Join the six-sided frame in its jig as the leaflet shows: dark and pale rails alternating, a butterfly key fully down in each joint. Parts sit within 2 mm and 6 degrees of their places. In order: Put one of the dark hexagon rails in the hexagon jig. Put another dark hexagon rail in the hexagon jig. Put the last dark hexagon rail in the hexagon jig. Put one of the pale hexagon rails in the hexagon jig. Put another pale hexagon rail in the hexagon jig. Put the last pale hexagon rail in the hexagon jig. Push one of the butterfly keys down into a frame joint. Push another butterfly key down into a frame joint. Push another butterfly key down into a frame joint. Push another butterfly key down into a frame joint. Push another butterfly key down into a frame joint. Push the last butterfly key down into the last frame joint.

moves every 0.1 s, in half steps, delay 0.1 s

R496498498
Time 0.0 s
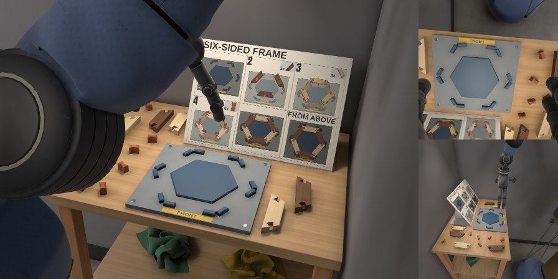C532 R481610459500600500403500526152t500408677i515590678m485590678e543458396

E510500
E535500
E568500
E594500
E602500
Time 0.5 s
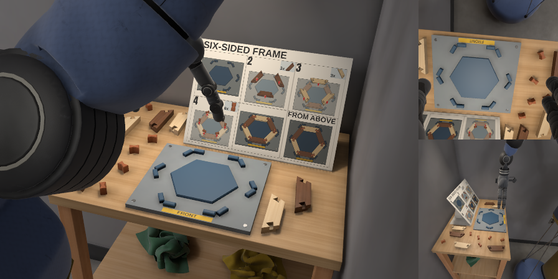C532 R481610459500600500403500526152t500408677i515590678m485590678e543458396

E587500
E555500
hold
hold
hold
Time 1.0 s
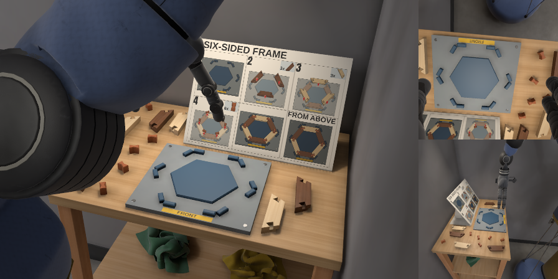C532 R481610459500600500403500526152t500408677i515590678m485590678e543458396

hold
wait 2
B500501500
B499506498
B496516495
R494496499 B494528491
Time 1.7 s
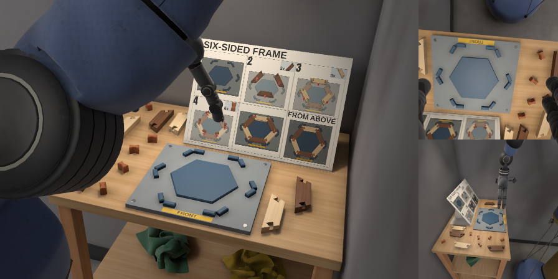C532 R480610459499600500403499526152t500408677i515590678m485590678e542458395

B492538488
B490548484
B488556482
B487561481
B486566479
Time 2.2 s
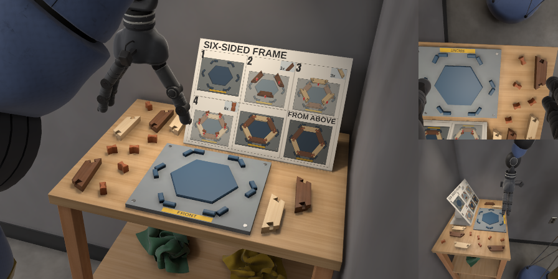C532 R462610456500600500405500531152t500408677i515590678m485590678e523458390

B485567478
B485567478
B486566480
B487562481
B488555482
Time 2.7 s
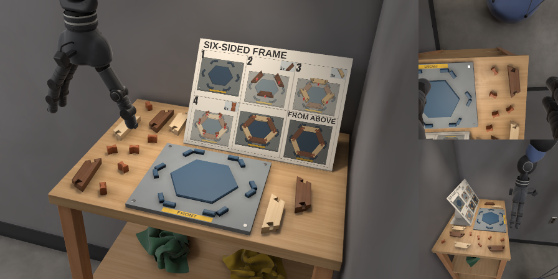C532 R435610453500600500408500538152t500408677i515590678m485590678e491458382

B490548484
B492538488
B494528492
B496516495
hold
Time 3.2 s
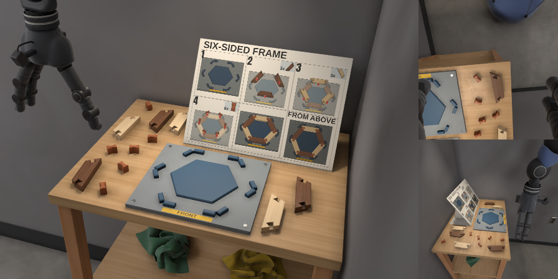C532 R419610453500600500409500542152t500408677i515590678m485590678e470459378

hold
hold
hold
hold
R504492493t500506500i500494500m500494500e528522481
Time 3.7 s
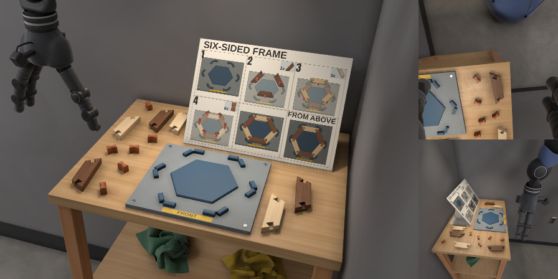C532 R419610452500600500410500543152t500408677i515590678m485590678e468458378

R522490483500498500500t500512500i500488500m500488500e553544461
R543490471500496500500t500511500i500489500m500489500e568556440
R560492462500494500500t500510499i500490499m500490499e556544429
R575494451500492500500t500507499i500489499m500489499e547534411
R587496441499490498500t500506500i500489500m500489500e543534398
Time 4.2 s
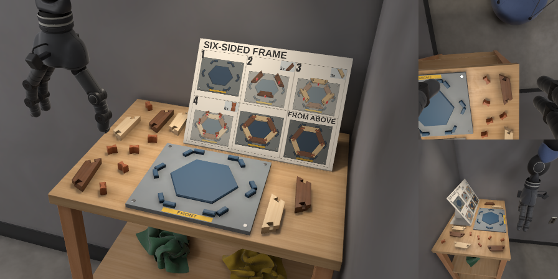C532 R430609446499600501408499539130t500423677i515575678m485575678e480467367

R599500433499488498500t500506500i500488500m500488500e543544385
R603506432499488496500t500507500i500487500m500487500e542550386
R591512440499490496500t500508500i500488500m500488500
R573514451499492496500t500508500i500488500m500488500
R551512466497494497500t500508500i500488500m500488500
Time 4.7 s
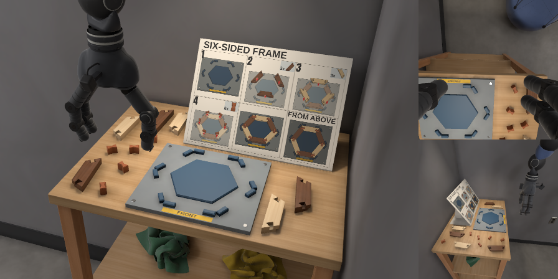C532 R455611430499600501405499530101t500433677i515557678m485557678e490478338

R531508478t500509500i500488500m500488500
R512502492t500509500i500488500m500488500
Rt500510500i500488500m500488500
R498498499t500510500i500490500m500490500
Rt500511500i500495500m500495500
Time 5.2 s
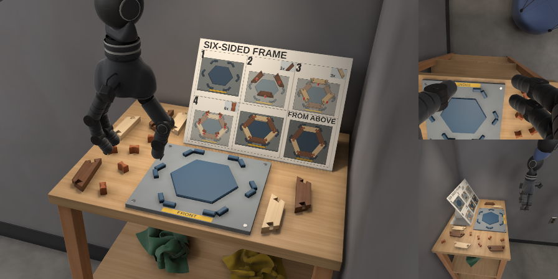C532 R461612426500600500404500528070t500446677i515539678m485539678e492482332

Rt500512500i500497500m500497500
Rt500512500
R496496499t500502500i500496500m500496500
R493494498t500501500i500499500m500499500
Rt500504499i500498499m500498499
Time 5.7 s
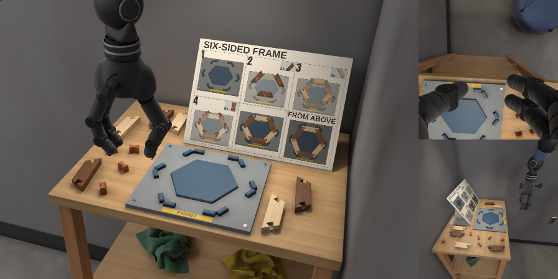C532 R461612426500600500404500528052t500460677i515534678m485534678e492482332

Rt500512498i500494499m500494499
Rt500504500i500501500m500501500
hold
hold
hold
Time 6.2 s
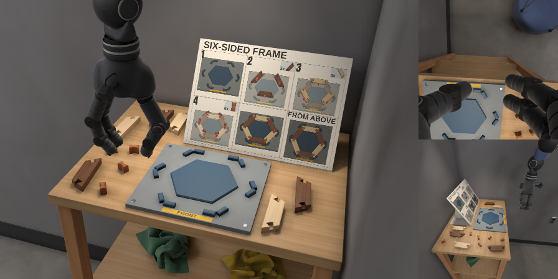C532 R461612426500600500404500528046t500465676i515533678m485533678e492482332

R498496499
R499496498502500499500
R501496498
R503496495
R503496495500502500500
R503496495
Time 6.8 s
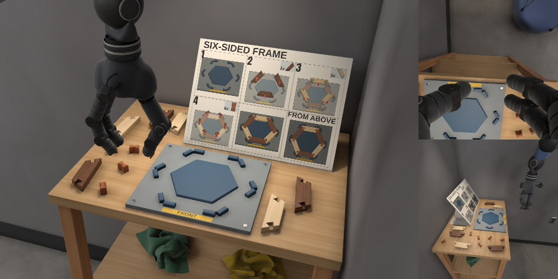C532 R462612426500600501404500528047t500464677i515534678m485534678e492482330

R505494494499502498500e502502487
R508494493501502498500e500502485
R508494493502504499500e501504481
R510496491e501508481
R510494491500504500500
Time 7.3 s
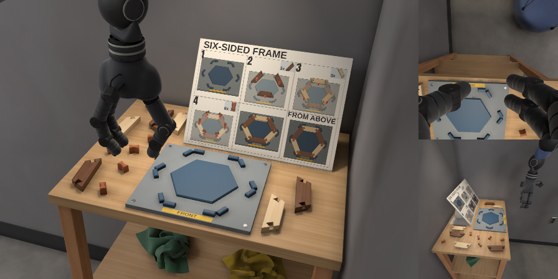C532 R464611424501600501405500531047t500464677i515534678m485534678e492482327

R512494490501504498500
R512494490501504498500e501506477
R513494488e500506477
R515494487502504499500e499506475
R515494487502504499500
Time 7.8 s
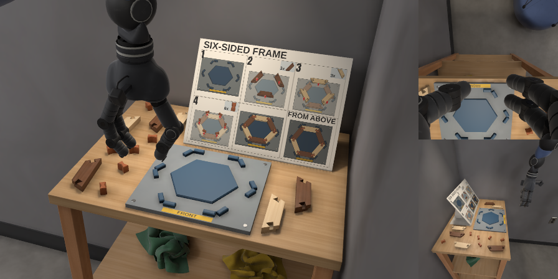C532 R468611422501600502406500534047t500464677i515534678m485534678e491483322

R514494485501504498500
R516496485501506498500e499510475
R516496485e498508473
R518494484502506499500e498512471
R518496482502506499500e501514468
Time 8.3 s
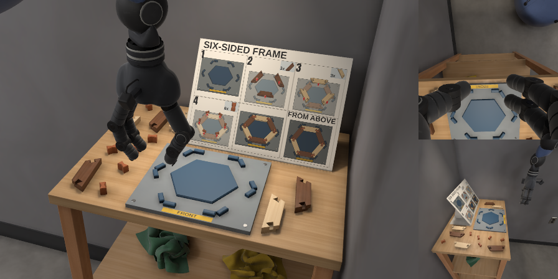C532 R473610418502600504407500538047t500464677i515534678m485534678e491484316

R518496482502506499500e501514468
R517498480502506499500e499514469
R517498480502506499500e499516469
R518496482502506499500e499518467
R517498480502506499500e499518469
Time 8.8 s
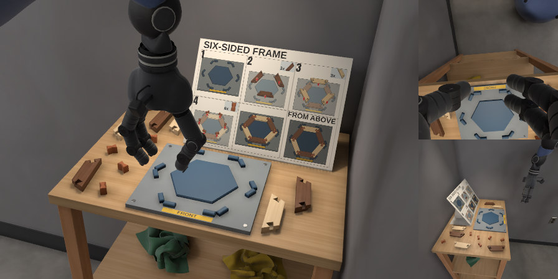C532 R479610414502600506410499543047t500464677i515534678m485534678e490487307

R519500480502506499500e499520467
R519500480502506499500e501520466
R517502478502506499500e501524466
R515502479502506499500e500522471
R515504479502506501500e499524467
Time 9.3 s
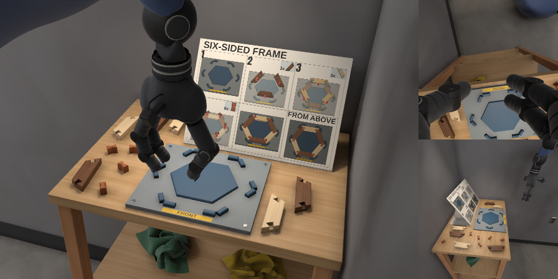C532 R485611409502600508412498547047t500464677i515534678m485534678e489491299

R515504479502506501500e499524467
R513506480502506501500e499526469
R513506482e502528470
R513508482502504501500
R513508482502506501500
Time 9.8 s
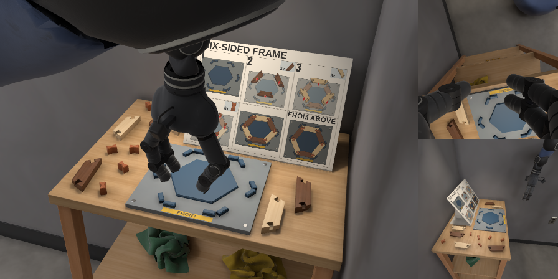C532 R489613403501600510414495552047t500464677i515534678m485534678e489496291

R511510480502506501500e500530471
R509512481502506501500e502536470
R508514483503504503500e502538472
R508514483501504504500e501534477
R506514486501504502500e504536478
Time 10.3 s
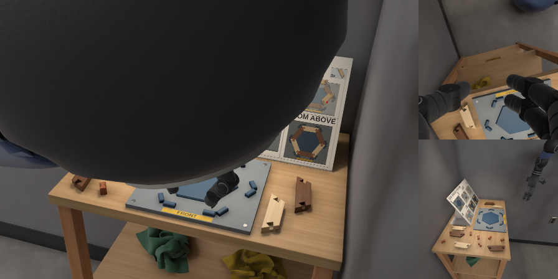C532 R493616399499599513417492555047t500464677i515534678m485534678e489504283

R505516488502504501500e502536477
R505516488503504503500e501536475
R503518489e502534479
R502518491501502504500e505538482
R502520491501502504500e504536484
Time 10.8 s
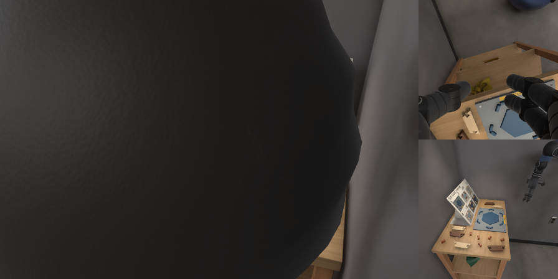C532 R495621396496599515419488558047t500464677i515534678m485534678e489513277

R500520494503502503500e502536485
R499520496503502503500e502536487
R497520497503502503500e502538487
R496522499501500504500e505536490
R494522500501500504500e505532496
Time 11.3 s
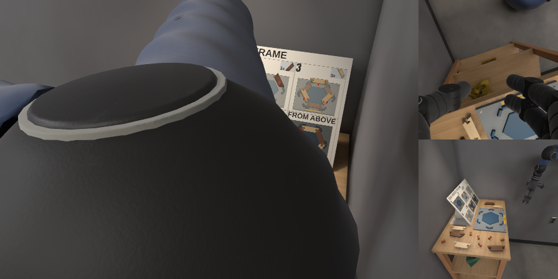C532 R496627394492598517421483559047t500464677i515534678m485534678e490523274

R494522502501500504500e506534498
R495522504503500503500e504536499
R493522506503498503500e505536496
R492522507501498504500e508534498
R490520507501498504500e507532504
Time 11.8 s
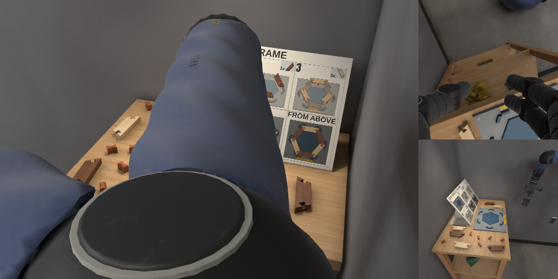C532 R495634395489597519421479558047t500464677i515534678m485534678e492532273

R490522509501498504500e507532502
R491520511501496502500e509532508
R489520512501496502500e509528508
R489520512501496502500e508526506
R489518514501496504500e509528508
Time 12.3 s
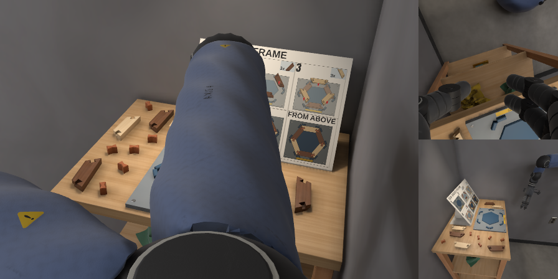C532 R493640398485597520420476556047t500464677i515534678m485534678e494541275

R490516515e510530512
R489516518501496502500e510524514
R489516518501494502500e511520516
R488516516501494502500e509522518
R490514515500496500500e509520516
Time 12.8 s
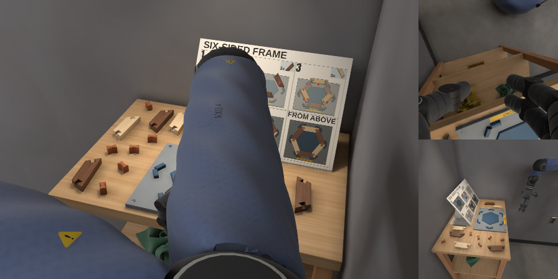C532 R491646402481596520419474552047t500464677i515534678m485534678e497548279

R490514517500494500500e510516520
R489512518500494500500e512514519
R489510518500494500500e512514519
R490508517500494500500e511514522
R490508517500494500500e511512522
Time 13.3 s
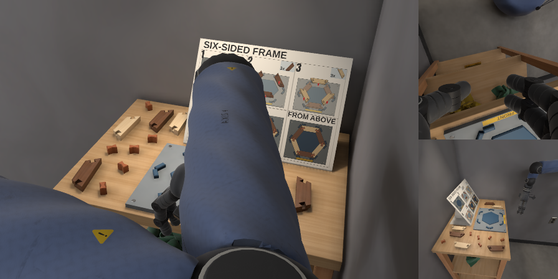C532 R489650407480596519417473548047t500464677i515534678m485534678e500553284

R493508519499494498500e509510522
R493506519499494498500
R494506516499494498500
R494504516499494498500
R494504516499494498500
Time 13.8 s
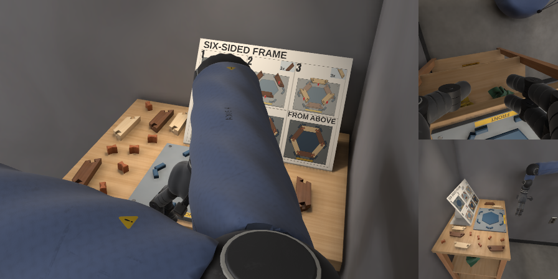C532 R488653411479596517414474544047t500464677i515534678m485534678e502555291

R496502516498494499500
R498502513497494497500
R496500514499494496500
R498500513499494496500
R500498513497494497500
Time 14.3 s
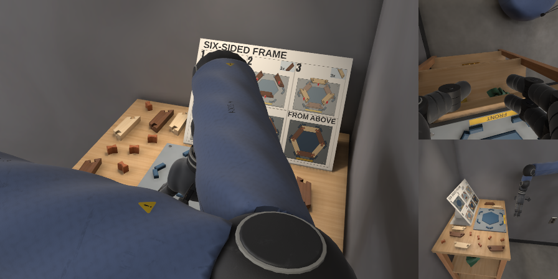C532 R487654416480597514411476539047t500464677i515534678m485534678e505557297

R501498512497494497500
R501496512499494496500
R503496510499494496500
R503494510498494494500
R503494510496496495500
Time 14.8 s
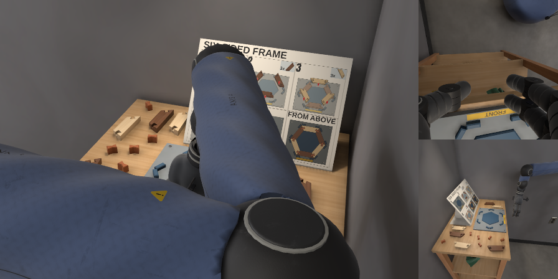C532 R488654419482598512409479535047t500464677i515534678m485534678e506559302

R503494510496496495500
R504496507496496495500
R506494507499494496500
R506492505499496496500
R507492504496496495500
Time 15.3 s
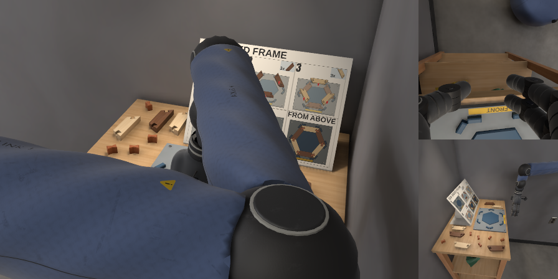C532 R490654421486599509406484531047t500464677i515534678m485534678e508560307

R507492504496496495500
R507492504498496494500
R507490502498496494500
R507490502496496495500e505472511
R507490502
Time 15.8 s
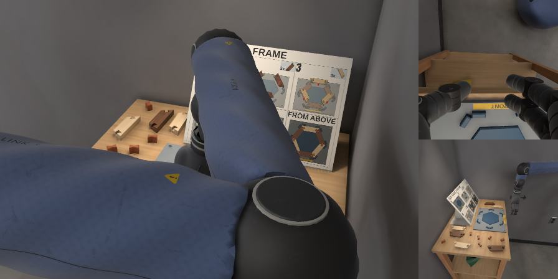C532 R493652422490599506405488528047t500464677i515534678m485534678e508560311

R509490504498498494500
R511492501498498494500
R508490500496498495500
R508490500497498497500
R509490502499498496500
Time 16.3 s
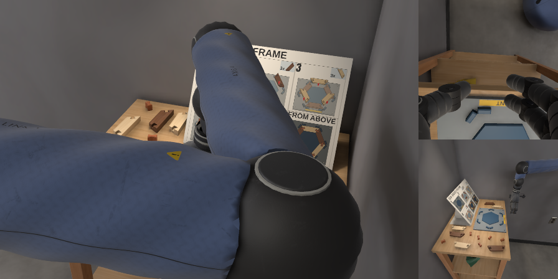C532 R496651422493600504404492526047t500464677i515534678m485534678e509556314

R508490500499498496500
R506490498499498496500
R506490498499498496500
R506492498497498497500
R506490500497498497500e499456511
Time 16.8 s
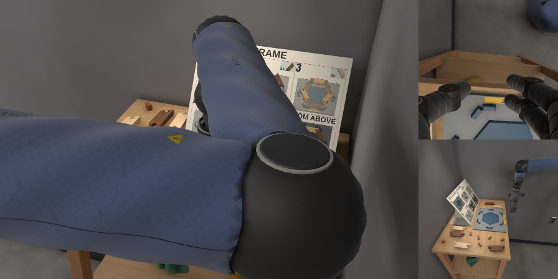C532 R499649423496600502403495524047t500464677i515534678m485534678e510553315

R506490500499498496500e495388518
R506488498499500496500
R509484495499500496500
R514482490498500494500
R516484489
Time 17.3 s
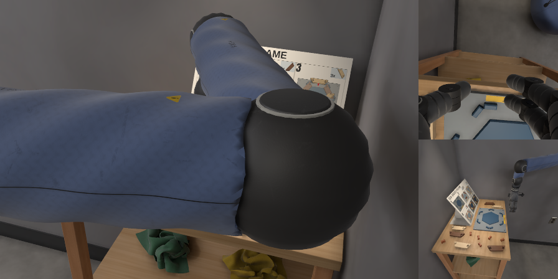C532 R499649424497600501403497523047t500464677i515534678m485534678e510544318

R512486490e496462499
R505490496e497480505
R501496498499500498500
R500496500
R498496499
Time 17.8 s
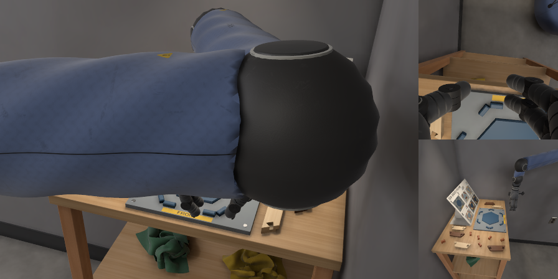C532 R502647422499600500403499523047t500464677i515534678m485534678e509536318

R498494499
hold
hold
hold
R506496507
R519496515
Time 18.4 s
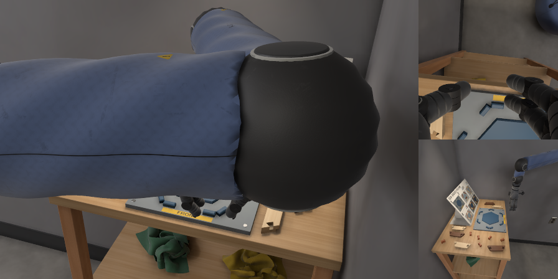C532 R502647422500600500403500523047t500464677i515534678m485534678e509536318

R535498527
R549500538499498498500e503480547
R565504550e504478557
R578508559e504480570
R587514562500498500500e504486576
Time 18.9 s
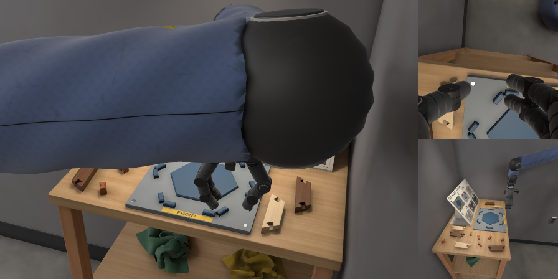C532 R513647431500600500402500522047t500464677i515534678m485534678e510531328

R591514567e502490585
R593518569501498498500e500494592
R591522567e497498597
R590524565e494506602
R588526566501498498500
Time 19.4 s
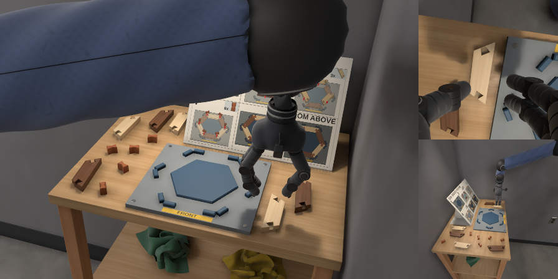C532 R537653448499600499402499521047t500464677i515534678m485534678e510528350

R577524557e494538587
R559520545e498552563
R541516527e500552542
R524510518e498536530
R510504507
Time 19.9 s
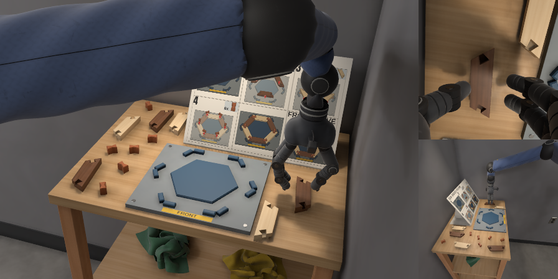C532 R556660462499600499402499520047t500464677i515534678m485534678e509536370

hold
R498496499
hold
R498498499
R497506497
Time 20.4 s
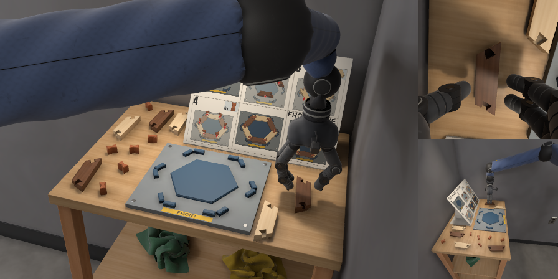C532 R558660463500600500402500520047t500464677i515534678m485534678e508537372

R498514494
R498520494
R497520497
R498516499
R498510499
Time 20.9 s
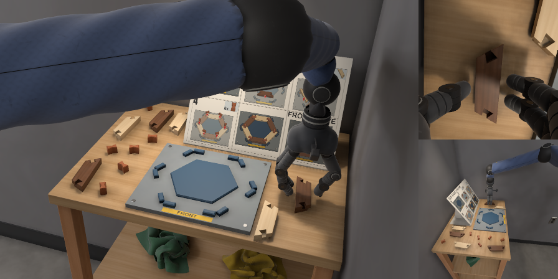C532 R558665462500600499402500520047t500464677i515534678m485534678e509540372

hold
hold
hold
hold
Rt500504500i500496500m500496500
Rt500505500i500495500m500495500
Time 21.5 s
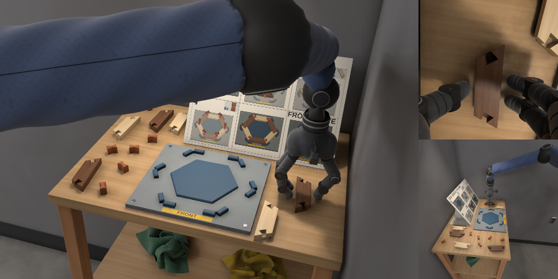C532 R558667462500600500402500520047t500464677i515534678m485534678e509541372

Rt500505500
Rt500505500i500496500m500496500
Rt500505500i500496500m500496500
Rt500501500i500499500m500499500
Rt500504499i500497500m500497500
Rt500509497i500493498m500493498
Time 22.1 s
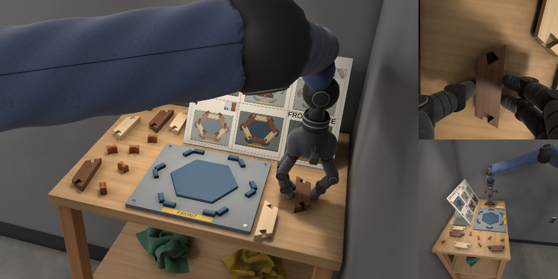C532 R558667462500600500402500520034t500471677i515528678m485528678e509541372

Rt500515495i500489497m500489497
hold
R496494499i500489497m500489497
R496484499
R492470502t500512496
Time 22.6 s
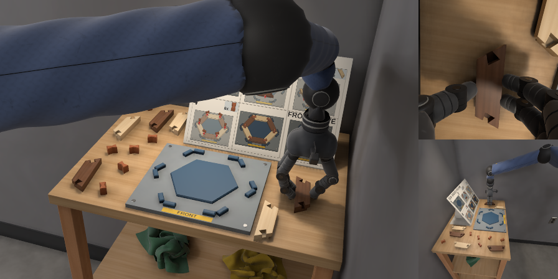C532 R558667462500600500402500520031t500474676i515527678m485527678e509541372

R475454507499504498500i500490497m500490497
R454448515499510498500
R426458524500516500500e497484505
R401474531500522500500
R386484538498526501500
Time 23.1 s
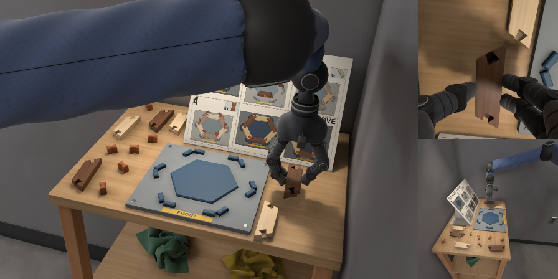C532 R549658465501600500404501526031t500473676i515527678m485527678e509536369

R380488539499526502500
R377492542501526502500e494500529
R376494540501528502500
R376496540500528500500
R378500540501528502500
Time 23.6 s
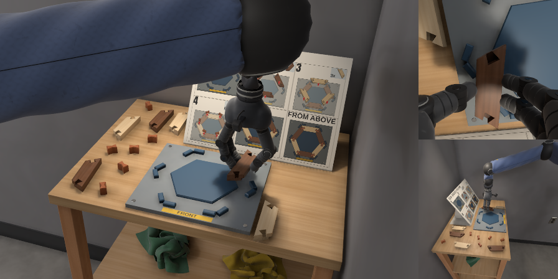C532 R519655476501600500413501549031t500474676i515527678m485527678e508535374

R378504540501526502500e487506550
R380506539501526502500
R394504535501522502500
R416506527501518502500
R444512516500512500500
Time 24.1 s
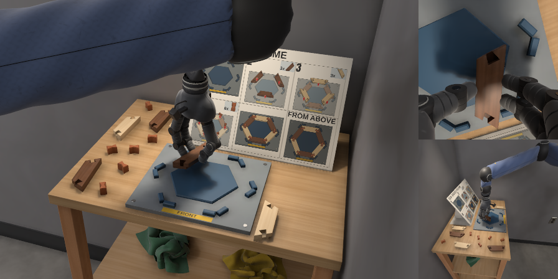C532 R489657486501600499427501568031t500474676i515527678m485527678e505536386

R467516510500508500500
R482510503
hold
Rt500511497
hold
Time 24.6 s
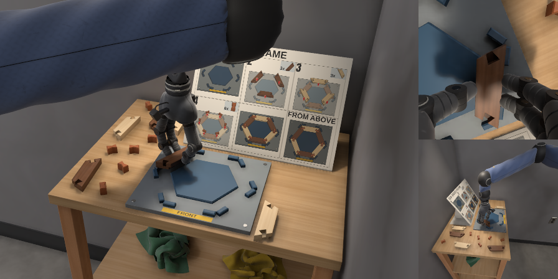C532 R481660489501600499431501573031t500474676i515527678m485527678e503539390

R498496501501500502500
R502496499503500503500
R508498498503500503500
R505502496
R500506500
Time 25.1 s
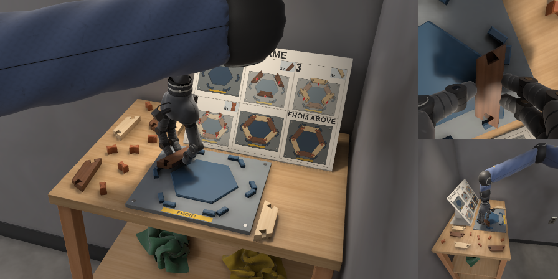C532 R482660489499600501431499573031t500473676i515527678m485527678e504539388

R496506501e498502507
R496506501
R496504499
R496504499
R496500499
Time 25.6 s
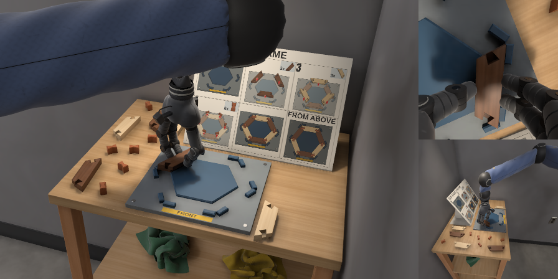C532 R482663489498600501431498573031t500473676i515527678m485527678e504540389

hold
hold
Rt500506498i500496499m500495499
Rt500501500i500499500m500499500
Rt500498500i500502500m500502500
Rt500497500i500503500m500503500
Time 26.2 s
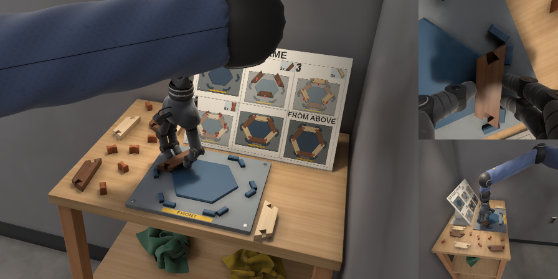C532 R482663489498600501431498573033t500472676i515528678m485528678e504540389

R498496499t500496500i500504500m500504500
R498492501t500493500i500506500m500506500
R498484501t500493500i500504500m500504500
R494474500500498500500t500496500i500503500m500503500
R478466496500494500500
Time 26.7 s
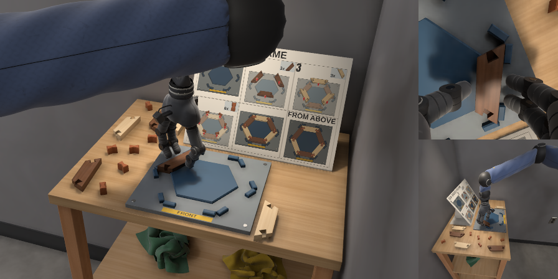C532 R482661489498600501431498572047t500464676i515534678m485534678e504540389

R456462492499488498500
R430470487499480498500
R408480485498474501500e491486519
R393488483498470501500e489488526
R386492481500466500500e486490531
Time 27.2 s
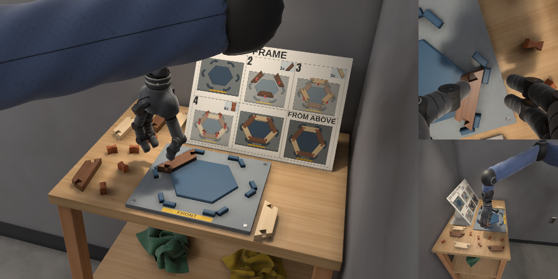C532 R466655487499600500420499560048t500464676i515534678m485534678e503536390

R386500479500466500500
R388504481498468501500
R388510481498468501500
R391514482500468500500e477506550
R403516481500470500500e477506549
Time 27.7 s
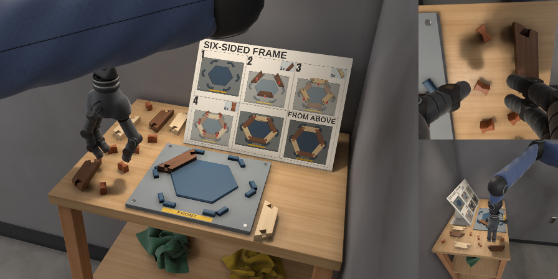C532 R437656482500600500406500534048t500464676i515534678m485534678e499534401

R423512485500478500500e483508536
R445510491501484502500e488508524
R463508494499490502500e492510517
R482502495
R493500496500498500500
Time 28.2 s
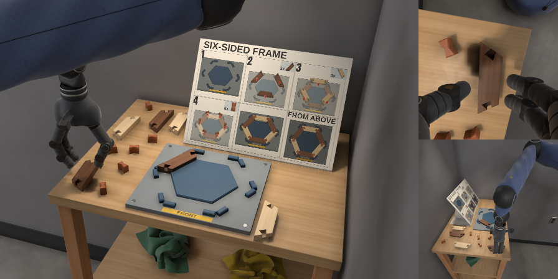C532 R421660479500600500402500518048t500464676i515534678m485534678e494535411

R498498499
hold
hold
R498506499
R498516499
R498524499
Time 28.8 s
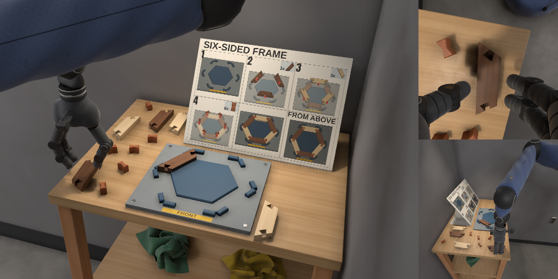C532 R421660479500600500402500518048t500464676i515534678m485534678e493536411

R496524499
R496520499
R498512499
R498506499
hold
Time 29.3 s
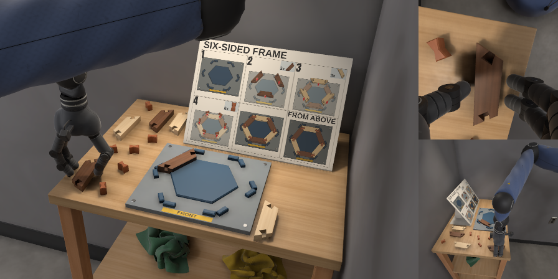C532 R421666479500600500402500518048t500464676i515534678m485534678e493540412

hold
hold
Rt500505500i500495500m500495500
hold
Rm500495500
Rt500505500i500495500m500495500
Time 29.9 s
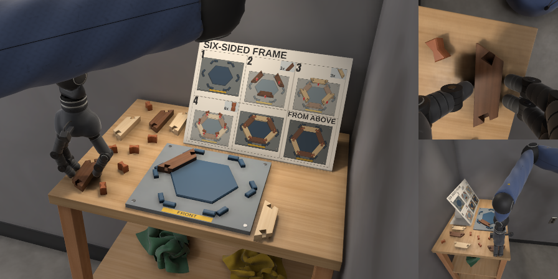C532 R421667479500600500402500518040t500468676i515530678m485530678e493540412

Ri500495500m500495500
Rt500501500i500499500m500499500
Rt500504499i500497499m500497499
Rt500510497i500493498m500493498
Rt500515495i500490497m500489497
Rt500513496i500490497
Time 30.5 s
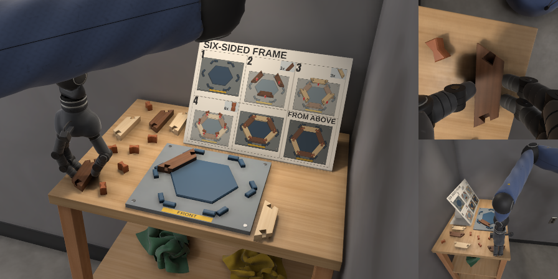C532 R421667479500600500402500518032t500472676i515527678m485527678e493540412

R498490499t500513496i500489497m500488497
R499480498500502500500m500489497
R509468495500508500500
R522460489500516500500e514478469
R539456482500528500500
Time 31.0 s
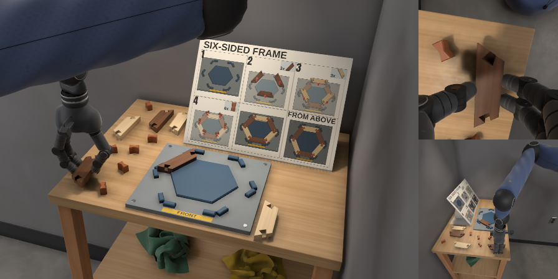C532 R423663479500600500402500522031t500473676i515526678m485526678e494538411

R556462477499540498500e527478442
R567472472498548499500e527468436
R575482470500554500500t500512496i500490497m500490497e525470430
R576490467500556500500e528492425
R580494466499556498500e531506422
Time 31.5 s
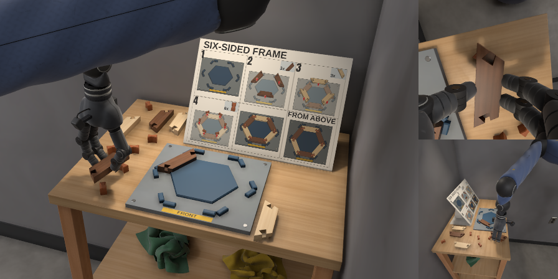C532 R439656472500600500419500558031t500473676i515526678m485526678e500531396

R578494469499556498500
R578494469499556498500
R578498467500556500500
R578498467500556500500e520516427
R578500467499556498500e516514435
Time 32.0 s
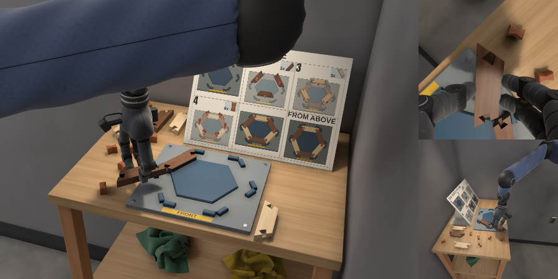C532 R461655464499600500458500591031t500473676i515526678m485526678e507534376

R578500469499556498500e513512438
R576502467499556498500e512518440
R578502467499556498500e511516438
R570506469499550498500e508518450
R561506474499544498500e505516461
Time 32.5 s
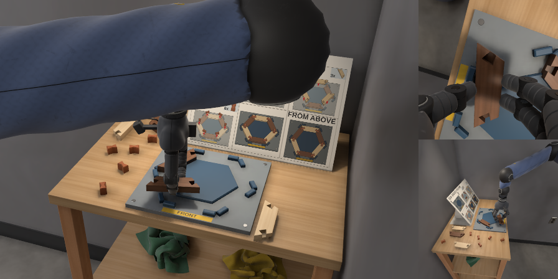C532 R482657455499600500507500600031t500473676i515526678m485526678e510537359

R542508481499532498500e504514472
R526512488501520498500e502512485
R511512495501510498500
hold
hold
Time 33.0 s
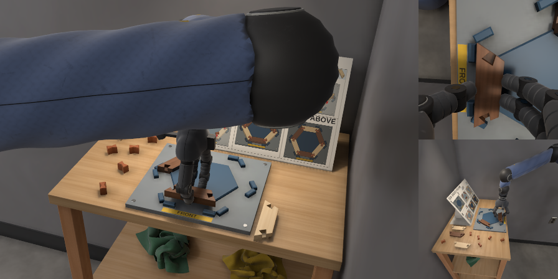C532 R491660452500600500529500596031t500473676i515526678m485526678e511539352

hold
R499502496502500499500
R501508496504500499500
R499510496
R497508497
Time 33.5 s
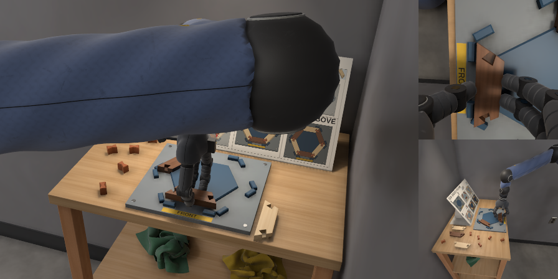C532 R491662452500600502529498596031t500473676i515526678m485526678e512540351

R495506497
R497504497
R497502497
hold
hold
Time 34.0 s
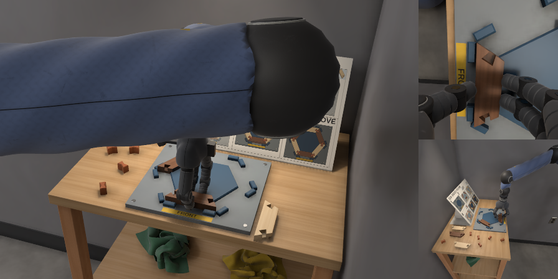C532 R491663451500600502529498596031t500473676i515526677m485526678e512541351

Rt500509497i500493498m500492498
R498498499t500503499i500497499m500497499
Rt500499500i500501500m500501500
Rt500498500i500502500m500502500
R498496499t500497500i500504500m500504500
R496494501t500497500i500505500m500505500
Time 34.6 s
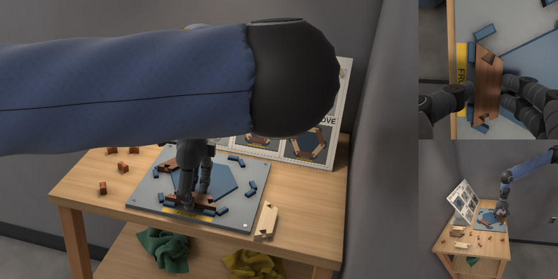C532 R491663451500600502529498596034t500470676i515527677m485527678e512542350

R497484503t500488500i500513500m500514500
R494472508t500481500i500519500m500520500
R486462529t500475500i500525500m500525500
R474462553500498500500t500477500i500524500m500523500
R464468583501496502500i500516500e487476585
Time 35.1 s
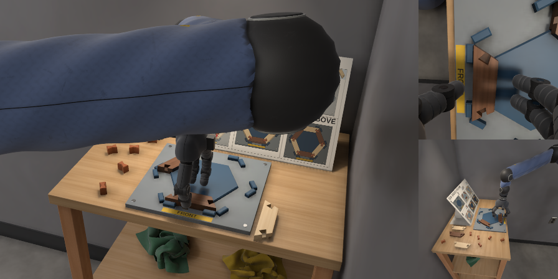C532 R490659454500600502529498596073t500452676i515546678m485547678e511540353

R458478606t500492500
R453484618501498502500
R450490621501496502500
R449492625501496502500e464496625
R449494625501496502500e457500625
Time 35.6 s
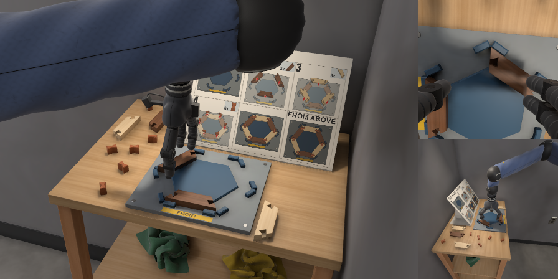C532 R480654481498600502526499597103t500436677i515562678m485562678e506535380

R451496625502496501500e453502618
R454502626e448508615
R459504629502498501500e441512617
R463506630503498503500e436518615
R465508631e427520615
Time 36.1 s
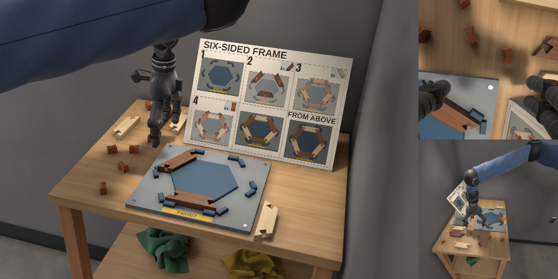C532 R468655514496600501523500597103t500436677i515562678m485562678e493535412

R466512627502498501500
R471512608
R476512588
R486510560504500499500
R490508538
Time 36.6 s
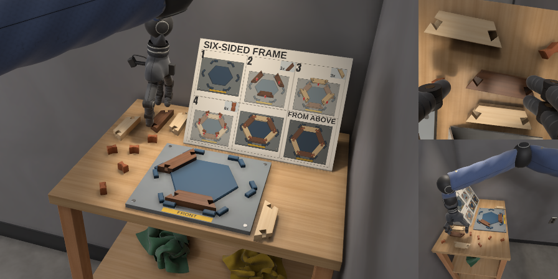C532 R461658545494600501522501598103t500436677i515562678m485562678e474540439

R496506516
R497500503502500499500
hold
hold
R498506499
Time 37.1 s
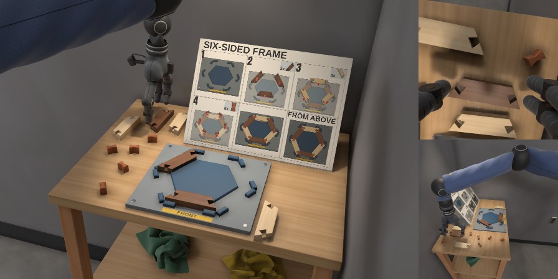C532 R460660550493600502522499598103t500436677i515562678m485562678e470542443

R498518499
R499524498
R499524498
R499520498e494516508
R498514499e494512508
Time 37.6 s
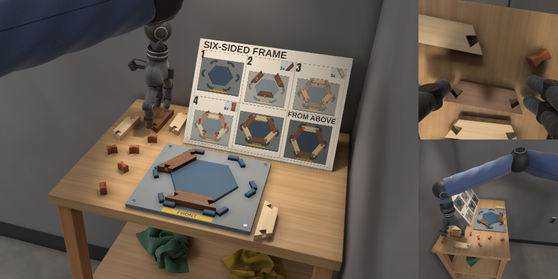C532 R460665550493600502522499598103t500436677i515562678m485562678e470546443

Re492510509
hold
hold
hold
R498498499t500511500i500491500m500491500
Rt500504500i500498500m500498500
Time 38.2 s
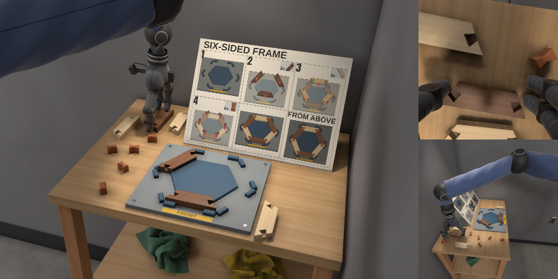C532 R460667550494600502522499598103t500436677i515562678m485562678e470546444

Rt500507500i500496500m500496500
Rt500508500i500495500m500494500
Rt500512499i500492500m500491500
hold
R498488499t500512499i500492500m500486500
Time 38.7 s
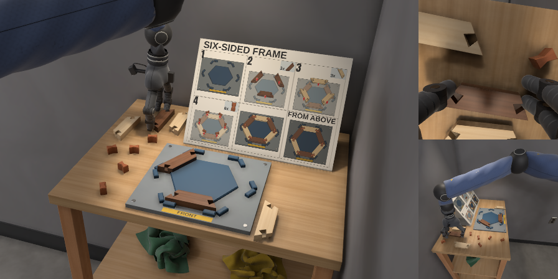C532 R460667550494600502522499598089t500445677i515554678m485558678e470546444

R498476499t500512500i500493500m500484500
R499462490500498500500i500494500m500483500
R504452472500492500500t500513499i500496499m500482499
R512454442500486500500t500512499i500497500e536464458
R518462413500478500500
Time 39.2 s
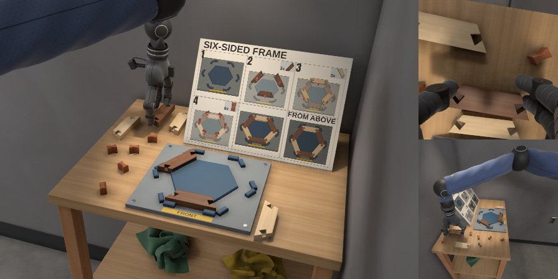C532 R460661548494600502520499598082t500447677i515545678m485559678e472542441

R524474391498474501500
R530480381498472501500
R537484379499470502500t500511499i500501500m500484500
R544486379499472502500e559482402
R556490384498474501500t500510499m500485500e551482404
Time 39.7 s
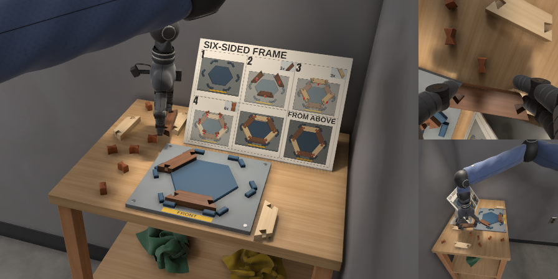C532 R468654521494600502496498600081t500447677i515543678m485559678e490534417

R573494393498478501500m500482499e545490410
R589498405496480501500e538498416
R602502414496482501500t500511499e532502424
R607504423498484501500e527508434
R610508426498486501500e522510441
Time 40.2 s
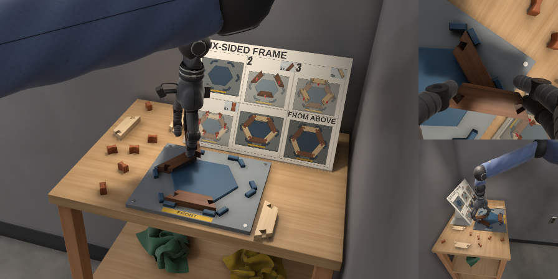C532 R488654494493600500476498597082t500447677i515544678m485559678e502531392

R601514433498486499500e517510451
R586514446499488498500e511510468
R560514462499492498500
R536516475499494498500
R517514487
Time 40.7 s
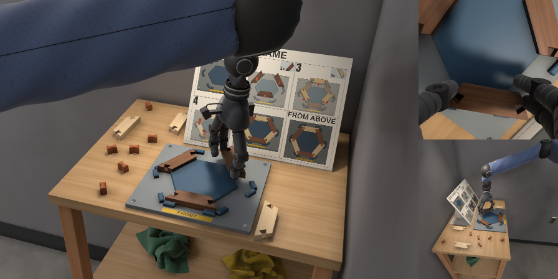C532 R513658479492600499466498594082t500447677i515544678m485559678e506532378

hold
hold
R498496499
hold
R497498497
R496498495501500498500
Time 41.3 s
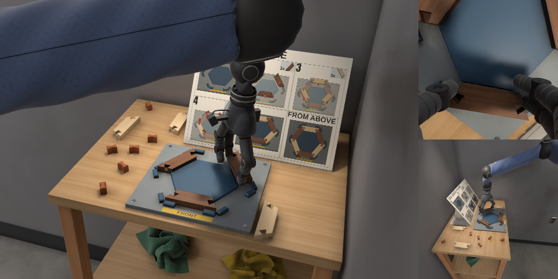C532 R515660477493600499464499593082t500447677i515544678m485559678e507533378

R496498493
R496502495502498499500
R496506499
R498508499
R498506499
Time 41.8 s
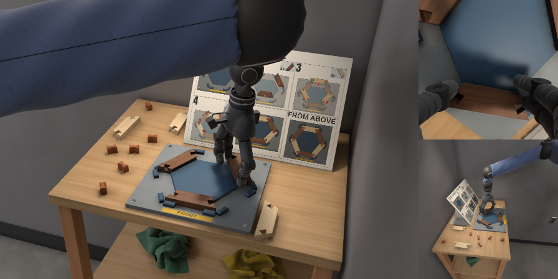C532 R515661476494600500463498593082t500447677i515544678m485559678e507534376

R499504498
R500502500
R500502500
Rm500484500
hold
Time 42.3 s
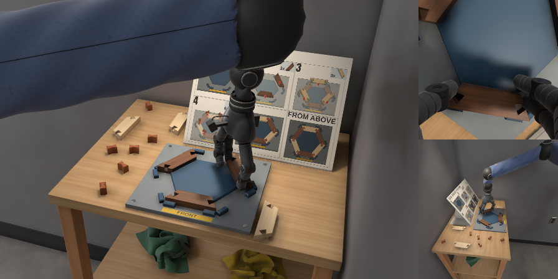C532 R515663476494600500463498593082t500447676i515544678m485559678e507535376

hold
Rt500506500m500492500
Rt500499500m500499500
Rt500498500i500502500m500501500
Rt500497500i500503500m500502500
R498496501t500497500i500505500m500504500
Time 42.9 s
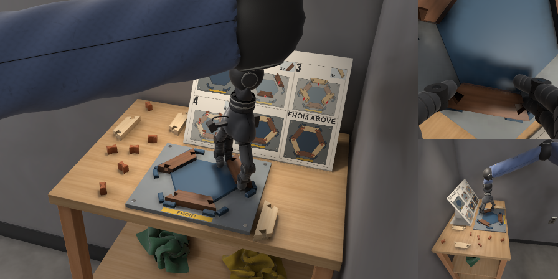C532 R515663476494600500464498593085t500445677i515544678m485560678e507535377

R498492499t500493500i500514500m500508500
R496486499t500493500i500520500m500506500
R495480497t500495500i500514500m500501500
R495472497t500499500i500505500m500496500
R496470499t500501500m500494500
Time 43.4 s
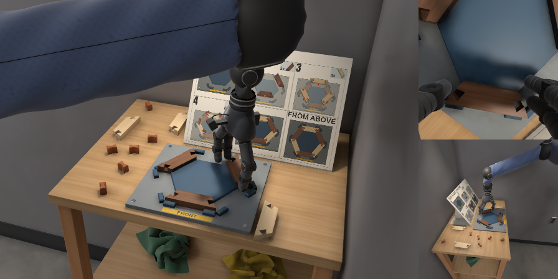C532 R515662476494600500464498593105t500437677i515561678m485567678e507534376

R496478501
Re497498511
R498496499
hold
hold
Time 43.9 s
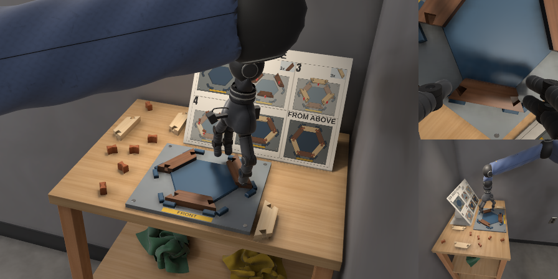C532 R515658477494600500463498593101t500438677i515561678m485561678e507532376

hold
R490490507500498500500t500503500i500496500m500496500
R480484516500494500500
R465482531500490500500t500503500
R450484544498486501500t500501500i500498500m500497500e483490555
R434488561498480499500t500505500i500495500m500494500e474488576
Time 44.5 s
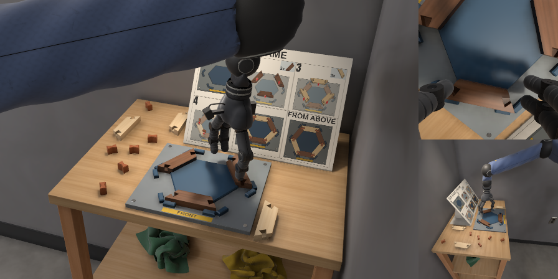C532 R512656480494600499460498592095t500440677i515558678m485558678e506531379

R424488574499476498500t500499500i500498500m500498500e469490586
R415492581500472500500t500501500i500501500m500501500e463498596
R414492584500472500500t500499500i500502500e458494598
R411494587500472500500
R409494589500472500500
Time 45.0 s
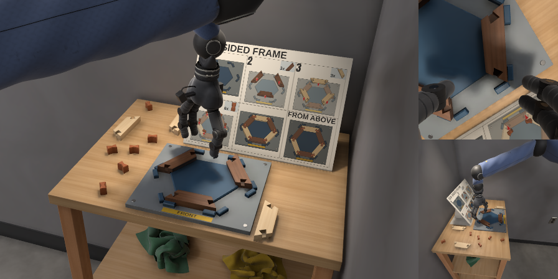C532 R493654499495600497441499581092t500442677i515556678m485556678e498528400

R411498589500470500500
R416502589499470498500e435504605
R418504591499470498500e425502607
R426506595500468500500
R450510598500464500500
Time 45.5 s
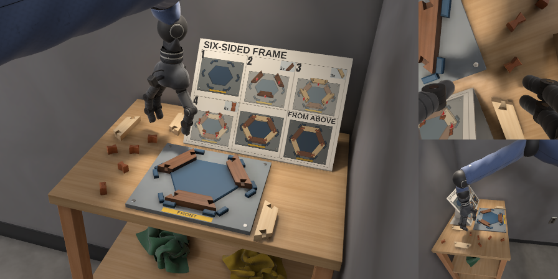C532 R471655523496600494422501562092t500442677i515557678m485556678e482527427

R475510599500460500500
R507510581502464499500
R531510557502470499500
R539508532502480499500e472538531
R530504516502488499500e487540518
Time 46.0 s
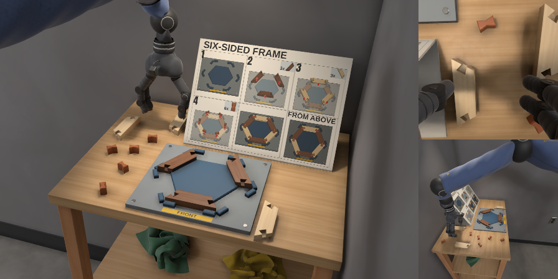C532 R467658545497600492406500535092t500442677i515557678m485556678e463532448

R516502504502494499500e496526507
hold
hold
hold
hold
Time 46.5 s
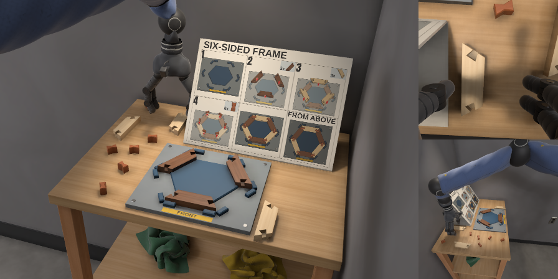C532 R472660548498600493404500529092t500442677i515557678m485556678e462535449

hold
R499498498
hold
R497498497
hold
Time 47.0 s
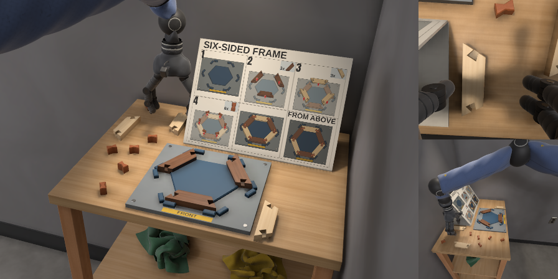C532 R472660548498600493404500529092t500442677i515557678m485556678e462535450

hold
hold
R498508499
R497518497
R497526497
R497524497
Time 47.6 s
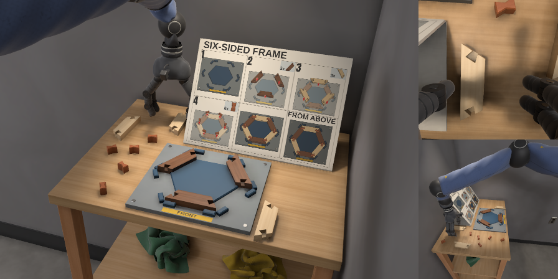C532 R472663547498600493404500529092t500442677i515557678m485556678e462537450

R497520497
R497512497
R498504499
hold
hold
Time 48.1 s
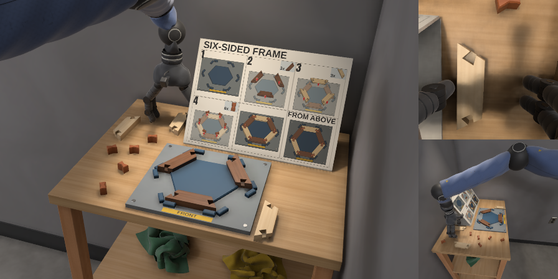C532 R472667547498600493404500529092t500442677i515557678m485556678e462540450

hold
hold
hold
R496494499
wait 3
Rt500509500i500491500m500491500
Rt500512500i500488500m500487500
Rt500512500i500488500m500487500
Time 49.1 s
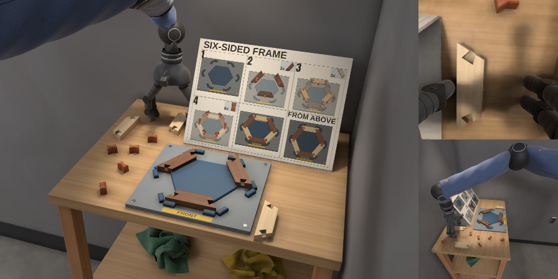C532 R472667547498600493404500529090t500443677i515555678m485555678e462540450

Rt500511500i500488500m500488500
Rt500512500i500488500m500488500
Rt500512500i500488500m500488500
Rt500512500i500488500m500488500
Ri500493500m500494500
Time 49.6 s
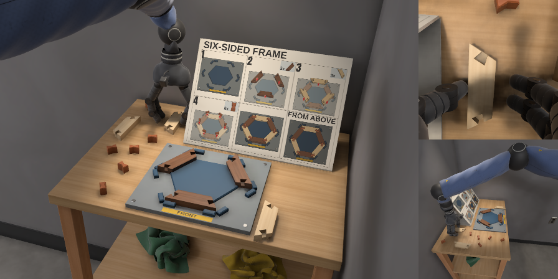C532 R472667547498600493404500529051t500462677i515536678m485536678e462540450

Rt500504499
Rt500503500i500497500m500498500
Rt500503499
Rt500509498i500494499m500494499
Rt500514496i500490497m500490497
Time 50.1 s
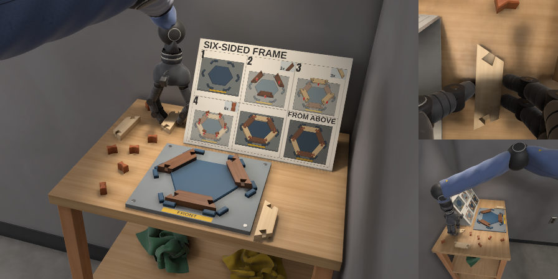C532 R472667547498600493404500529035t500471676i515528678m485528678e462540450

Rt500514496i500489497m500489497
R497490497t500513496i500488497m500489497
R494478493m500489497
R487464483500502500500
R473456466500504500500i500489497
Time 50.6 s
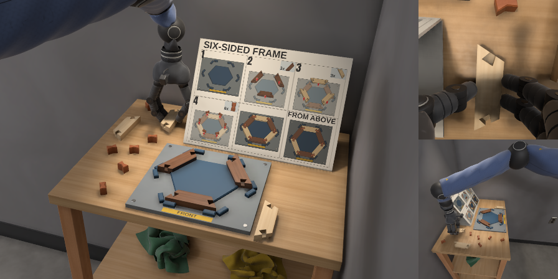C532 R471664547498600493404500529031t500473676i515527678m485527677e463539449

R466456441499508498500e540464457
R469460415499512498500e557466438
R482470395500516500500e569474422
R504480380498516501500e577486407
R524486376498516501500t500512496i500490497m500490497e575490401
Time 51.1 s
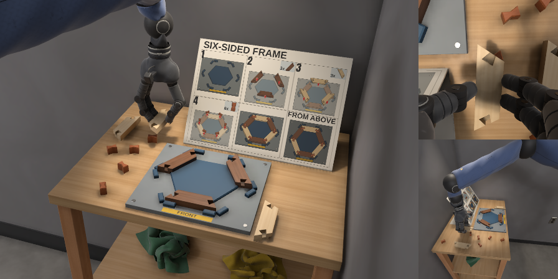C532 R465655527499600494408501538031t500473676i515527678m485527677e476529434

R539488378499518502500e572494396
R552490385499518502500m500491498
R564492390499518502500
R573494393498518501500
R577496398498518501500e545508404
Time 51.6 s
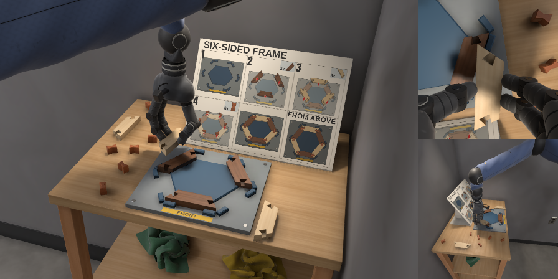C532 R478653497497600495415500552031t500473676i515527678m485527678e495526405

R577498400498518501500e539508405
R578500402498518501500e535514406
R580504402498520501500e532516403
R580504402498518501500t500511497e528514402
R572504410498516501500e521518417
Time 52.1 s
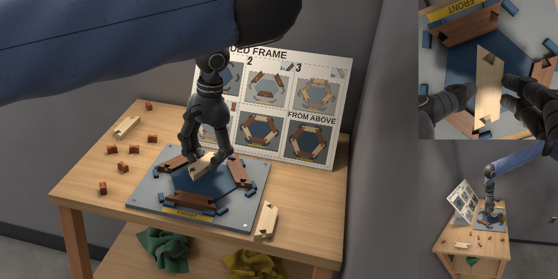C532 R500654471496600495425500566031t500473676i515527678m485527678e506528377

R561506424500514500500e517520428
R544508445500510500500e511518451
R526512467499506498500e505514476
R512510484t500511497i500492498e502508493
R502504493t500510497m500492498
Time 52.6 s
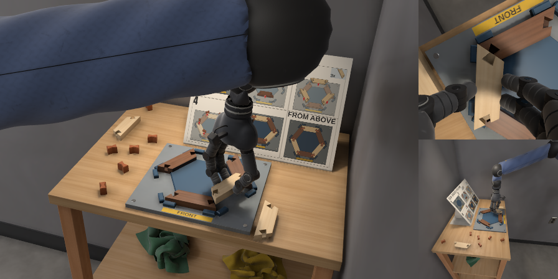C532 R512658456495600496431500572031t500473676i515527678m485527678e510532359

hold
hold
hold
R498504499502500501500
R498510499505500503500
R498512499
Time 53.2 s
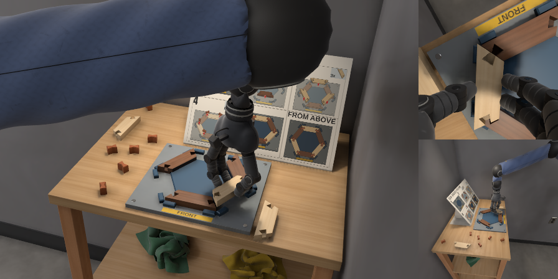C532 R513658456495600496431499572031t500473676i515527678m485527678e510532358

R496508501
R495506504
R494504502
R496504499
R498506499
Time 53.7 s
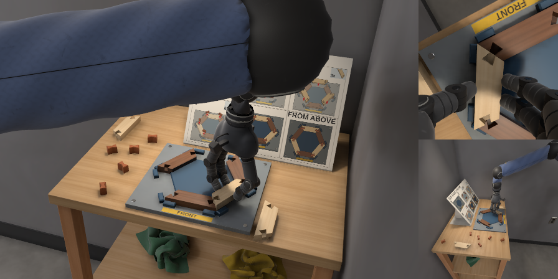C532 R513662456494600497431498572031t500473676i515527678m485527678e510534358

R498504499
R498502499
hold
hold
Rt500507498i500494499m500494499
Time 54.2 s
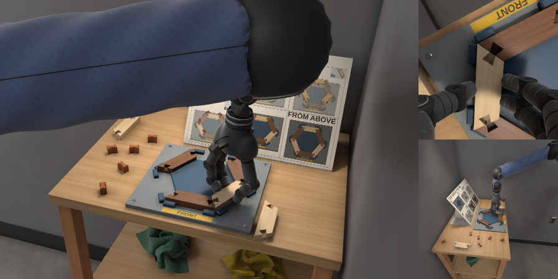C532 R512663456494600498431498572031t500473676i515527678m485527678e510535358

R497498497t500503499i500498499m500498499
Rt500499500i500501500m500501500
R498496499t500498500i500502500m500502500
Rt500497500i500503500m500504500
R498492499t500496500i500504500m500505500
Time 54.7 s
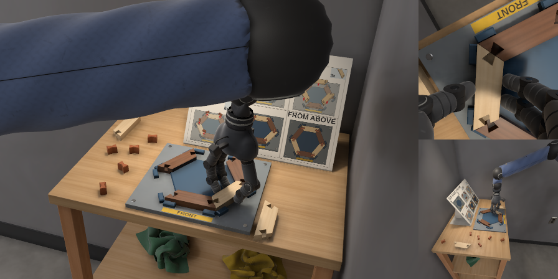C532 R513663456494600498431498572035t500471677i515528678m485528677e510535358

R498484499t500495500i500504500m500506501
R498474499m500503501
R507464494502494499500t500498500
R521460488502486499500
R543468477504474501500e500490479
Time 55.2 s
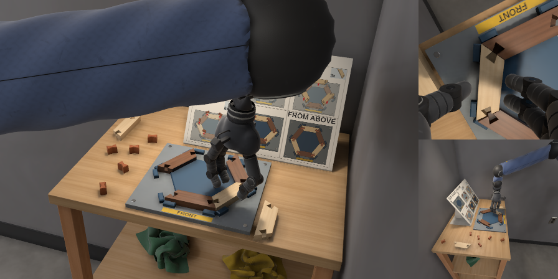C532 R514658455494600498429497570045t500466677i515533678m485533678e510534356

R562482469504464501500e501494475
R574496462506458500500e502504472
R572504462506458500500e504518472
R563512467506462500500e505532476
R548514473504470499500e504528486
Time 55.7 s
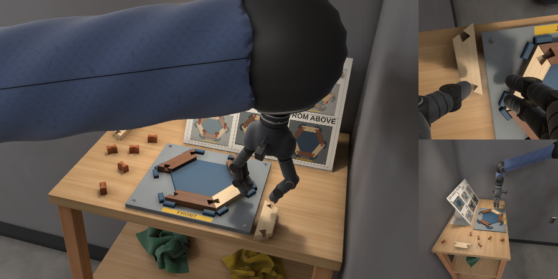C532 R531656447493600501410493543045t500466677i515533678m485533678e511533347

R534514482502480499500
R520510490502488499500
hold
hold
R498496499
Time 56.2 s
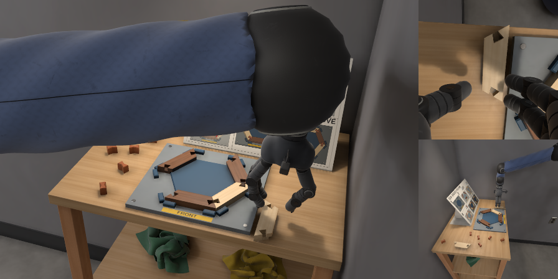C532 R538660444493600502405492530045t500466677i515533678m485533678e511537345

R498496499
R498496499500498500500t500496500i500504500m500504500
R495490497500492500500t500488500i500513500m500512500
R494484495500484500500t500480500i500521500m500520500
R492482494501470498500t500475500i500526500m500525500
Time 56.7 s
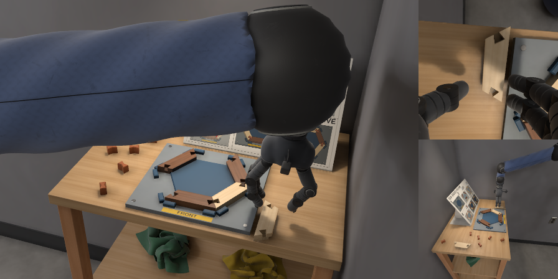C532 R538659444493600502404493526059t500459677i515540678m485540678e511537344

R491484490501456498500t500476500i500526500m500526500
R490488486503440497500t500482500
R488490487504426499500m500510499e501508489
R485494486504418499500
R485498484506416498500
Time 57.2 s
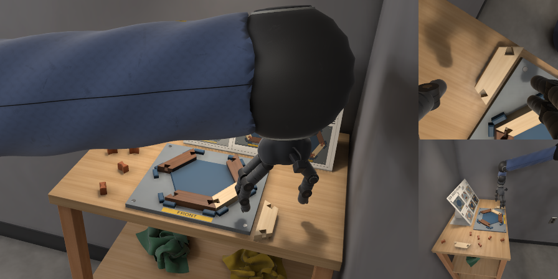C532 R536656441494600501403495476116t500430677i515569678m485569678e511536341

R485502484506414498500
R487504483506416500500
R488506487504426501500
R488510489502440501500e501514498
R491510492502458501500e502516499
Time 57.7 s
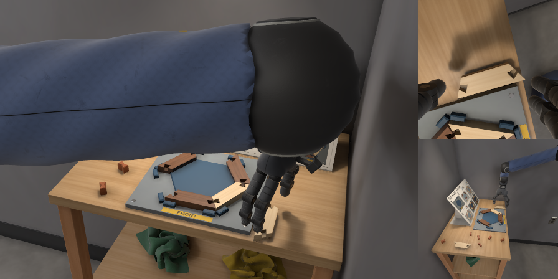C532 R533658437494600502444498417118t500429677i515569678m485569678e511537336

R494508493502474501500e501512498
R497500497502488499500e501504502
hold
R496494501500500500500
hold
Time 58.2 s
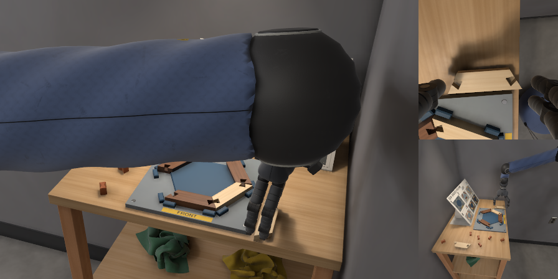C532 R533660436493600502458499409118t500429677i515569678m485569678e511539335

R498498499
R497506497
R497516497
R497522497
R498524499
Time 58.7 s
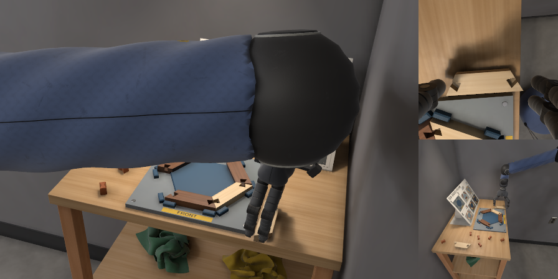C532 R533663436493600502458499409118t500429677i515569678m485569678e511539336

R496518499
R496510499
R498504499
R498500499
hold
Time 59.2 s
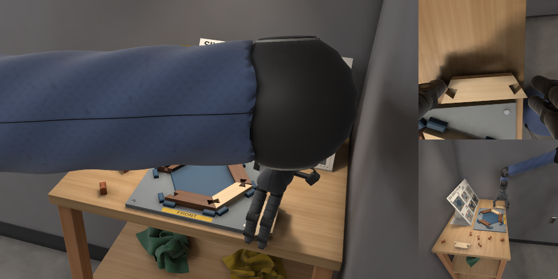C532 R533667436493600502458499409118t500429677i515569678m485569678e512541337

hold
Rt500507500i500497500m500495500
Rt500515500i500489500m500488500
Rt500513500m500488500
Ri500489500m500488500
Rt500496500i500501500m500496500
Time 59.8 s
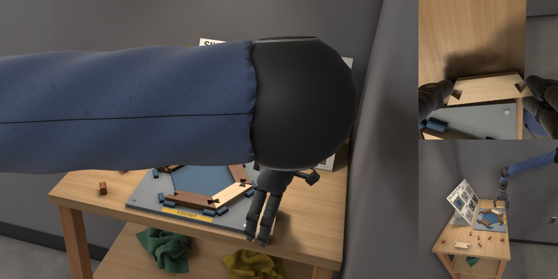C532 R532667436493600502458499409096t500441677i515561678m485559678e512541337

Ri500497500m500499500
Rt500502500i500494500m500499500
Rt500512500i500487500m500490500
Rt500513500i500488500m500489500
Rt500512500i500487500m500489500
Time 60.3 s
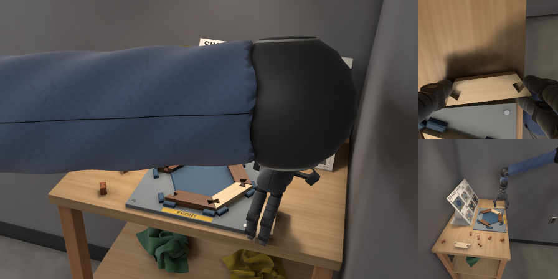C532 R532667436493600502458499409092t500440677i515558678m485552678e512541337

R498494499t500512499i500485499
R498484499t500513499
R500474500i500484499
R516472506m500496499
R533480513
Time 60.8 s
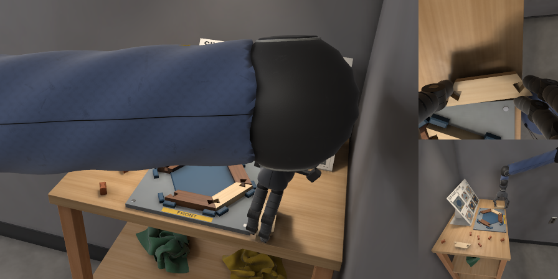C532 R533664436493600502458499409089t500441677i515557678m485548678e512540336

R534494515
R524506510
R511506503
hold
hold
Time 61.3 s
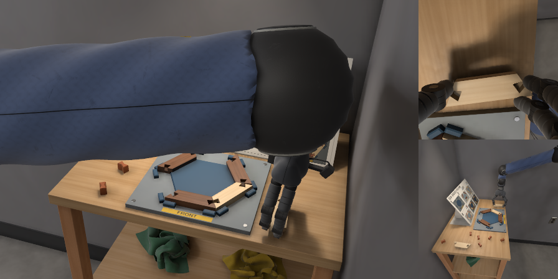C532 R540664439493600502458499409089t500441677i515557678m485548678e512540341

hold
hold
hold
R498496501
R498496501
hold
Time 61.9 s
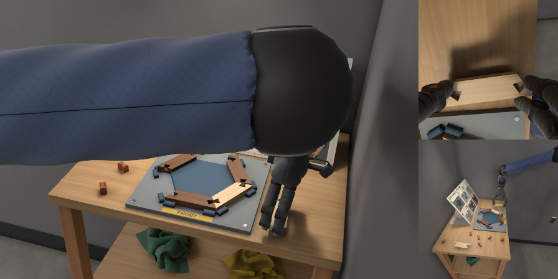C532 R540664439493600502458499409089t500441677i515557678m485548678e512540341

hold
R496502499499506498500
R496508499497510497500
R498510499496510495500
R498506499
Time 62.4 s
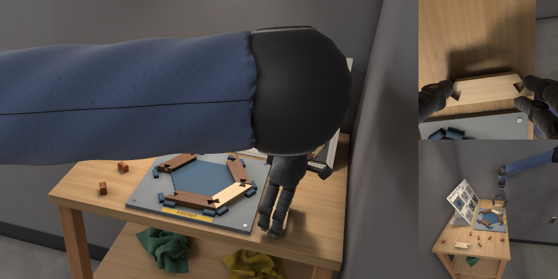C532 R540666439494600501454498411089t500441677i515557678m485548678e512540342

R497502497
R497498497500502500500
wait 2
Rt500510500i500488500m500497500
Rt500503500i500496500m500499500
Rt500499500i500501500m500501500
R498494499t500498500i500502500m500502500
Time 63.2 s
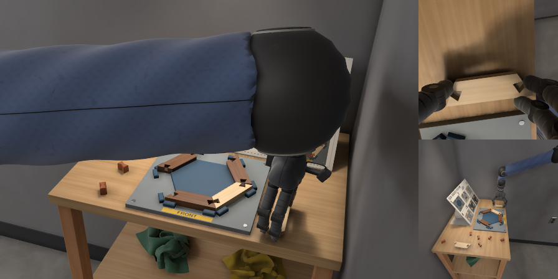C532 R540667439495600501452498412090t500441677i515558678m485548678e512541342

Rt500497500i500503500m500504500
R496492499t500496500i500504500m500505500
R496488499t500488500i500512500m500521500
R498482501t500487500i500515500m500523500
R498474501t500491500i500509500m500517500
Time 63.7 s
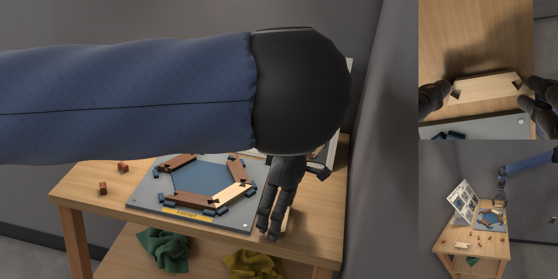C532 R540666439495600501452498412103t500434677i515564678m485556678e512540342

R498470499t500497500e499486502
R498478499e499490504
Ri500499500
hold
hold
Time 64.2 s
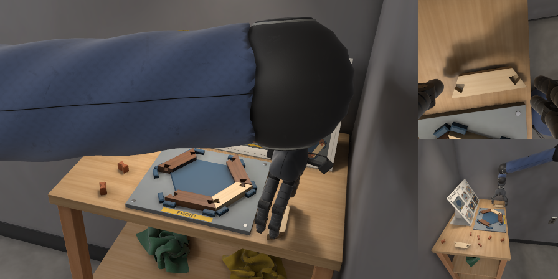C532 R540661439495600501452498412124t500426677i515573678m485572678e512538341

R498488499500506500500t500504500i500497500m500496500
R498480499500514500500t500512500i500489500m500488500
R496478499499528498500i500489500
R496482499499542498500t500508500i500489500m500488500
R496484499499558498500t500505500i500489500m500488500
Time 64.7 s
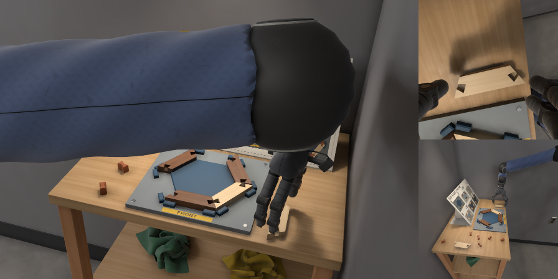C532 R540659439496600501443498418106t500435677i515564678m485563678e511538340

R498486499499570496500t500504500i500489500m500488500
R498490499499578496500t500505500i500489500m500488500e501506502
R498496499498580499500t500507500i500488500m500488500e500502508
R498498501498582499500t500509500i500488500m500488500
R498502499497580497500t500509500i500488500m500488500
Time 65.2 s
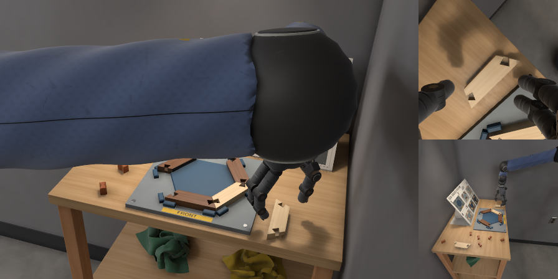C532 R540657439498600502406499467083t500443677i515549678m485546678e512539338

R498506499497570497500t500511500i500490500m500495500
R498506499499556498500t500511500i500495500m500495500
R498506499500540500500t500512500i500496500
R498504499500526500500t500501499i500497499m500497499
R496502499500514500500t500504499i500494499m500494499
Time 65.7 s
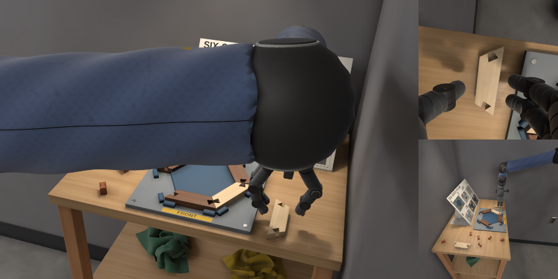C532 R540659439500600500403500524055t500459677i515536678m485536678e512542338

R496498499i500499500m500499500
Rt500508499i500497499m500497499
Rt500502500i500502500m500503500
Rt500501500
Rt500499501m500503501
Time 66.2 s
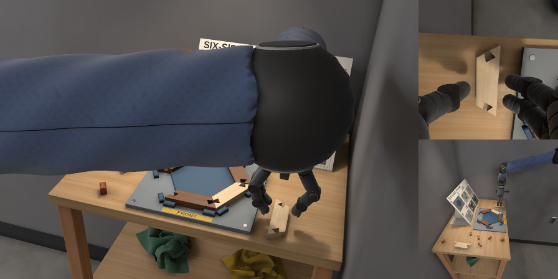C532 R540659439500600500405500530045t500465676i515532677m485532677e512543339

R498502501t500500501
R498512501500498500500e500498515
R498520501500496500500e501504516
R498522501e501506516
R498522499499498498500e501508510
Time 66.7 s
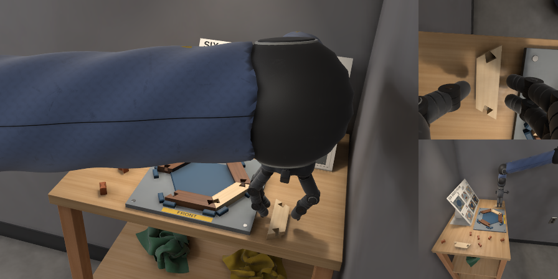C532 R540662439500600500404500528048t500464677i515534678m485535678e512542340

R498516499e501510510
R496508499
hold
hold
R498496499
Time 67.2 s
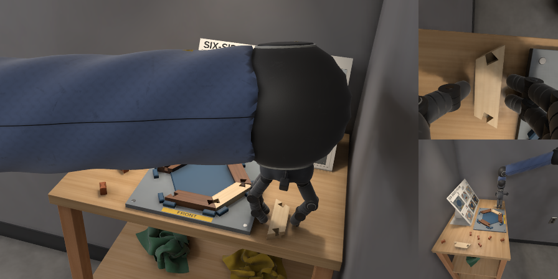C532 R540667439500600500404500528048t500464677i515534678m485535678e512544341

hold
Rt500505500i500496500m500492500
Rm500490500
Rt500505500m500495500
Rt500505500i500496501m500495500
Rt500505500i500496501
Ri500496500
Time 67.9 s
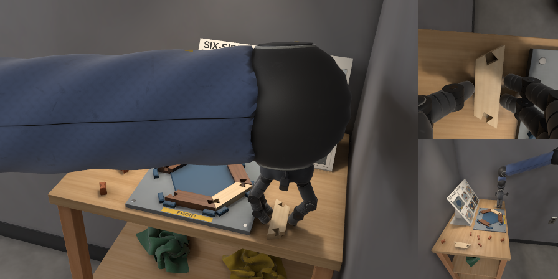C532 R540667439500600500404500528036t500470677i515530678m485527678e512544341

Rt500503499i500499499m500497499
Rt500508497i500495498m500493498
R496490499t500511496i500493498m500490497
R494478500m500491497
R485466504500496500500t500510497i500492498m500490497
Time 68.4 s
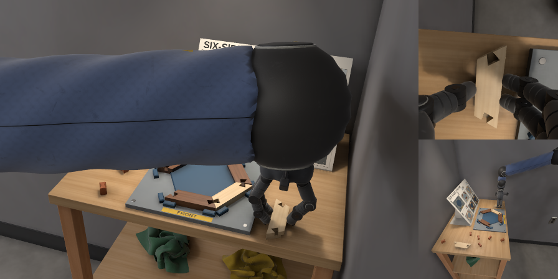C532 R540666439500600500404500528032t500473676i515527678m485526678e512544341

R468456511500494500500
R448450521500490500500t500511497m500490497
R427450530500484500500
R413458536498480501500e498480530
R402474541498478501500e499484538
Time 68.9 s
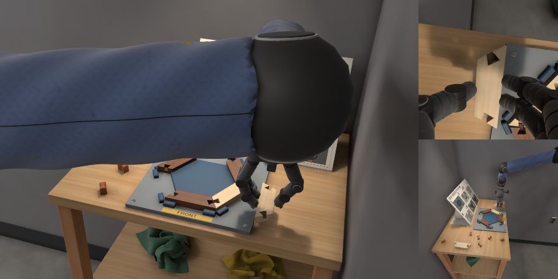C532 R530656443501600500402501520031t500473676i515527678m485526678e512541341

R396488543498478501500e498488544
R391496542501478502500e497490547
R391496542501476502500
R393498542501476502500t500510497i500494498
R391500542501476502500
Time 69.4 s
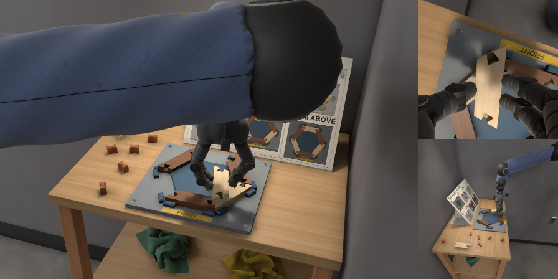C532 R504653455501600500400501500031t500473676i515527678m485526678e511536352

R392504544501478502500e492492565
R403506539501480502500
R416506533501482502500
R438510522501486502500
R462516513501492502500
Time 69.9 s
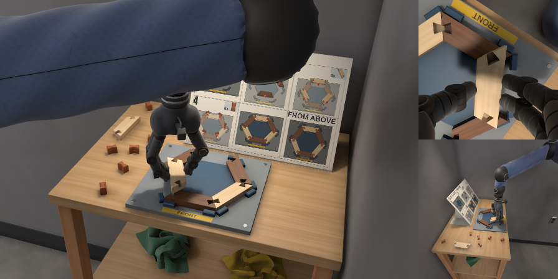C532 R479655465501600500402501481031t500473676i515527678m485526678e509535368

R483514505
hold
hold
hold
R498504499501496502500
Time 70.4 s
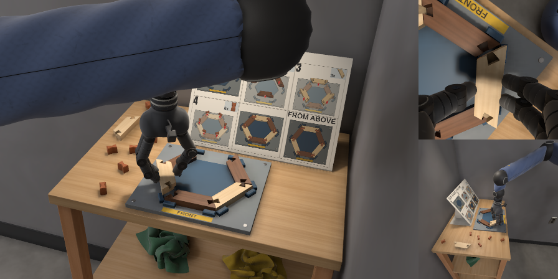C532 R474658467500600500403500477031t500473676i515527678m485526678e508536372

R500510500502494501500
R502512499
R502508501
R500506500
R500504500
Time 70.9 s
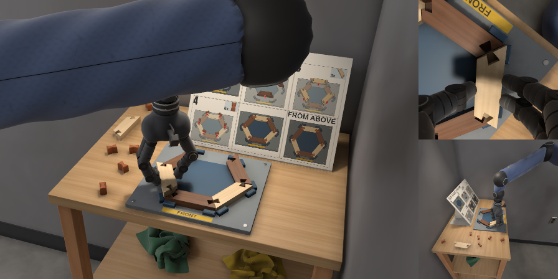C532 R475661468499600501403499475031t500473676i515527678m485526678e509538371

R499504498
R498504499
R496506499
R496504499
R498502499
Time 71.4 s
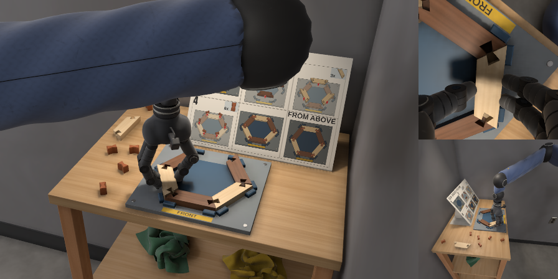C532 R475663468499600501403499475031t500473676i515527678m485526678e509539372

hold
hold
R498498499t500505499i500497500m500495499
Rt500500501i500499500m500499500
Rt500498500i500501500m500501500
Rt500497500i500503500m500503500
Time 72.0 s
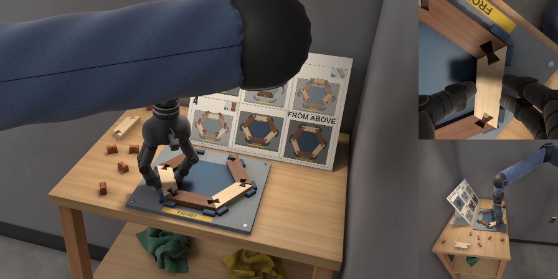C532 R475663468499600501403500475033t500472677i515528678m485527678e509539372

R498498499t500496500i500504500m500504500
R498494499t500493500i500506500m500507500e499496502
R498484499t500492500i500504500
R495472504
R487462518500504500500t500498500
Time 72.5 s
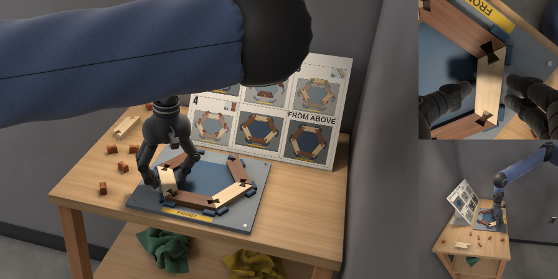C532 R475661468499600501403500475047t500465676i515534678m485534678e509538372

R476460538500510500500
R461470566499516498500
R451482587499522498500e472492596
R442490600498526501500e463492609
R441492605500526500500
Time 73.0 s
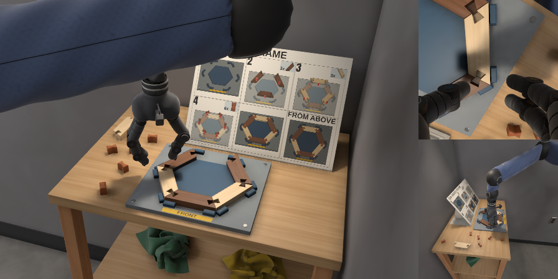C532 R467655483500600501401500488048t500464676i515534678m485535678e505534385

R439496605499526498500
R439498605501526498500
R439504605502526499500e444504606
R439506605502528499500e430482610
R441508605502528499500e428492604
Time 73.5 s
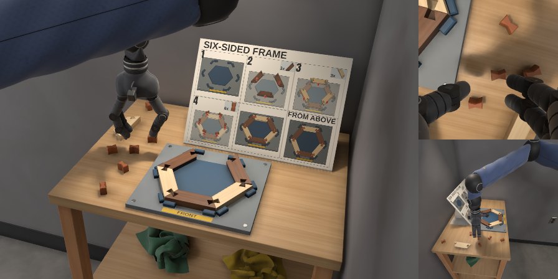C532 R452655511499600500401499512048t500464676i515534678m485535678e492534414

R442508600502526499500e432516595
R451510587502522499500
R459510573502518499500
R470512548502512499500
R480506531502508499500
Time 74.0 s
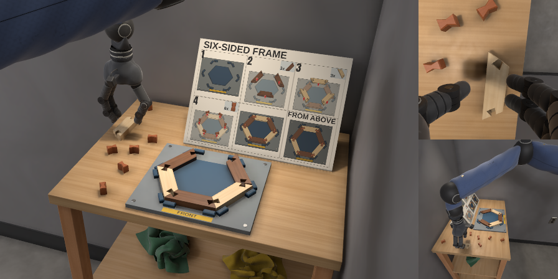C532 R439659534499600499405500532048t500464676i515534678m485535678e475536437

R489502514
hold
hold
hold
R498506499
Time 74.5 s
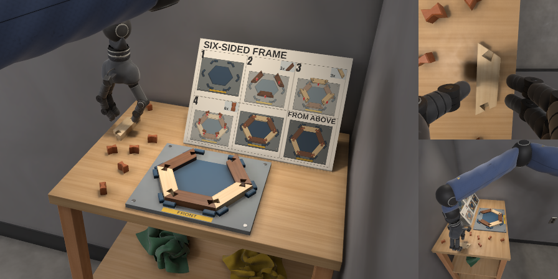C532 R438660537500600500406500535048t500464676i515534678m485535678e472538441

R498516499
R498524499
R498524499
R498520499
R496514499
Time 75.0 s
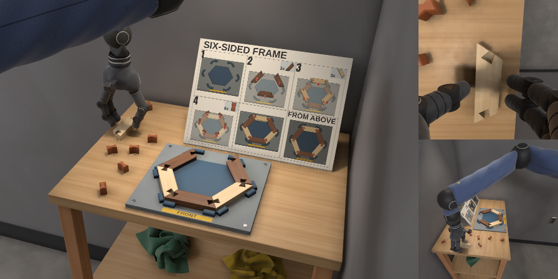C532 R438665537500600500406500534048t500464676i515534678m485535678e472541441

hold
hold
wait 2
Rt500504500i500496500m500495500
Rt500510500i500495500m500494500
Rt500505500i500495500
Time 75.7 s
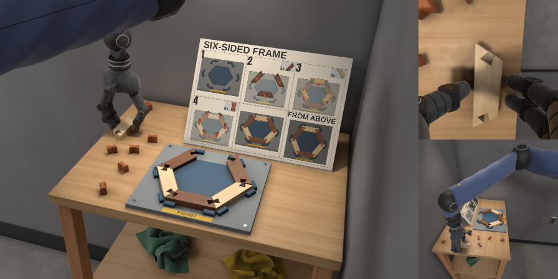C532 R438667537500600500406500534047t500464676i515534678m485534678e472542441

Rt500505500i500495500m500494500
Rt500499500i500499500m500499500
Rt500504499i500497499m500497499
Rt500510497i500494498m500493497
Rt500515495i500490497m500489496
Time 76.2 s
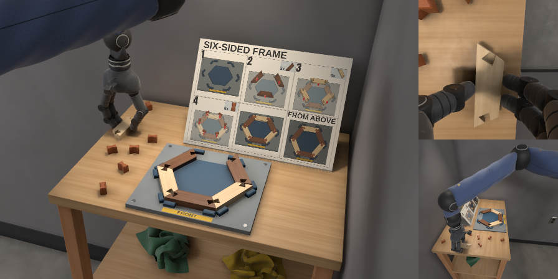C532 R438667537500600500406500534034t500471676i515528678m485528678e472542441

R499496498i500490497
R499486498500498500500t500513496i500489497m500489497
R503474495500496500500e499480498
R515466487500486500500e507476490
R531462476500476500500e517474478
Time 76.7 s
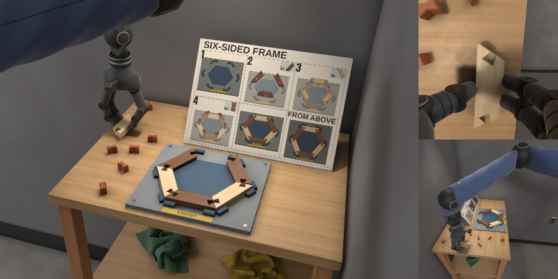C532 R438664537499600500405499532031t500473676i515527677m485527677e472540441

R548462465500466500500
R560462457500458500500
R568468453498450501500
R569478451498448499500
R573484450499446498500e530474454
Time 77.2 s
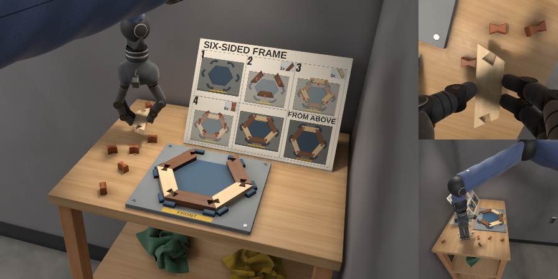C532 R453656527499600500400499496031t500473676i515527677m485527677e480531430

R573488450500446500500e530474452
R573488451498446501500
R573490450498446501500
R573492451500446500500
R575496451500446500500e535514448
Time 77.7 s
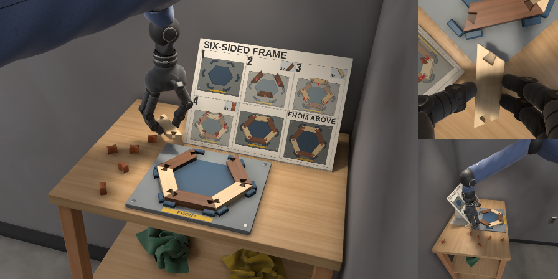C532 R473654514499600500414499449031t500473676i515527677m485527677e488524416

R575498451500446500500
R577502450499446498500
R574500453499446498500e528520452
R570502455500448500500
R562508457500454500500
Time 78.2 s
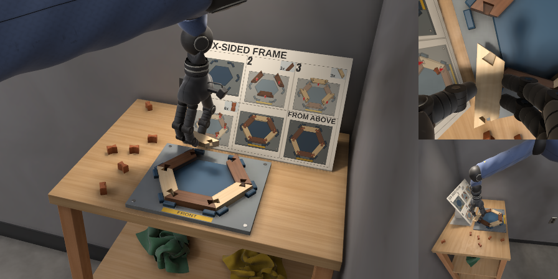C532 R493654502500600500448500415031t500473676i515527677m485527677e496526402

R551506466500462500500e515514473
R531510478499476498500e512526484
R518514489499488498500e508532493
R505510494499494498500e504526501
Re501514504
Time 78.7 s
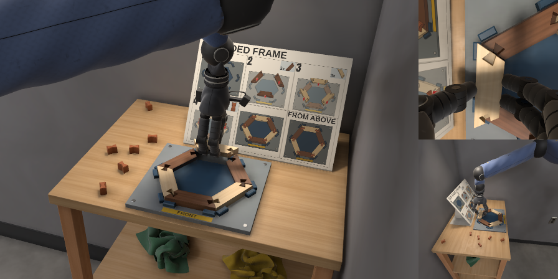C532 R504658495500600500471500404031t500473676i515527677m485527677e501530394

hold
hold
hold
hold
R498500499501500498500
R495506497501498498500
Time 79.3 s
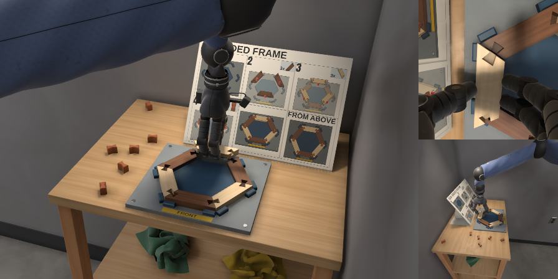C532 R504658495500600500471500404031t500473676i515527677m485527677e501531394

R494508495501498498500
R496506495
R496504495
R496504495
R497506497
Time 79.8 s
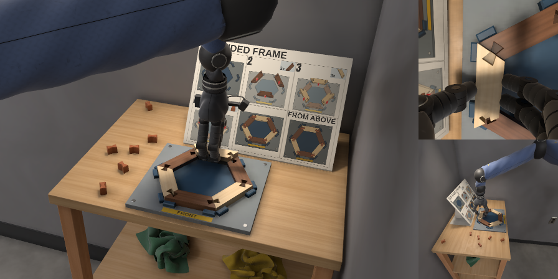C532 R503661495502600501472501404031t500473676i515527677m485527677e501532393

R498506499
R498504501
R498502501
hold
hold
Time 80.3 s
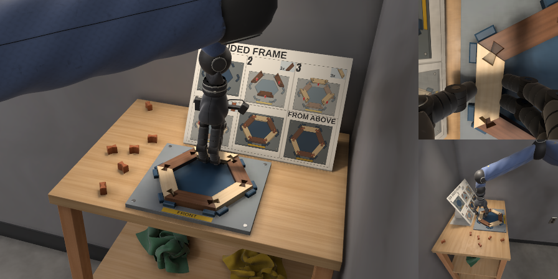C532 R503663494502600501472501404031t500473676i515527677m485527677e502533393

hold
Rt500507498i500495499m500495499
R496494499t500499500i500499500m500499500
Rt500498500i500501500m500501500
Rt500497500i500503500m500503500
R498496499t500497500i500504500m500504500
R498492499
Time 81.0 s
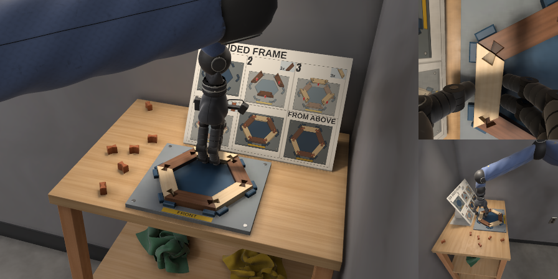C532 R503662495502600501472501404035t500470676i515528678m485528678e502533393

R499484498t500497500i500503500m500503500
R495474497500498500500
R478466496500494500500t500498500
R457462494500488500500m500501500
R428470490498478501500i500501500
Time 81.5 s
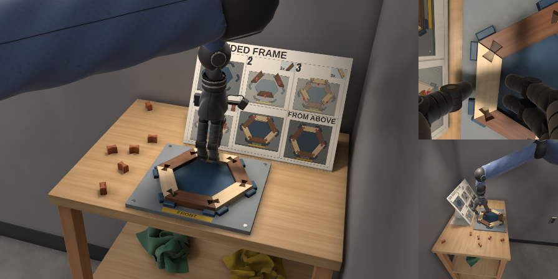C532 R502658494502600501474501403043t500467676i515532678m485532678e502531392

R406480484498470501500e495480504
R392488481499464502500
R388490481499464502500
R386498479499464502500
R386500481499464502500e488494524
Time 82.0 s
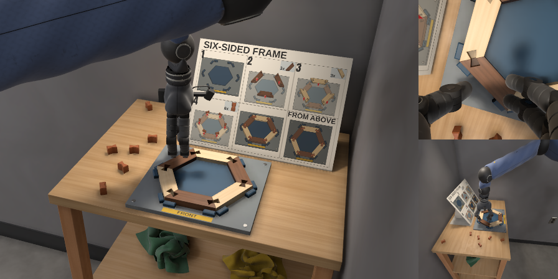C532 R478654490501600501500501400044t500466676i515533678m485533678e501526392

R382504482499462502500e486494531
R387508483499464502500e485502536
R404514484499470502500e487506533
R421518486499476502500
R445516489498482501500
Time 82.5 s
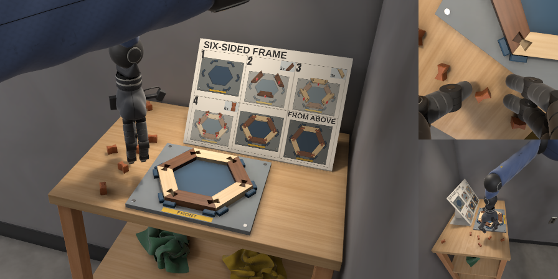C532 R450656486500600500531500405044t500466676i515533678m485533678e497525400

R462512492500488500500
R482504497
R493498498
hold
hold
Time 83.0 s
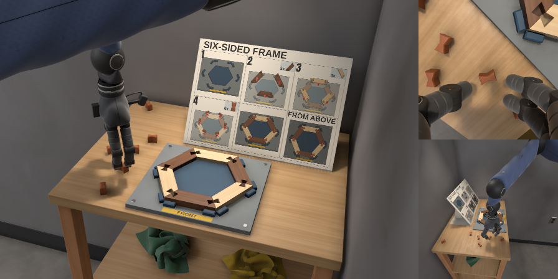C532 R442659485500600500540500408044t500466676i515533678m485533678e495526404

R498506499t500503500i500496500m500496500
R498516499t500504500
R498524499i500496500m500495500
R496526499t500501500i500499500m500499500
R496522499t500504499i500497499m500497499
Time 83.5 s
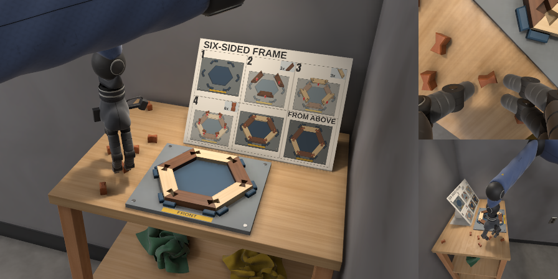C532 R442663485500600500540500408036t500470676i515529678m485528678e495528405

R498514499t500501500i500499500m500499500
Rt500504499i500497499m500497499
Rt500499501i500500501m500500501
Rt500502500i500499500m500499500
Rt500498501i500502501m500502501
Rt500503500i500497500m500497500
Rt500503500i500491500m500496500
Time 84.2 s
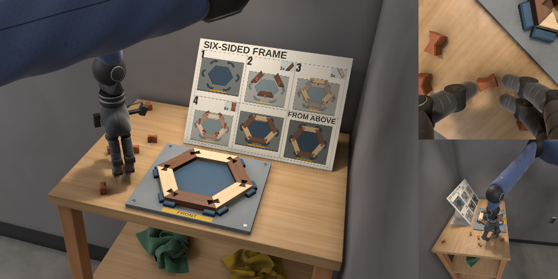C532 R442666485500600500540500408032t500472676i515528678m485527678e496530405

Rt500504500i500494500m500495500
Rt500504500i500495500m500495500
Ri500496500m500496500
Rt500504500m500496500
Rt500501500i500499500m500499500
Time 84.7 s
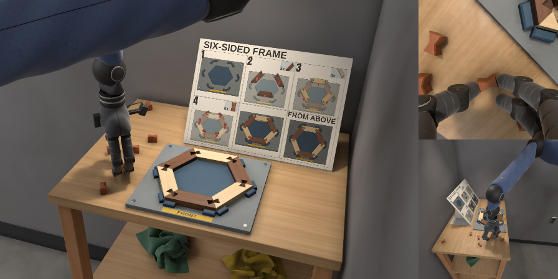C532 R442666485500600500540500408022t500477676i515521678m485521678e496530405

Rt500504499i500497499m500498499
Rt500508497i500494497m500496498
Ri500493497m500495498
R498496499t500509497i500491497m500495498
R499486498t500507498
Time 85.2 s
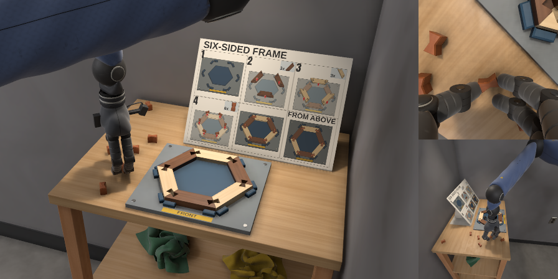C532 R442666485500600500540500408016t500480676i515521678m485516676e496530405

R503476495i500490497m500498500
R514466485e509482474
R529462471498502499500i500489497e515480460
R545462455e521482444
R561464445498504499500e527486428
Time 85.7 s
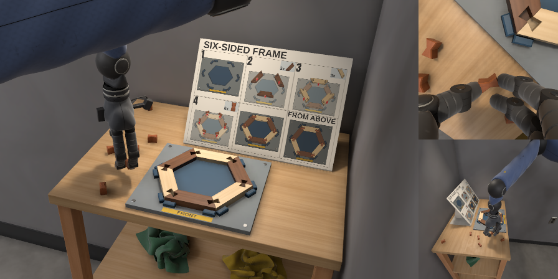C532 R447660480500600500539499408015t500480676i515521678m485513676e497526400

R571464437497504497500e528486419
R573468435495504497500e528494417
R574482432495504497500e524504420
R575496434495504497500e522510425
R566508439495504497500e518510434
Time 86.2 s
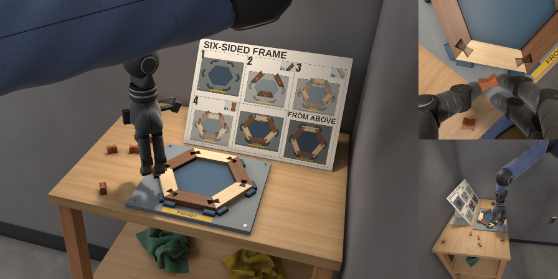C532 R466653464502600497536497407015t500480676i515521678m485513676e504523379

R551510454497504497500
R533514470
R516514483
R504510493
R499502498499500498500
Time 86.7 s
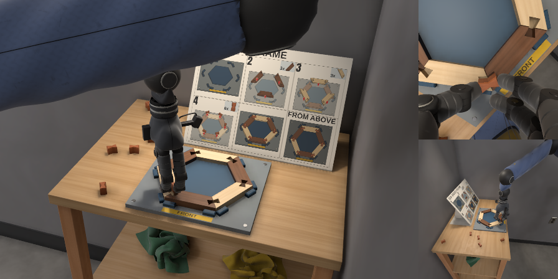C532 R477657455503600495534495406015t500480676i515521678m485513676e508526367

hold
hold
R496498499502500501500
R496500499507500502500
R495502497
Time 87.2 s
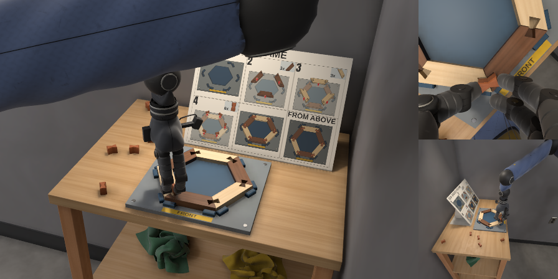C532 R476658455503600496534496406015t500480676i515521678m485513676e508527367

R497504497502500501500
R496504499
R498502501
R498502501
R498504499
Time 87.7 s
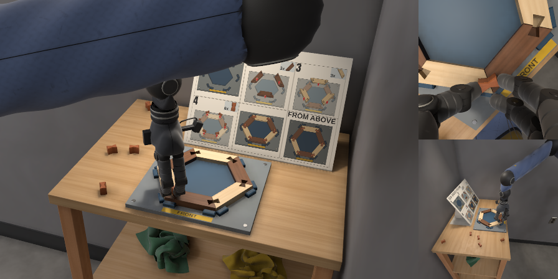C532 R476659455502600498534498406015t500480676i515521678m485513676e508528365

hold
hold
hold
Rt500503499i500494498
R498496499t500501500i500499500
Rt500498500i500502500m500502500
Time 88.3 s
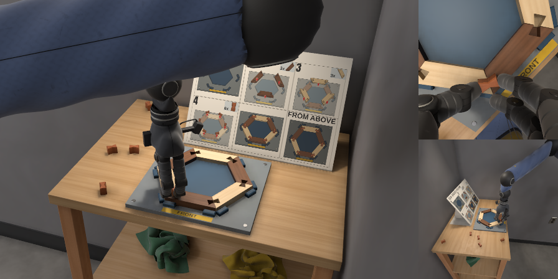C532 R476660455502600498534498406015t500480676i515521678m485513676e508529365

Rt500497500i500503500m500503500
R496494499t500496500i500504500m500505500
R496492499t500494500i500505500m500509501
R498486501m500510501
R496476501m500508501
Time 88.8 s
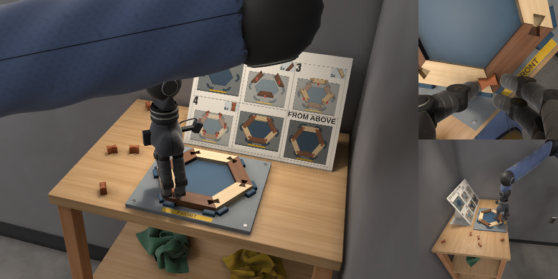C532 R476659455502600498534498406027t500474676i515526679m485520676e508528364

R482466503500504500500m500505501
R464462504500510500500t500499500i500500499m500503501
R438472510500520500500e493486527
R417486516501526502500e490492545
R404500520501530502500e488500558
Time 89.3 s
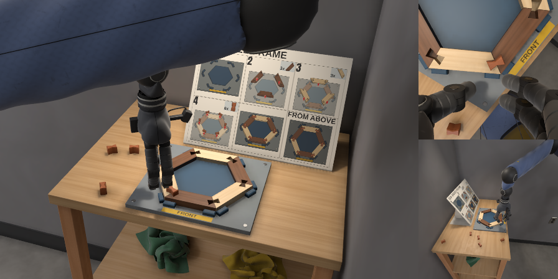C532 R468652456502600499524498403033t500471676i515528678m485527678e507525366

R397506520502532501500e485504563
R397512518502532501500e484506565
R401514517502530501500
R415518515501526502500
R432516511501522502500
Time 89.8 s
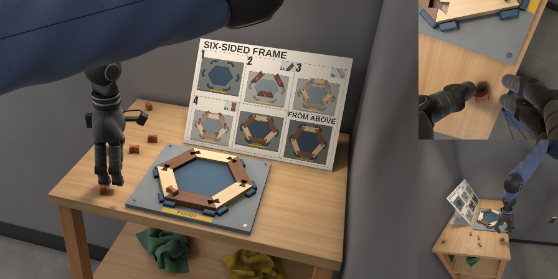C532 R442656462501600500497500400033t500471676i515528678m485527678e503525384

R452516508502516501500
R470512505502510501500
R484506501
hold
hold
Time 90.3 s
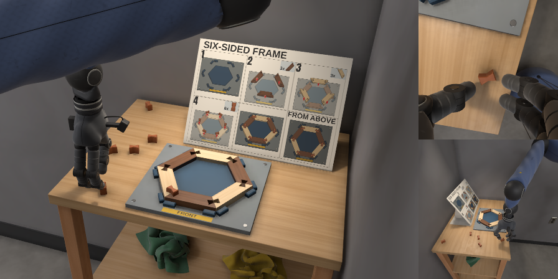C532 R433659464500600500486500401033t500471676i515528678m485527678e501528393

R498498499
hold
R498506499
R498516501500498500500e498510507
R496524501e498512509
R496524501
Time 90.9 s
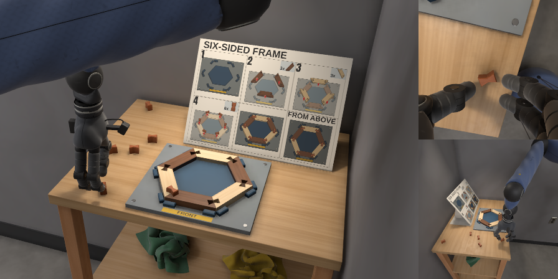C532 R433662464500600500487500401033t500471676i515528678m485527678e501529394

R496520499
R498514499
hold
hold
hold
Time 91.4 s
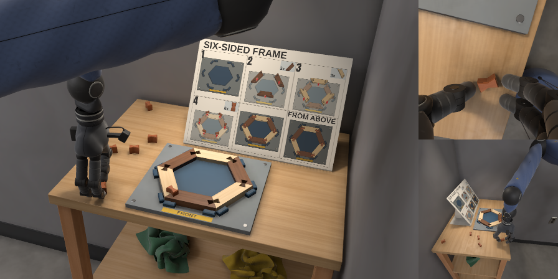C532 R433666464499600500487500401033t500471676i515528678m485527678e500532395

Rt500507500i500492500m500496500
R498498499t500509500i500490500
Rt500504500i500496500m500496500
Rt500504500i500496500m500496500
Rt500499500i500501500m500496500
Rm500496500
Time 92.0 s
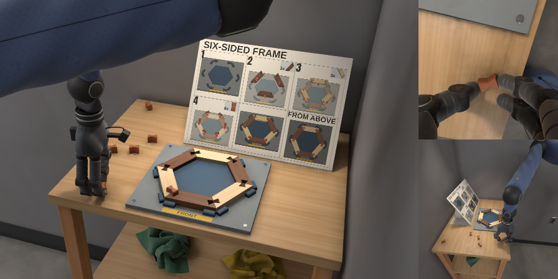C532 R433666464499600500487500401022t500477676i515522678m485522678e500532395

Rt500502499i500498499m500499500
Rt500506498i500494498m500498499
Rt500510497i500491498m500496498
hold
R498490501m500497499
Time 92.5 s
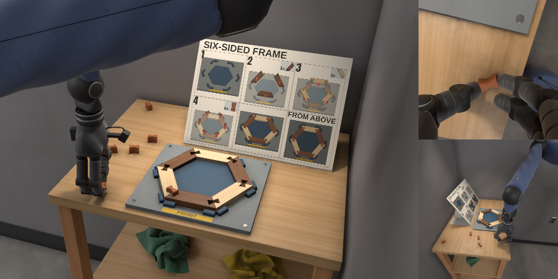C532 R433666464499600500487500401018t500479676i515521678m485518677e500532395

R500480500t500507498i500490497m500498500
R510472505500506500500i500489496m500498500
R524468512498512501500i500488496
R544466521496520499500
R560468528496528499500
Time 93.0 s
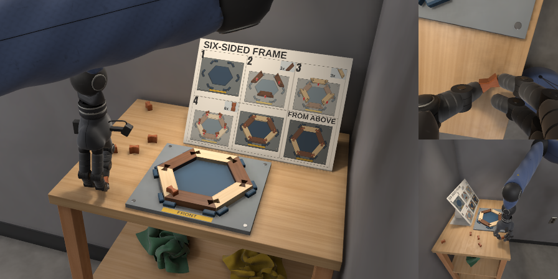C532 R436662465499600500483500401015t500481676i515522678m485514676e501529393

R573468535498534499500e503488482
R578470538498536499500e502490487
R581476541498536499500e500492494
R583484540496538499500e500502500
R575494536496534499500
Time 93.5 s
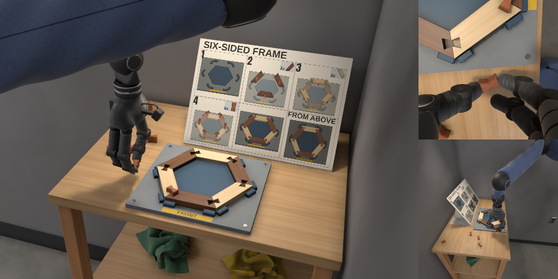C532 R455655474498600497455497411015t500481676i515522678m485514676e502526389

R563504531498528499500
R546512522499522498500
R525516514499512498500
R510514505499506498500
hold
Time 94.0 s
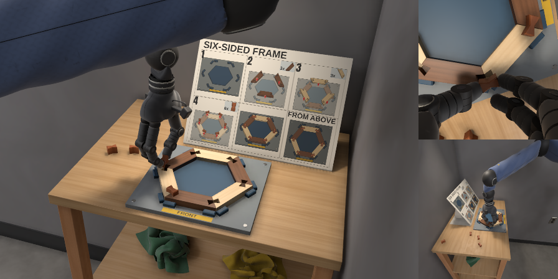C532 R470657481497600494436494423015t500481676i515522678m485514676e502529390

hold
hold
R498500499505500494500
R498504501508500493500
R496504499507500494500
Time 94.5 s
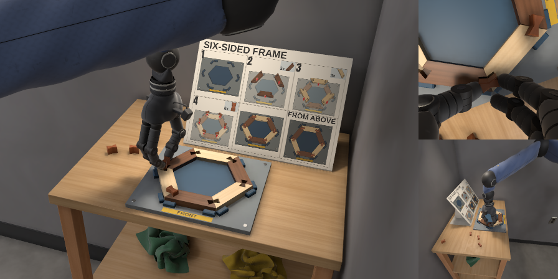C532 R471658482499600495435496424015t500481676i515522678m485514676e502530391

R498502499
R498502499
R498504499
R498504499
R498504499
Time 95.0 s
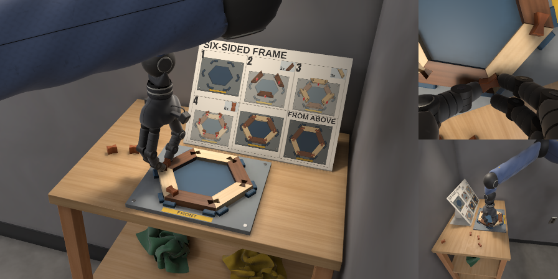C532 R471660482501600498435499424015t500481676i515522678m485514676e502530390

hold
hold
Rt500504499i500494498
R498498499t500501500i500500501
Rt500498500i500502500m500502500
Rt500497500i500503500m500503500
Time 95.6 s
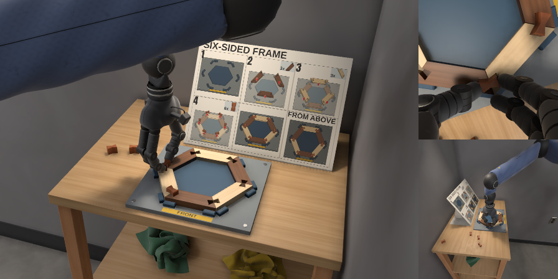C532 R471660482501600498435499424015t500480676i515522679m485514676e502531390

Rt500496500i500504500m500505500
R498494499t500493500i500506500m500509501
R498482499t500492501i500506500m500509502
R494470502500502500500i500503500m500507502
R480462510500510500500t500498500m500505501e493482510
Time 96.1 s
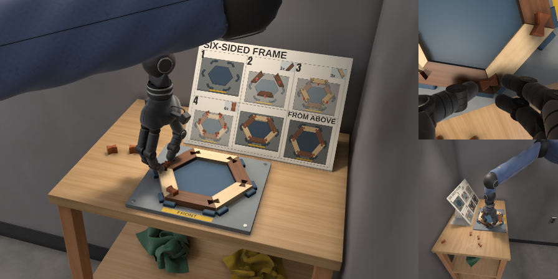C532 R471659482501600498435499424029t500473676i515528678m485522677e502530390

R462464521500520500500i500499499
R440474538502534499500i500499500
R425490549502544499500i500499500
R416502556500552500500e471514573
R412506557500554500500e468518576
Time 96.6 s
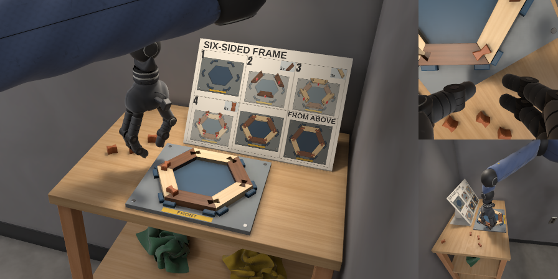C532 R460653489501600499419500441034t500471676i515528678m485527678e499528398

R411512557502554499500e464522577
R412514555504554499500e463524573
R424516547502546499500
R437514539502538501500
R457516525502526501500
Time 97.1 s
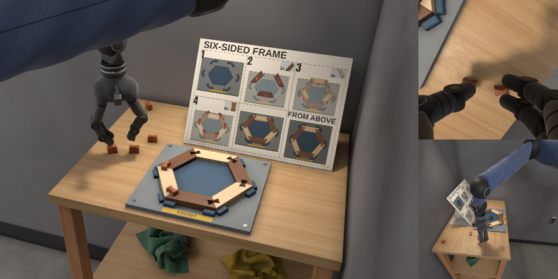C532 R439656504501600499401500484034t500471676i515528678m485527678e489532417

R473512516502516499500
R485506506
hold
hold
hold
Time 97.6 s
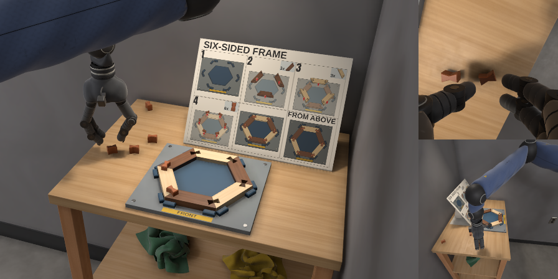C532 R433659508500600499400500498034t500471676i515528678m485527678e486536423

R498506499
R498516501
R498524501500502500500
R498526501
R498520499
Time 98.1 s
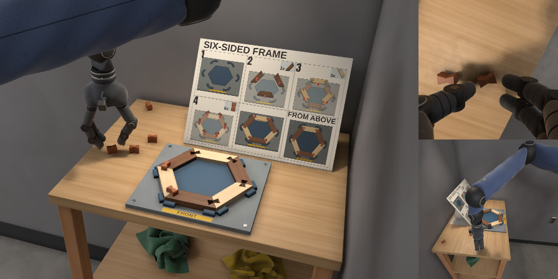C532 R433663508500600499400500498034t500471676i515528678m485527678e486538424

R498514499
hold
hold
hold
Rt500507500i500495500m500496500
Rt500509500
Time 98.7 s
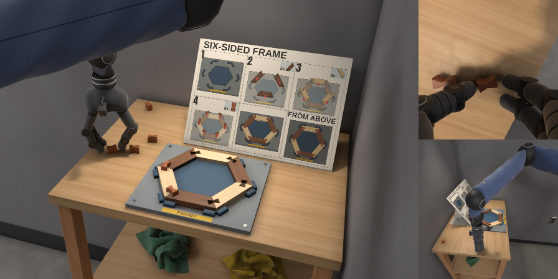C532 R433666508500600500400500498034t500471676i515528678m485527678e486540424

Rt500504500i500495500m500496500
Rt500504500i500495500m500496500
Ri500495500m500496501
Rt500499500i500499499m500496500
Rt500501500i500498499m500499500
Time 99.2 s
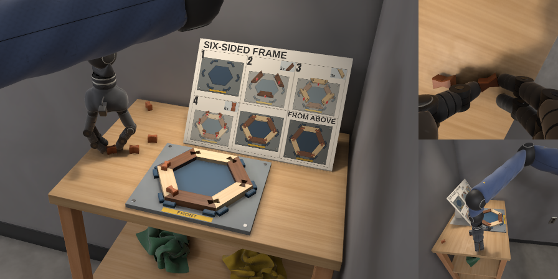C532 R433666508500600500400500498021t500478676i515522679m485522678e486540424

Rt500505498i500495498m500498498
Rt500510497i500493498m500496498
Ri500492498m500495498
R498490499t500508497i500491497
R499478498i500489497m500497499
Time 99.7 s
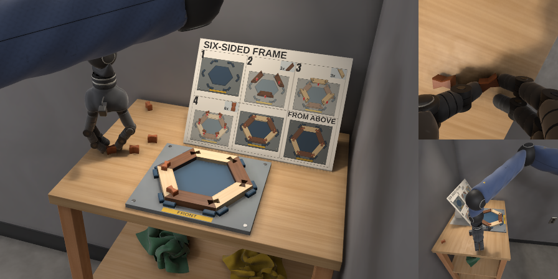C532 R433666508500600500400500498016t500481676i515522678m485517676e486540424

R506464492e504480491
R519454480500502500500t500507498e515472473
R541454463498504501500
R565460445498506501500
R582468432499506502500
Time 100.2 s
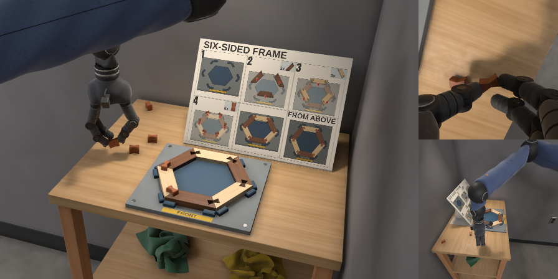C532 R437658504500600500400500500014t500481676i515522679m485514676e489535418

R588470424499506502500e552492399
R592472423499508502500e545490399
R592474423498508501500e541492398
R592480423498508501500e537502399
R590492422496506501500e533510405
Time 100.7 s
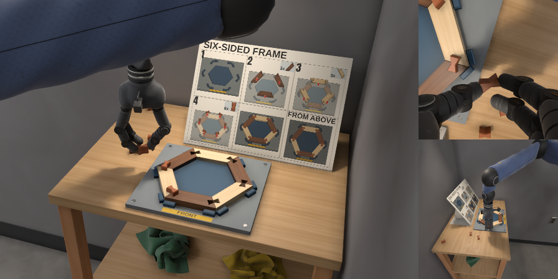C532 R461651485498600500400498506014t500481676i515522679m485514676e502532391

R593500421497506503500e530510402
R592506423499508502500
R594510422498508501500
R593514421498508501500
R584514430498506501500e512518426
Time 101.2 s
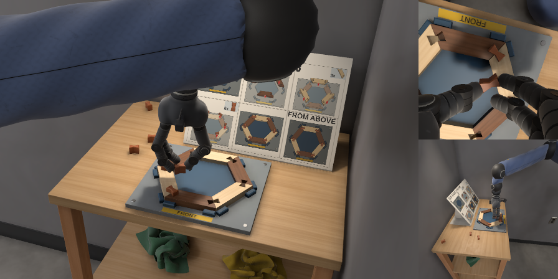C532 R486652465496600498401496512014t500481676i515522679m485514676e509535365

R570514440498506501500e509514437
R550514458i500488496m500499500e505510459
R530516473
R513512486499502498500
hold
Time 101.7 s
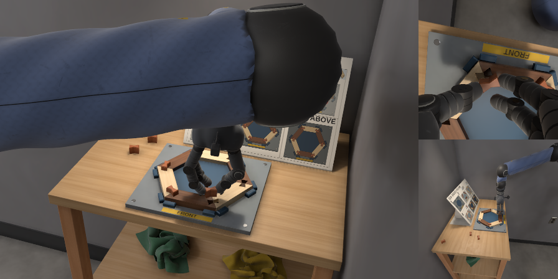C532 R502657451494600498401494516014t500481676i515522679m485514675e511538350

hold
hold
hold
R499500498501500498500t500506498m500501500
R499502498502500493500
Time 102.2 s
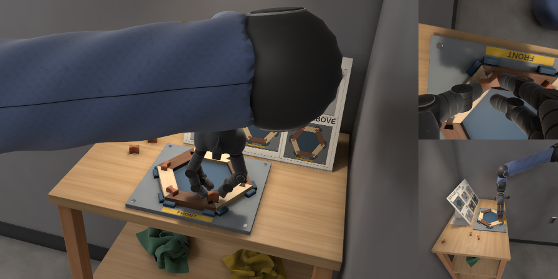C532 R503657450495600498402495517014t500481676i515522679m485513675e511539350

R499504496
R498502499
R498502499
R498502499
R498504499
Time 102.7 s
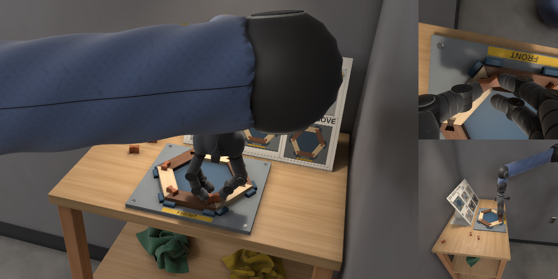C532 R504659450497600499402498517014t500481676i515522679m485514676e511539349

R498504499
Rt500507498m500499500
hold
Ri500487496
hold
Rt500505498i500491497
Rt500502499i500497499
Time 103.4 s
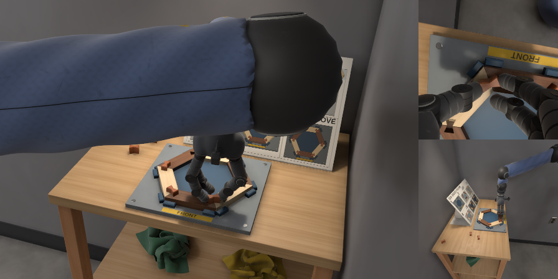C532 R504660450498600499402498517014t500481676i515522679m485513675e512540349

R498496499t500499500i500501500m500501500
Rt500498500i500502500m500503500
Rt500496500i500503500m500504500
R496496501t500496500i500504500m500505500
R496492501t500491500i500505499m500509501
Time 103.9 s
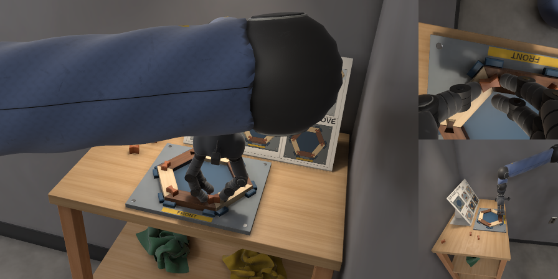C532 R504660450498600499402498517020t500478676i515525679m485516675e512540349

R496482499t500493500i500502499m500509502
R494472502m500507502
R483464513m500505502
R468460532499502498500
R445468556499506498500e494480558
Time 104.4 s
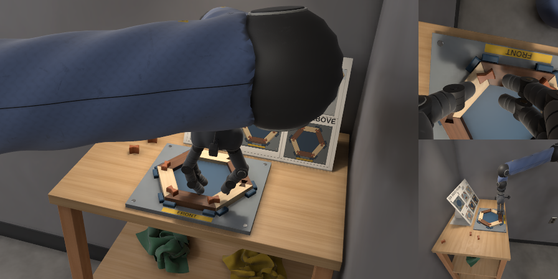C532 R502655452498600499402498517034t500471676i515528678m485526678e511538350

R428480573500506500500e490480580
R416490585500506500500t500500501
R414492590501508498500
R410492591501508498500e476492605
R411496588502508499500e467470608
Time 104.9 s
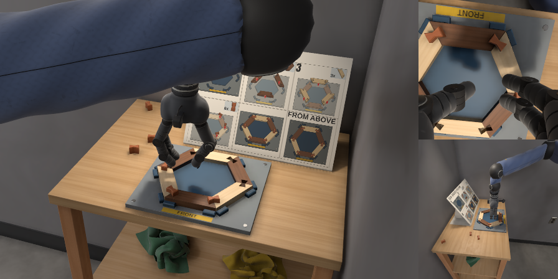C532 R483651473499600499403499524035t500471677i515528678m485527678e508534371

R411500589502508499500e461470609
R413504588502508499500e459488608
R412514590502506499500e458508606
R416524585502506499500e458522600
R428526573502506499500e461524587
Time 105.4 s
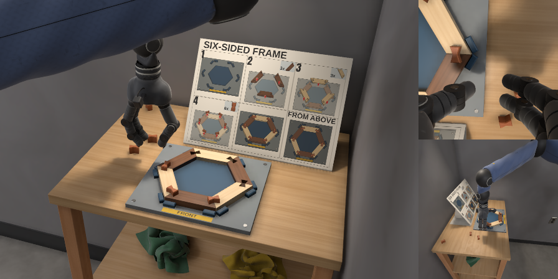C532 R460653497500600499405500530034t500471677i515528678m485527678e498529400

R442520559502506499500e466520568
R457516540
R473512522
R486506510
R495500504502500499500
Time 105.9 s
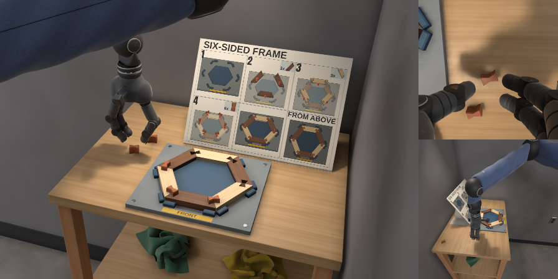C532 R449659509500600499406500533034t500471677i515528678m485527678e490533417

hold
hold
R498506499
R498518499500498500500
R498526499
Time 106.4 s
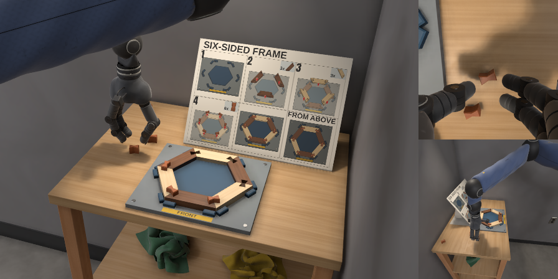C532 R449660509500600500406500533034t500471677i515528678m485527678e489534417

R498526501500498500500
R498520499
R498514499
hold
hold
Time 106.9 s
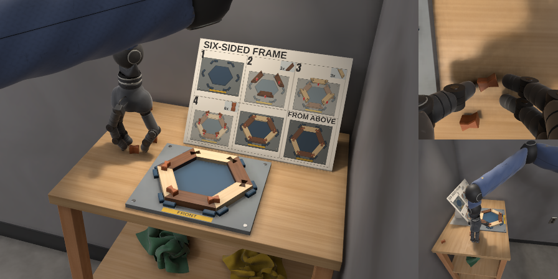C532 R449666509500600500405500532034t500471677i515528678m485527678e489538419

hold
Rt500506500i500492500m500495500
Ri500490500
Rt500506500i500495500m500495500
Rt500506500i500495500m500495500
Rt500503499i500499500m500498500
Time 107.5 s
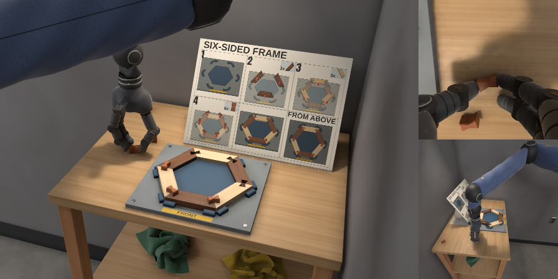C532 R449666509500600500405500532023t500476677i515521678m485523678e489538418

Rt500505498i500495499m500497499
Rt500508496i500492497m500495497
Ri500491497
R499490498t500508497i500490496m500495498
R501478498m500497500
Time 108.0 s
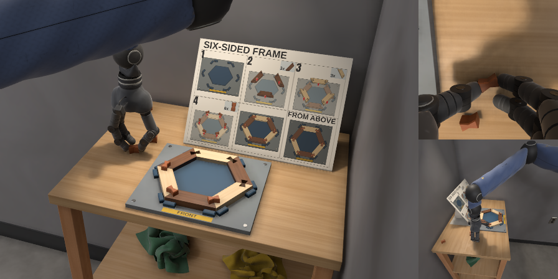C532 R449666509500600500405500532017t500480676i515521678m485517676e489538418

R517468495500498500500t500507498i500489497e505482488
R539464491501496502500
R568462484499494502500
R592462479499490504500
R607466475499488504500e525482449
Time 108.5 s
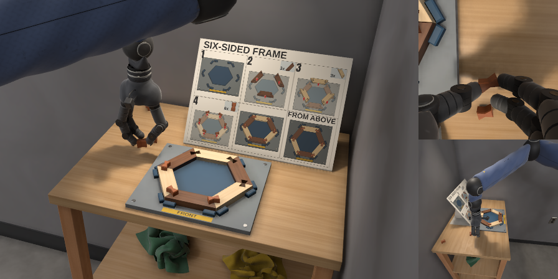C532 R457659507499600500404499530015t500480676i515521679m485514676e492533413

R617472472499488504500
R610480476499490502500
R596498478499492502500
R568510484498494501500
R540518488500496500500
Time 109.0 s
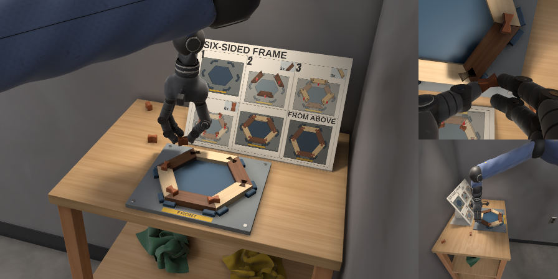C532 R486654501495600499402495520015t500480676i515521679m485514676e498531400

R517514495i500488496m500499500
hold
R498498499499500498500
hold
hold
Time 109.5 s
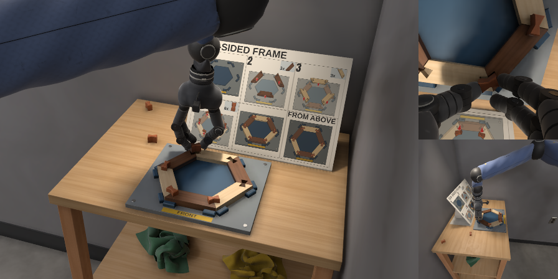C532 R492658500495600499402495518015t500480676i515521679m485513676e499533399

R496498499499500496500
R494500500500500494500
R494502500
R496502499
R498502499
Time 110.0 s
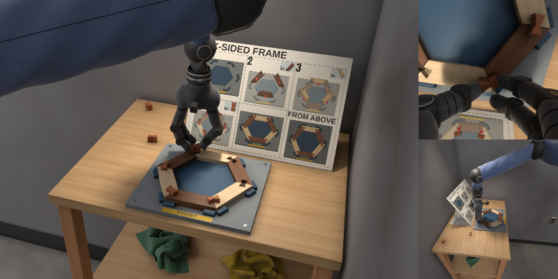C532 R491658500497600499402498518014t500480676i515521679m485513676e499533399

R498502499
R498502499e495502512
R496502499
Rt500506499m500501500
R498500499
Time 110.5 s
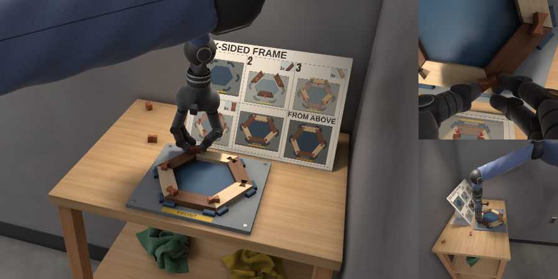C532 R491660500497600499402498518014t500480676i515521679m485513676e499532400

hold
Rt500505498i500490496
Rt500504499i500493497
R498498499t500501499i500497499
R498496499t500499500i500501500
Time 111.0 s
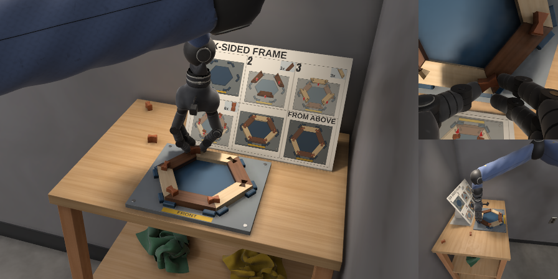C532 R491660500498600499402498518015t500480676i515521678m485514676e499533400

Rt500498500i500502500m500502500
Rt500497500i500503500m500504500
Rt500495500i500504500m500505500
R498492499t500492500i500505499m500509501
R496482499i500503500m500509502
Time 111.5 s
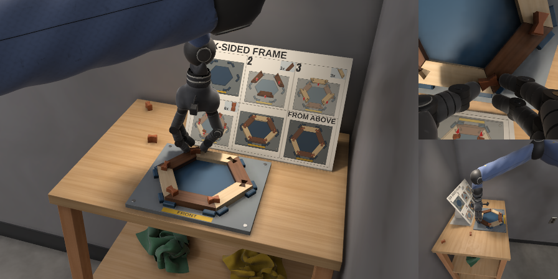C532 R491660500497600499402498518022t500477676i515525679m485517676e499533400

R492472502t500497500m500508502
R482464518500506500500
R467464537499512498500
R447474561499520498500
R433486578501526498500e460506578
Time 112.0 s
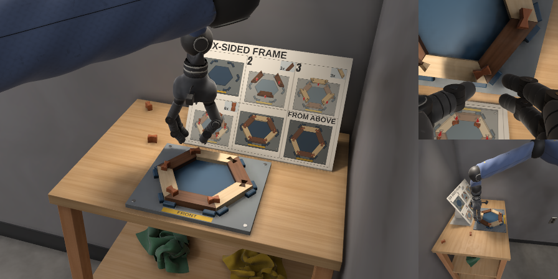C532 R488654504498600499402498522034t500471676i515528679m485527678e497530403

R426496588501530498500e451510589
R425498593501530498500
R427502599502530499500
R430502602502528499500
R435506606501528498500
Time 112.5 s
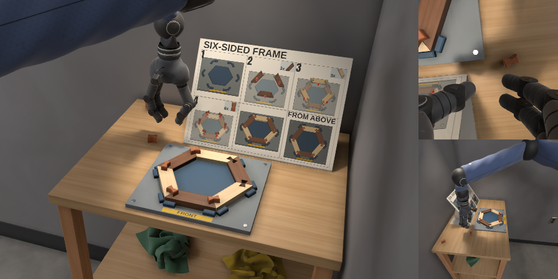C532 R471653527498600500411499546034t500471676i515528679m485527678e485533424

R440508609501528498500e410530606
R445512610501528498500
R446512608501528498500
R452512593501524498500
R461510574503520497500
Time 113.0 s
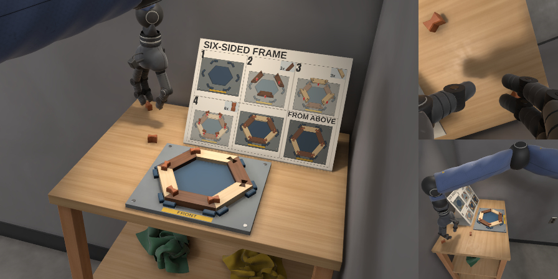C532 R456656556499600499426500568034t500471676i515528679m485527678e461541451

R475510551503514497500
R486508529501508498500
R491506513
R495500504
hold
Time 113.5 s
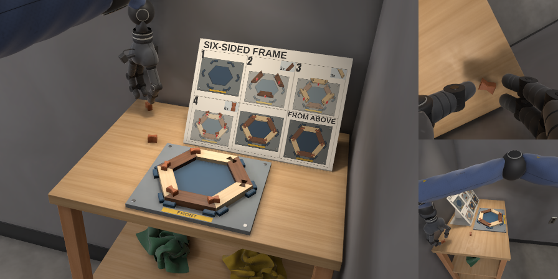C532 R450659569500600499434500576034t500471676i515528679m485527678e446547463

R499496498502500499500
R498496499
R497498497
R497506497500496500500
R499516498500492500500
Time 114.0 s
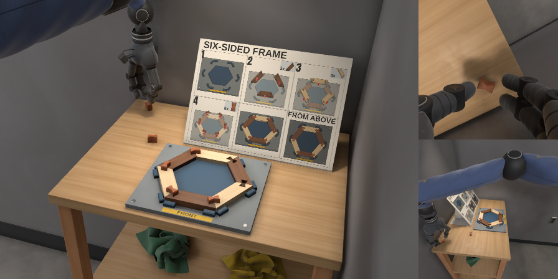C532 R450659569500600500434500575034t500471676i515528679m485527678e446547462

R499522498500492500500
R499524496500494500500
R497520497
R498514499
hold
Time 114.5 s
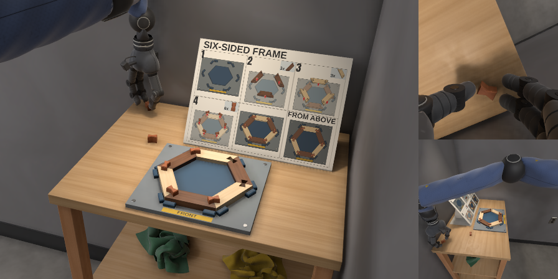C532 R450665569500600500430500572034t500471676i515528679m485527678e446550463

hold
R497496497
hold
Rt500504500i500495499m500496500
Ri500494499m500495500
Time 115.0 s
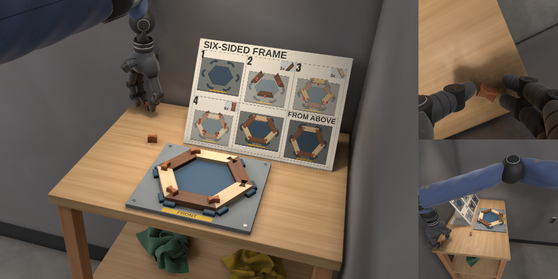C532 R450666569500600500430500572034t500471676i515528679m485527678e446551463

Rt500504500m500495500
Rt500504500i500495500m500495500
Rt500504500i500496500m500495500
Rt500504500i500496500
Rt500501499i500500499m500499499
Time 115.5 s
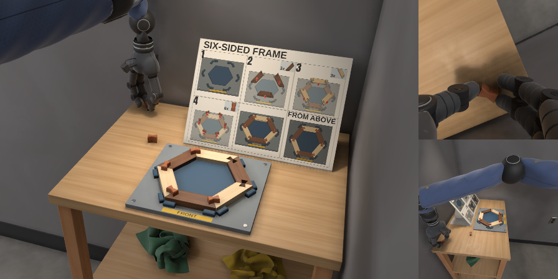C532 R450666569500600500430500572021t500477676i515521678m485521678e446551463

Rt500505498i500498499m500496498
Rt500508497i500496498m500493497
hold
R497494497t500508498i500496499m500491498
R499484496i500497500
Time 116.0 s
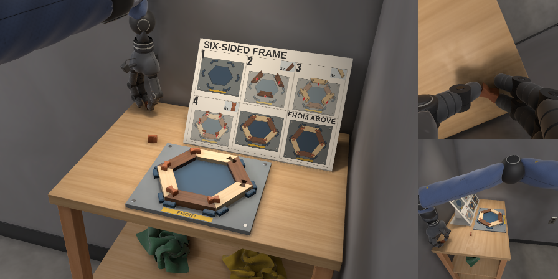C532 R450666569500600500430500572017t500479676i515516676m485521678e446551463

R502474491500498500500m500490497
R510470470500496500500i500498500m500488496e526478482
R522472446500494500500t500507498i500498500
R533474421500492500500
R541474405501490502500
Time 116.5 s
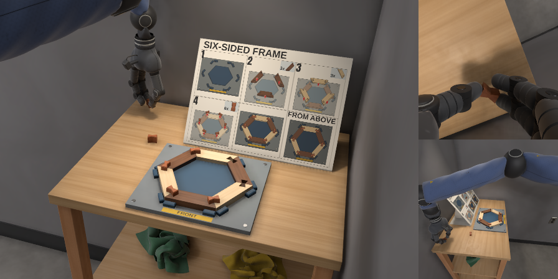C532 R453661563500600500429500570014t500480676i515513676m485521679e454545457

R548476394501488502500t500506498m500490497
R551476389501486502500t500505498i500501500e591472407
R552478391501486502500m500491497
R554476393499486502500t500504499i500502501
R560482393499488502500m500490497
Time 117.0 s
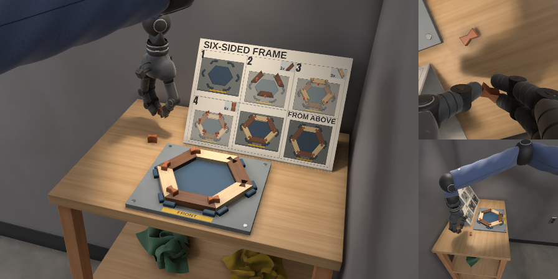C532 R465655537500600502421498562014t500480676i515513676m485521679e479536432

R568480399499488502500i500501500e562486405
R578482402499486502500e554486407
R582482411501486502500m500492498e548494413
R589486418501488502500i500501500e542500417
R594492422501488502500e534500425
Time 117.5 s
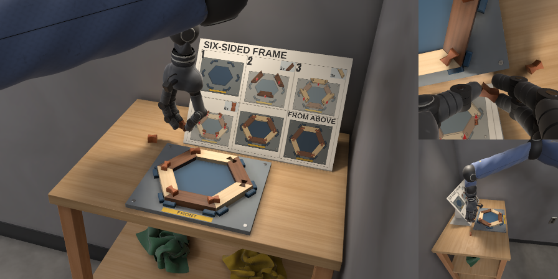C532 R484651511498600503415497552016t500479677i515514676m485521679e496532405

R597502426501486502500e530506431
R592512431501486502500e526512438
R581518441500490500500e519516453
R563518452500492500500e513514467
R539520470
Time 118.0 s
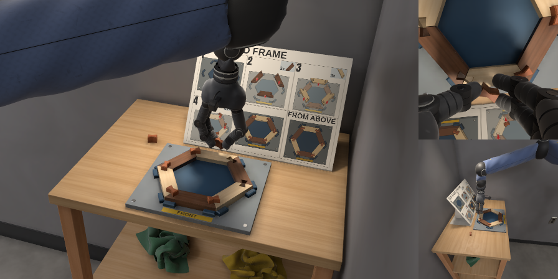C532 R509653493496600504409494542016t500479677i515515676m485521679e504533386

R522516481499498498500
R506510492
hold
hold
hold
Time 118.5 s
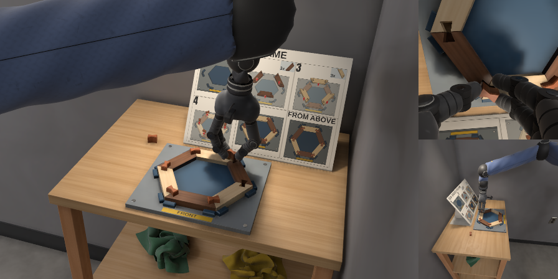C532 R515657488496600504408495540016t500479677i515515676m485521679e505535383

R496500501498498494500
R497502503498498492500
R497502503496500495500
R498502499
R497504497499500498500
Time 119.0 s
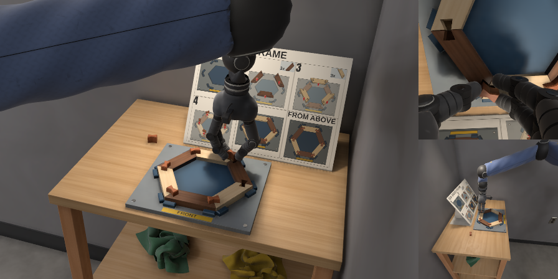C532 R515658489499600502408499539016t500479677i515515676m485521679e505534385

R497504497
R498504499
R498508499
hold
hold
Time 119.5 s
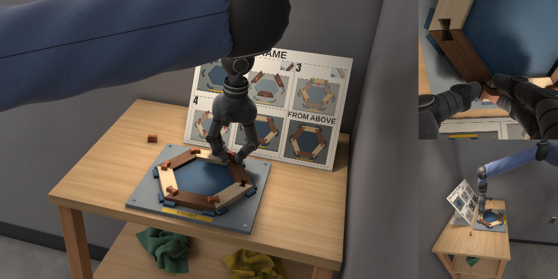C532 R515660489500600502408499539016t500479676i515515676m485520679e504535386

hold
R498492499
R498486499
Rm500491497
hold
hold
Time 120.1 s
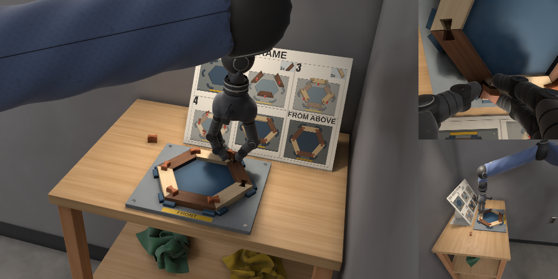C532 R515659489500600502408499539016t500479677i515515676m485521679e505535385

hold
R498496499497504503500
R497494497494508508500
R497496497
hold
R498498499
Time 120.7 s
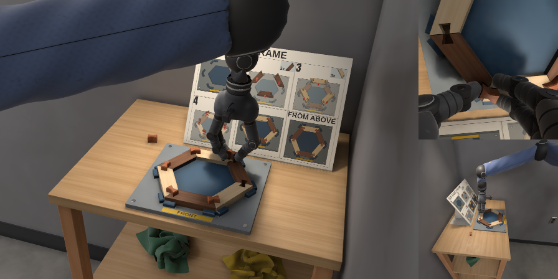C532 R515659488496600499409497542016t500479677i515515676m485521679e504535387

R498498499
R496500499
R496502501
R498502501
R498500499
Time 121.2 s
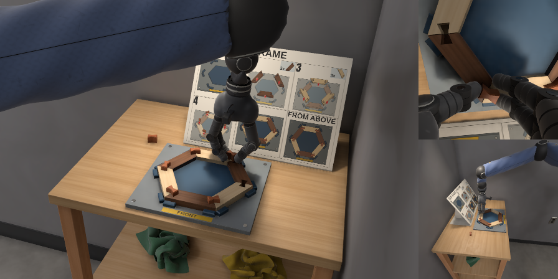C532 R515660489496600499409497542016t500479677i515515676m485521679e504536387

hold
R498498499
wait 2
Rt500503499m500494498
Rt500501499m500498499
Rt500499500i500501500m500501500
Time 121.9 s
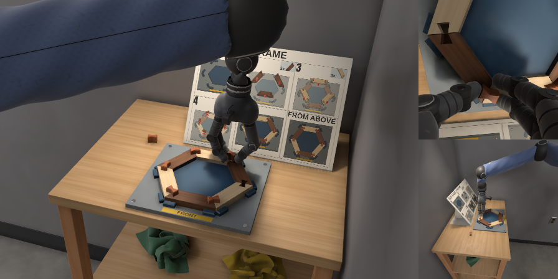C532 R515660489496600499409497542016t500479677i515515676m485521679e504536388

Rt500498500i500503500m500502500
Rt500496500i500504500m500503500
Rt500495500i500505500m500504500
Rt500494500i500507501m500505500
Rt500494500i500507501
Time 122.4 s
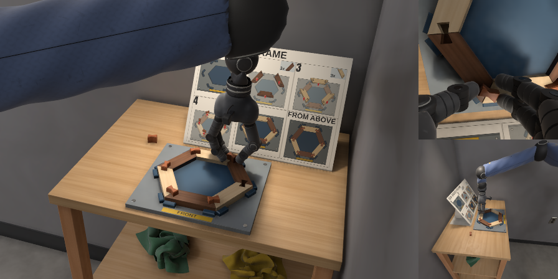C532 R515660489496600499409497542024t500475676i515519676m485524678e504536387

Rm500504499
Rt500497501i500503501
Rt500498501i500502501m500501500
Rm500499501
Rm500498500
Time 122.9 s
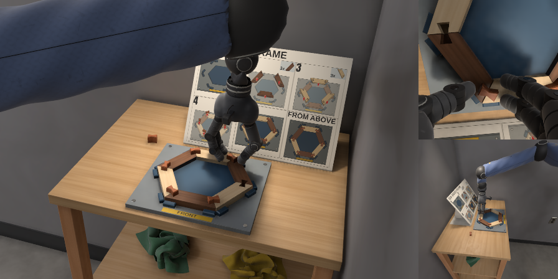C532 R515660489496600499409497542034t500471677i515525678m485528678e504536388

Rt500499501m500498500
Rt500500501
Rt500498500i500502500m500501500
R498496499t500498500
R498494499
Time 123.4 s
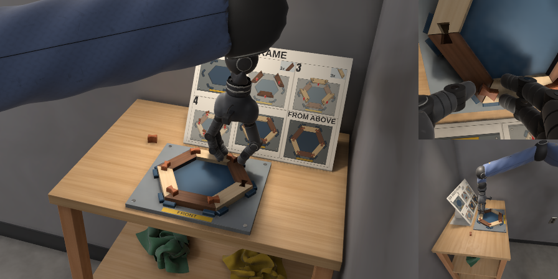C532 R515660489497600499409497542033t500471677i515526678m485527678e504536388

R498484499
R494472502t500501500
R480462510
R462458519e490482522
R436466537499500498500t500501500e484484538
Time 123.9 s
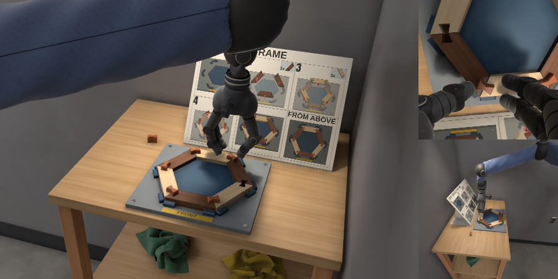C532 R513654490496600499409497542035t500470677i515528678m485528678e504534387

R413478552e478492554
R399488561499500498500e474496562
R397494561501500498500
R395498562
R395506560
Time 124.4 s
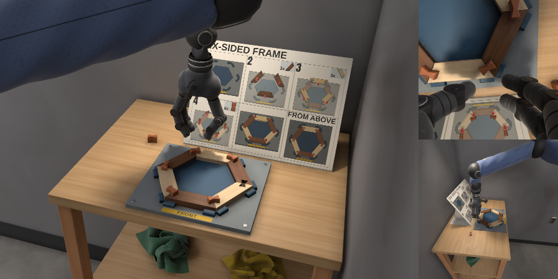C532 R490651504499600500409499542034t500471677i515528678m485528678e498530400

R395516562501500498500e460512578
R399522561e457512579
R413524551
R428522540
R452518527
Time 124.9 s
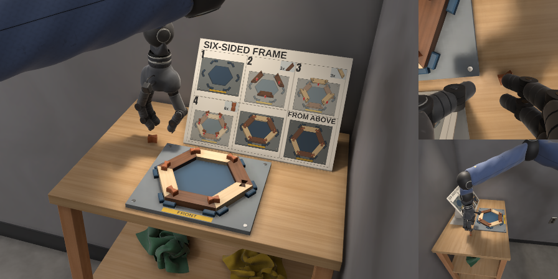C532 R466656519500600500409500542034t500471677i515528678m485528678e489533418

R470512517502498499500
R485506506
hold
hold
hold
R496506499500496500500
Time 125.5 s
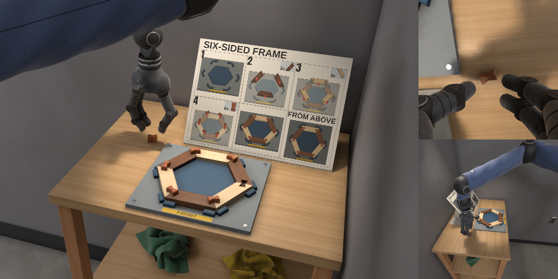C532 R460659523500600500409500542034t500471677i515528678m485528678e486536424

R496518499500492500500
R496526499
R498524501500496500500
R498520499
R498514499
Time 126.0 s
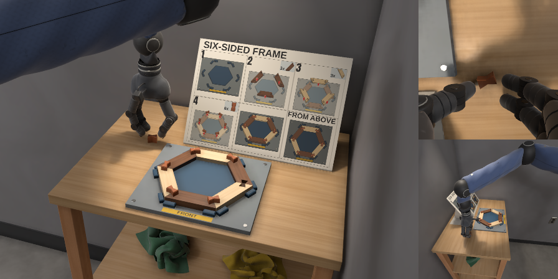C532 R460664523500600500407500538034t500471677i515528678m485528678e485538425

hold
hold
R498496499
hold
Rt500505500i500496500m500496500
Ri500495500m500495500
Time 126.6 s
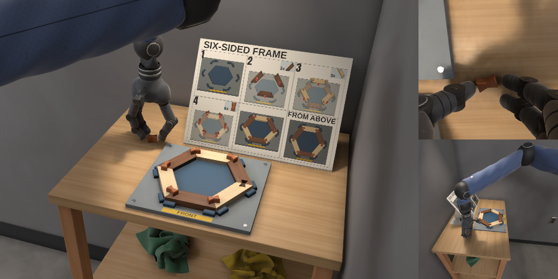C532 R460666523500600500407500538034t500471677i515528678m485528678e485540425

Rt500505500i500495500m500495500
Rt500505500i500495500m500495500
Rt500505500i500495500m500495500
Rt500502499i500498499m500498499
Rt500505498i500496499m500497499
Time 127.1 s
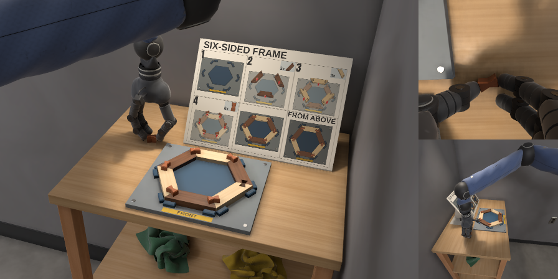C532 R460666523500600500407500538021t500478677i515522678m485521678e485540425

Rt500508496i500493497m500495498
R498496499t500509496i500492497
R499484496500498500500t500508497i500491497m500495498
R504470493500496500500t500507498m500497499
R518462482500488500500i500490497e510478483
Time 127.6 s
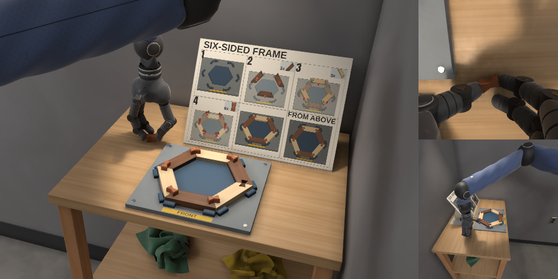C532 R460665523500600500407500537015t500481675i515522678m485515676e485539425

R530460468500480500500e518472468
R548458450501470502500e527466450
R563458438499462502500e534472438
R570458434499458502500e533470434
R573460431499456502500
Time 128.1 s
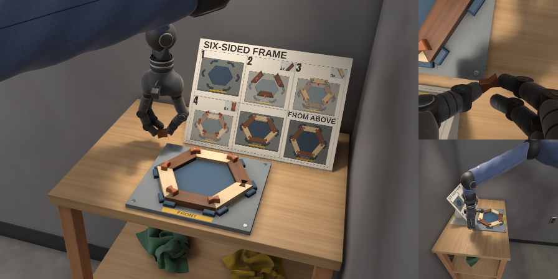C532 R470656513499600501401499517014t500481675i515522678m485513675e492531413

R575468428497454503500
R575478428496452501500
R574492426498452501500
R578498425498452501500e522492441
R579506423496452501500e519494444
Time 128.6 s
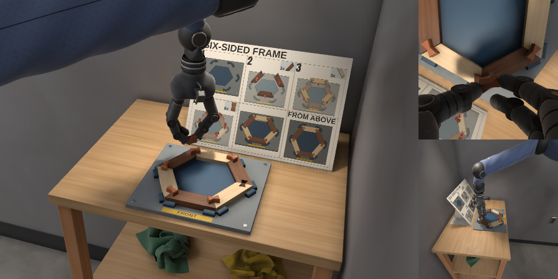C532 R490650495497600499403497475014t500481675i515522678m485513675e500525394

R577506428496452501500e515494452
R574512426498452501500e520518448
R573512431498454501500e523530443
R566516435498460501500
R552512449498468501500
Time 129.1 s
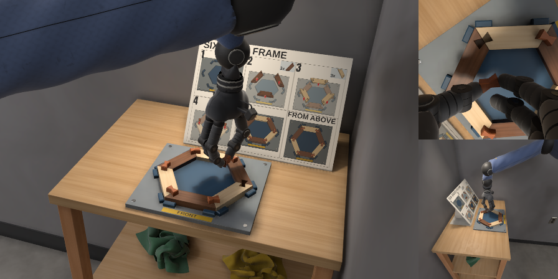C532 R511653475497600496423495436014t500481675i515522678m485513675e505526377

R532512468498478499500
R515514481498488499500i500489496
R504508493
hold
hold
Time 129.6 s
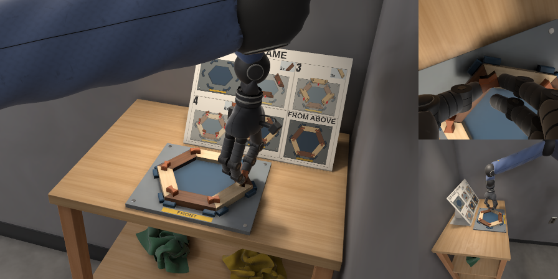C532 R520657467497600494436494424014t500481675i515522678m485513675e507528373

hold
R497500497504500499500
R497504497506500500500e508522479
R497504497506500500500e509530481
R499504496e506526492
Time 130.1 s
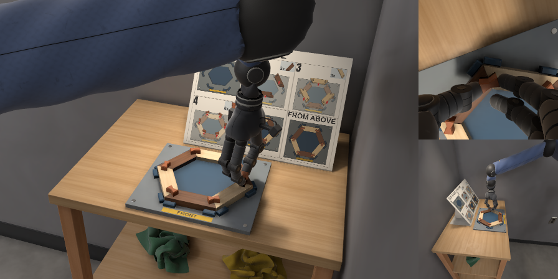C532 R520658467498600497435496424014t500481675i515522678m485513675e508530370

R498504499e502518501
R498502499e501512504
R496502499
R496502499
hold
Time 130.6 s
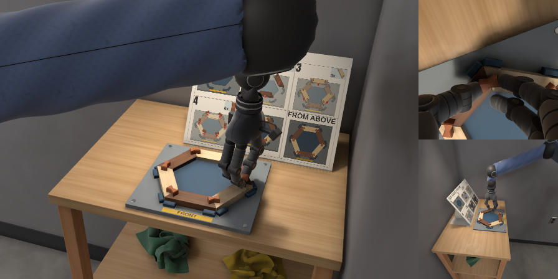C532 R520660467498600498436497424014t500481675i515522678m485513675e509533368

hold
hold
R498496499t500504499i500491497
Rt500501500i500497499
Rt500499500i500501500m500501500
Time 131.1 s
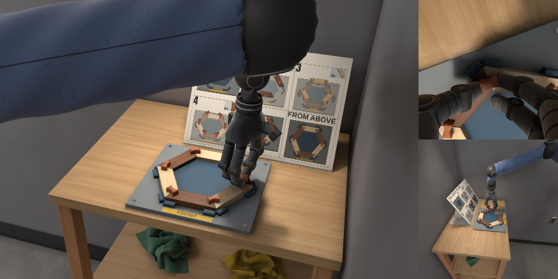C532 R520660467498600498436497424015t500481676i515522678m485513675e509533368

R498496499t500498500i500502500m500502500
R498494499t500497500i500503500m500504500
R498492499t500496500i500504500m500505500
R498484499t500487500i500512500m500516502
R499472496t500480500i500519500m500524502
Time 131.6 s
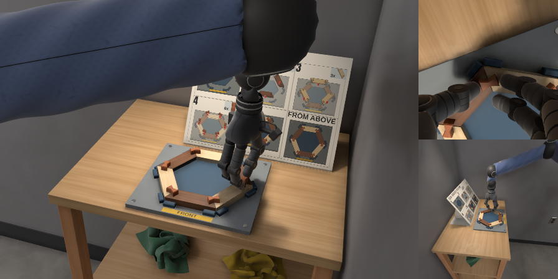C532 R520659467498600498436497424023t500476676i515526678m485518675e509533368

R508456485t500474500i500524500m500527502
R518444468i500516500m500522501
R532436445502500499500t500489500
R542434429501500498500i500503500
R544440429501500498500m500503500e504488428
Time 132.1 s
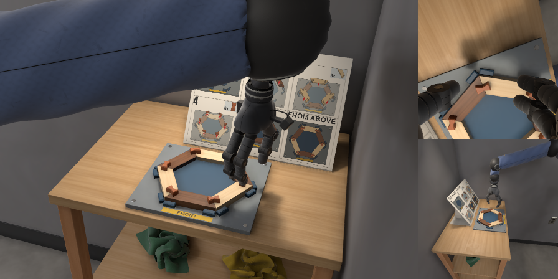C532 R525647459498600499436498424078t500449676i515549678m485549678e509530359

R536452439501500498500
R527468457
R518482468
R506490486
hold
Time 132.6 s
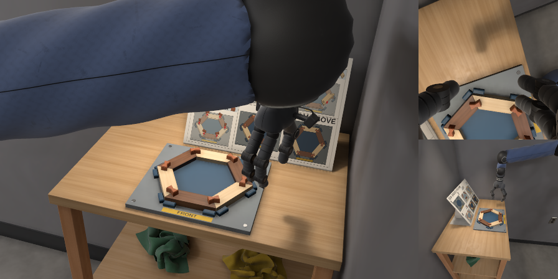C532 R534638446499600501436500424079t500448676i515550678m485550678e510529343

hold
hold
hold
R497496497
hold
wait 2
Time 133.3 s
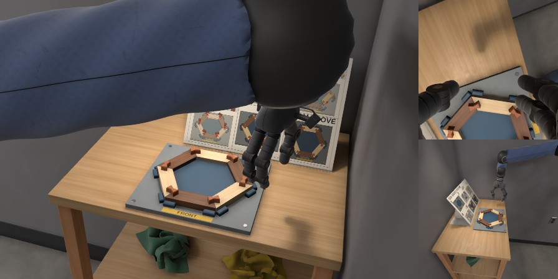C532 R534638446500600500436500424079t500448676i515550678m485550678e510528343

hold
hold
hold
hold
hold
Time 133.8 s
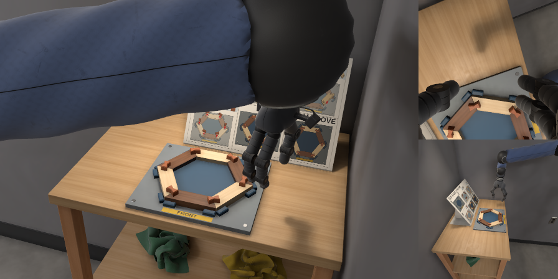C532 R534638446500600500436500424079t500448676i515550678m485550678e510528343

hold
hold
hold
hold
hold
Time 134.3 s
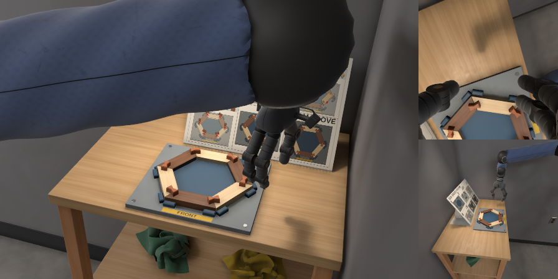C532 R534638446500600500436500424079t500448676i515550678m485550678e510528343

done
